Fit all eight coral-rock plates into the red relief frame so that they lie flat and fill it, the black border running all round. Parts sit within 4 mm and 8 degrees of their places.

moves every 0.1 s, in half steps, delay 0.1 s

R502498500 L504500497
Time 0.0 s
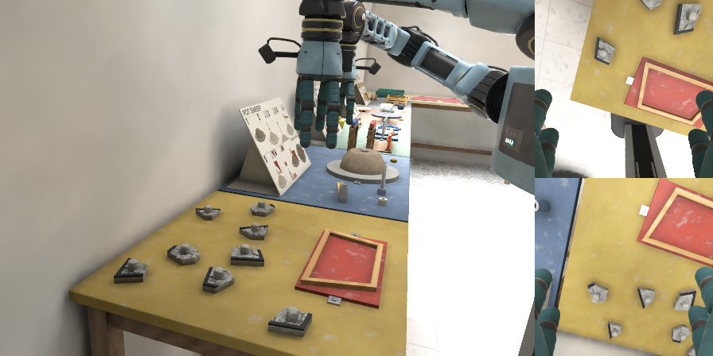C518 R544537495500600500500500400112t519434631i519566631m481566631r481434631e600495545 L520531406500600500500500600112t519566631i519434631m481434631r481566631e581488361

B503501497
B510503490
R500500498 L500500498 B520507481
B530510472
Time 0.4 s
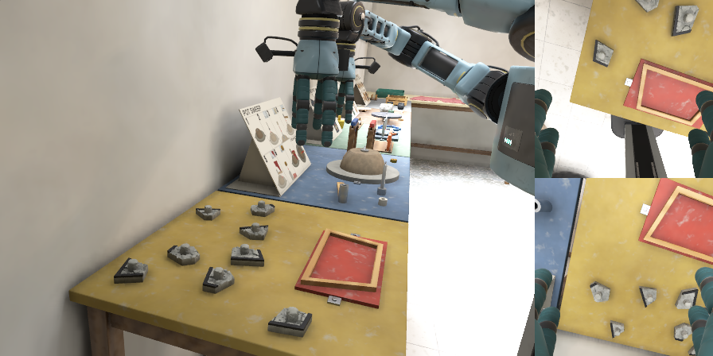C518 R543536497500600500497500400112t519434631i519566631m481566631r481434631e599495545 L516531409500600500503500600112t519566631i519434631m481434631r481566631e574489362

B539512464
B545514458
B548515454
R506498498 B550515452
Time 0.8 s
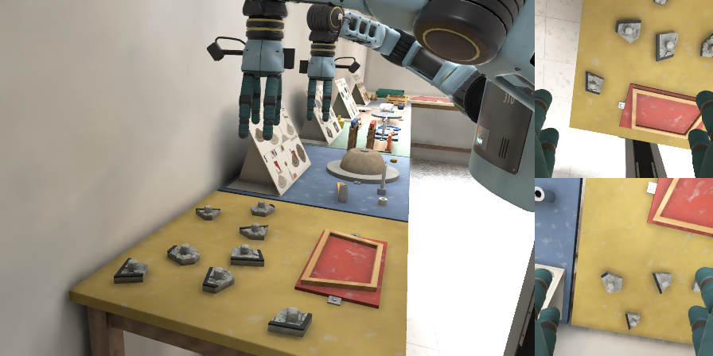C518 R530537505500600500485500401112t519434631i519566631m481566631r481434631e594495546 L493532421500600500515500599112t519566631i519434631m481434631r481566631e546489367

L506496500 B550514453
B547514456
B541513461
B534511468
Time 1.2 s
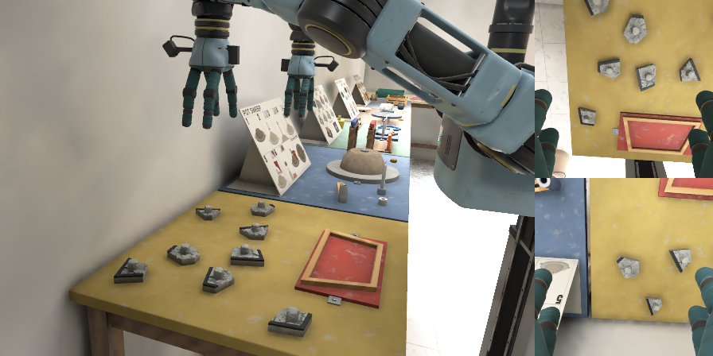C518 R520537515500600500471500404112t519434631i519566631m481566631r481434631e589495548 L471532438501600500528500596112t519566631i519434631m481434631r481566631e518488377

B526508476
B516505485
B506502494
hold
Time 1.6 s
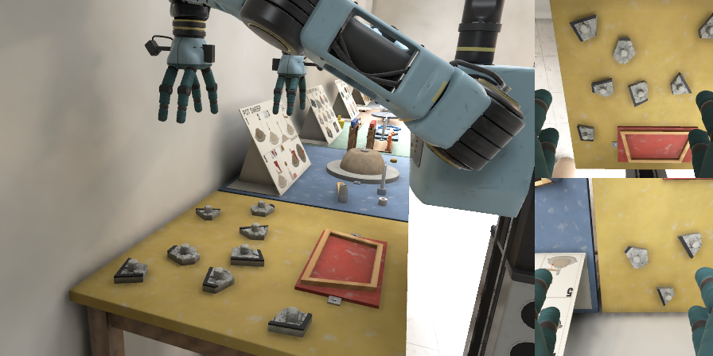C518 R517537520500600500467500406112t519434631i519566631m481566631r481434631e587495549 L464531445500600500533500594112t519566631i519434631m481434631r481566631e507488381

hold
hold
hold
hold
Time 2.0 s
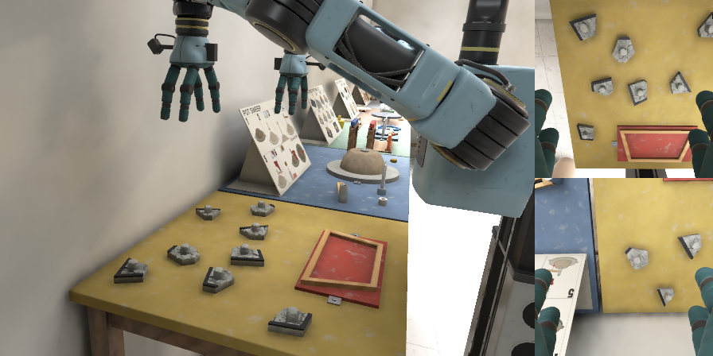C518 R518537520500600500467500406112t519434631i519566631m481566631r481434631e587495549 L465531444500600500533500594112t519566631i519434631m481434631r481566631e507488381

hold
hold
hold
hold
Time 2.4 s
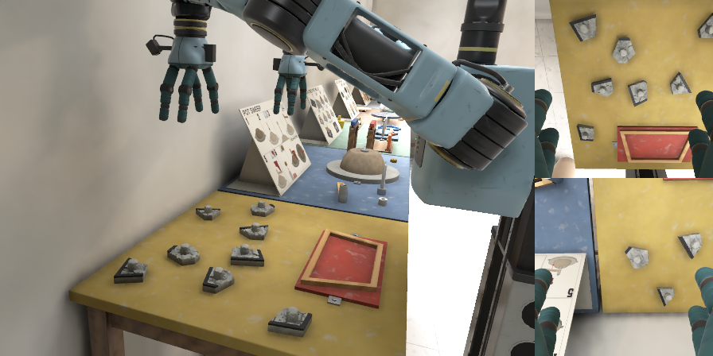C518 R518537520500600500467500406112t519434631i519566631m481566631r481434631e587495549 L465531444500600500533500594112t519566631i519434631m481434631r481566631e507488381

hold
E502501
E515504
E530509
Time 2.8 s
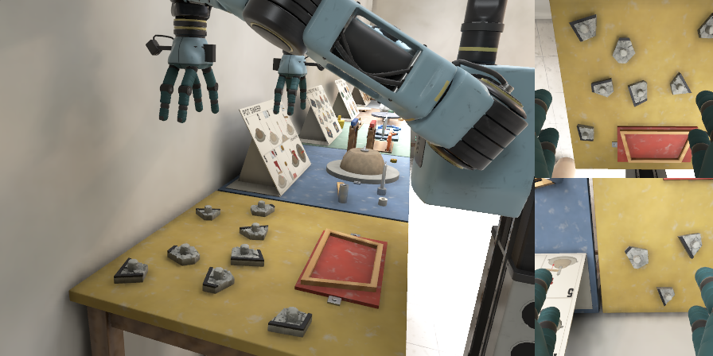C518 R517537520500600500467500406112t519434631i519566631m481566631r481434631e587495549 L465531444500600500533500594112t519566631i519434631m481434631r481566631e507488381

E536511
E527508
hold
hold
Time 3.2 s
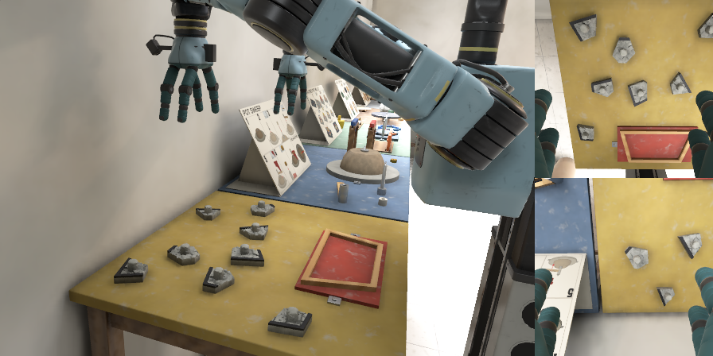C518 R517537520500600500467500406112t519434631i519566631m481566631r481434631e587495549 L465531444500600500533500594112t519566631i519434631m481434631r481566631e507488381

hold
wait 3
R497504497t500507500i500493500m500493500r500507500
R487512494501500502500t500512500i500488500m500488500r500512500
R475524490501500504500t500511500i500489500m500489500r500511500
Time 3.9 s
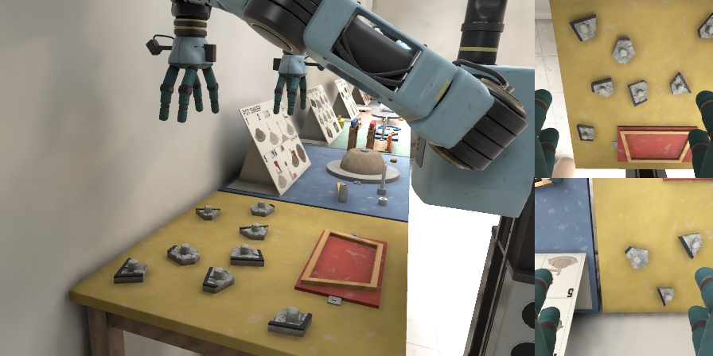C518 R517537520500600500467500406108t519438631i519562632m481562632r481438632e586495549 L465531444500600500533500594112t519566631i519434631m481434631r481566631e507488381

R464536487502500506500t500511499i500489499m500489499r500511499
R450548484503502508500t500511500i500489500m500489500r500511500
R440558481503502509500t500511500i500489500m500489500r500511500
R433564479504502511500t500512500i500488500m500488500r500512500
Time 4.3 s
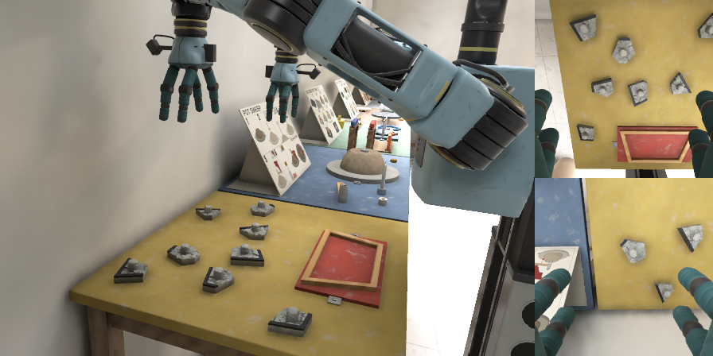C518 R508546517496600501466500406076t519455631i519547631m481547631r481453631e580497547 L465531444500600500533500594112t519566631i519434631m481434631r481566631e507488381

R433566479504502511500t500512500i500489500m500489500r500511500
R433566479504502511500t500512500i500489500m500489500r500511500
R433566479504500511500t500512500i500488500m500488500r500512500
R431566480505500513500t500505500i500488500m500488500r500512500
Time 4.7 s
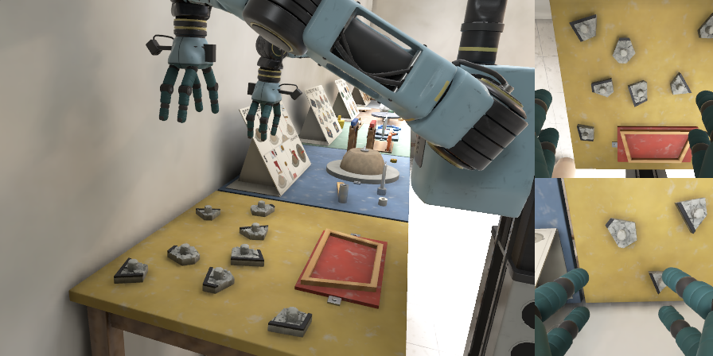C518 R495558514491600504465500406048t519470631i519534631m481534631r481466631e570500543 L465531444500600500533500594112t519566631i519434631m481434631r481566631e507488381

R431566480505502513500t500505500i500495500m500495500r500505500
R433568479505502513500t500503500i500495500m500495500r500505500
R433570479504502511500t500506499i500492498m500492498r500508498
R431586480502500512500t500501499i500498499m500498499r500502499e447536457
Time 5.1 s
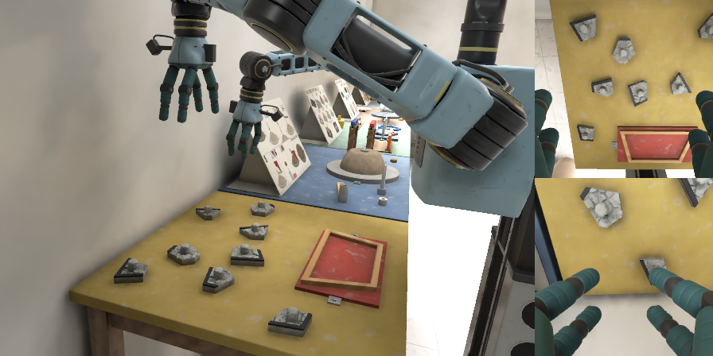C518 R482571510485599506464501407035t519475631i519526631m481526631r481474631e560505537 L465531444500600500533500594112t519566631i519434631m481434631r481566631e507488381

R431600480502500512500t500499500i500499500m500499500r500501500e445546452
R431596480505502513500t500499501e445554447
R436578480505502513500
R443558482504502511500
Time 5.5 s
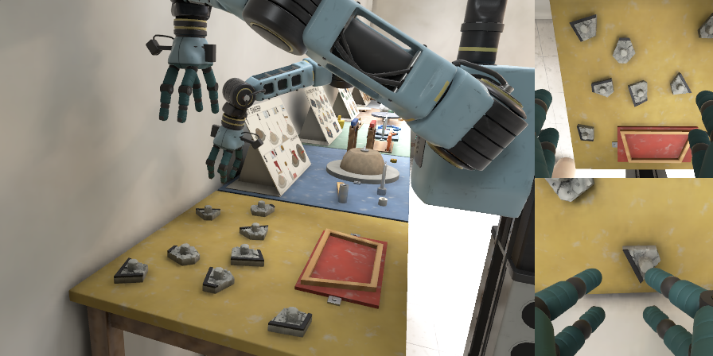C518 R470586507480598508463500407034t519475631i519525631m481525631r481475631e550514527 L465531444500600500533500594112t519566631i519434631m481434631r481566631e507488381

R452546483503500509500
R464536489503500509500
R476530492
R488518496
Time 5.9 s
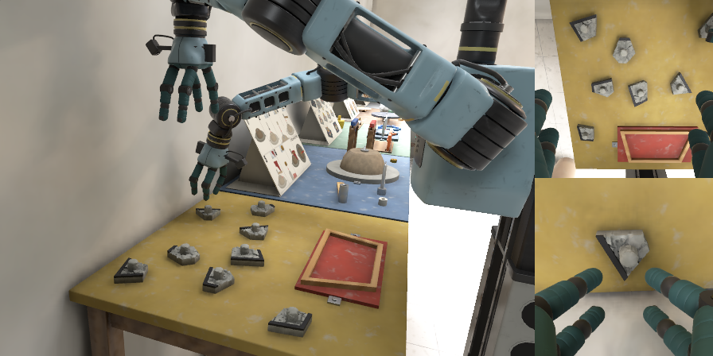C518 R462595505476596510463500407033t519475632i519525631m481525631r481475631e546520520 L465531444500600500533500594112t519566631i519434631m481434631r481566631e507488381

hold
hold
hold
hold
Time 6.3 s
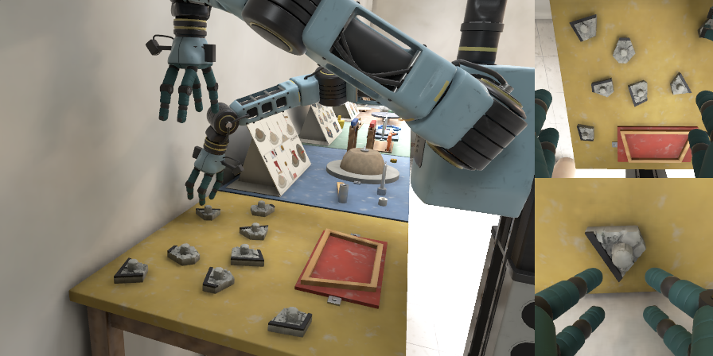C518 R460597504474596510463500407033t519475632i519525631m481525631r481475631e545521519 L465531444500600500533500594112t519566631i519434631m481434631r481566631e507488381

hold
R504498501
R504496501
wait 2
R504498499
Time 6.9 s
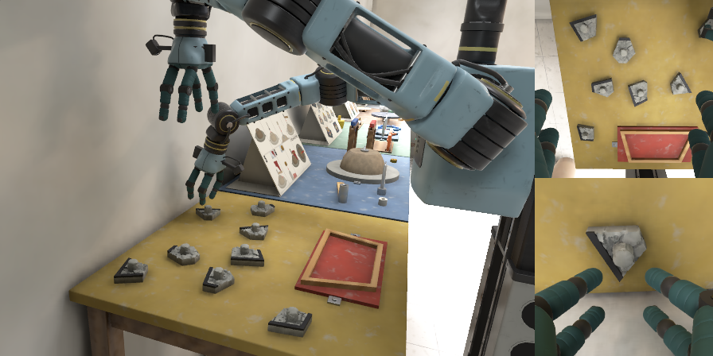C518 R461596504474596510463500407033t519475632i519525631m481525631r481475631e545521520 L465531444500600500533500594112t519566631i519434631m481434631r481566631e507488381

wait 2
R504508501
R504518501
R504524501
R504524499t500507500i500494500m500494500r500506500
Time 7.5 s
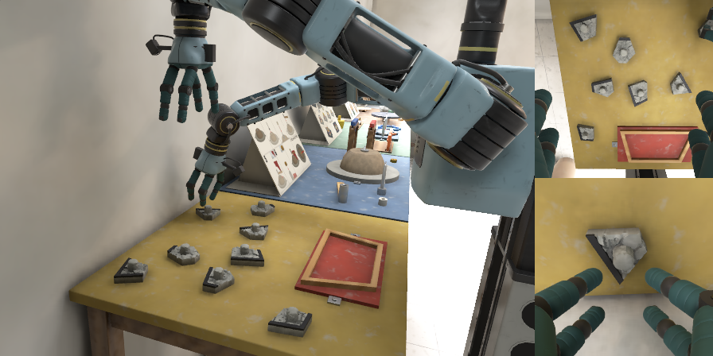C518 R461598505474596510463500407033t519475632i519525631m481525631r481475631e545522520 L465531444500600500533500594112t519566631i519434631m481434631r481566631e507488381

R504520499t500513500i500488500m500488500r500512500
R502516499t500513500i500488500m500488500r500512500
Rt500503499i500496499m500496499r500504499
R504504499t500504497i500492497m500493497r500507497
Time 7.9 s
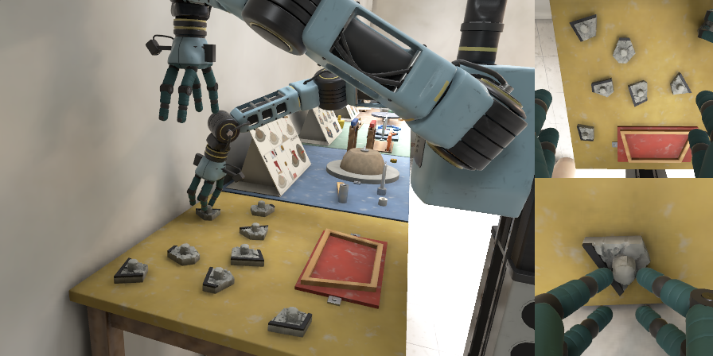C518 R461602505474596510463500407015t519486632i519517632m481515631r481485631e545524519 L465531444500600500533500594112t519566631i519434631m481434631r481566631e507488381

R504502499t500508496i500486494m500489495r500511495
Rt500510496i500485494m500488495r500512495
Rt500510496i500485494m500491496r500509496
Rt500510496
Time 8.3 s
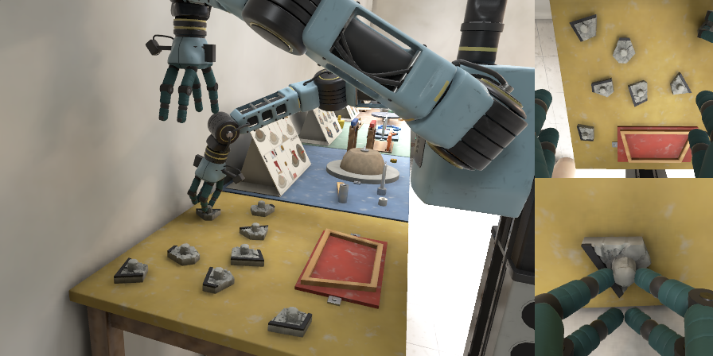C518 R461603504474596510463500407013t519486630i519516631m481506627r481494627e545524519 L465531444500600500533500594112t519566631i519434631m481434631r481566631e507488381

hold
R502496499i500485494
R502482499
R504466499500498500500
R510452492500490500500
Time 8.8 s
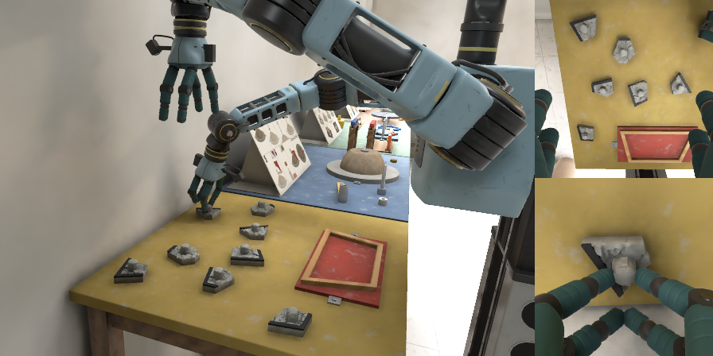C518 R461599504474596510464500407013t519486630i519516631m481506627r481494627e545523519 L465531444500600500533500594112t519566631i519434631m481434631r481566631e507488381

R520444484500478500500
R533446473500458500500
R547452460500438500500
R563468444500414500500
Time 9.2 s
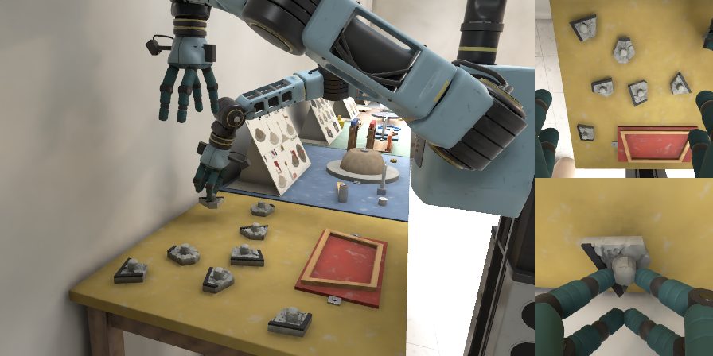C518 R466591500472596504485500401013t519486630i519516631m481506627r481494627e549516526 L465531444500600500533500594112t519566631i519434631m481434631r481566631e507488381

R578484432499398498500
R589494426499388498500
R592498425499384498500e529504534
R593498427499384498500e521506524
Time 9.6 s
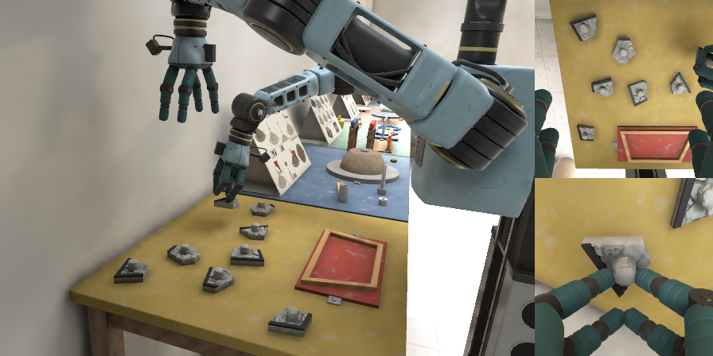C518 R480589487475596487550501413013t519486630i519516631m481506627r481494627e556515535 L465531444500600500533500594112t519566631i519434631m481434631r481566631e507488381

R596500428499384498500e514508516
R598500429499382498500
R598500429499382498500
R599500433499382498500
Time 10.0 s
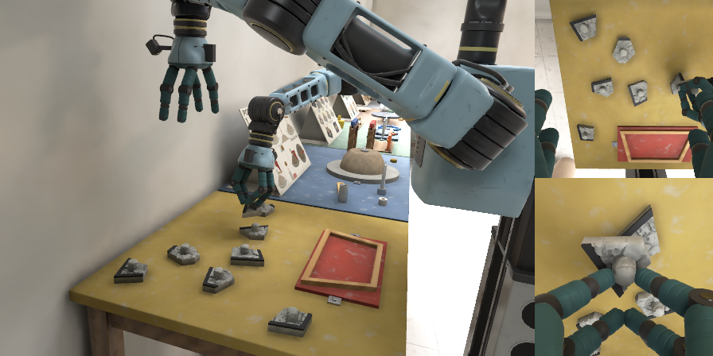C518 R498589474491596475595501469013t519486630i519516631m481506627r481494627e558516537 L465531444500600500533500594112t519566631i519434631m481434631r481566631e507488381

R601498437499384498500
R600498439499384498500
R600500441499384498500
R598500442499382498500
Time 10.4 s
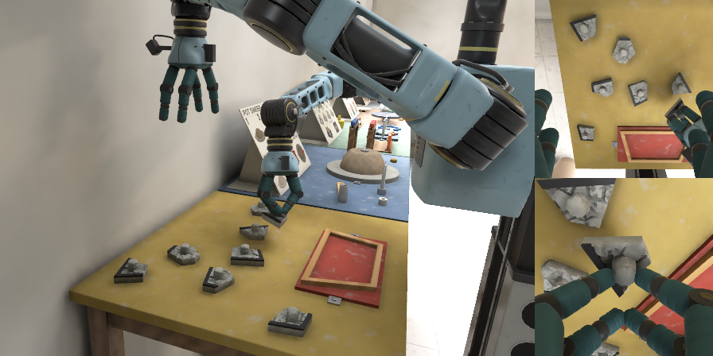C518 R518589462512596476588501548013t519486630i519516631m481506627r481494627e556518535 L465531444500600500533500594112t519566631i519434631m481434631r481566631e507488381

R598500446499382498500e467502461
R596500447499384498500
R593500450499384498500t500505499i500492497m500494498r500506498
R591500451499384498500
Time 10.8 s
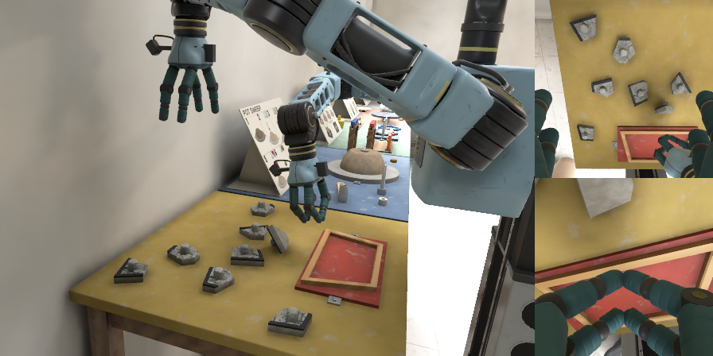C518 R534589454524596489541500591000t519493628i519506627m481506627r481494627e550518528 L465531444500600500533500594112t519566631i519434631m481434631r481566631e507488381

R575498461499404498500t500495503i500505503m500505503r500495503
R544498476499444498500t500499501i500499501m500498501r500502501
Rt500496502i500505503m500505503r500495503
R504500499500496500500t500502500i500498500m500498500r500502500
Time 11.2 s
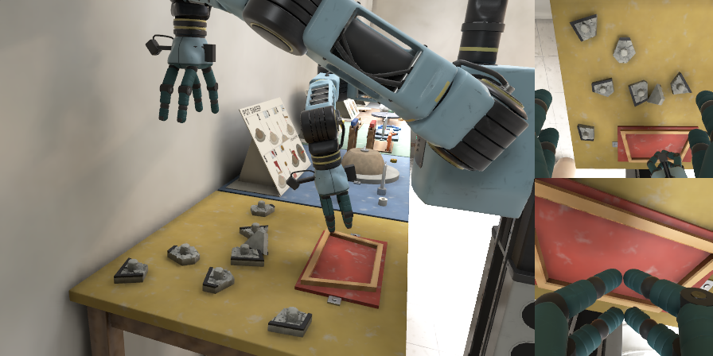C518 R543589448528596500499500600000t519491630i519507629m481508630r481492630e546519521 L465531444500600500533500594112t519566631i519434631m481434631r481566631e507488381

Rt500498501i500503502m500503502r500497502
Rm500502501r500498501
Rt500496501i500505501m500505501r500495501
R495500498501504502500t500485500i500516500m500516500r500484500
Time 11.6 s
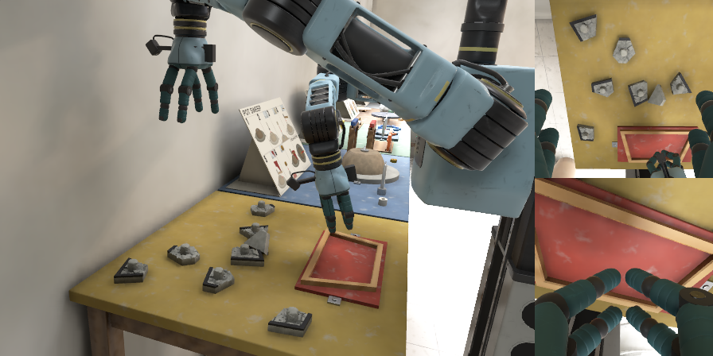C518 R543589449527596500499500600007t519488631i519511631m481512631r481488631e546519521 L465531444500600500533500594112t519566631i519434631m481434631r481566631e507488381

R482500498499510504500t500486500i500515500
R461502497501520508500m500511500r500489500
R439504496500532511500
R413506493503544516500
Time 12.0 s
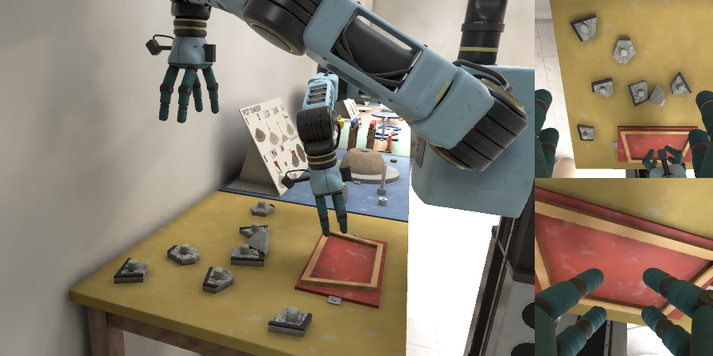C518 R537589448524597498510500600033t519475631i519524631m481524631r481476631e546519520 L465531444500600500533500594112t519566631i519434631m481434631r481566631e507488381

R390508490505556520500
R377512488508562523500
R372516486508566523500
R381524487510560522500
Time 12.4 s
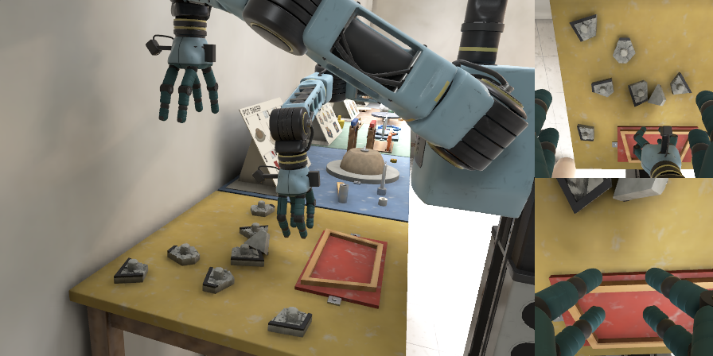C518 R515592446511599496545499589034t519475631i519525631m481525631r481475631e543519514 L465531444500600500533500594112t519566631i519434631m481434631r481566631e507488381

R394532489509552520500
R421536492508540516500
R446534496506528511500
R470524498503516508500
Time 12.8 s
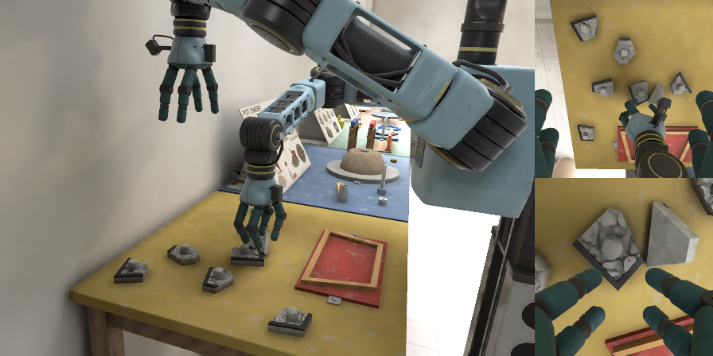C518 R499598444502600499568499574034t519475631i519525631m481525631r481475631e540522505 L465531444500600500533500594112t519566631i519434631m481434631r481566631e507488381

hold
hold
R503500501501500502500
hold
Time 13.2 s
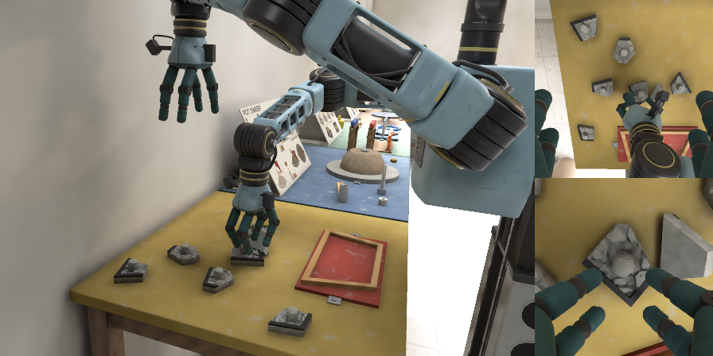C518 R496600444500600500570500571034t519475631i519525631m481525631r481475631e540523504 L465531444500600500533500594112t519566631i519434631m481434631r481566631e507488381

hold
R504506501
R504518501t500502500i500498500m500498500r500502500
R504524501t500512500i500488500m500488500r500512500
R502520499
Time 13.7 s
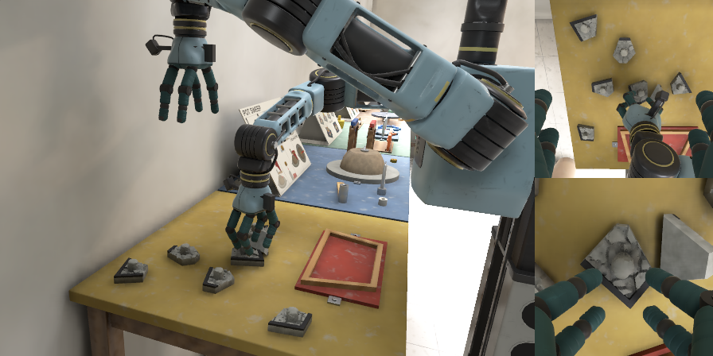C518 R497602444500600500570500571028t519479631i519522631m481522631r481478631e540524503 L465531444500600500533500594112t519566631i519434631m481434631r481566631e507488381

R502512499t500511500i500488500m500489500r500511500
Rt500501499i500497499m500497499r500503499
R503502501t500503498i500493497m500494497r500506497
Rt500507496i500487493m500490494r500510494
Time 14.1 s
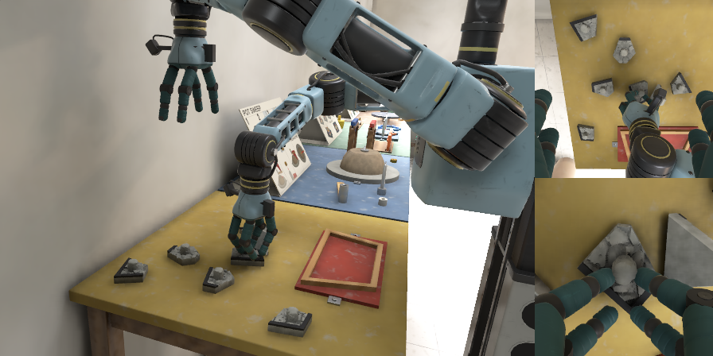C518 R497604444500600500570500571014t519485631i519515631m481512630r481488630e540525503 L465531444500600500533500594112t519566631i519434631m481434631r481566631e507488381

Rm500490495r500510495
Rt500510496i500486494m500491496r500509496
Rt500509497
Ri500486495m500494498r500506498
R503486501
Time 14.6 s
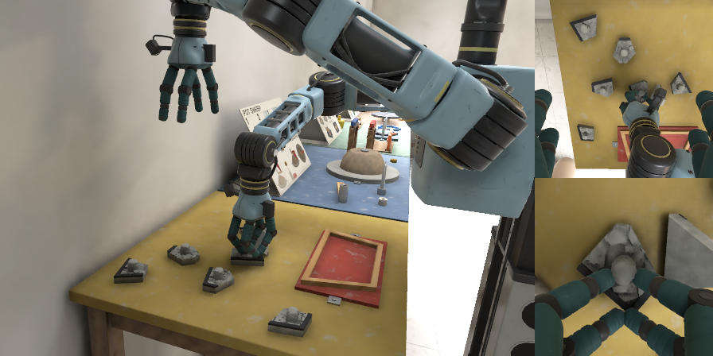C518 R497604444500600500570500571012t519486630i519514630m481506627r481494627e540525503 L465531444500600500533500594112t519566631i519434631m481434631r481566631e507488381

R503470501
R508454504500494500500
R515446507500484500500
R532446512500466500500
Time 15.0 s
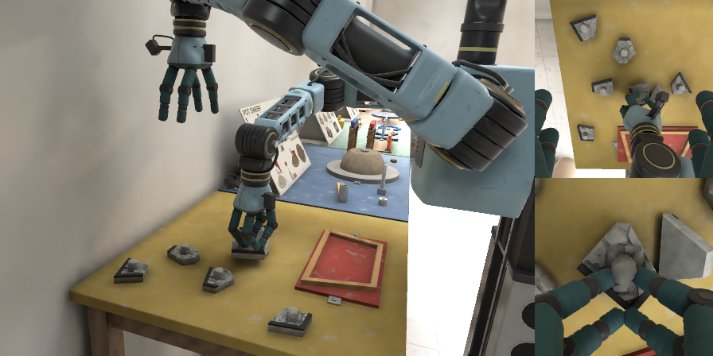C518 R498597445500600500567500574012t519486630i519514630m481506628r481494628e540522505 L465531444500600500533500594112t519566631i519434631m481434631r481566631e507488381

R547450519500448500500
R563464529500428500500
R575478537501410497500
R582492541501400497500e528480562
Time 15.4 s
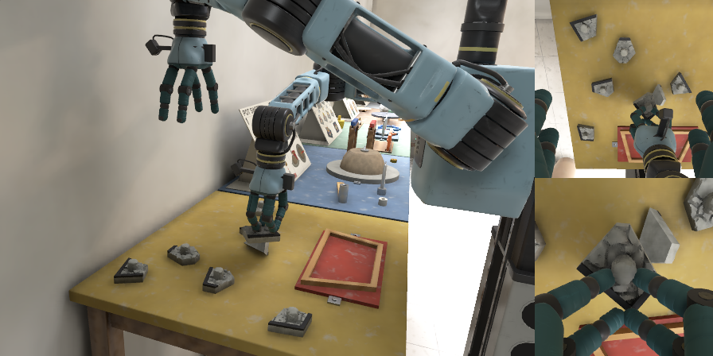C518 R509590450499600500524500597012t519486630i519514630m481506628r481494628e543517515 L465531444500600500533500594112t519566631i519434631m481434631r481566631e507488381

R583498543501396497500
R581500543501394497500
R579498542501394497500
R576498541501394497500
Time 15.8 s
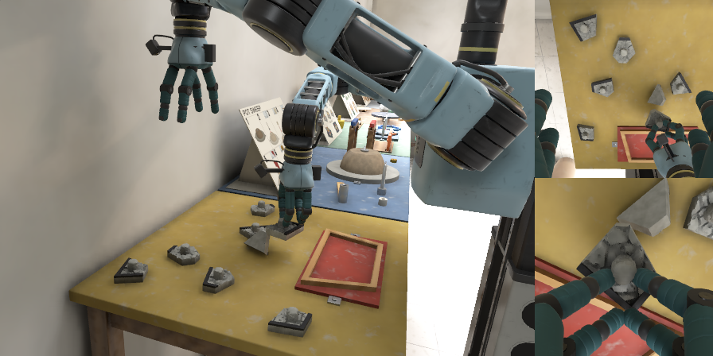C518 R522590457499600500467500594012t519486630i519514630m481506628r481494628e549514525 L465531444500600500533500594112t519566631i519434631m481434631r481566631e507488381

R573500540501394497500
R571500539499394498500
R568500537499394498500
R567500534501394497500e534490537
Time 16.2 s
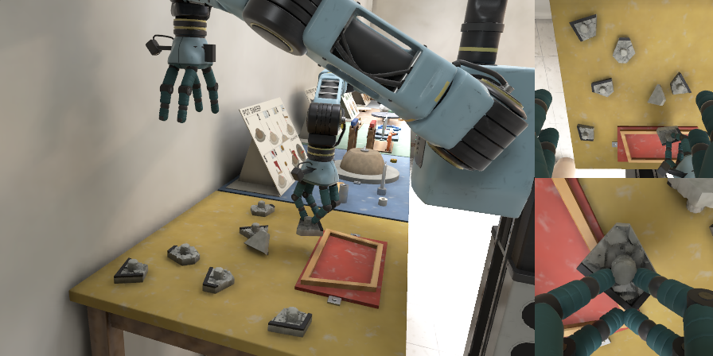C518 R534590464499600499416500554012t519486630i519514630m481506628r481494628e556514534 L465531444500600500533500594112t519566631i519434631m481434631r481566631e507488381

R566500532502394499500e535488532
R560500526502402499500
R552502520501416497500
R539512514501436497500
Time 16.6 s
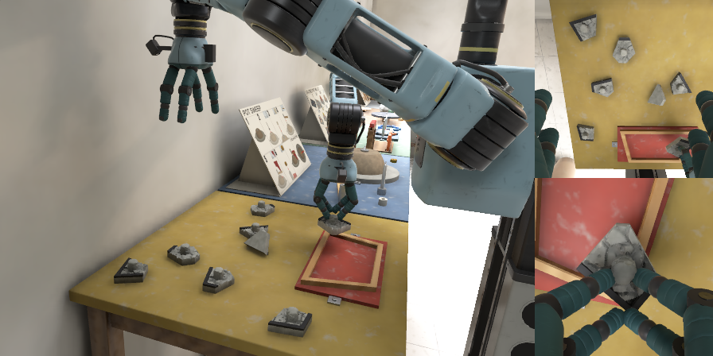C518 R546591470499600500401499490012t519486630i519514630m481506628r481494628e562512540 L465531444500600500533500594112t519566631i519434631m481434631r481566631e507489381

R527526510501456497500
R517536505500474500500
R509538501
R504528499
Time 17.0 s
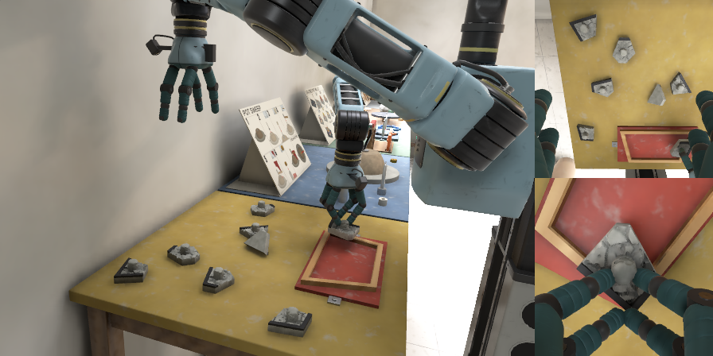C518 R549596471500600500403500474012t519486630i519514630m481506628r481494628e562515541 L465531444500600500533500594112t519566631i519434631m481434631r481566631e507489381

R502514499
hold
hold
hold
R501500497502502499500
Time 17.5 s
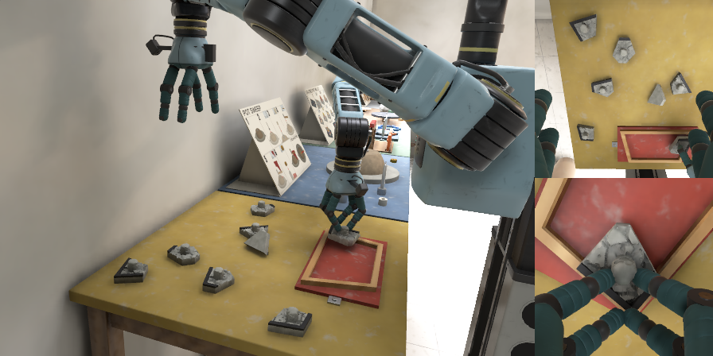C518 R549598471500600500403500474012t519486630i519514630m481506628r481494628e562516540 L465531444500600500533500594112t519566631i519434631m481434631r481566631e507489381

R502502495506504498500
R502506495
R503508497504502501500
R503510501
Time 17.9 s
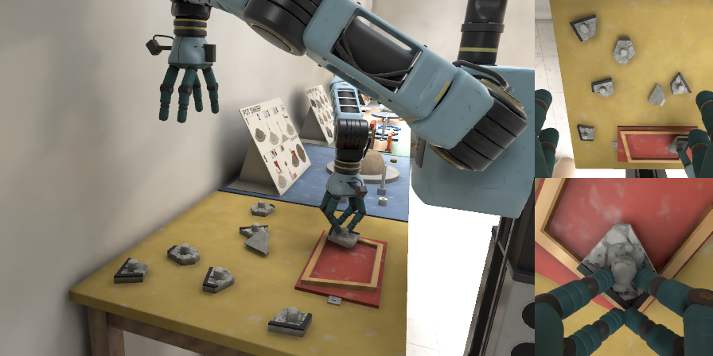C518 R549599470500600503403501476012t519486630i519514630m481506628r481494628e560516538 L465531444500600500533500594112t519566631i519434631m481434631r481566631e507489381

R501510504
R499510504
R499510504
R501508502
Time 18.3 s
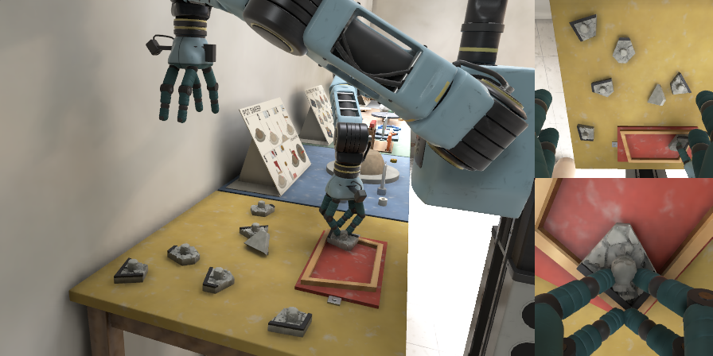C518 R548601471500600503403501476012t519486630i519514630m481506628r481494628e560517539 L465531444500600500533500594112t519566631i519434631m481434631r481566631e507489381

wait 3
Rt500504499i500493498m500497499r500503499
Rt500499500i500501500m500501500r500499500
Rt500498500i500502500m500502500r500498500
Rt500496500i500504500m500504500r500496500
Rt500493500i500506500m500509501r500491501
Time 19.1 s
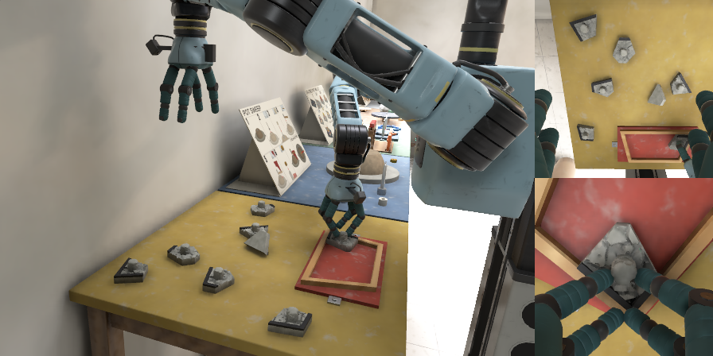C518 R548602471500600503403501476019t519483630i519517631m481509628r481491628e560518539 L465531444500600500533500594112t519566631i519434631m481434631r481566631e507489381

Ri500506500m500511502r500489502
Rt500497500i500503500m500510502r500490502
Rm500507502r500493502
hold
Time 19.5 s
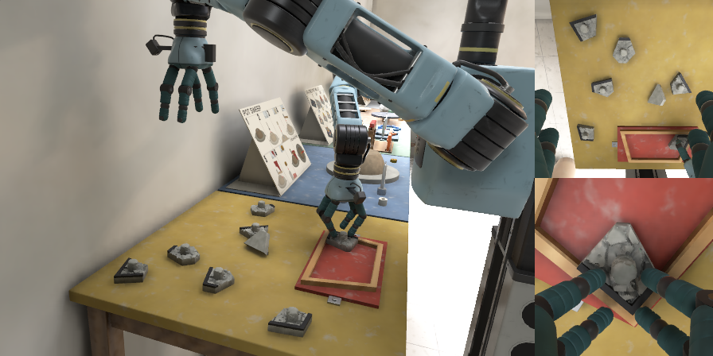C518 R548602471500600503403501476027t519478630i519522631m481520630r481480630e560518539 L465531444500600500533500594112t519566631i519434631m481434631r481566631e507489381

Rm500503501r500497501
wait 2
R502484499
R500468500
R491460499500506500500
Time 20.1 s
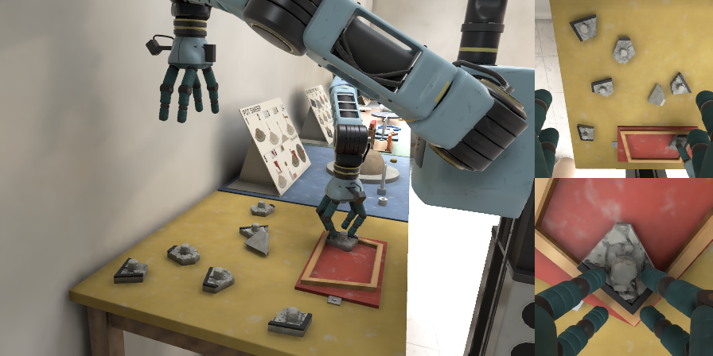C518 R548600471500600503403501476027t519478630i519522631m481522631r481478631e560516539 L465531444500600500533500594112t519566631i519434631m481434631r481566631e507489381

R480462498500516500500t500504500i500496500m500495500r500505500
R461470499499530498500
R442480499499544498500i500496500
R420490496498560501500t500504500i500496500m500495500r500505500e484496484
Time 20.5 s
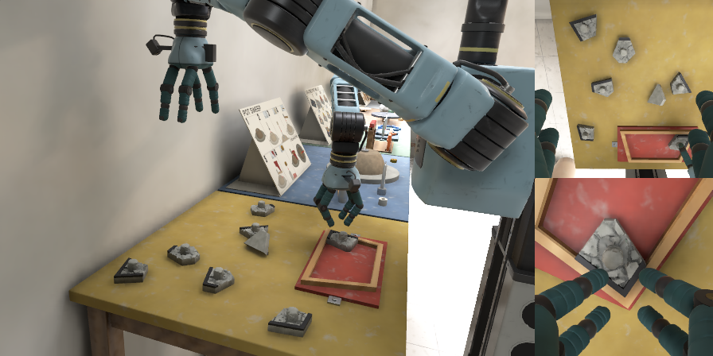C518 R543594471501600503401501488021t519482630i519519631m481518631r481482631e560514539 L465531444500600500533500594112t519566631i519434631m481434631r481566631e507489381

R405498495499574503500i500496500m500495500r500505500
R396512494499580503500t500504500i500496500
R395526492499580503500t500504500i500496500m500495500r500505500
R406536493498572505500i500496500m500495500r500505500
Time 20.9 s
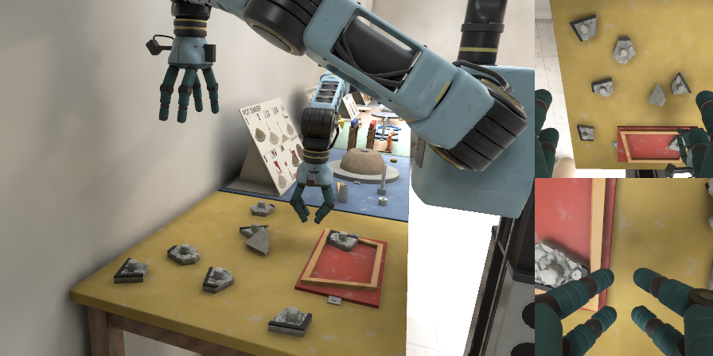C518 R524595470503600501408502539011t519486631i519514631m481513631r481487631e555516534 L465531444500600500533500594112t519566631i519434631m481434631r481566631e507489381

R421540494498560505500t500504500i500496500m500495500r500505500
R443540495499544504500i500496500m500495500r500505500
R463534496499530504500t500504500i500496500m500495500r500505500
R482522496501516504500t500504500i500496500m500496500r500504500
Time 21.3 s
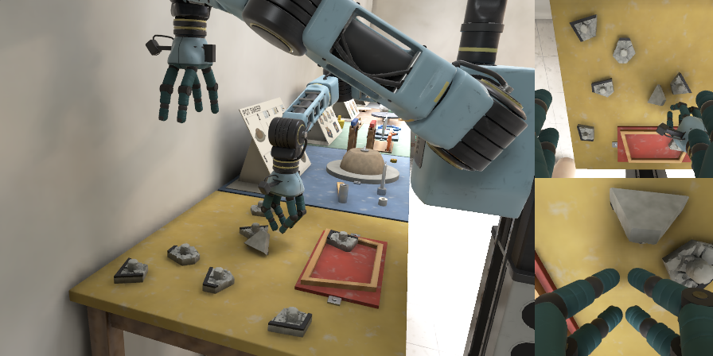C518 R512602469502600500423501564004t518490631i519510631m481508631r481492631e551521529 L465531444500600500533500594112t519566631i519434631m481434631r481566631e507488381

Ri500496500
Rt500504501i500496501
Rt500501500i500497499m500494498r500506498
R503500501t500505498i500491496m500488495r500512495
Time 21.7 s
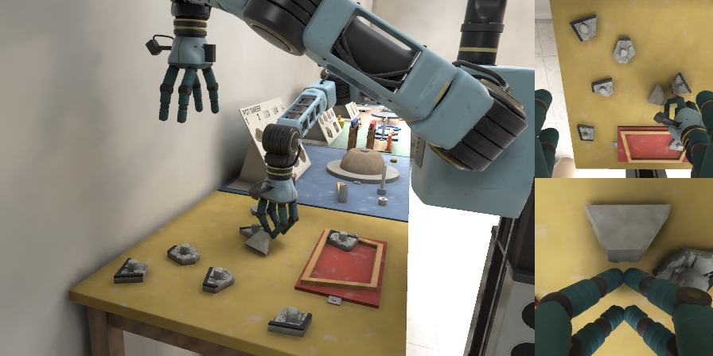C518 R510604469501600501427500568000t518493632i519507632m481507632r481493632e550522528 L465531444500600500533500594112t519566631i519434631m481434631r481566631e507488381

Rt500504498i500494497m500492497r500508497
hold
hold
R502500499t500503499m500493497r500507497
Rm500494497r500506497
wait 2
R495498491i500496498
R488496483498500501500t500502498
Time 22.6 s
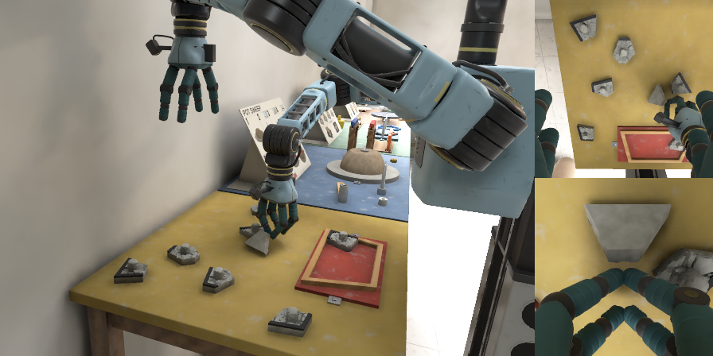C518 R510604469500600500427500568000t518494631i519506631m481506632r481494632e550522528 L465531444500600500533500594112t519566631i519434631m481434631r481566631e507488381

R484492480m500495497r500505497
R485488482
R486486484t500506498i500491496m500490495r500510495
R486486484t500508497i500488494m500486494r500514494
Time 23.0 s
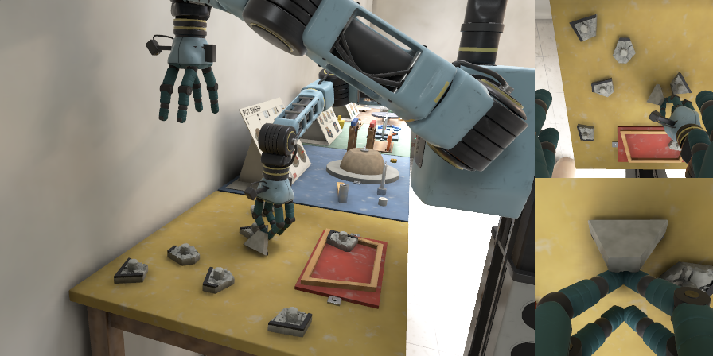C518 R507603466500600500427500568000t518493630i519506631m481506631r481494631e548522525 L465531444500600500533500594112t519566631i519434631m481434631r481566631e507488381

R485490482t500509497i500487494m500485493r500515493
R485492482t500509496i500485493m500484492r500516492
R485492482i500486493m500484492r500516492
R484490480t500509496i500485493m500483492r500517492
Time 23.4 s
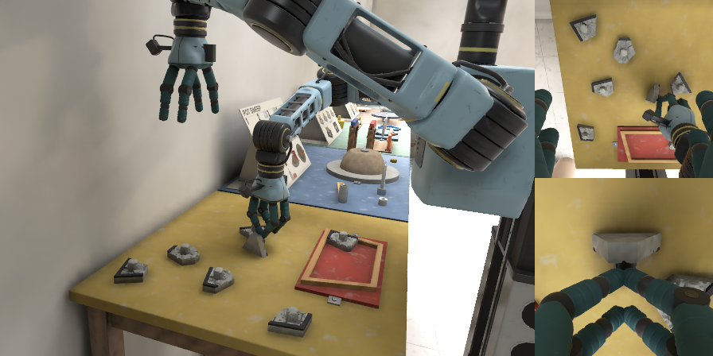C518 R504601462500600500427501568000t518494630i519505631m481505631r481495631e546522521 L465531444500600500533500594112t519566631i519434631m481434631r481566631e507488381

R484492480m500484492r500516492
R484494478
R482498479t500508497i500488494m500486493r500514493
R482500479i500487494m500485493r500515493
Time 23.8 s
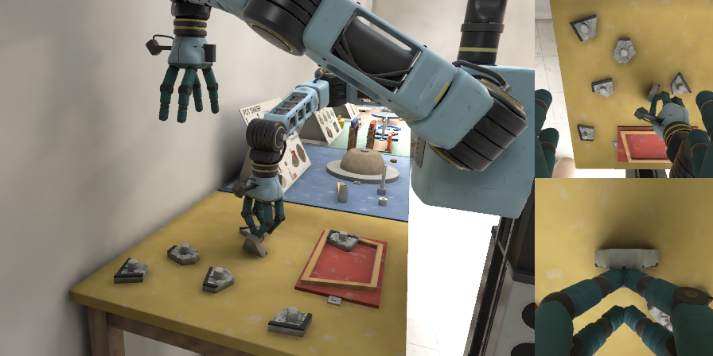C518 R501600459501600500427501568000t518494631i519505631m481505631r481495631e544522517 L465531444500600500533500594112t519566631i519434631m481434631r481566631e507488381

R484502480t500509496i500486493m500484492r500516492
R485504482m500483492r500517492
R485502482t500502498i500494496m500491495r500509495
R485500482t500490500i500508499m500507499r500493499
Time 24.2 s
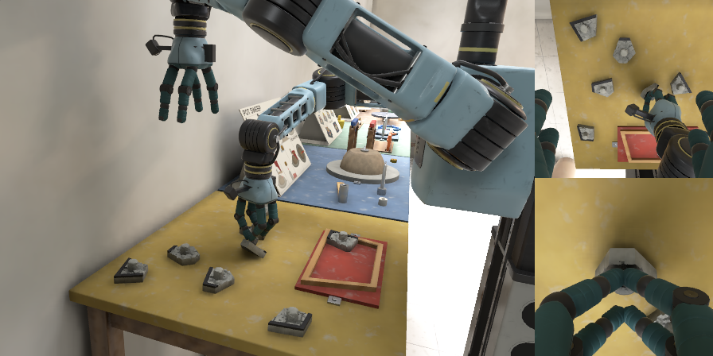C518 R497600455501600500427501568000t518494631i519506631m481506631r481494631e542523513 L465531444500600500533500594112t519566631i519434631m481434631r481566631e507488381

R490496484t500482500i500518500m500518499r500482499
R495494491t500483501i500519501m500519500r500481500
hold
Rm500507500r500493500
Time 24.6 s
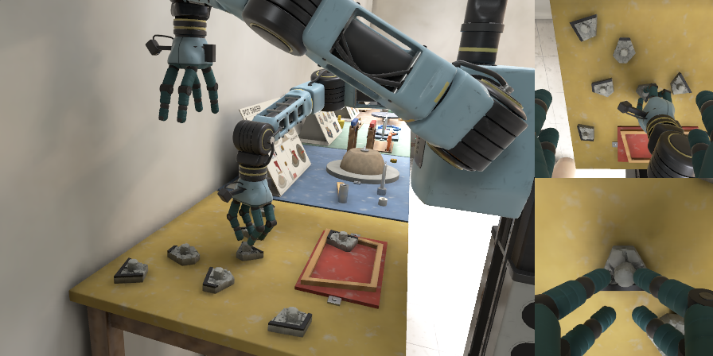C518 R495600453501600500427501568027t519478631i519521631m481521631r481479631e541524510 L465531444500600500533500594112t519566631i519434631m481434631r481566631e507488381

hold
hold
hold
R508500506511506490500
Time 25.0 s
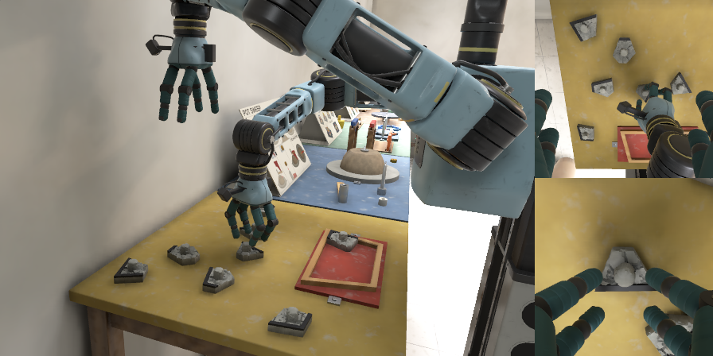C518 R495599453500600500427500568034t519475631i519525631m481525631r481475631e541524510 L465531444500600500533500594112t519566631i519434631m481434631r481566631e507488381

R512502511521510482500
R512510509519508483500
R508518504t500507500i500494500m500494500r500505500
R504520501t500513500i500488500m500488500r500512500
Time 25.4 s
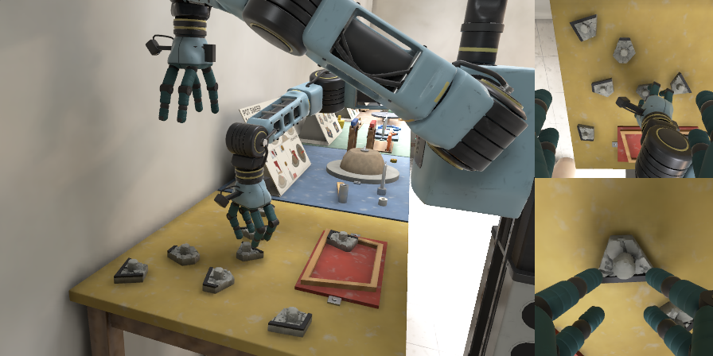C518 R497601454510599509430500571032t519477631i519524631m481524631r481476631e540525505 L465531444500600500533500594112t519566631i519434631m481434631r481566631e507488381

R503516501t500513500i500488500
Rt500506500i500492500m500490500r500510500
R503504501t500500499i500500499m500495500r500505500
Rt500504498i500496498m500499499r500501499
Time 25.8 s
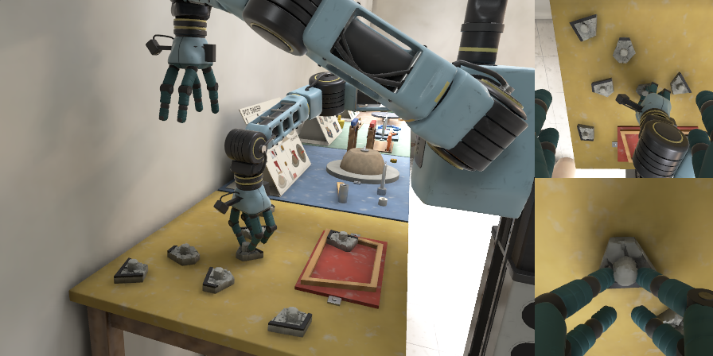C518 R497603454510599509430500571016t518485631i519517632m481512631r481488631e540526504 L465531444500600500533500594112t519566631i519434631m481434631r481566631e507488381

Rt500508497i500490496m500494497r500506497
Rt500512496i500484494m500489495r500511495
Rt500512495i500482493m500488494r500512494
Rt500511496m500492496r500508496
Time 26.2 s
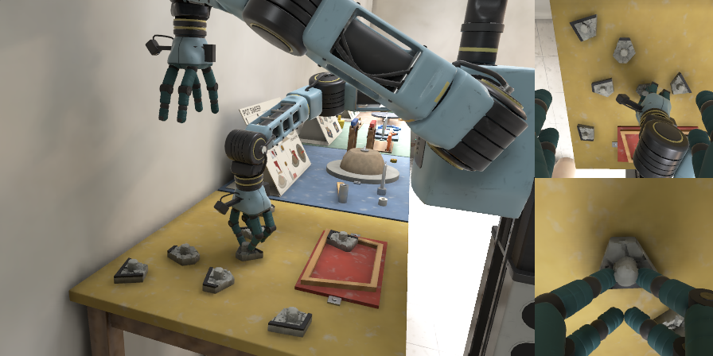C518 R497604454510599509430500571012t518488631i519516631m481506628r481494628e540526504 L465531444500600500533500594112t519566631i519434631m481434631r481566631e507488381

R502496499
R502482499
R504466499500502500500
R516452497500508500500
R532446493500516500500
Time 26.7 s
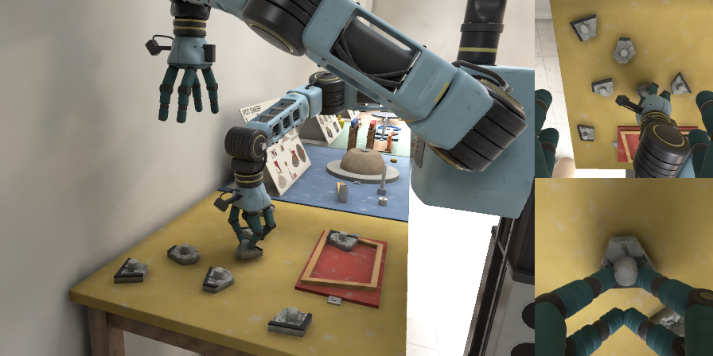C518 R497600454510599509430500572012t518488631i519516631m481506628r481494628e540523505 L465531444500600500533500594112t519566631i519434631m481434631r481566631e507488381

R559446486500528500500e506464523
R582452480502542499500e511462530
R610468470501556497500e510472528
R631484462499568498500e513482530
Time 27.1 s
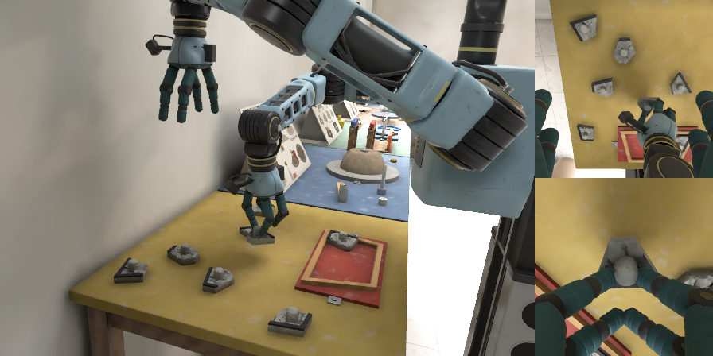C518 R511590450511599507450499586012t518488631i519516631m481506628r481494628e542517510 L465531444500600500533500594112t519566631i519434631m481434631r481566631e507488381

R642494458499576498500
R647498459499578498500
R646498457499578498500
R642500458499576498500
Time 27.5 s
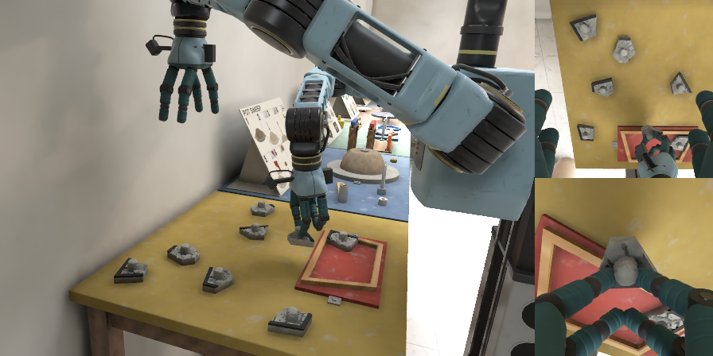C518 R536590442512599501495500600012t518488631i519516631m481506628r481494628e543514514 L465531444500600500533500594112t519566631i519434631m481434631r481566631e508489382

R627502464499568496500
R606504469499558496500
R577516477499542496500
R552530484499528498500
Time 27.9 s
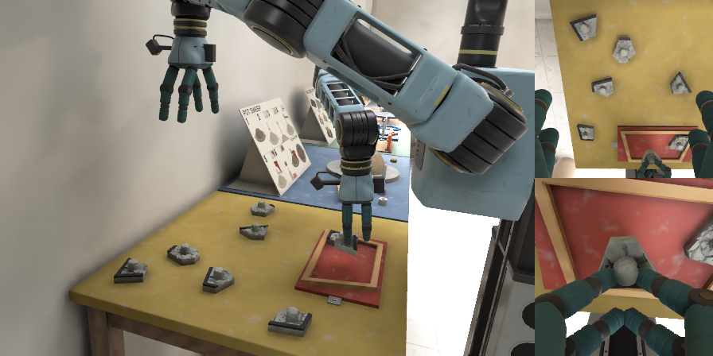C518 R556591436512599496532500595012t518488631i519516631m481506628r481494628e542513511 L465531444500600500533500594112t519566631i519434631m481434631r481566631e508489382

R531538491499516498500
R516536497
R506524500
hold
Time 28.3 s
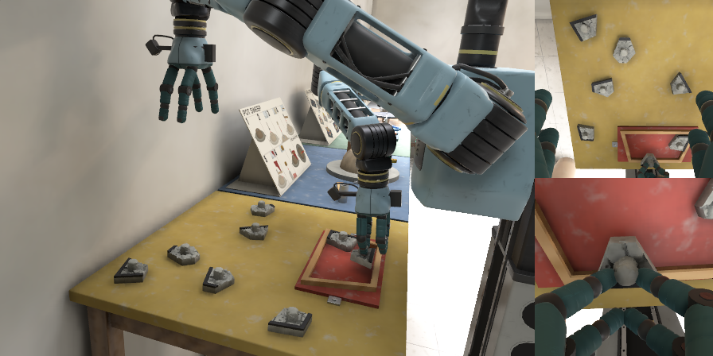C518 R559597435513599495539500592012t518488631i519516631m481506628r481494628e541516508 L465531444500600500533500594112t519566631i519434631m481434631r481566631e508489382

hold
hold
R502500499
R499502498500498500500
R499504496500496500500
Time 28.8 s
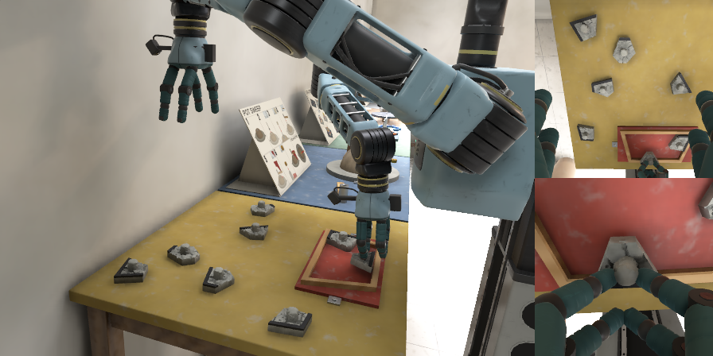C518 R559598435513599495538500592012t518488631i519516631m481506628r481494628e541517508 L465531444500600500533500594112t519566631i519434631m481434631r481566631e508489382

R499508498
R501510497
R502512499
R504512499
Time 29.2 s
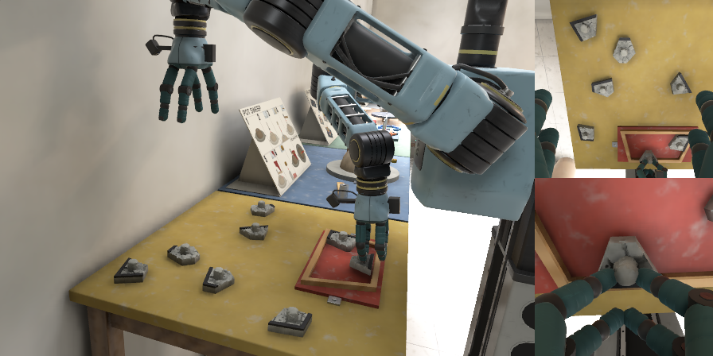C518 R559599435513599495537500593012t518488631i519516631m481506628r481494628e541518507 L465531444500600500533500594112t519566631i519434631m481434631r481566631e508489382

R506512500
R506510500
R504506501
hold
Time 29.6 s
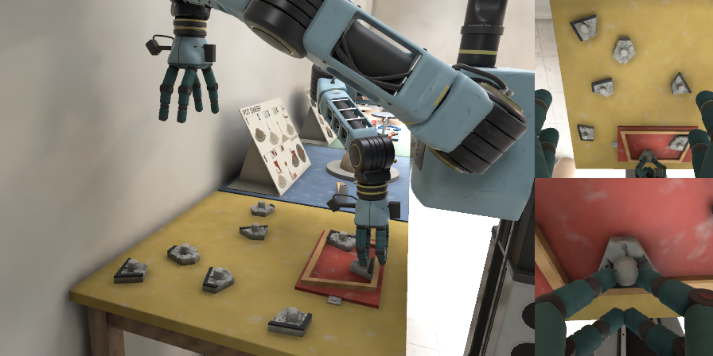C518 R560602434513599495537500593012t518488631i519516631m481506628r481494628e540519507 L465531444500600500533500594112t519566631i519434631m481434631r481566631e508489382

hold
Rt500505498i500491497m500497499r500503499
Rt500501500i500501500m500499500r500499500
Rt500498500i500502500m500502500r500498500
Rt500496500i500504500m500504500r500496500
Rt500491500i500507500m500510501r500491501
Rt500491500i500507500m500511502r500489502
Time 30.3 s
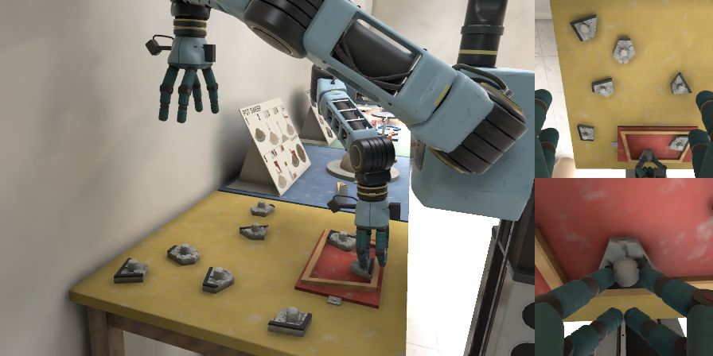C518 R560602434513599495537500593022t518483631i519521631m481510628r481489628e540519507 L465531444500600500533500594112t519566631i519434631m481434631r481566631e508489382

Rt500495500i500502500m500510502r500490502
Ri500499500m500507502r500493502
hold
Rm500503501
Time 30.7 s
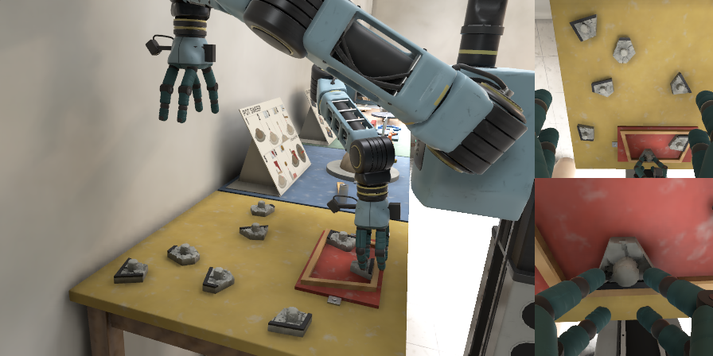C518 R560602434513599495537500593029t518478631i519522631m481521631r481479631e540519507 L465531444500600500533500594112t519566631i519434631m481434631r481566631e508489382

hold
Rr500499500
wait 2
R502484499
R501468502
R490458508503504501500
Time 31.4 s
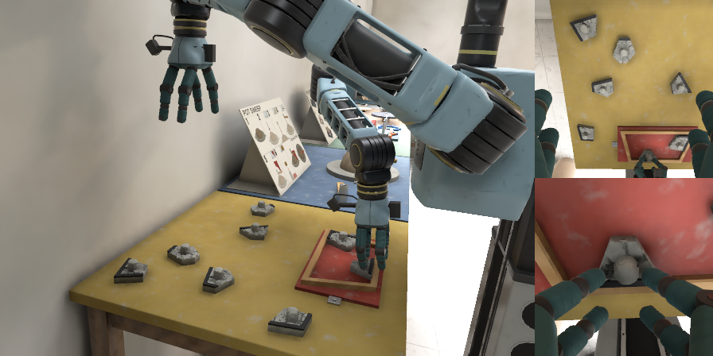C518 R559598435513599495537500593029t518478631i519522631m481522631r481478631e541518507 L465531444500600500533500594112t519566631i519434631m481434631r481566631e508489382

R476458517501510502500t500497500i500503500m500504500r500497500
R454464531501520504500
R429474546501530504500t500498500m500503500
R402484564504542505500
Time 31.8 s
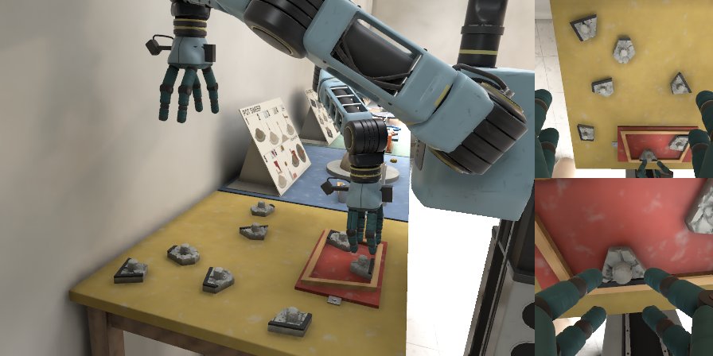C518 R552593439510599494547500588034t518475631i519525631m481525631r481476631e544514515 L465531444500600500533500594112t519566631i519434631m481434631r481566631e508489382

R383494577506550506500
R373498585507554508500
R367502587507554508500
R365504586509554507500e515498524
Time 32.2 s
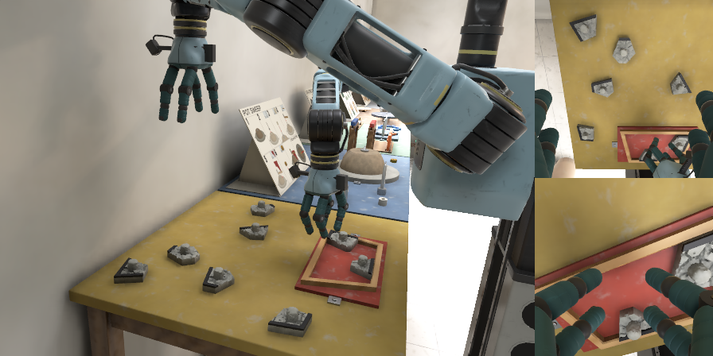C518 R529592454505600495573500569034t518475631i519525631m481525631r481475631e549513525 L465531444500600500533500594112t519566631i519434631m481434631r481566631e508489382

R367508585509554507500e505504509
R381520578509548507500e497512499
R401530567508542506500e494520494
R426534549506530504500e489518487
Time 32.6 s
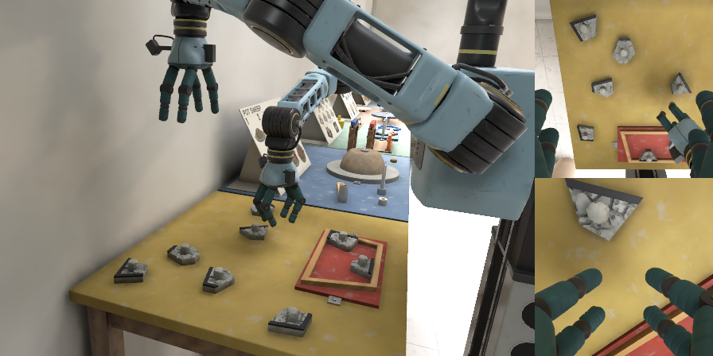C518 R506595468502600498590499543034t518475631i519525631m481525631r481475631e550515526 L465531444500600500533500594112t519566631i519434631m481434631r481566631e508489382

R452532532504520505500e489518487
R476520515504510505500e492512490
R491510505
hold
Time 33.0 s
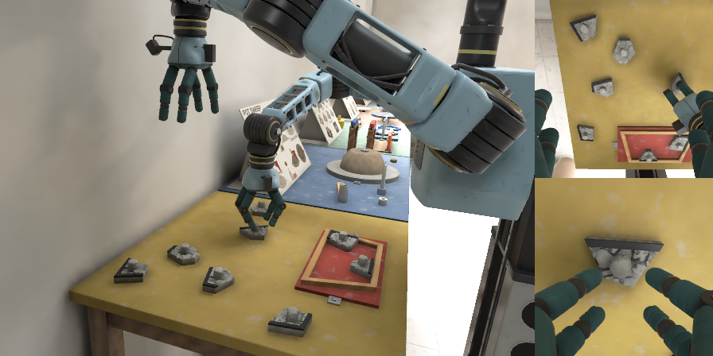C518 R500599473500600500594500535034t518475631i519525631m481525631r481475631e549517525 L465531444500600500533500594112t519566631i519434631m481434631r481566631e508489382

hold
R502498499500500500500
hold
hold
R502500499
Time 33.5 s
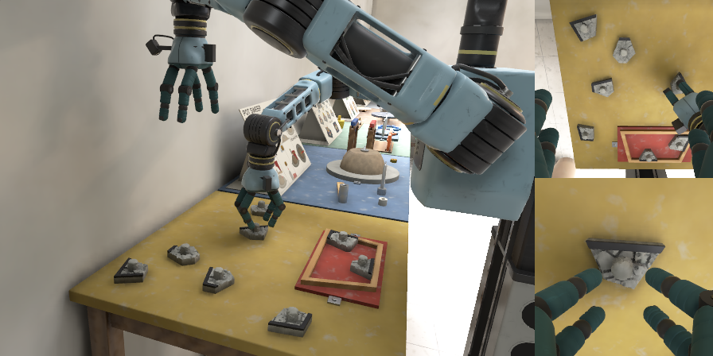C518 R500599473500600500594500535034t518475631i519525631m481525631r481475631e549517525 L465531444500600500533500594112t519566631i519434631m481434631r481566631e508489382

hold
R502506499
R504516499
R504522499t500512500i500488500m500488500r500511500
R502522499
R502514499t500512500i500487500m500488500r500512500
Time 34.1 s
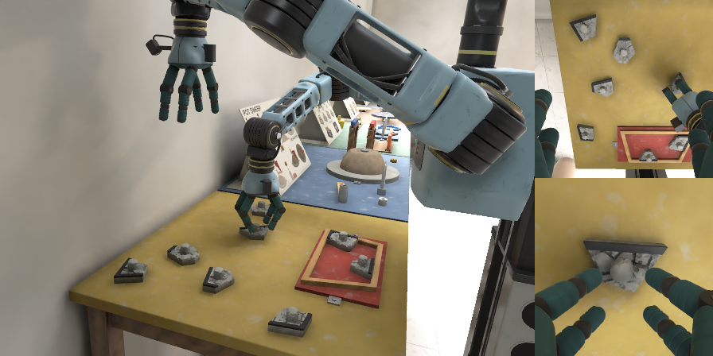C518 R500602473500600500594500535024t518481631i519520631m481520631r481480631e548519524 L465531444500600500533500594112t519566631i519434631m481434631r481566631e508489382

R502508499t500500499i500494500m500494500r500505500
Rt500498499i500500499m500496500r500504500
Rt500506498i500492497m500495498r500504498
Rt500511497i500487495m500490496r500509496
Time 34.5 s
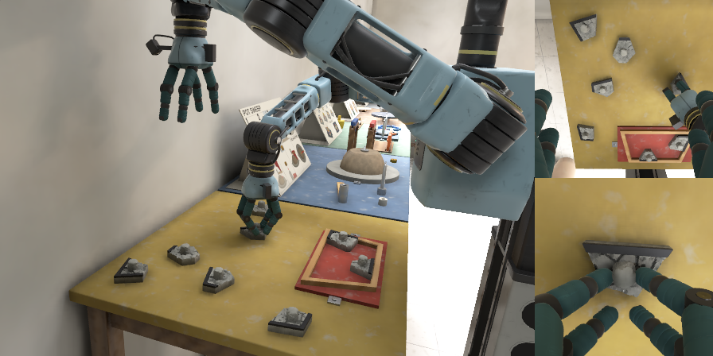C518 R500604473500600501594500535017t518483631i519516632m481512631r481488631e548519524 L465531444500600500533500594112t519566631i519434631m481434631r481566631e508489382

Rt500514496i500482493m500487494r500513494
Rt500512496
Ri500482492m500493496r500507496
R503490501
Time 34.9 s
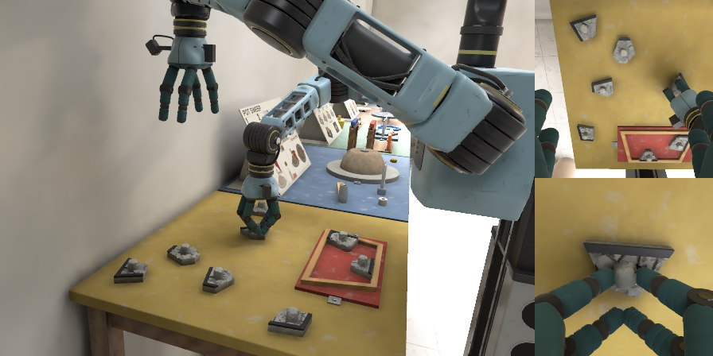C518 R500604473500600501594500535013t518487631i519516632m481506629r481494628e548519524 L465531444500600500533500594112t519566631i519434631m481434631r481566631e508489382

R503474501
R508458497498498501500
R520448491500490500500
R543446483500478500500
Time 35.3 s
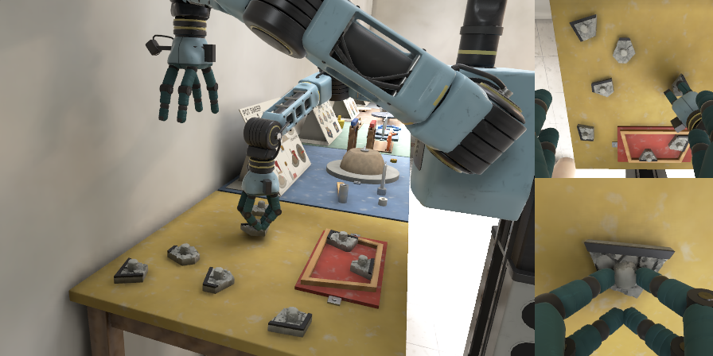C518 R500599472500600500594500535013t518486631i519516632m481505628r481493628e549516526 L465531444500600500533500594112t519566631i519434631m481434631r481566631e508489382

R565448475500464500500
R592460465500450500500
R616476455502436499500
R633490449501424497500
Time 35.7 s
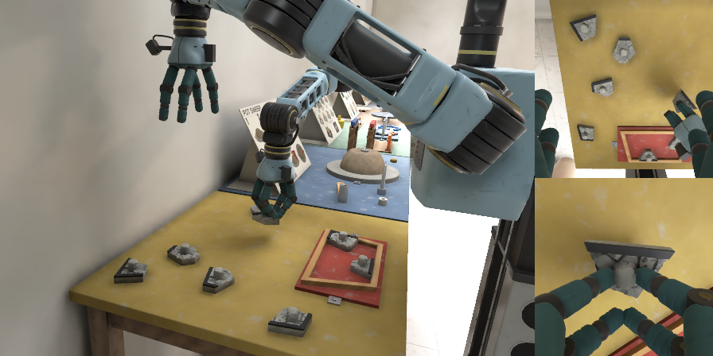C518 R513591467499600500582501557013t518486631i519516632m481505628r481493628e552511529 L465531444500600500533500594112t519566631i519434631m481434631r481566631e508489382

R638496447499420498500e501488497
R631500452499424498500e496486489
R614500458499434498500
R588506467501448497500
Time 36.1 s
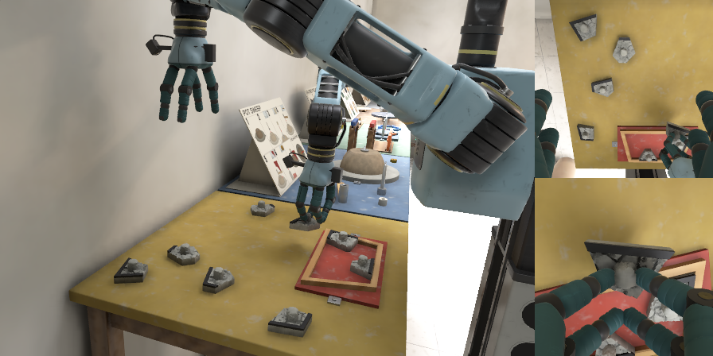C518 R539590458498600500543501590013t518486631i519516632m481505628r481493628e552508528 L465531444500600500533500594112t519566631i519434631m481434631r481566631e508489382

R563516475499464496500
R540528486499478498500
R521534493
R508528497
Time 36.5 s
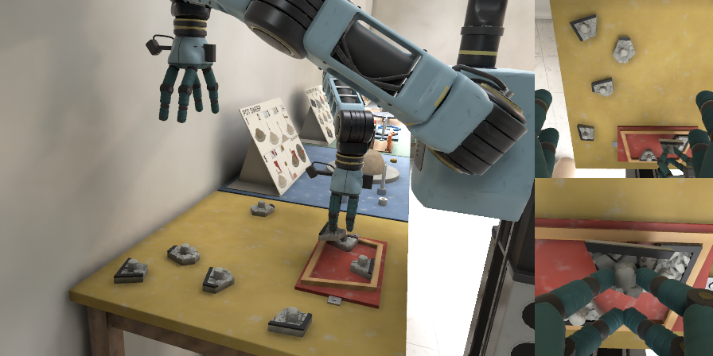C518 R547595454499600500526500596013t518486631i519516632m481505628r481493628e549510525 L465531444500600500533500594112t519566631i519434631m481434631r481566631e508489382

R502516499
hold
hold
hold
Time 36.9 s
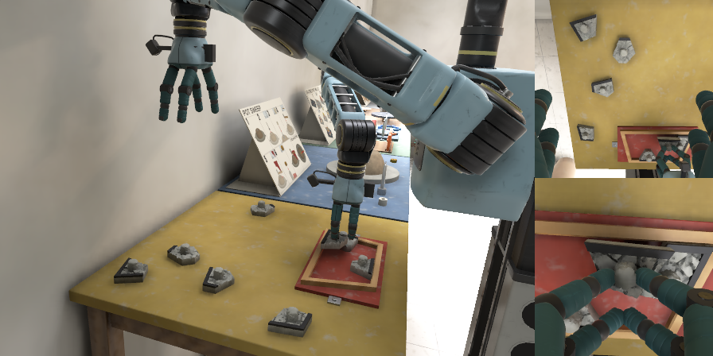C518 R547597454500600500526500596013t518486631i519516632m481505628r481493628e549512524 L465531444500600500533500594112t519566631i519434631m481434631r481566631e508489382

R501500497500496500500
R502502495500492500500
R502506493500492500500
R501508496
R501508497
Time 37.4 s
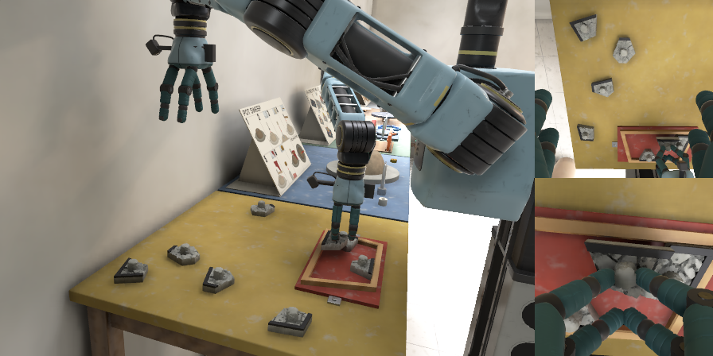C518 R547598453500600500522500597013t518486631i519516632m481505628r481493628e548512523 L465531444500600500533500594112t519566631i519434631m481434631r481566631e508489382

R504508499
R506508498
R506508500
R503510501
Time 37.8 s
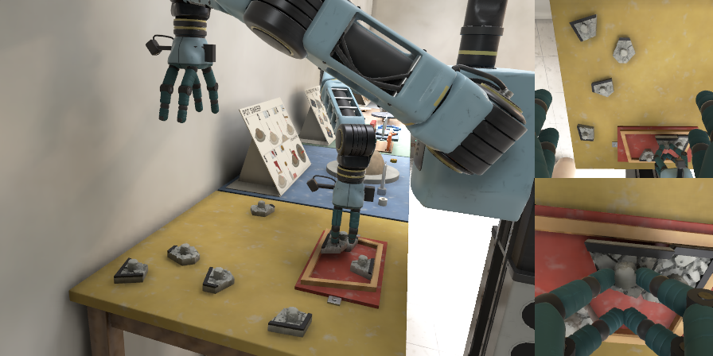C518 R548599453500600500522500597013t518486631i519516632m481505628r481493628e548513523 L465531444500600500533500594112t519566631i519434631m481434631r481566631e508489382

R501510502
R499510503
R499510503
R501508502
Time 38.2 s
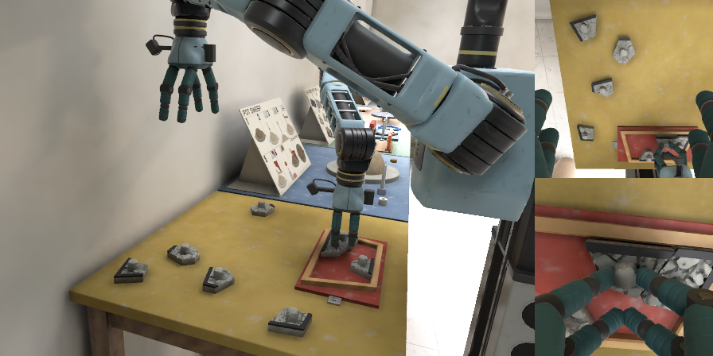C518 R547602454500600500522500597013t518486631i519516632m481505628r481493628e548514523 L465531444500600500533500594112t519566631i519434631m481434631r481566631e508489382

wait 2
R502502499t500508497i500486495m500495498r500505498
Rt500503499i500495498m500498499r500502499
R502500499t500499500i500501500m500501500r500499500
Rt500497500i500503500m500503500r500497500
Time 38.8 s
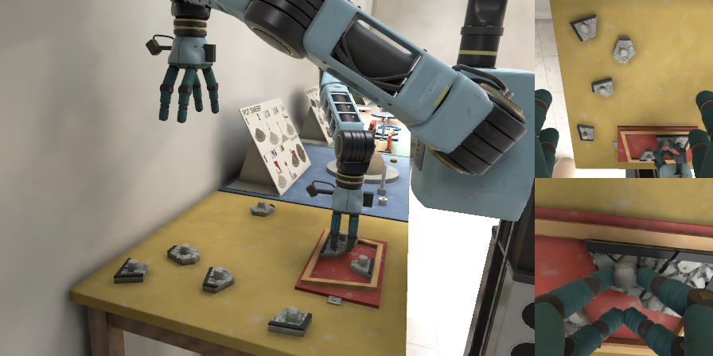C518 R547602454500600500522500597015t518486631i519517632m481506629r481493628e548515523 L465531444500600500533500594112t519566631i519434631m481434631r481566631e508489382

Rt500495500i500505500m500505500r500495500
Rt500492500i500507500m500512502r500490502
Rt500494500i500504499m500512502r500490502
Rt500497500i500501499m500510502r500491502
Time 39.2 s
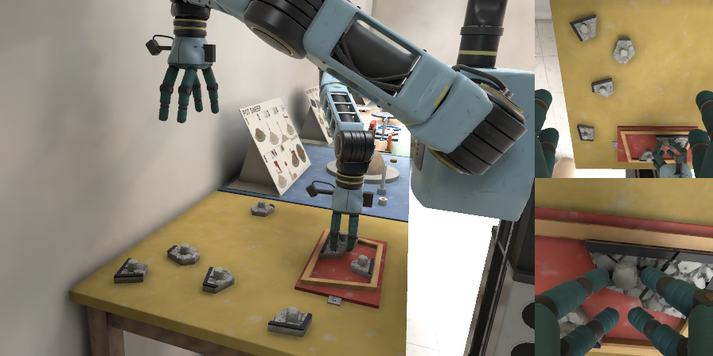C518 R547602454500600500522500597029t518478631i519523632m481516630r481484629e547515523 L465531444500600500533500594112t519566631i519434631m481434631r481566631e508489382

Rm500506501
Ri500499500r500496501
hold
hold
R503484501
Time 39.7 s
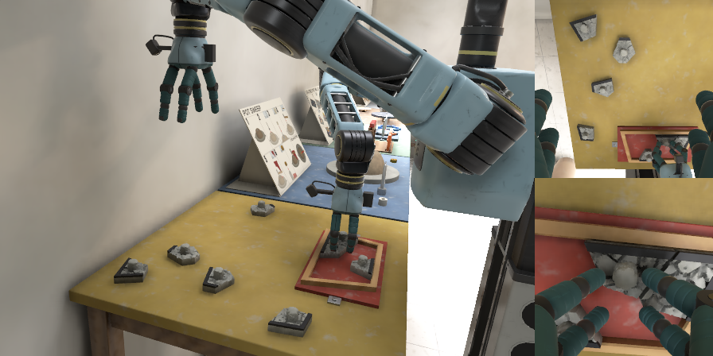C518 R547602454500600500522500597028t518478631i519522631m481521631r481479631e547515523 L465531444500600500533500594112t519566631i519434631m481434631r481566631e508489382

R501468502
R495458510500496500500
R487458524500492500500t500497500i500503500m500504500r500497500
R474464545499486498500
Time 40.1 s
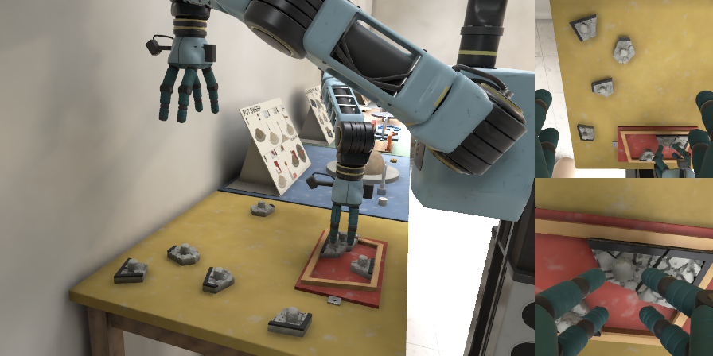C518 R545595456500600500519500598031t518476631i519523631m481523631r481477631e550511526 L465531444500600500533500594112t519566631i519434631m481434631r481566631e508489382

R460474567499482498500r500497500
R445486590500474500500
R434494606501470502500e566492566
R427498617503466501500
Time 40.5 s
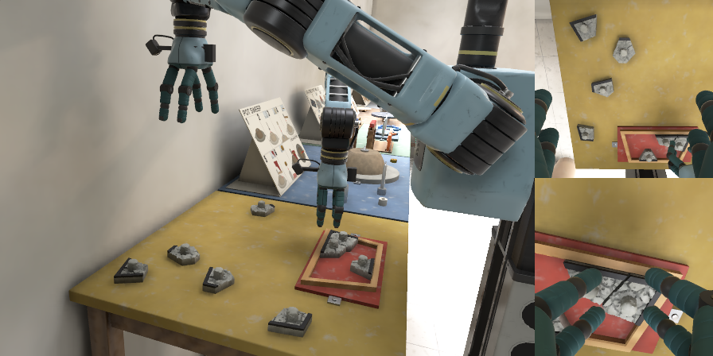C518 R536592470500600499505501600034t518475631i519525631m481525631r481475631e561509538 L465531444500600500533500594112t519566631i519434631m481434631r481566631e508489382

R424498620503464501500
R424500620502464499500
R424500620502464499500
R424504620503466501500
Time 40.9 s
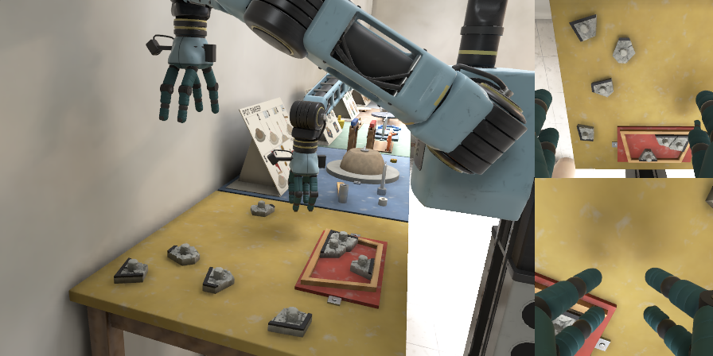C518 R521592495501600499480501598034t518475631i519525631m481525631r481475631e570511546 L465531444500600500533500594112t519566631i519434631m481434631r481566631e508489382

R425508618501466502500
R434518606503470501500
R442528588503474501500e490516497
R457534564503480503500
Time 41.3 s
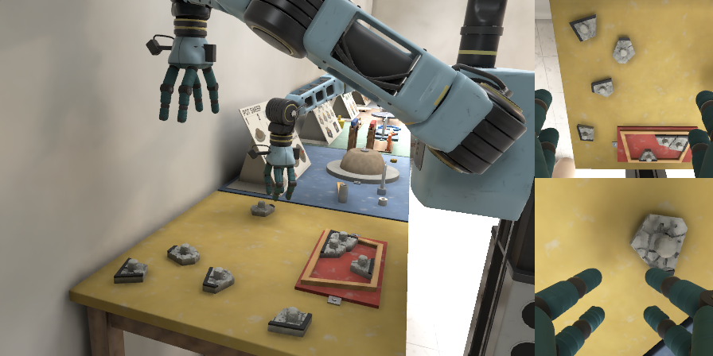C518 R510595512501600499464502593034t518475631i519525631m481525631r481475631e572514547 L465531444500600500533500594112t519566631i519434631m481434631r481566631e508489382

R470530542503486503500
R486520520
hold
R500502500
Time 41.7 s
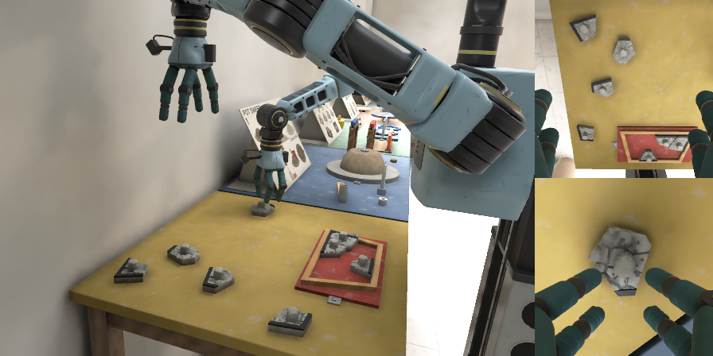C518 R506600518500600500458500591034t518475631i519525631m481525631r481475631e571516547 L465531444500600500533500594112t519566631i519434631m481434631r481566631e508489382

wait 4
R501498497
R501498496
hold
hold
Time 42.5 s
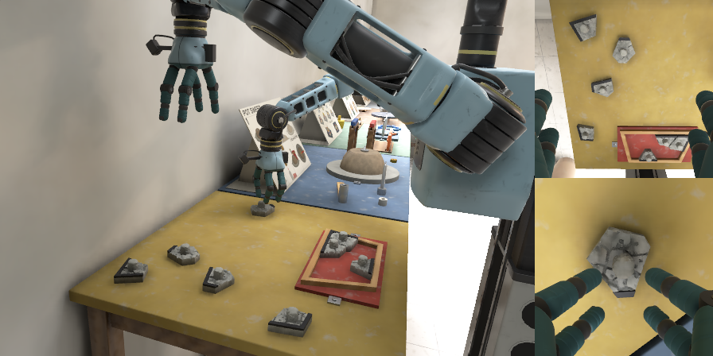C518 R505600518500600500458500591034t518475631i519525631m481525631r481475631e570516547 L465531444500600500533500594112t519566631i519434631m481434631r481566631e508489382

hold
R502510499
R504520499t500506500i500494500m500495500r500506500
R502524499t500512500i500488500m500489500r500512500
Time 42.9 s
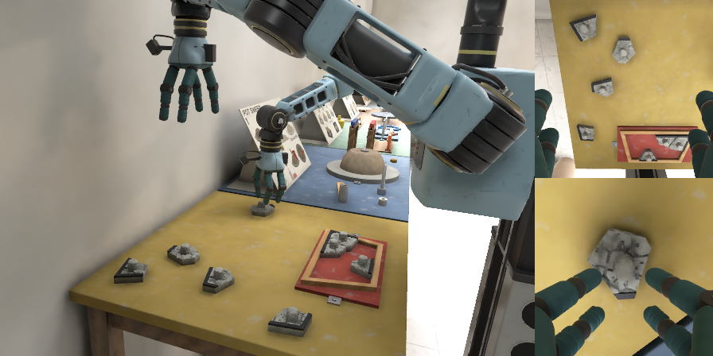C518 R506602518500600500458500591032t518476631i519524631m481524631r481476631e570517547 L465531444500600500533500594112t519566631i519434631m481434631r481566631e508489382

R501518497t500512500i500488500m500489500
Rt500506500i500493500m500489500r500510500
Rt500501500i500499500m500495500r500505500
R502502499t500502499i500497499m500499500r500501500
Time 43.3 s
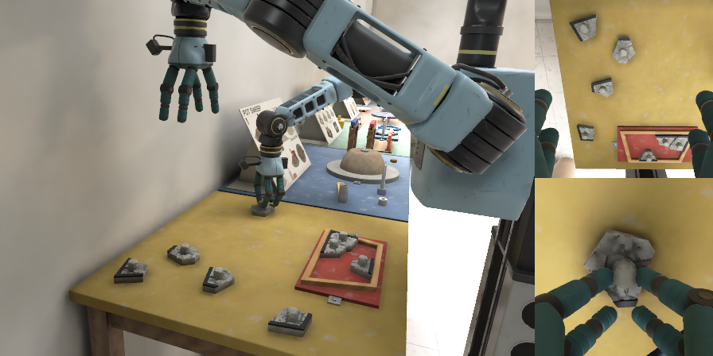C518 R506604518500600500459500591016t518485632i519517632m481512631r481488631e570518546 L465531444500600500533500594112t519566631i519434631m481434631r481566631e508489382

Rt500506498i500491497m500496498r500505498
Rt500510496i500485494m500490495r500510495
Rt500512496i500482493m500487494r500513494
Rt500512495
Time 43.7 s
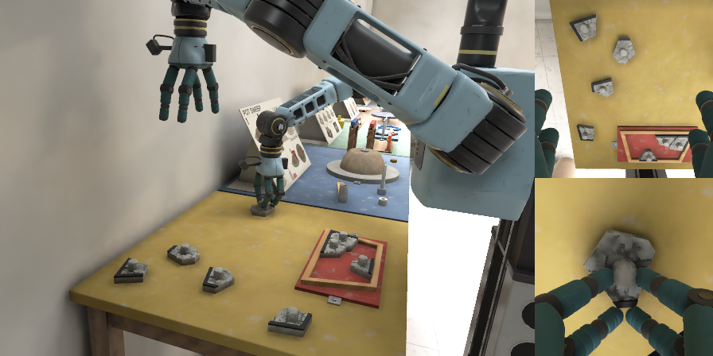C518 R506604518500600500458500591013t518486631i519515631m481506628r481494628e570518546 L465531444500600500533500594112t519566631i519434631m481434631r481566631e508489382

R501496497m500493497r500507497
R501482497t500511496
R503466497
R511450488500504500500
R523444475500508500500
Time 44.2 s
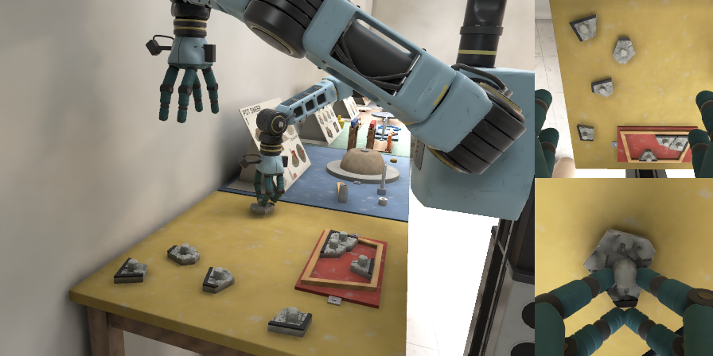C518 R506601517500600500459500591013t518486631i519516631m481506628r481494628e571516547 L465531444500600500533500594112t519566631i519434631m481434631r481566631e508489382

R541446449500516500500
R557452427500524500500e514472504
R577468401499534498500e506470498
R593482380499540498500
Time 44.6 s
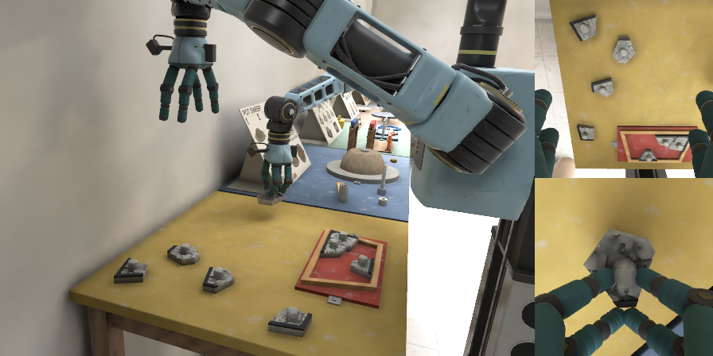C518 R513591508499600500469499595013t518486631i519516631m481506628r481494628e574511548 L465531444500600500533500594112t519566631i519434631m481434631r481566631e508489382

R604494368499544498500
R605498365497544499500
R605500365497544499500
R605500365497544499500e432486446
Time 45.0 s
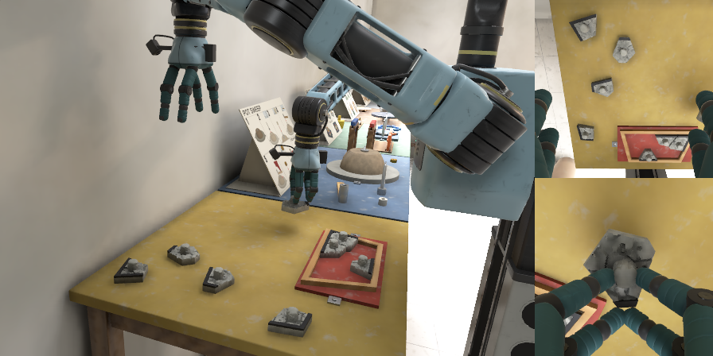C518 R533590482499600500499500600013t518486631i519516631m481506628r481494628e568508544 L465531444500600500533500594112t519566631i519434631m481434631r481566631e508489382

R605498365499546498500
R601498367499544498500
R592500381497540499500
R579502400497534497500
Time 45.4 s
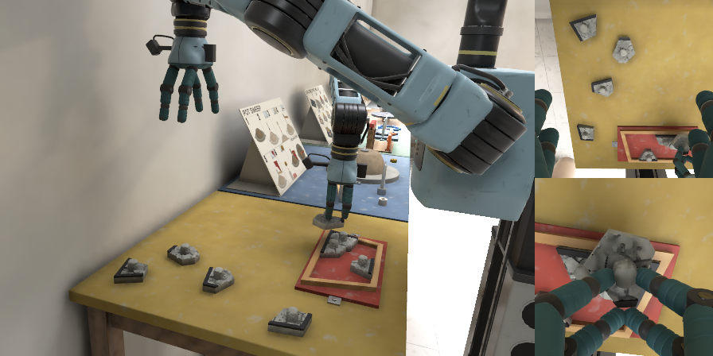C518 R551590458499600501526499597013t518486631i519516631m481506628r481494628e553506528 L465531444500600500533500594112t519566631i519434631m481434631r481566631e508489382

R559510426497524497500
R540520450497516499500
R522530473
R511534488
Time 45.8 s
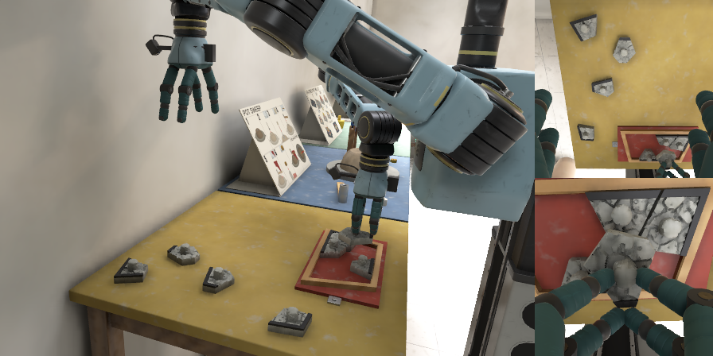C518 R559592448500600501537499593013t518486631i519516631m481506628r481494628e545509516 L465531444500600500533500594112t519566631i519434631m481434631r481566631e508489382

R505524496
hold
hold
hold
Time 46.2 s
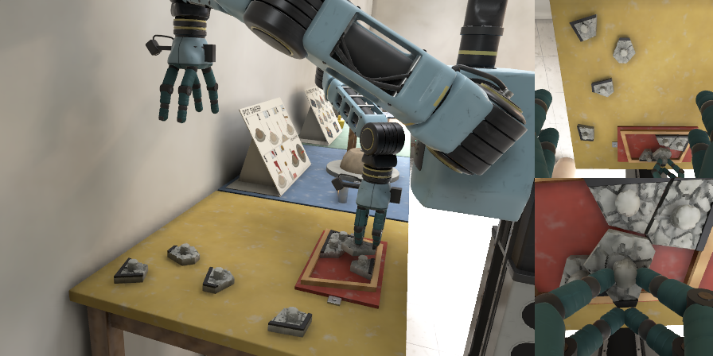C518 R559596447500600500538500593013t518486631i519516631m481506628r481494628e544511515 L465531444500600500533500594112t519566631i519434631m481434631r481566631e508489382

hold
R502502499
R504504499498502501500
R504508499
R502510499
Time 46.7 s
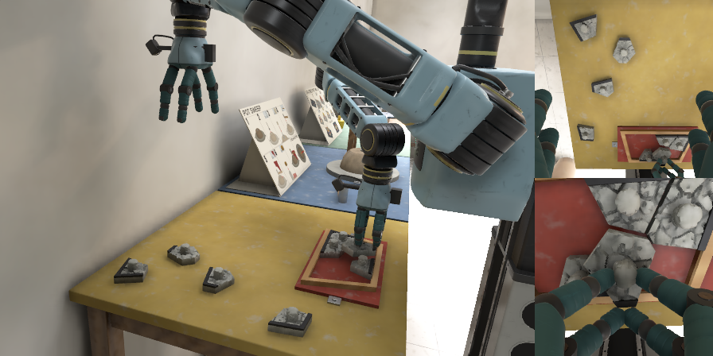C518 R560597447500600499538501592013t518486631i519516631m481506628r481494628e544512515 L465531444500600500533500594112t519566631i519434631m481434631r481566631e508489382

R499510498
R499508498
R499508498
R500510500
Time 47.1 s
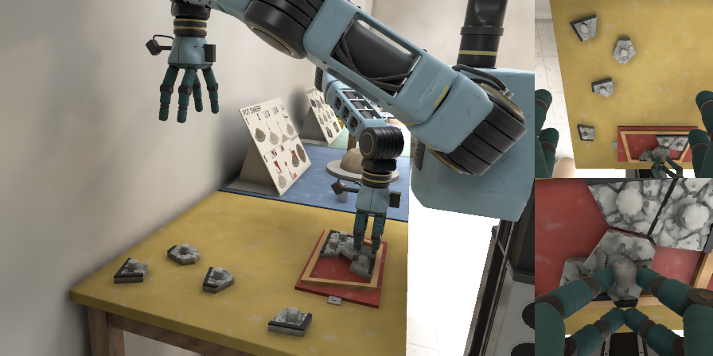C518 R559599447500600499538501592013t518486631i519516631m481506628r481494628e544513515 L465531444500600500533500594112t519566631i519434631m481434631r481566631e508489382

R503510501t500510496i500482492
R504510501
R504510501
R504510499
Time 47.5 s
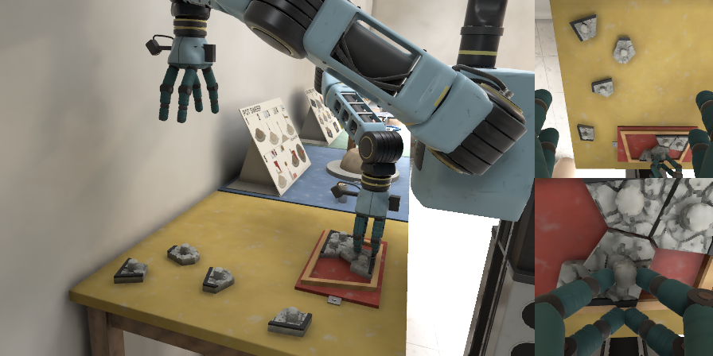C518 R559601447500600499538501592013t518486631i519516631m481506628r481494628e544514514 L465531444500600500533500594112t519566631i519434631m481434631r481566631e508489382

hold
R502502499
hold
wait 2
R503500501
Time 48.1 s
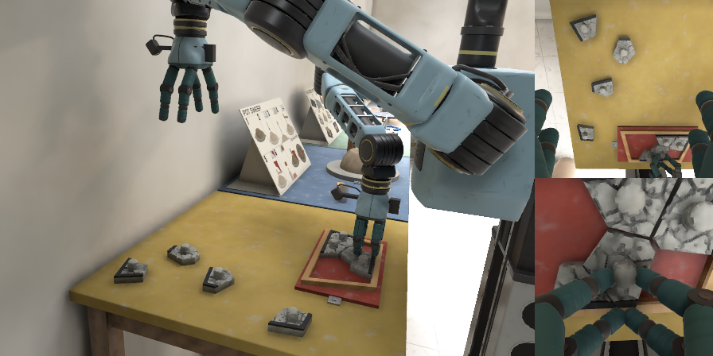C518 R559602447500600499538501592013t518486631i519515631m481506628r481494628e543515514 L465531444500600500533500594112t519566631i519434631m481434631r481566631e508489382

R503502501
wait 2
Rt500508497i500487495m500495498r500505498
R503500501t500503499i500495498m500498499r500502499
Rt500499500i500501500m500501500r500499500
Rt500497500i500503500m500503500r500497500
Rt500495500i500505500m500505500r500495500
Rt500493500i500508500m500510502r500489502
Rt500495500i500504500m500511502r500488502
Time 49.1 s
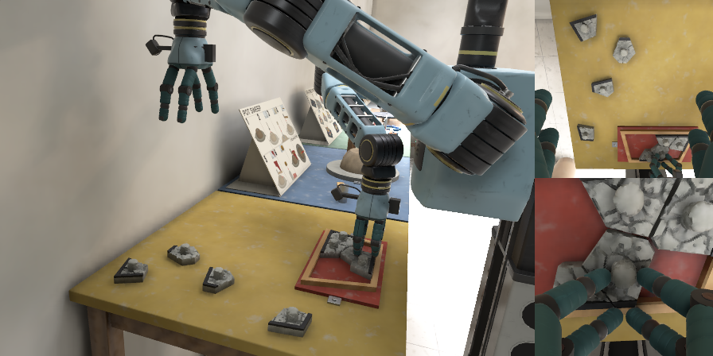C518 R560602447500600499538501592024t518480631i519520631m481512629r481489629e543515514 L465531444500600500533500594112t519566631i519434631m481434631r481566631e508489382

Rm500509502r500490502
Rm500506501
hold
Rt500501500
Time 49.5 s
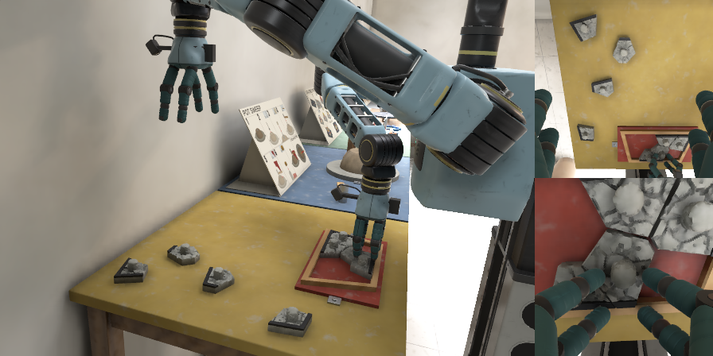C518 R560602447500600499538501592028t518478631i519522631m481521631r481479631e543515514 L465531444500600500533500594112t519566631i519434631m481434631r481566631e508489382

hold
Rr500499501
hold
Rr500499500
hold
R503496501 Lt500494500i500506500m500506500r500494500
R503482501 L502506499500504500500t500488500i500512500m500512500r500488500
R501466502 L502516499500508500500t500488500i500512500m500512500r500488500
R497454510 L503530497500516500500t500489500i500511500m500511500r500489500
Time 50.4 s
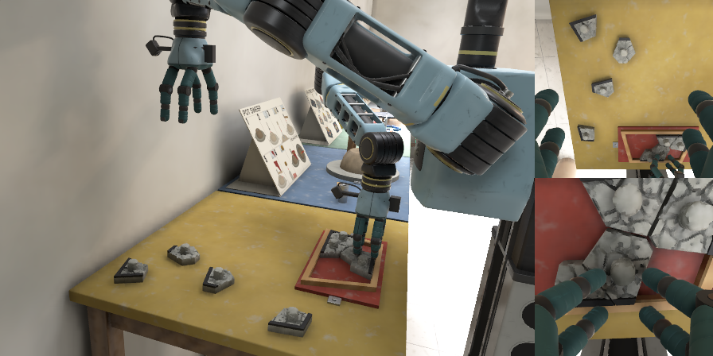C518 R560599447500600499538501592028t518478631i519522631m481521631r481478631e544513515 L465532444500600500535500594095t519555631i519444631m481444631r481556631e507490382

R492448520t500497500i500503500m500504501r500497500 L502544495500524500500t500489500i500511500m500511500r500489500
R484448538 L500558494500534500500t500489500i500511500m500511500r500489500
R473448556502500499500t500497500 L500570494500540500500t500489500i500511500m500511500r500489500
R463454577i500501500e567464582 L500578494500544500500t500489500i500511500m500511500r500489500
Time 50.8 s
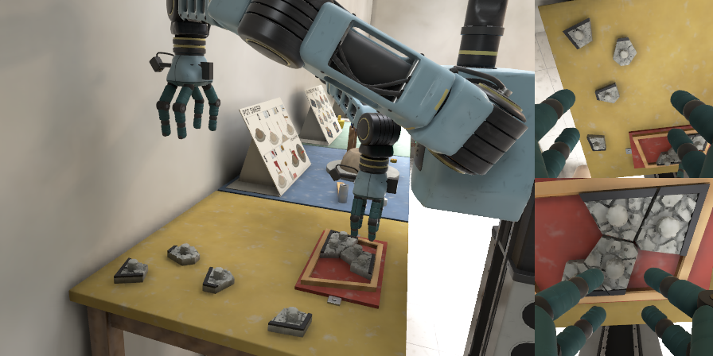C518 R556590453500600499538501592033t518476631i519525631m481524631r481476631e550507524 L464542443500600500552500585070t519542631i519456631m481456631r481544631e505494379

R456458592m500501500e583474592 L501580496500544500500t500489500i500511500m500511500r500489500
R452462600e594484592 L498580494500544500500t500488500i500511500m500511500r500489500
R452464604 L498580494500544500500t500490500i500512500m500512500r500488500
R452464604 L498580494500544500500t500494500i500505500m500505500r500495500
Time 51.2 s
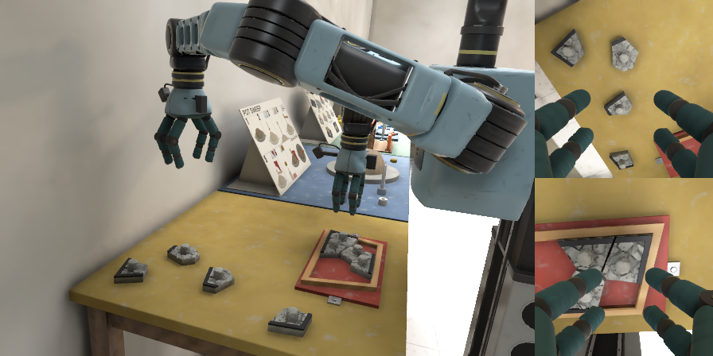C518 R548583471500600499538501592034t518475631i519525631m481525631r481475631e567504541 L464557442500600499574500567044t519528631i519468632m481468632r481532632e503500376

R453464601 L498578494500544500500t500497500i500506500m500506500r500494500
R458468591 L496578495501544502500t500497499i500505499m500505499r500495499
R463472577 L496580495503544501500t500493498i500511497m500511497r500489497
R473480556 L496590495502544499500t500500499i500502500m500502500r500498500e491538505
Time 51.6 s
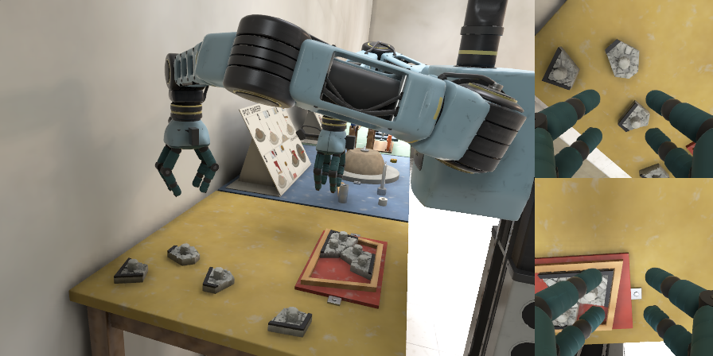C518 R540577488500600499538501592034t518475631i519525631m481525631r481475631e581505550 L463572442500600500590500544031t519523631i519476631m481476631r481524631e501507376

R481486536 L495598493500544500500t500502500
R492494520 L494590496500544500500t500503501i500497501m500497501r500503501
L494576496501542502500
L497558497503538501500
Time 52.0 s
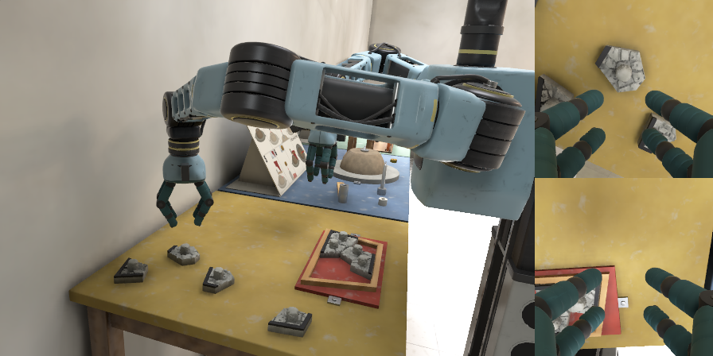C518 R537575493500600499538501592034t518475631i519525631m481525631r481475631e584506551 L461589441501600499598500517033t519525631i519475631m481475631r481525631e499515377

L497546497501532502500
L499536498501524502500
L499530498500516500500
L502518499
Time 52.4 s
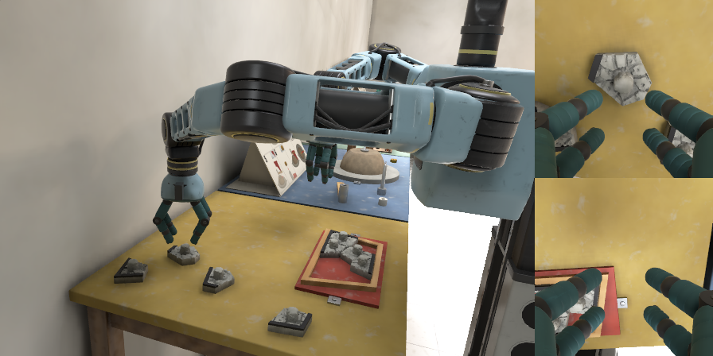C518 R537575493500600500538500592034t518475631i519525631m481525631r481475631e584506551 L461597441500600500600500500033t519525631i519475631m481475631r481525631e499519378

L502508499
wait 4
R501498497
L503498497
hold
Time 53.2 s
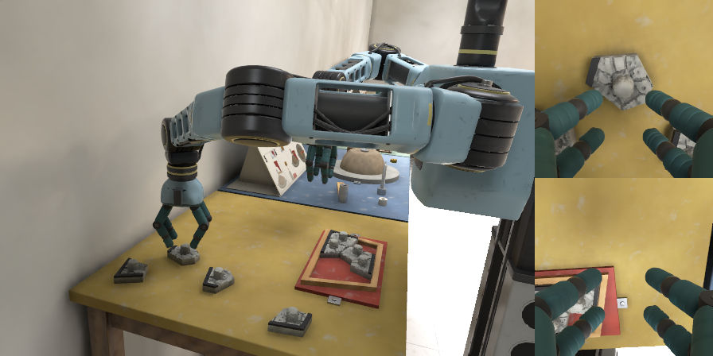C518 R537575493500600500538500592034t518475631i519525631m481525631r481475631e584506551 L461598441500600500600500499033t519525631i519475631m481475631r481525631e499520378

R501498497
hold
L502498499
hold
L502504499
L502512499
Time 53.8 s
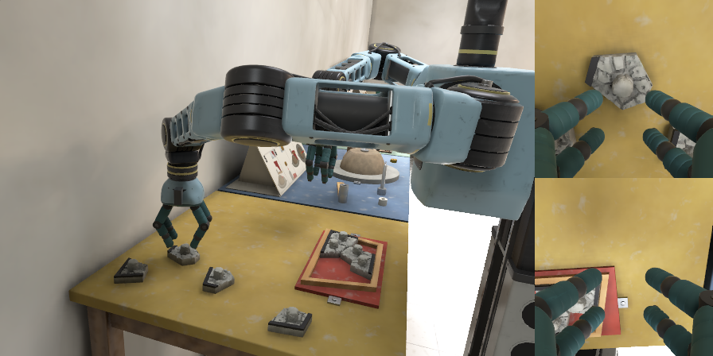C518 R537575492500600500538500592034t518475631i519525631m481525631r481475631e584505551 L461598441500600500600500499033t519525631i519475631m481475631r481525631e499520378

L502520499
L502524499
L502524499t500488500i500512500m500512500r500488500
L501520497
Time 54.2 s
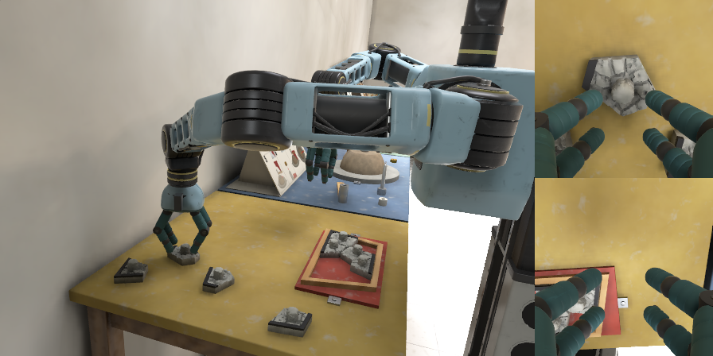C518 R537575492500600500538500592034t518475631i519525631m481525631r481475631e584505551 L461602441500600500600500499029t519522631i519477631m481477631r481523631e499522379

L501512497t500488500i500512500m500512500r500488500
L501506497t500497499i500505498m500505498r500495498
Lt500495497i500510495m500508496r500492496
Lt500492496i500516493m500512494r500488494
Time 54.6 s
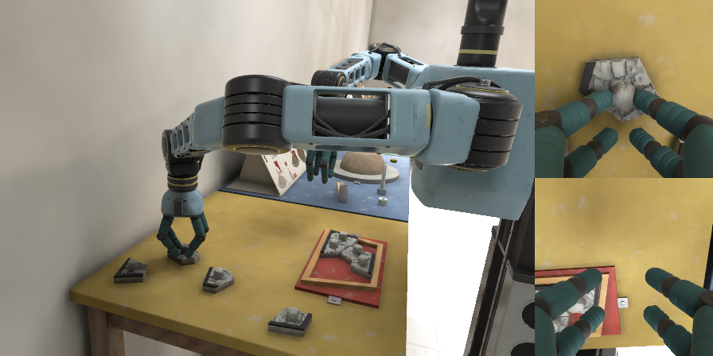C518 R537575492500600500538500592034t518475631i519525631m481525631r481475631e584505551 L461603441500600500600500499014t519515631i519484631m481489630r481511630e499523380

Lt500491496
Lt500490496i500516494
hold
Lt500491497
L502492499
L502476499
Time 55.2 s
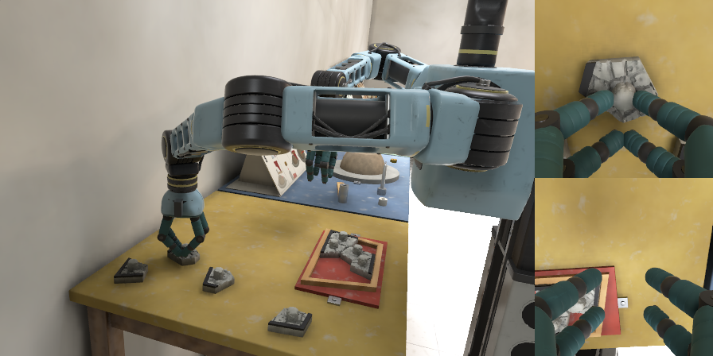C518 R537575492500600500538500592034t518475631i519525631m481525631r481475631e584506551 L461603441500600500600500499013t519514630i519485631m481494627r481506627e499523379

L510458499
L522446496
L545444497
L572446494
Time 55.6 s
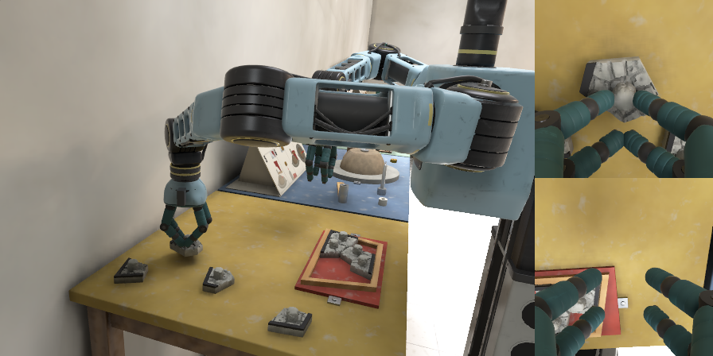C518 R537575492500600500538500592034t518475631i519525631m481525631r481475631e584506551 L464595441500600500600500499013t519514631i519485631m481494627r481506627e499518376

L602460494e507460459
L629476493e508466461
L648490492e508472468
L656498492e507476476
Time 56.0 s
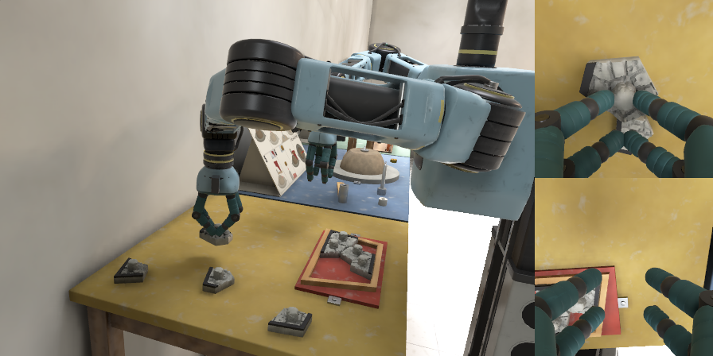C518 R537575492500600500538500592034t518475631i519525631m481525631r481475631e584506551 L485590440499600500600501499013t519514631i519485631m481494627r481506627e500511368

L658500491
L658500491
L658500491
L658500491
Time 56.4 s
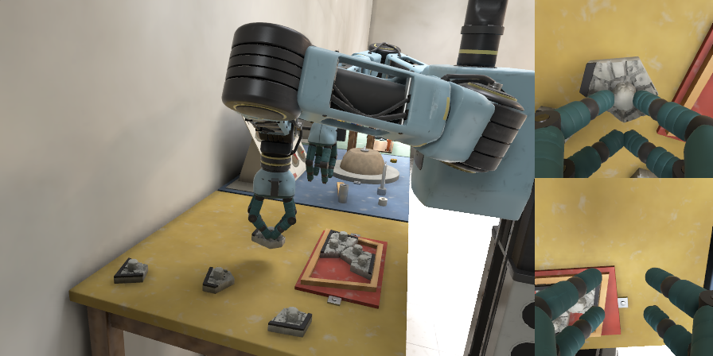C518 R537575492500600500538500592034t518475631i519525631m481525631r481475631e584506551 L513590438499600500600501499013t519514631i519485631m481494627r481506627e501508368

L647500490501498497500e498492543
L628500491e502490552
L601506492
L572516494
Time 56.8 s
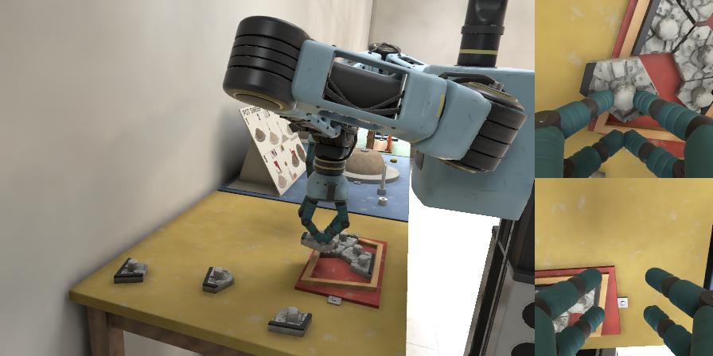C518 R537575492500600500538500592034t518475631i519525631m481525631r481475631e584506551 L538591437499600500600501500013t519514631i519485631m481494627r481506627e501506377

L545526497
L523532498
L510528499
L503516497
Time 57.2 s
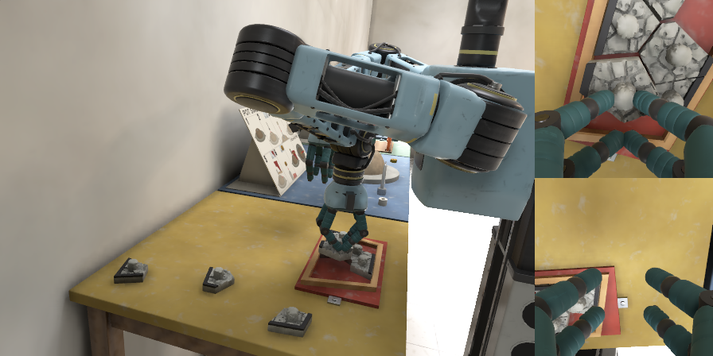C518 R537575492500600500538500592034t518475631i519525631m481525631r481475631e584506551 L542596437500600500600500500013t519514631i519485631m481494627r481506627e500509382

hold
hold
hold
L502500499501502502500
L499500498499504503500
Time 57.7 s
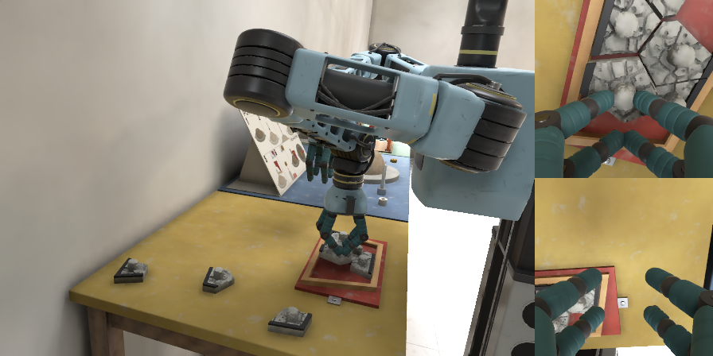C518 R537575492500600500538500592034t518475631i519525631m481525631r481475631e584506551 L542597437500600500600500500013t519514631i519485631m481494627r481506627e500510382

L499502496
L499506498
L501508497
L503508497
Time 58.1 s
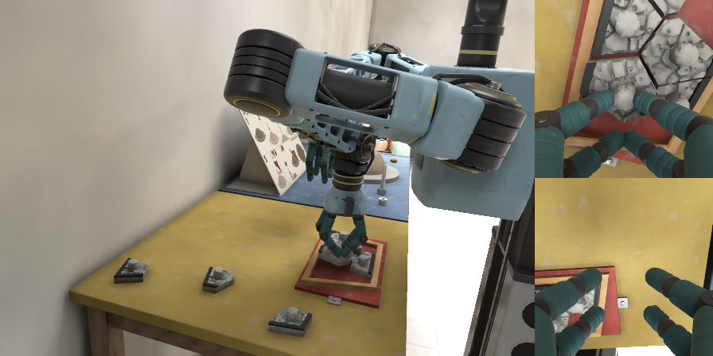C518 R537575492500600500538500592034t518475631i519525631m481525631r481475631e584506551 L542598437499600499600501498013t519514631i519485631m481494627r481506627e500510383

L503508497
L504510499
L502510499
L503510501
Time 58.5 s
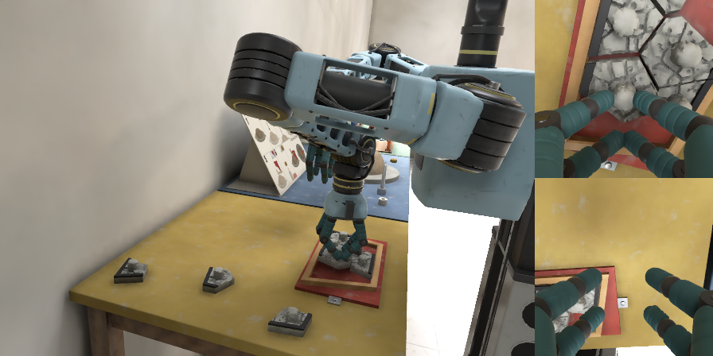C518 R537575492500600500538500592034t518475631i519525631m481525631r481475631e584506551 L542600437499600499600501498013t519514631i519485631m481494627r481506627e500511383

L501510502
L501510502
L500508500
L502504499
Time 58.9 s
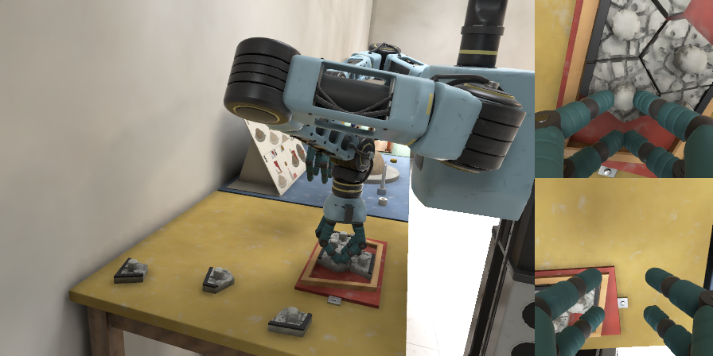C518 R537575492500600500538500592034t518475631i519525631m481525631r481475631e584506551 L542602437499600499600501498013t519514630i519485631m481494627r481506627e500512384

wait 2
Lt500495498i500508497m500503499r500497499
Lt500501500i500501500m500499500r500499500
Lt500502500i500498500m500498500r500502500
Lt500504500i500496500m500496500r500504500
Lt500506500i500494500m500491501r500509501
Lt500506500i500494500m500490502r500511502
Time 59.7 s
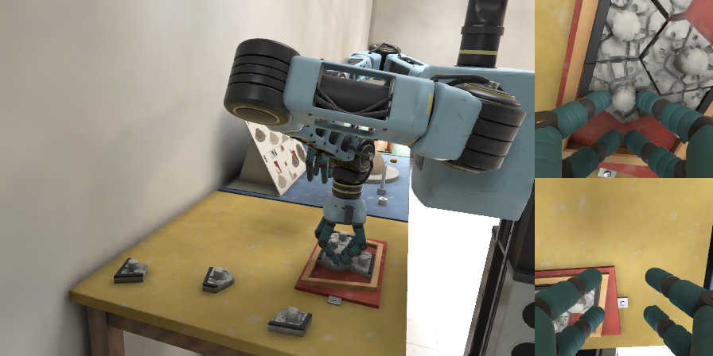C518 R537575492500600500538500592034t518475631i519525631m481525631r481475631e584506551 L542602437499600500600501498024t519520631i519480631m481487628r481512628e500512384

Lt500503500i500497500m500490502r500510502
Lm500493502r500507502
Lr500505502
Lm500497501r500503501
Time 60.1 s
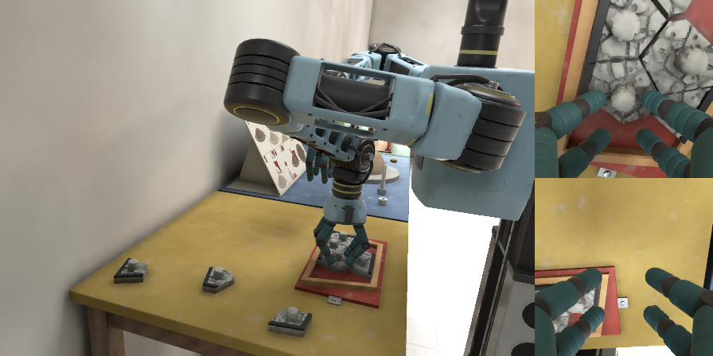C518 R537575492500600500538500592034t518475631i519525631m481525631r481475631e584506551 L542602437499600500600501498028t519522631i519478631m481479631r481521631e500512384

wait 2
L501484497
L499468498
L488458496
L475458494500498500500t500503500i500497500m500497500r500503500
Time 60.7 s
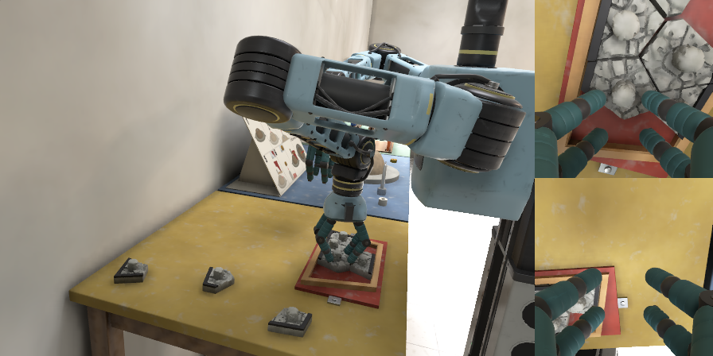C518 R537575492500600500538500592034t518475631i519525631m481525631r481475631e584506551 L542598437499600500600501499028t519522631i519478631m481478631r481522631e500510382

L448466491500496500500
L423476487500494500500r500503500
L394488482500490500500
L374494479500488500500m500499500
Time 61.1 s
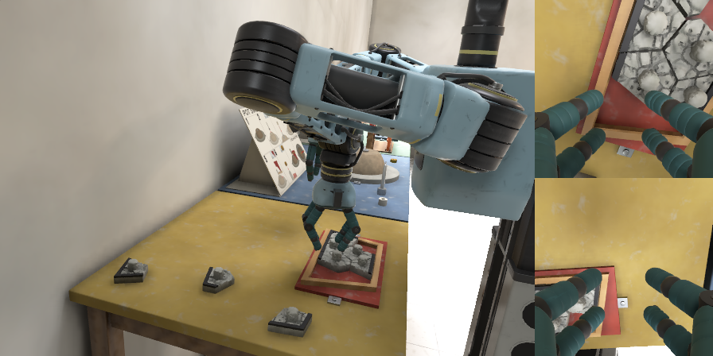C518 R537575492500600500538500592034t518475631i519525631m481525631r481475631e584506551 L532593435499600500600501501033t519525631i519475631m481476631r481525631e501508371

L361498479501488502500e510502437
L357500478501488502500e509504452
L357498478501490502500e507506466
L359498478501488502500
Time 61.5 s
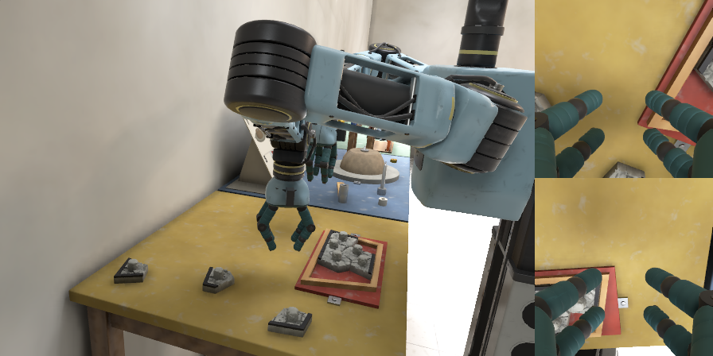C518 R537575492500600500538500592034t518475631i519525631m481525631r481475631e584506551 L506592432500600500600500509034t519525631i519475631m481475631r481525631e502509360

L357498478499488503500
L356500477499488503500
L357500478499488503500
L357500478501488502500
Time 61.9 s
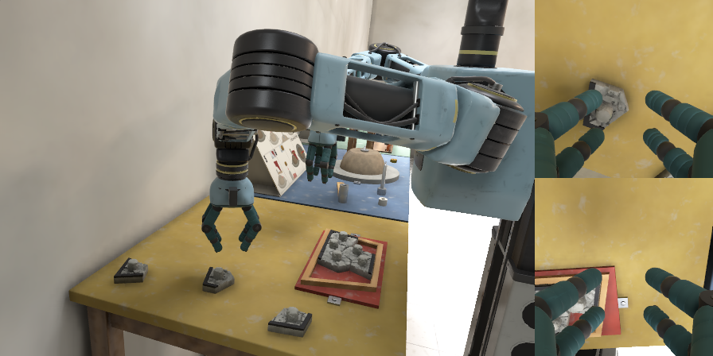C518 R537575492500600500538500592034t518475631i519525631m481525631r481475631e584506551 L480592428501600500599499516034t519525631i519475631m481475631r481525631e502512360

L357502478501488502500
L361506479501490502500
L377516482499490504500
L397528485499492504500
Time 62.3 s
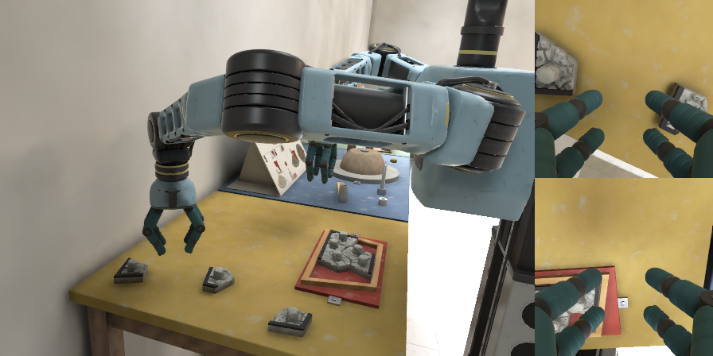C518 R537575492500600500538500592034t518475631i519525631m481525631r481475631e584506551 L454593424502600500597498523034t519525631i519475631m481475631r481525631e500518368

L425534491499494504500
L449532495
L476520498499498504500
L492508501
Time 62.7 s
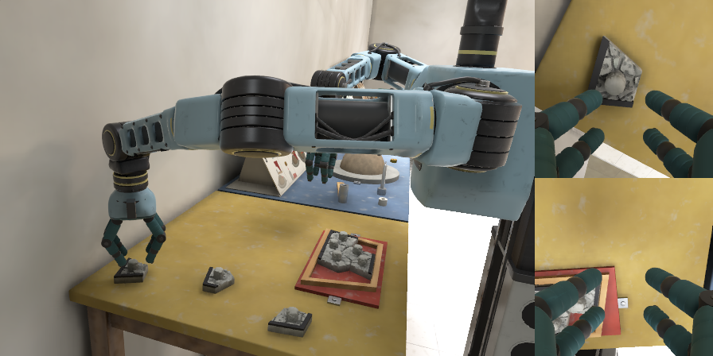C518 R537575492500600500538500592034t518475631i519525631m481525631r481475631e584506551 L440599422501600500596499527034t519525631i519475631m481475631r481525631e499524377

hold
hold
hold
hold
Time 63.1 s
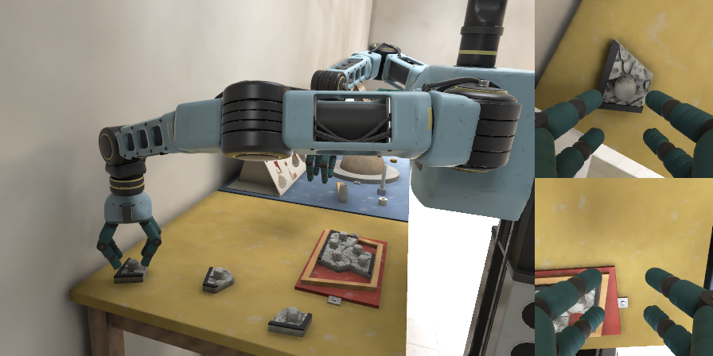C518 R537575492500600500538500592034t518475631i519525631m481525631r481475631e584506551 L439599422500600500596500527034t519525631i519475631m481475631r481525631e499524377

hold
L504510499
L504522499t500495500i500506500m500505500r500494500
L502526499t500489500i500512500m500511500r500488500
L502520499t500489500i500512500m500511500r500488500
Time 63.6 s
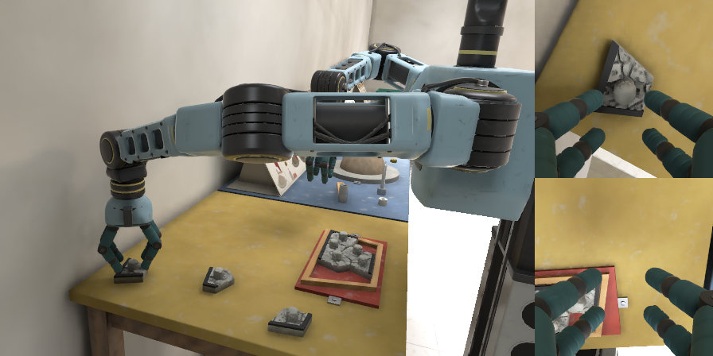C518 R537575492500600500538500592034t518475631i519525631m481525631r481475631e584506551 L440602422500600500596500527024t519520631i519480631m481479631r481521631e499526378

L502510499t500495500i500505500m500506500r500495500
Lt500499499i500504498m500504498r500496498
Lt500496497i500510495m500508496r500492496
Lt500492496i500515493m500512494r500488494
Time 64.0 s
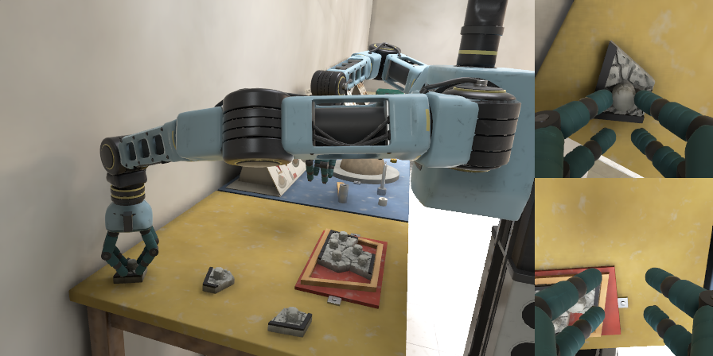C518 R537575492500600500538500592034t518475631i519525631m481525631r481475631e584506551 L439604422500600500596500527015t519516630i519485631m481487629r481512630e499527378

Li500513495m500509496
Lt500491498i500513495m500507498
Lm500504499r500496499
L504496499
L502482499t500492497i500514495
L504466499
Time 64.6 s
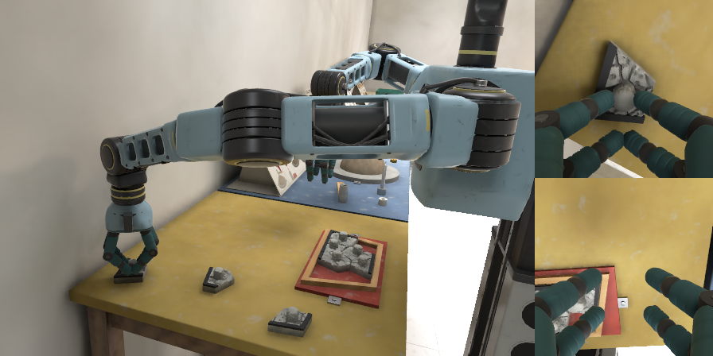C518 R537575492500600500538500592034t518475631i519525631m481525631r481475631e584506551 L440604422500600500596500527013t519515630i519485630m481493627r481506627e499526378

Re497498499 L516450498e500464483
L534444499500502500500
L559446500500506500500
L585452502499508498500
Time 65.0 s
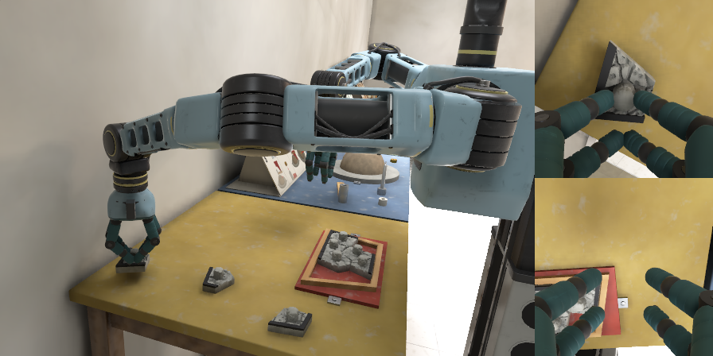C518 R537575492500600500538500592034t518475631i519525631m481525631r481475631e584505551 L443595422499600500596501526013t519515630i519485631m481493627r481506627e499518372

L617468501499510498500
L639482504501510497500
L652494504501512497500
L656498504501512497500e518476454
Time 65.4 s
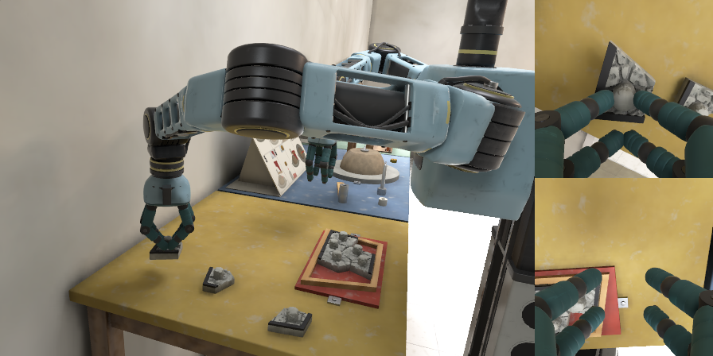C518 R537575492500600500538500592034t518475631i519525631m481525631r481475631e584505551 L464590423499600500598501520013t519515630i519485631m481493627r481506627e502512358

L658500504499512498500
L659500505499512496500
L657500506499512496500
L656500504501512496500
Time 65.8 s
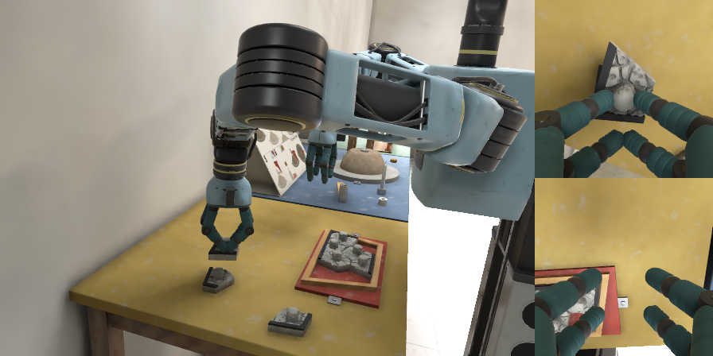C518 R537575492500600500538500592034t518475631i519525631m481525631r481475631e584505551 L492590424498600500599502512013t519515630i519485631m481493627r481506627e505509353

L656498504501514497500e498490513
L654498505501514497500e494488530
L639500504499512498500e489486540
L615502502499508496500
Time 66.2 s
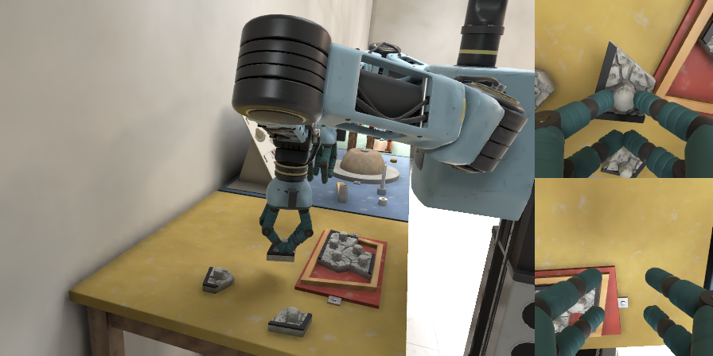C518 R537575492500600500538500592034t518475631i519525631m481525631r481475631e584505551 L520590425498600501600502504013t519515630i519485631m481493627r481506627e504506357

L585510502499506496500
L558522501
L534532499501504497500
L515532499
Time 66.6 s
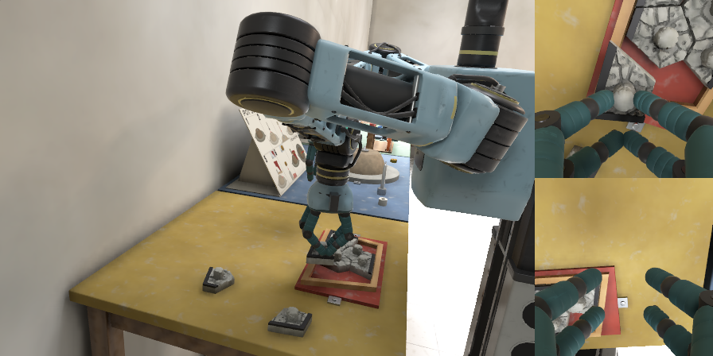C518 R537575492500600500538500592034t518475631i519525631m481525631r481475631e584505551 L534593426499600500600501501013t519515630i519485631m481493627r481506627e502508364

L506522500
L502510499500500500500
hold
hold
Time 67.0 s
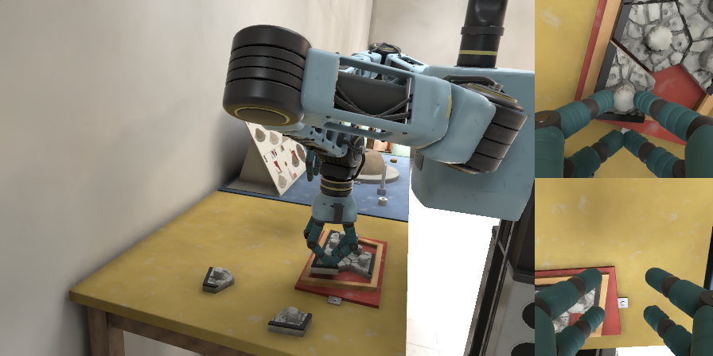C518 R537575492500600500538500592034t518475631i519525631m481525631r481475631e584506551 L535597426500600500600500500013t519515630i519485631m481493627r481506627e501509365

hold
L502500499500502500500
L500502500500504500500
L500506500
L502508499
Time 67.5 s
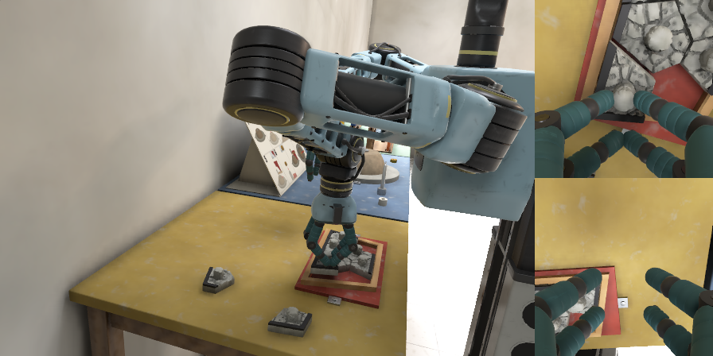C518 R537575492500600500538500592034t518475631i519525631m481525631r481475631e584506551 L535597426500600500600500498013t519515630i519485631m481493627r481506627e501510366

L504508499
L504508501501500502500
L504508501
L502508499
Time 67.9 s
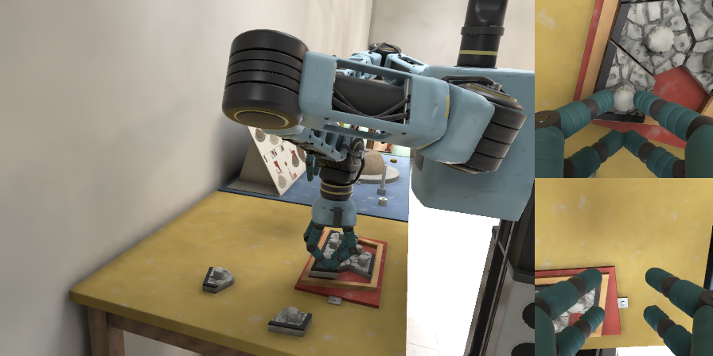C518 R537575492500600500538500592034t518475631i519525631m481525631r481475631e584506551 L535599426500600500600500498013t519515630i519485631m481493627r481506627e501511367

L501510497
L499510498
L499512498
L499510498
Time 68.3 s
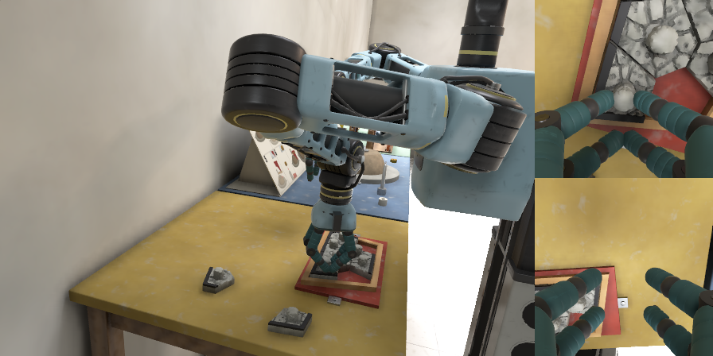C518 R537575492500600500538500592034t518475631i519525631m481525631r481475631e584506551 L535601426500600500600500498013t519515630i519485631m481493627r481506627e500512367

hold
L502502499
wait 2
Lt500496499i500507497m500502499r500498499
Lt500501500i500501500m500501500r500501500
Lt500502500i500498500m500498500r500502500
Lt500504500i500496500m500496500r500504500
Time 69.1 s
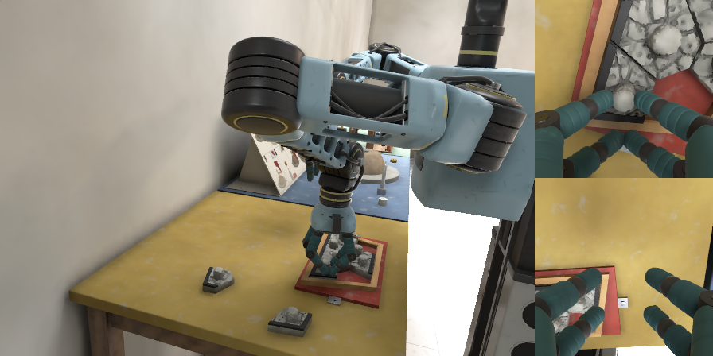C518 R537575492500600500538500592034t518475631i519525631m481525631r481475631e584506551 L535602426499600500600501498017t519517630i519483631m481492628r481508628e500512367

Lt500506500i500494500m500491501r500508501
Lm500489502r500510502
Lt500503501m500490503r500510503
Lr500507502
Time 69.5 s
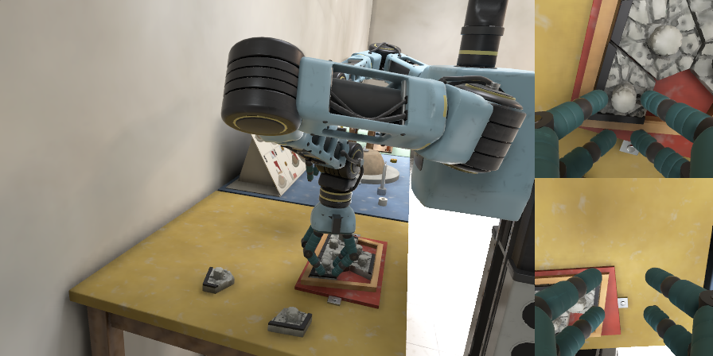C518 R537575492500600500538500592034t518475631i519525631m481525631r481475631e584506551 L535602426499600500600501498027t519522631i519479631m481483629r481517629e500513368

Lm500496502r500505502
Lm500497501r500503501
hold
hold
L502482499
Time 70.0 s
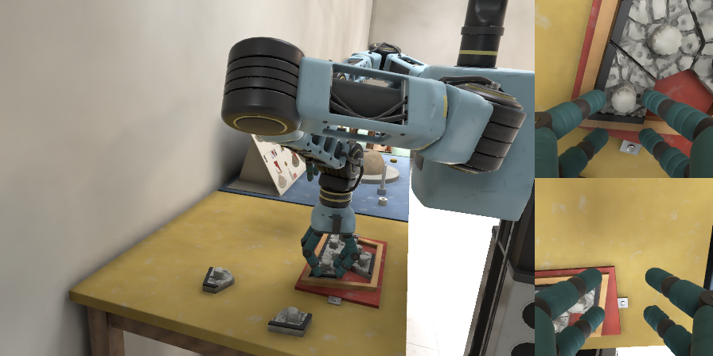C518 R537575492500600500538500592034t518475631i519525631m481525631r481475631e584506551 L535602426499600500600501498028t519522631i519478631m481479631r481521631e500513368

L499468498
L489456498498502501500
L471458495494502500500t500503500i500497500m500497500r500504500
L442464491491502499500
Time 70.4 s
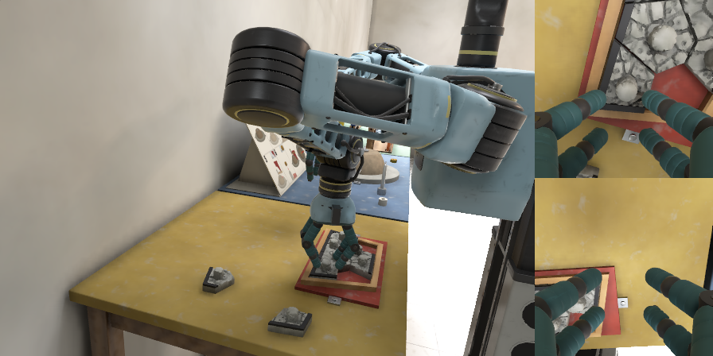C518 R537575492500600500538500592034t518475631i519525631m481525631r481475631e584506551 L532595426499600499600501497029t519523631i519478631m481478631r481522631e501509364

L417474487487502500500m500497500r500503500
L386484483484504502500e508484476
L364490480479506501500
L350496479477506502500
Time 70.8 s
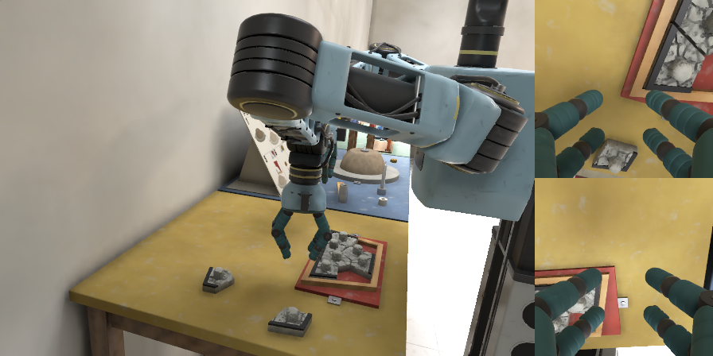C518 R537575492500600500538500592034t518475631i519525631m481525631r481475631e584505551 L510592422500599487600500494034t519525631i519475631m481475631r481525631e503506360

L350504479475506502500
L366516480478506504500
L388528482482506504500
L419532486487504505500
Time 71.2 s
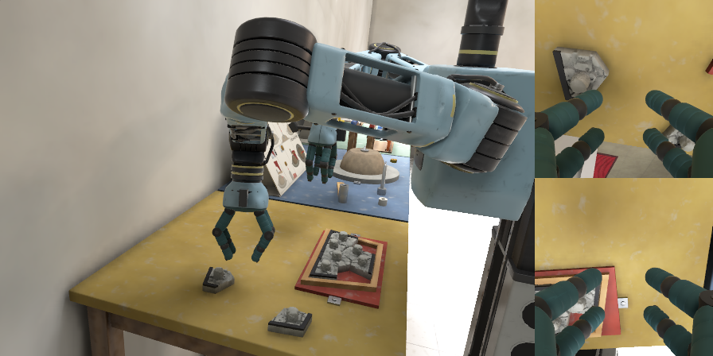C518 R537575492500600500538500592034t518475631i519525631m481525631r481475631e584505551 L488594419499597476600499492034t519525631i519475631m481475631r481525631e502509364

L445530490
L473520495495502504500
L489510498
hold
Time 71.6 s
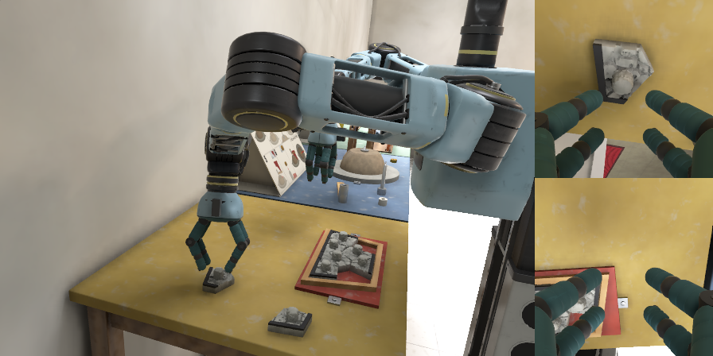C518 R537575492500600500538500592034t518475631i519525631m481525631r481475631e584505551 L481598418498596472600500490034t519525631i519475631m481475631r481525631e501511367

hold
hold
L502510499
L504520499t500494500i500506500m500506500r500494500
L504524499t500487500i500512500m500512500r500488500e498506507
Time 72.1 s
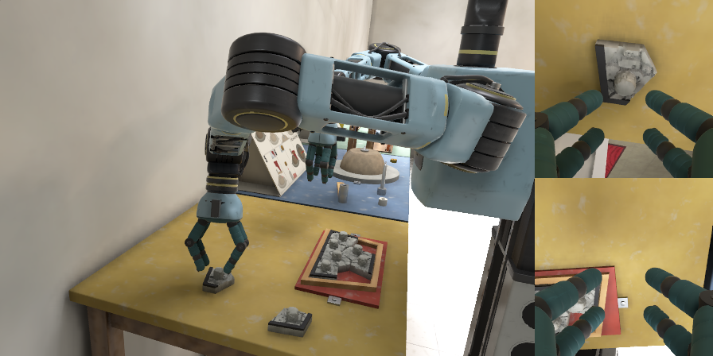C518 R537575492500600500538500592034t518475631i519525631m481525631r481475631e584505551 L481599418497596472600500490033t519525631i519475631m481475631r481525631e500512367

L504520499t500487500i500512500m500512500r500488500
Lt500498499i500502499m500502499r500497499
L502504499t500497498i500506498m500506498r500494498
Lt500493496i500513494m500510495r500490495
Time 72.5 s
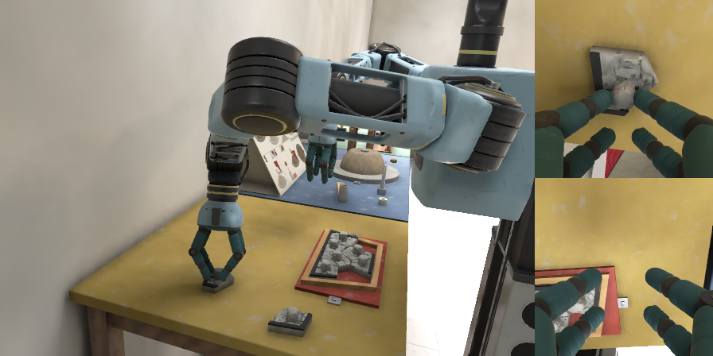C518 R537575492500600500538500592034t518475631i519525631m481525631r481475631e584505551 L481602418497596472600500490017t519516631i519483631m481485631r481515631e500513368

Lt500490496i500516494m500514494r500487494
Lt500491497m500510496r500490496
Lt500491497
hold
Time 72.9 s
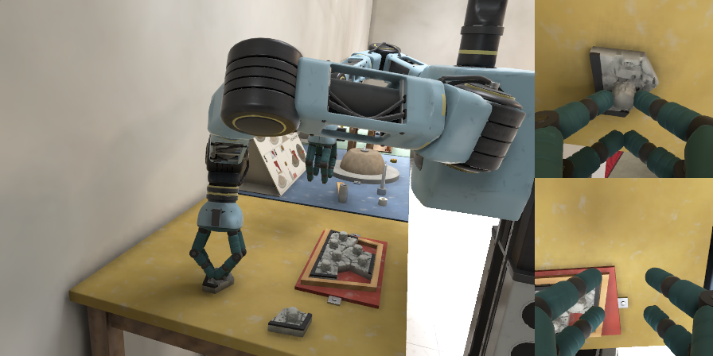C518 R537575492500600500538500592034t518475631i519525631m481525631r481475631e584505551 L481603418497596472600500490013t519514630i519485630m481494627r481506627e500513368

L502496499
L502482499
L504466499502498499500
L517452500502492499500
L534446501500480500500
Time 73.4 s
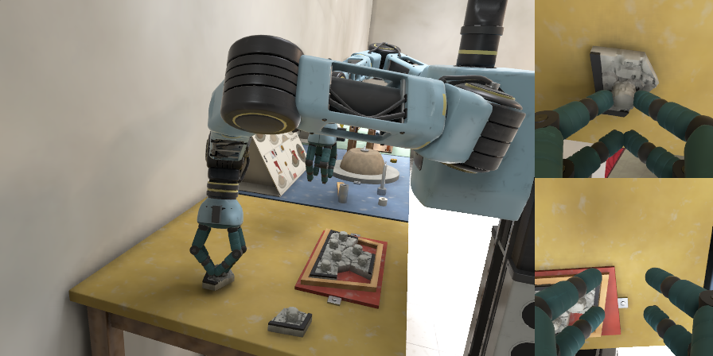C518 R537575492500600500538500592034t518475631i519525631m481525631r481475631e584505551 L481599418498596473600500491013t519514630i519485630m481494627r481506627e501510366

L563446503500462500500
L591452506500444500500
L623468512500426500500e506478494
L647484514499410498500e504484501
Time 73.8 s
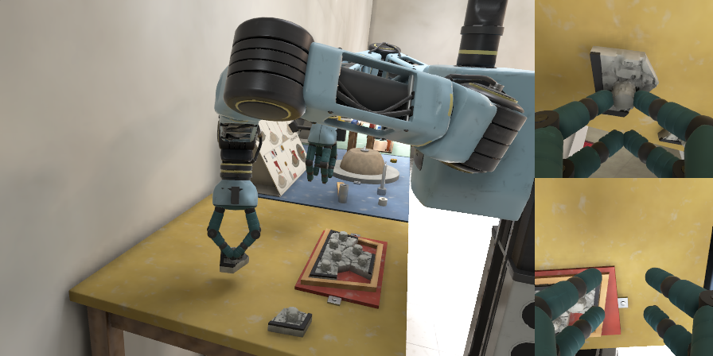C518 R537575492500600500538500592034t518475631i519525631m481525631r481475631e584505551 L494590419504596474599501517013t519514630i519485630m481494627r481506627e502506364

L661494517499402498500e502490506
L666498520499398496500e499494504
L666500520501398497500e500494506
L662500519501398497500e501490515
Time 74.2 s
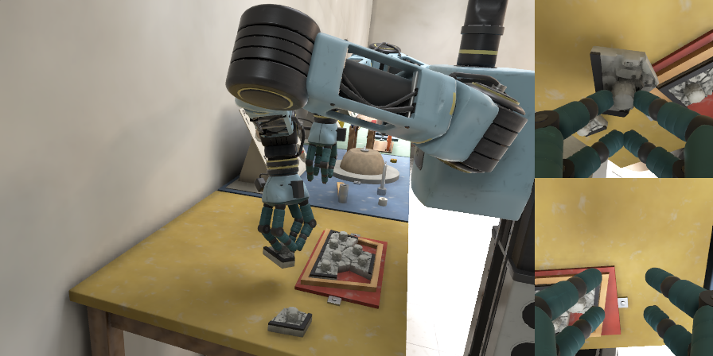C518 R537575492500600500538500592034t518475631i519525631m481525631r481475631e584505551 L526589423519596482566501575013t519514630i519485630m481494627r481506627e503504365

L645498519501410497500
L620500517501424496500
L589510511501444496500
L560522507501462496500
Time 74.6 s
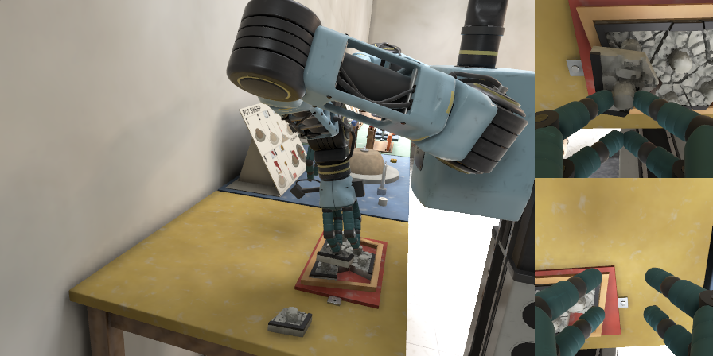C518 R537575492500600500538500592034t518475631i519525631m481525631r481475631e584506551 L547589426525596493526501597013t519514630i519485630m481494627r481506627e502502370

L533530503501478497500
L515532501
L506522500
hold
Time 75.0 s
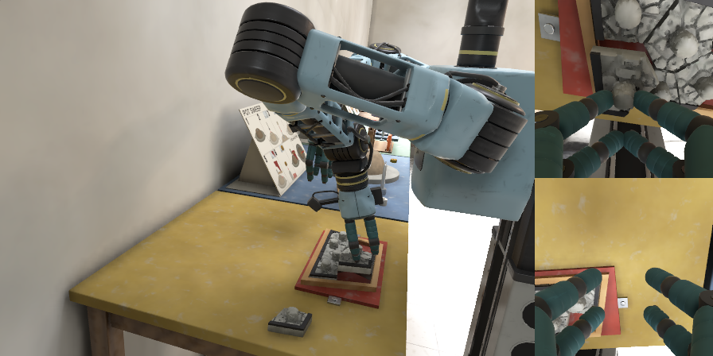C518 R537575492500600500538500592034t518475631i519525631m481525631r481475631e584506551 L553595427527596496513500599013t519514630i519485630m481494627r481506627e501504374

hold
L501500497
hold
hold
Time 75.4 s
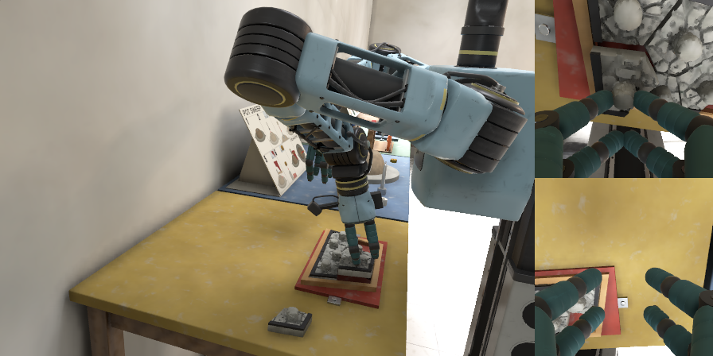C518 R537575492500600500538500592034t518475631i519525631m481525631r481475631e584506551 L553595427527596497513500599013t519514630i519485630m481494627r481506627e501505374

L502502499498498501500
L502504499496498499500
L502506499
L502508499
L500508500
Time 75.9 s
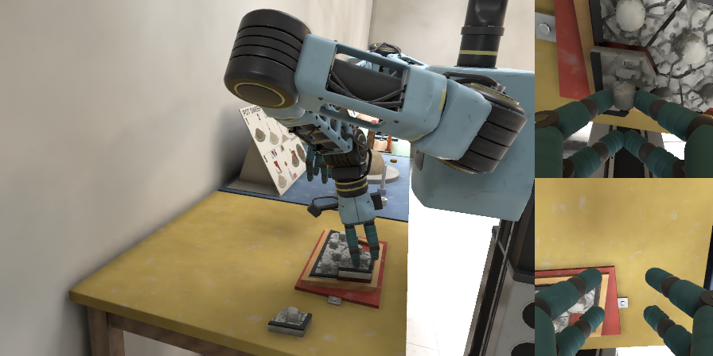C518 R537575492500600500538500592034t518475631i519525631m481525631r481475631e584506551 L553596427528596495512502599013t519514630i519485630m481494627r481506627e501505375

L500508500
L500508500
L502510499
L502510499
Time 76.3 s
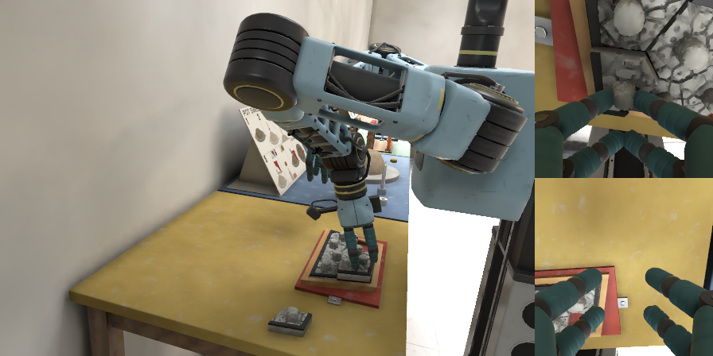C518 R537575492500600500538500592034t518475631i519525631m481525631r481475631e584506551 L553598428528596495512502599013t519514630i519485630m481494627r481506627e501506376

L501510497
L501510497
L501510497i500515494
L502508499
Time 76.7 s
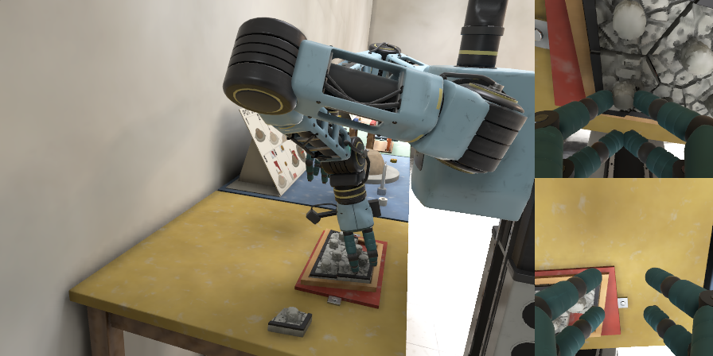C518 R537575492500600500538500592034t518475631i519525631m481525631r481475631e584506551 L553600428528596495512502599013t519514630i519485630m481494627r481506627e501508377

hold
hold
L502500499
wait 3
Lt500493498i500514495m500504498r500496498
Lt500497499i500506498m500502499r500498499
Lt500501500i500499500m500499500r500501500
Lt500503500i500497500m500497500r500503500
Lt500505500i500496500m500495500r500505500
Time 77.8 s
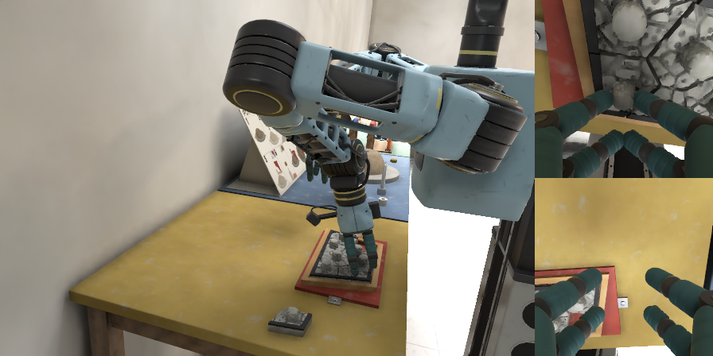C518 R537575492500600500538500592034t518475631i519525631m481525631r481475631e584506551 L553601428528596495512502599017t519516630i519483631m481492628r481508628e500508377

Lt500507500i500494500m500491502r500509502
L501500497t500505501m500490503r500511503
Li500498501m500491503r500509503
Lm500493502r500507502
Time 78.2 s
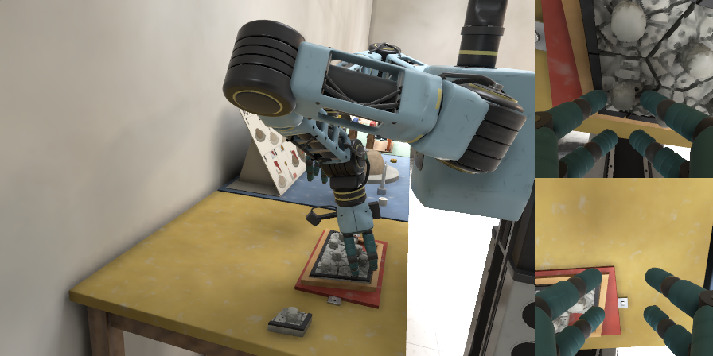C518 R537575492500600500538500592034t518475631i519525631m481525631r481475631e584506551 L553601428528596495512502599028t519522631i519478631m481484629r481516630e500508377

Li500501500
hold
hold
L502484499r500501500
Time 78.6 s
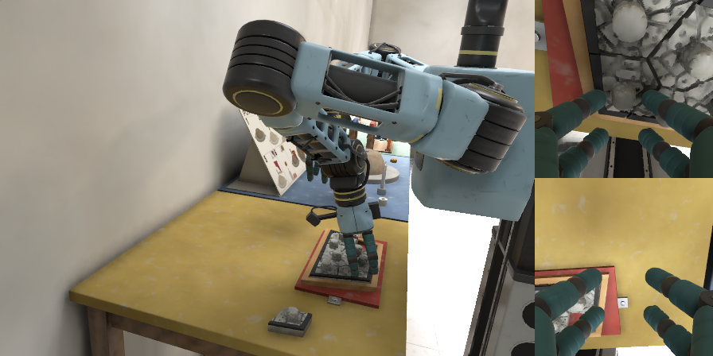C518 R537575492500600500538500592034t518475631i519525631m481525631r481475631e584506551 L553601428528596495512502599027t519522631i519478631m481479631r481521631e500508377

L501468497
L494458489
L484458478500502500500t500503500i500496500m500496500r500503500
L466466459500504500500
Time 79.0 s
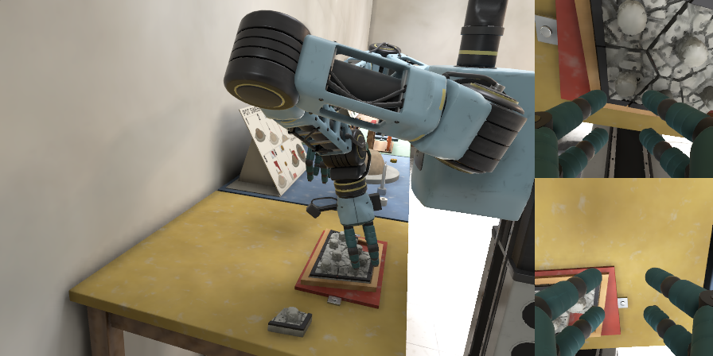C518 R537575493500600500538500592034t518475631i519525631m481525631r481475631e584506551 L551594426527596495512502599028t519523631i519478631m481478631r481522631e502504372

L450474441500508500500i500497500r500503500
L432486420500510500500
L418494406500512500500e547544350
L411502398500512500500e564574338
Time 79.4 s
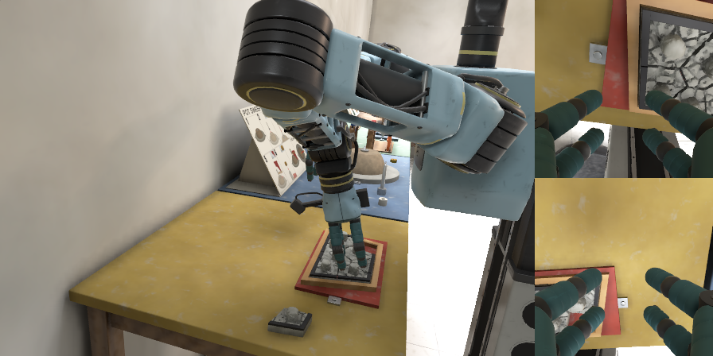C518 R537575492500600500538500592034t518475631i519525631m481525631r481475631e584506551 L540591413527596495518500598034t519525631i519475631m481475631r481525631e507506349

L408508397500512500500e575576359
L417520404498510501500e572562396
L432532420498510501500e556546431
L452536441497508503500
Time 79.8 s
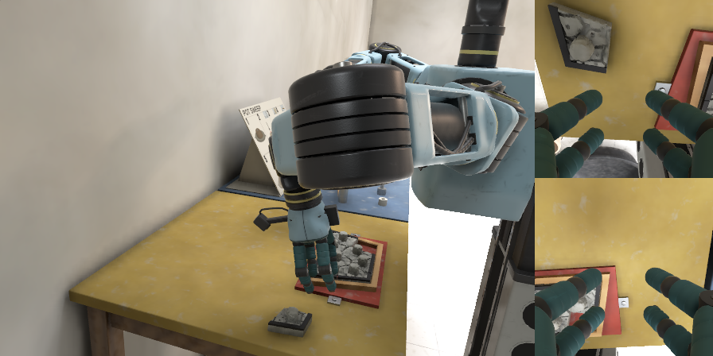C518 R537575492500600500538500592034t518475631i519525631m481525631r481475631e584505551 L524594396528596495524498597034t519525631i519475631m481475631r481525631e520518327

L467532461497506503500
L482520479
L492510490
hold
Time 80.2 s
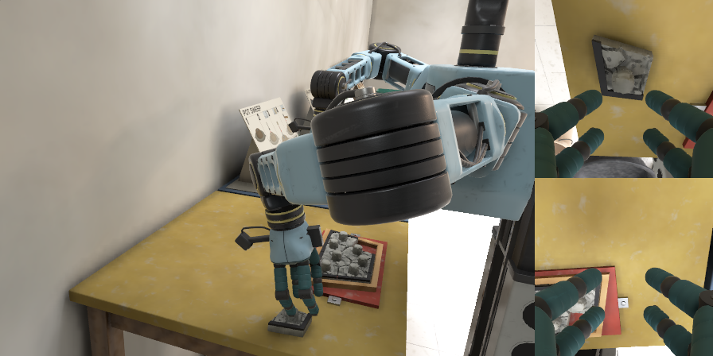C518 R537575492500600500538500592034t518475631i519525631m481525631r481475631e584505551 L520598391527596493526500596034t519525631i519475631m481475631r481525631e523521325

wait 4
L503500501
hold
hold
hold
L503510501
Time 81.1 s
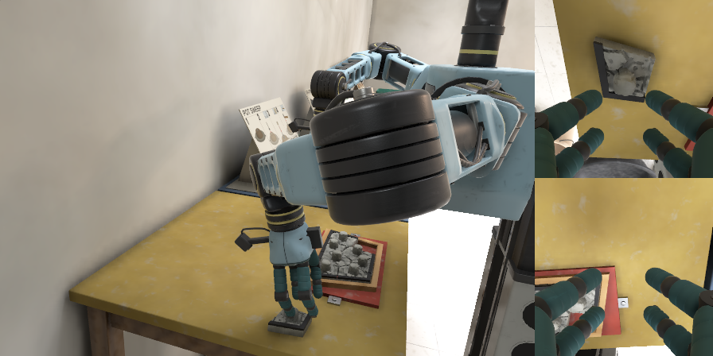C518 R537575492500600500538500592034t518475631i519525631m481525631r481475631e584505551 L520598391526596493526500596034t519525631i519475631m481475631r481525631e523521325

L503522501t500493500i500506500m500506500r500494500
L503524501t500487500i500512500m500512500r500488500
L500518500t500487500i500512500r500488500
L500510500t500494500i500507500m500510500r500490500
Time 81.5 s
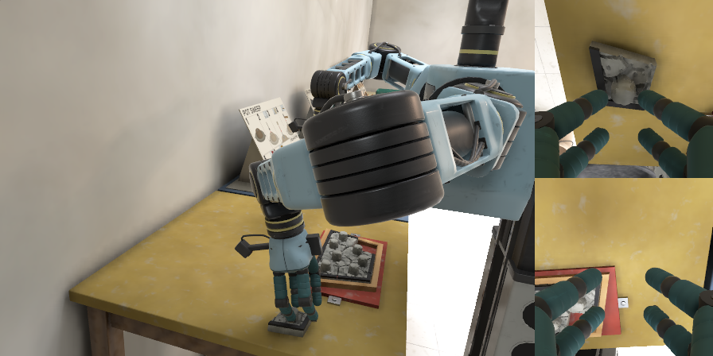C518 R537575492500600500538500592034t518475631i519525631m481525631r481475631e584505551 L520602391527596493526500596016t519515632i519483631m481483631r481516631e522521326

Lt500500499i500500499m500505500r500495500
L502502499t500496498i500504498m500501499r500498499
Lt500492497i500511496m500506497r500494497
Lt500488496i500516495m500511495r500489495
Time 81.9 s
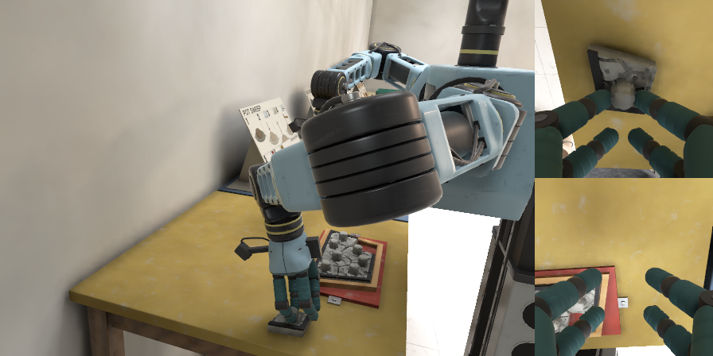C518 R537575492500600500538500592034t518475631i519525631m481525631r481475631e584505551 L520603391526596493526500596015t518514631i519483631m481488630r481511630e521521326

Lt500487495i500518493m500512494r500488494
Lm500508496r500492496
L502498499
L502484499
L503466501500498500500
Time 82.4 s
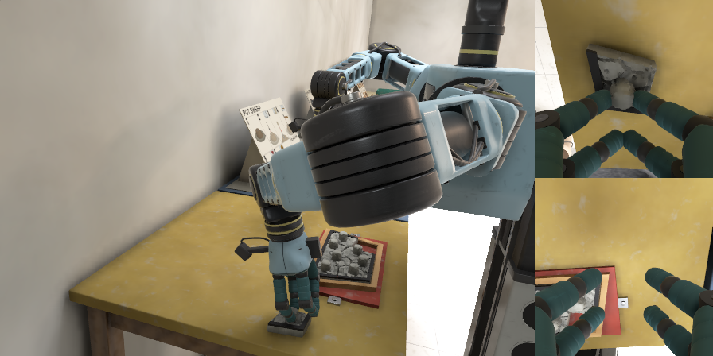C518 R537575492500600500538500592034t518475631i519525631m481525631r481475631e584505551 L520602391526596493526500596013t518513631i519484631m481494628r481506628e522521326

L510452511500492500500
L520446527500484500500
L535448551500472500500
L549454574500458500500
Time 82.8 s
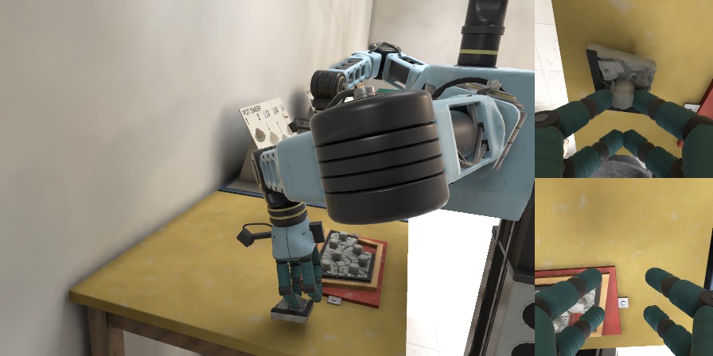C518 R537575492500600500538500592034t518475631i519525631m481525631r481475631e584505551 L522594394526596495520500598013t518513631i519484631m481494628r481506628e522519326

L567468599499442498500
L581484620499430498500
L587494633502424499500e422480610
L588498634502422499500e427484630
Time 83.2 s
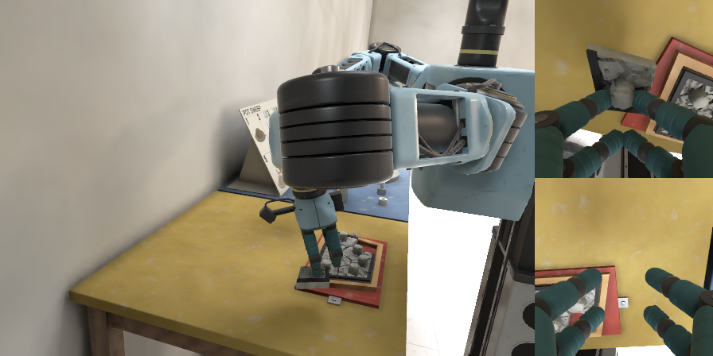C518 R537575492500600500538500592034t518475631i519525631m481525631r481475631e584505551 L533589413526596503483501599013t518513631i519484631m481494628r481506628e510516341

L588498634504420499500e438484649
L588498634504420499500
L587498633504420499500
L586500629504422499500
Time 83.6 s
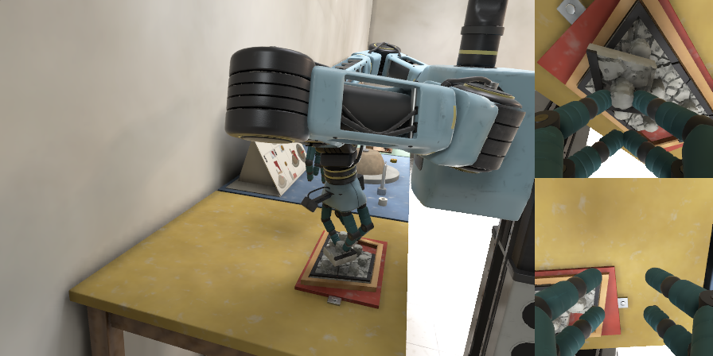C518 R537575492500600500538500592034t518475631i519525631m481525631r481475631e584505551 L548589438521597515439501579013t518513631i519484631m481494628r481506628e500514371

L577498615506430498500
L564500598506440498500
L546508571504456499500e521510595
L531520546504470501500e520514567
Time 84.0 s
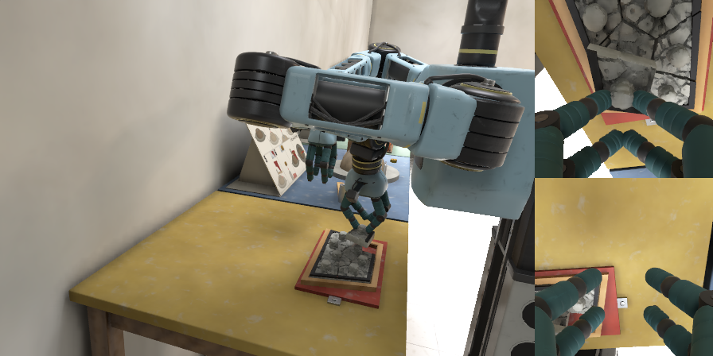C518 R537575493500600500538500592034t518475631i519525631m481525631r481475631e584505551 L561589458513596523412501547013t518513631i519484631m481494628r481506628e502516396

L517530524
L508532510t500489496
L503524501502498499500
L501510497
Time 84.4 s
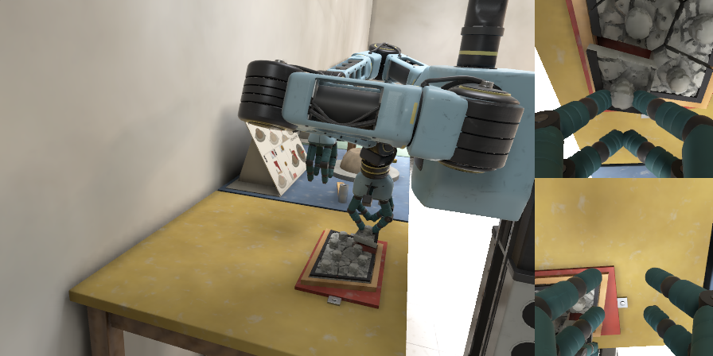C518 R537575492500600500538500592034t518475631i519525631m481525631r481475631e584506551 L564595463510596525408500538013t518513631i519484631m481494628r481506628e503519401

hold
hold
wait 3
L501500496
hold
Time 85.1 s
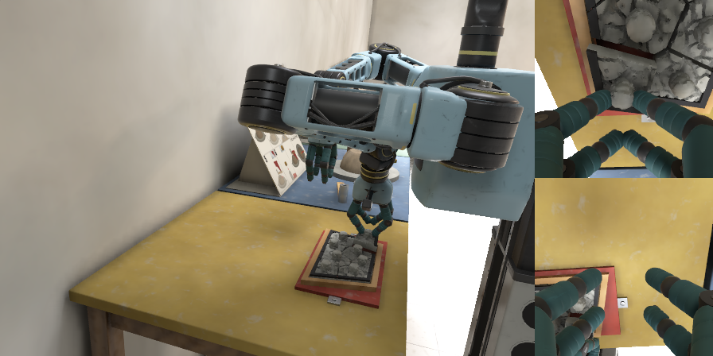C518 R537575493500600500538500592034t518475631i519525631m481525631r481475631e584506551 L564595463511596526408500538013t518513631i519484631m481494628r481506628e503520401

hold
L501498497
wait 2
L499500498499502498500
L500502500497504497500
L500504500
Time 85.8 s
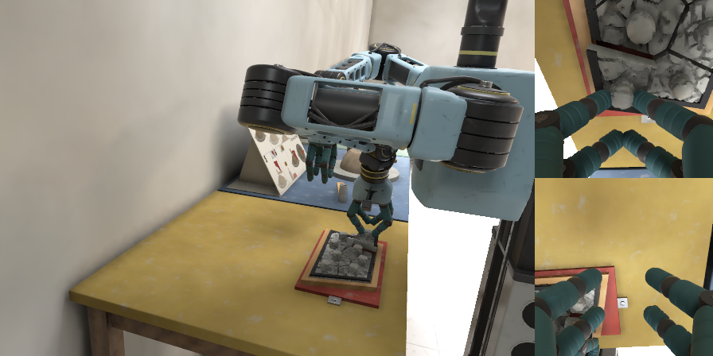C518 R537575493500600500538500592034t518475631i519525631m481525631r481475631e584506551 L564596463511596525408501539013t518513631i519484631m481494628r481506628e503520401

L502506499
L499508498
L499508496
L499508496
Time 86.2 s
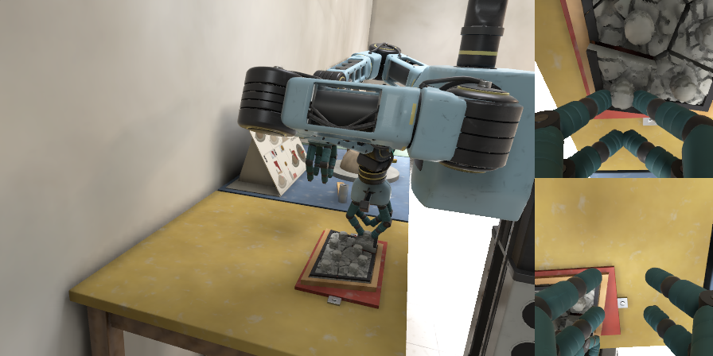C518 R537575493500600500538500592034t518475631i519525631m481525631r481475631e584506551 L564597463512596524408502540013t518513631i519484631m481494628r481506628e503521401

L499510496
L501510497
L501510497
L504510499
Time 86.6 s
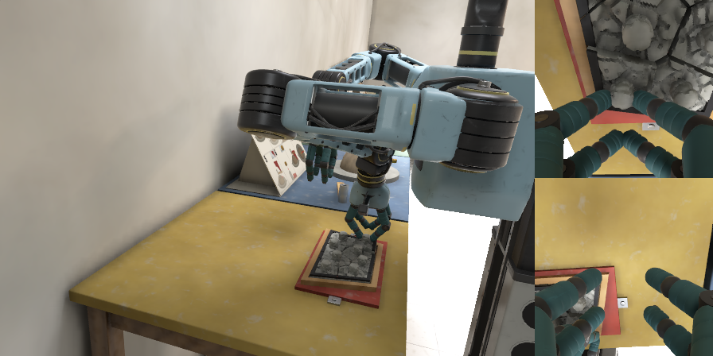C518 R537575493500600500538500592034t518475631i519525631m481525631r481475631e584506551 L563599463512596524408502540013t518513631i519484631m481494628r481506628e503522401

L504510499
L504508499
L501504497
hold
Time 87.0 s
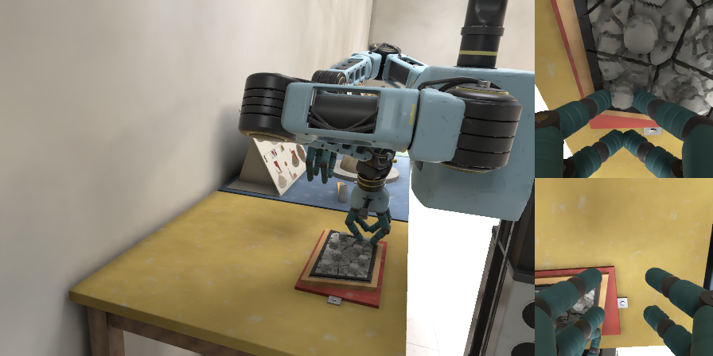C518 R537575493500600500538500592034t518475631i519525631m481525631r481475631e584506551 L564601463512596524408502540013t518513631i519484631m481494628r481506628e503523401

hold
Lt500495499i500510497m500503499r500497499
Lt501500500i500501500m500501500r500501500
Lt500502500i500498500m500498500r500502500
Lt500504500i500496500m500496500r500504500
Lt500508499i500492499m500490501r500510501
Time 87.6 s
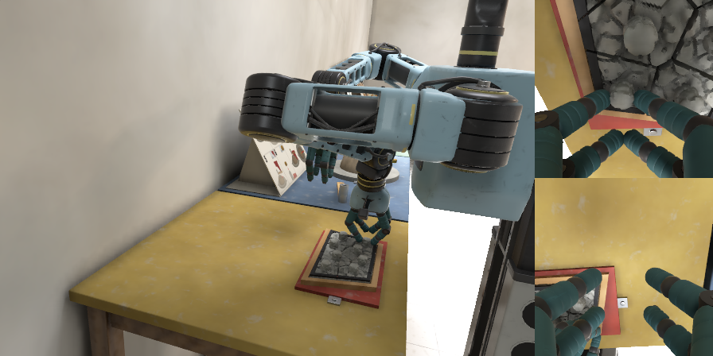C518 R537575493500600500538500592034t518475631i519525631m481525631r481475631e584506551 L564601463512596524408502540018t519516631i519481632m481492628r481508628e503523401

Lm500489502r500511502
Lt500504500i500498500m500490502r500510502
Li500501500m500493502r500507502
hold
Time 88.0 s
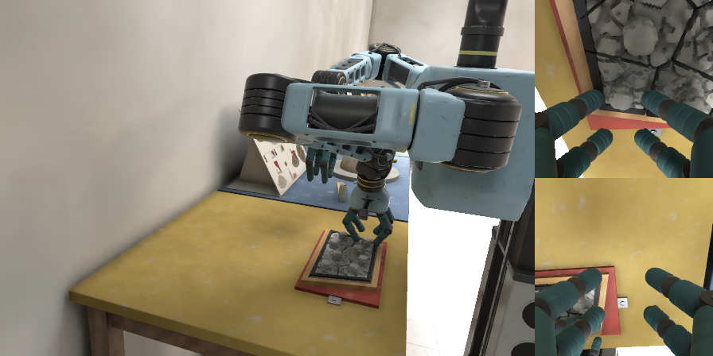C518 R537575493500600500538500592034t518475631i519525631m481525631r481475631e584506551 L564601463512596524408502540029t519522631i519477631m481480630r481520631e503523401

hold
L501482497i500501500
L501464496m500499500r500501500
L492446490
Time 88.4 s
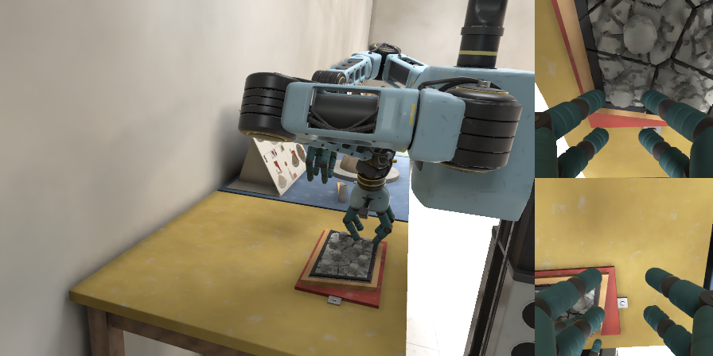C518 R537575493500600500538500592034t518475631i519525631m481525631r481475631e584506551 L563597463512596524408502540028t519522631i519478631m481479631r481521631e503522401

L483440481t500503500i500497500m500496500r500504500e489462462
L466444465e484458438
L449452450
L429464432
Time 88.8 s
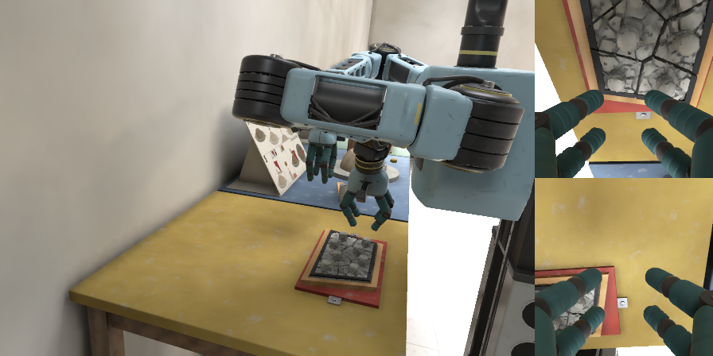C518 R537575493500600500538500592034t518475631i519525631m481525631r481475631e584506551 L558588458512596525408502539033t519525631i519475631m481475631r481525631e501515391

L414476418
L407484410
L404486409
L406486408
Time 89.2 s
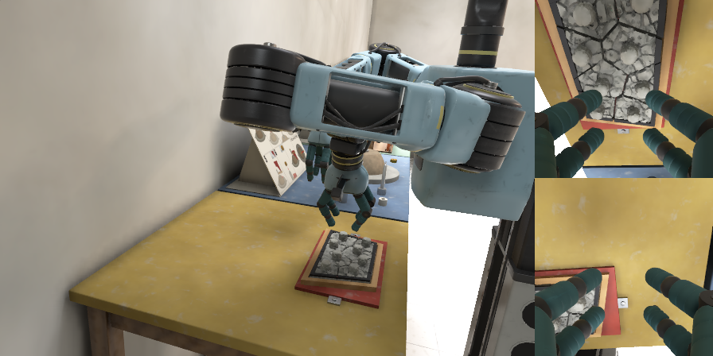C518 R537575492500600500538500592034t518475631i519525631m481525631r481475631e584506551 L541584443513596525408502540034t519525631i519475631m481475631r481525631e501513363

L406486408
L404486409e563504372
L407488410
L416488419
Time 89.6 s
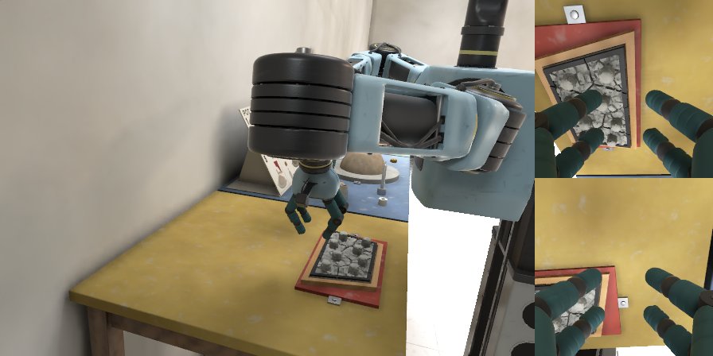C518 R537575492500600500538500592034t518475631i519525631m481525631r481475631e584506551 L522581424513596525408502540034t519525631i519475631m481475631r481525631e512515337

L430490434
L449492450
L465496468
L483498481
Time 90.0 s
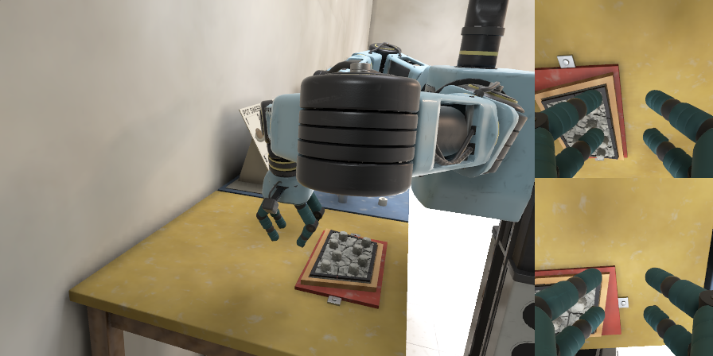C518 R537575492500600500538500592034t518475631i519525631m481525631r481475631e584506551 L513580416513596525408502540034t519525631i519475631m481475631r481525631e520517328

hold
hold
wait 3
L501500502
hold
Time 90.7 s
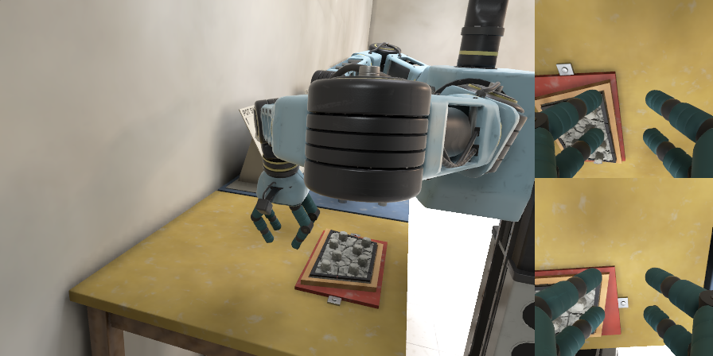C518 R537575492500600500538500592034t518475631i519525631m481525631r481475631e584506551 L512580415512596524408502540034t519525631i519475631m481475631r481525631e520517328

hold
L503498501
hold
hold
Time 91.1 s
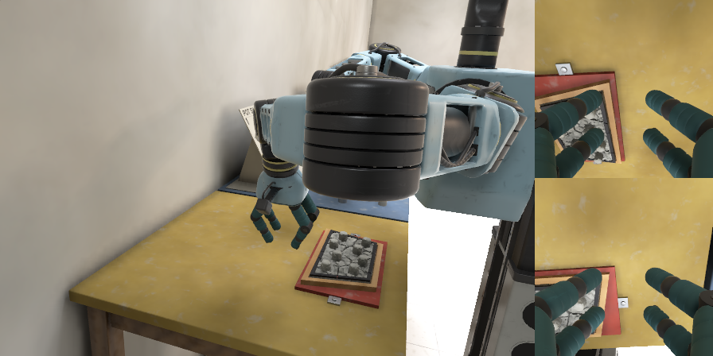C518 R537575492500600500538500592034t518475631i519525631m481525631r481475631e584506551 L512580416512596524408502540034t519525631i519475631m481475631r481525631e520517328

hold
hold
hold
hold
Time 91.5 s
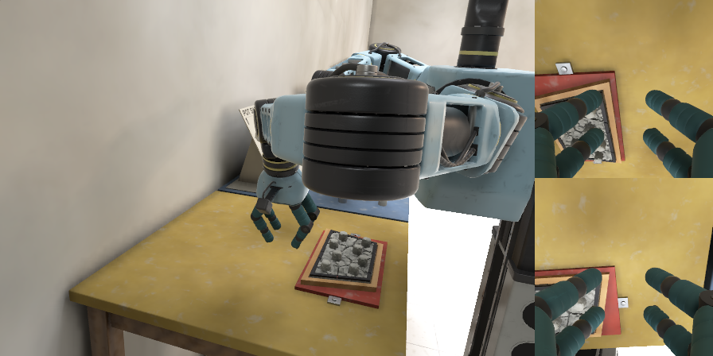C518 R537575492500600500538500592034t518475631i519525631m481525631r481475631e584506551 L512580416512596524408502540034t519525631i519475631m481475631r481525631e520517328

hold
hold
hold
hold
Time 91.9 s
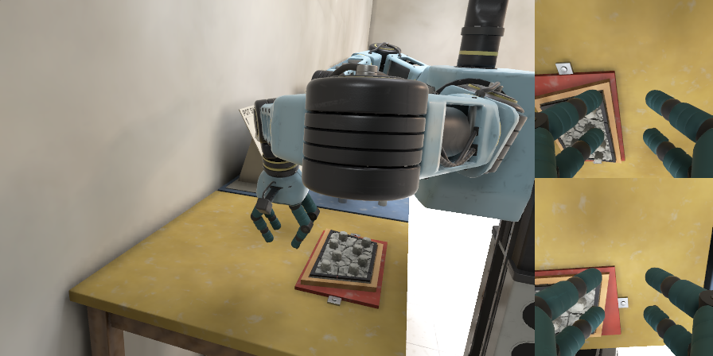C518 R537575492500600500538500592034t518475631i519525631m481525631r481475631e584506551 L512580416512596524408502540034t519525631i519475631m481475631r481525631e520517328

done
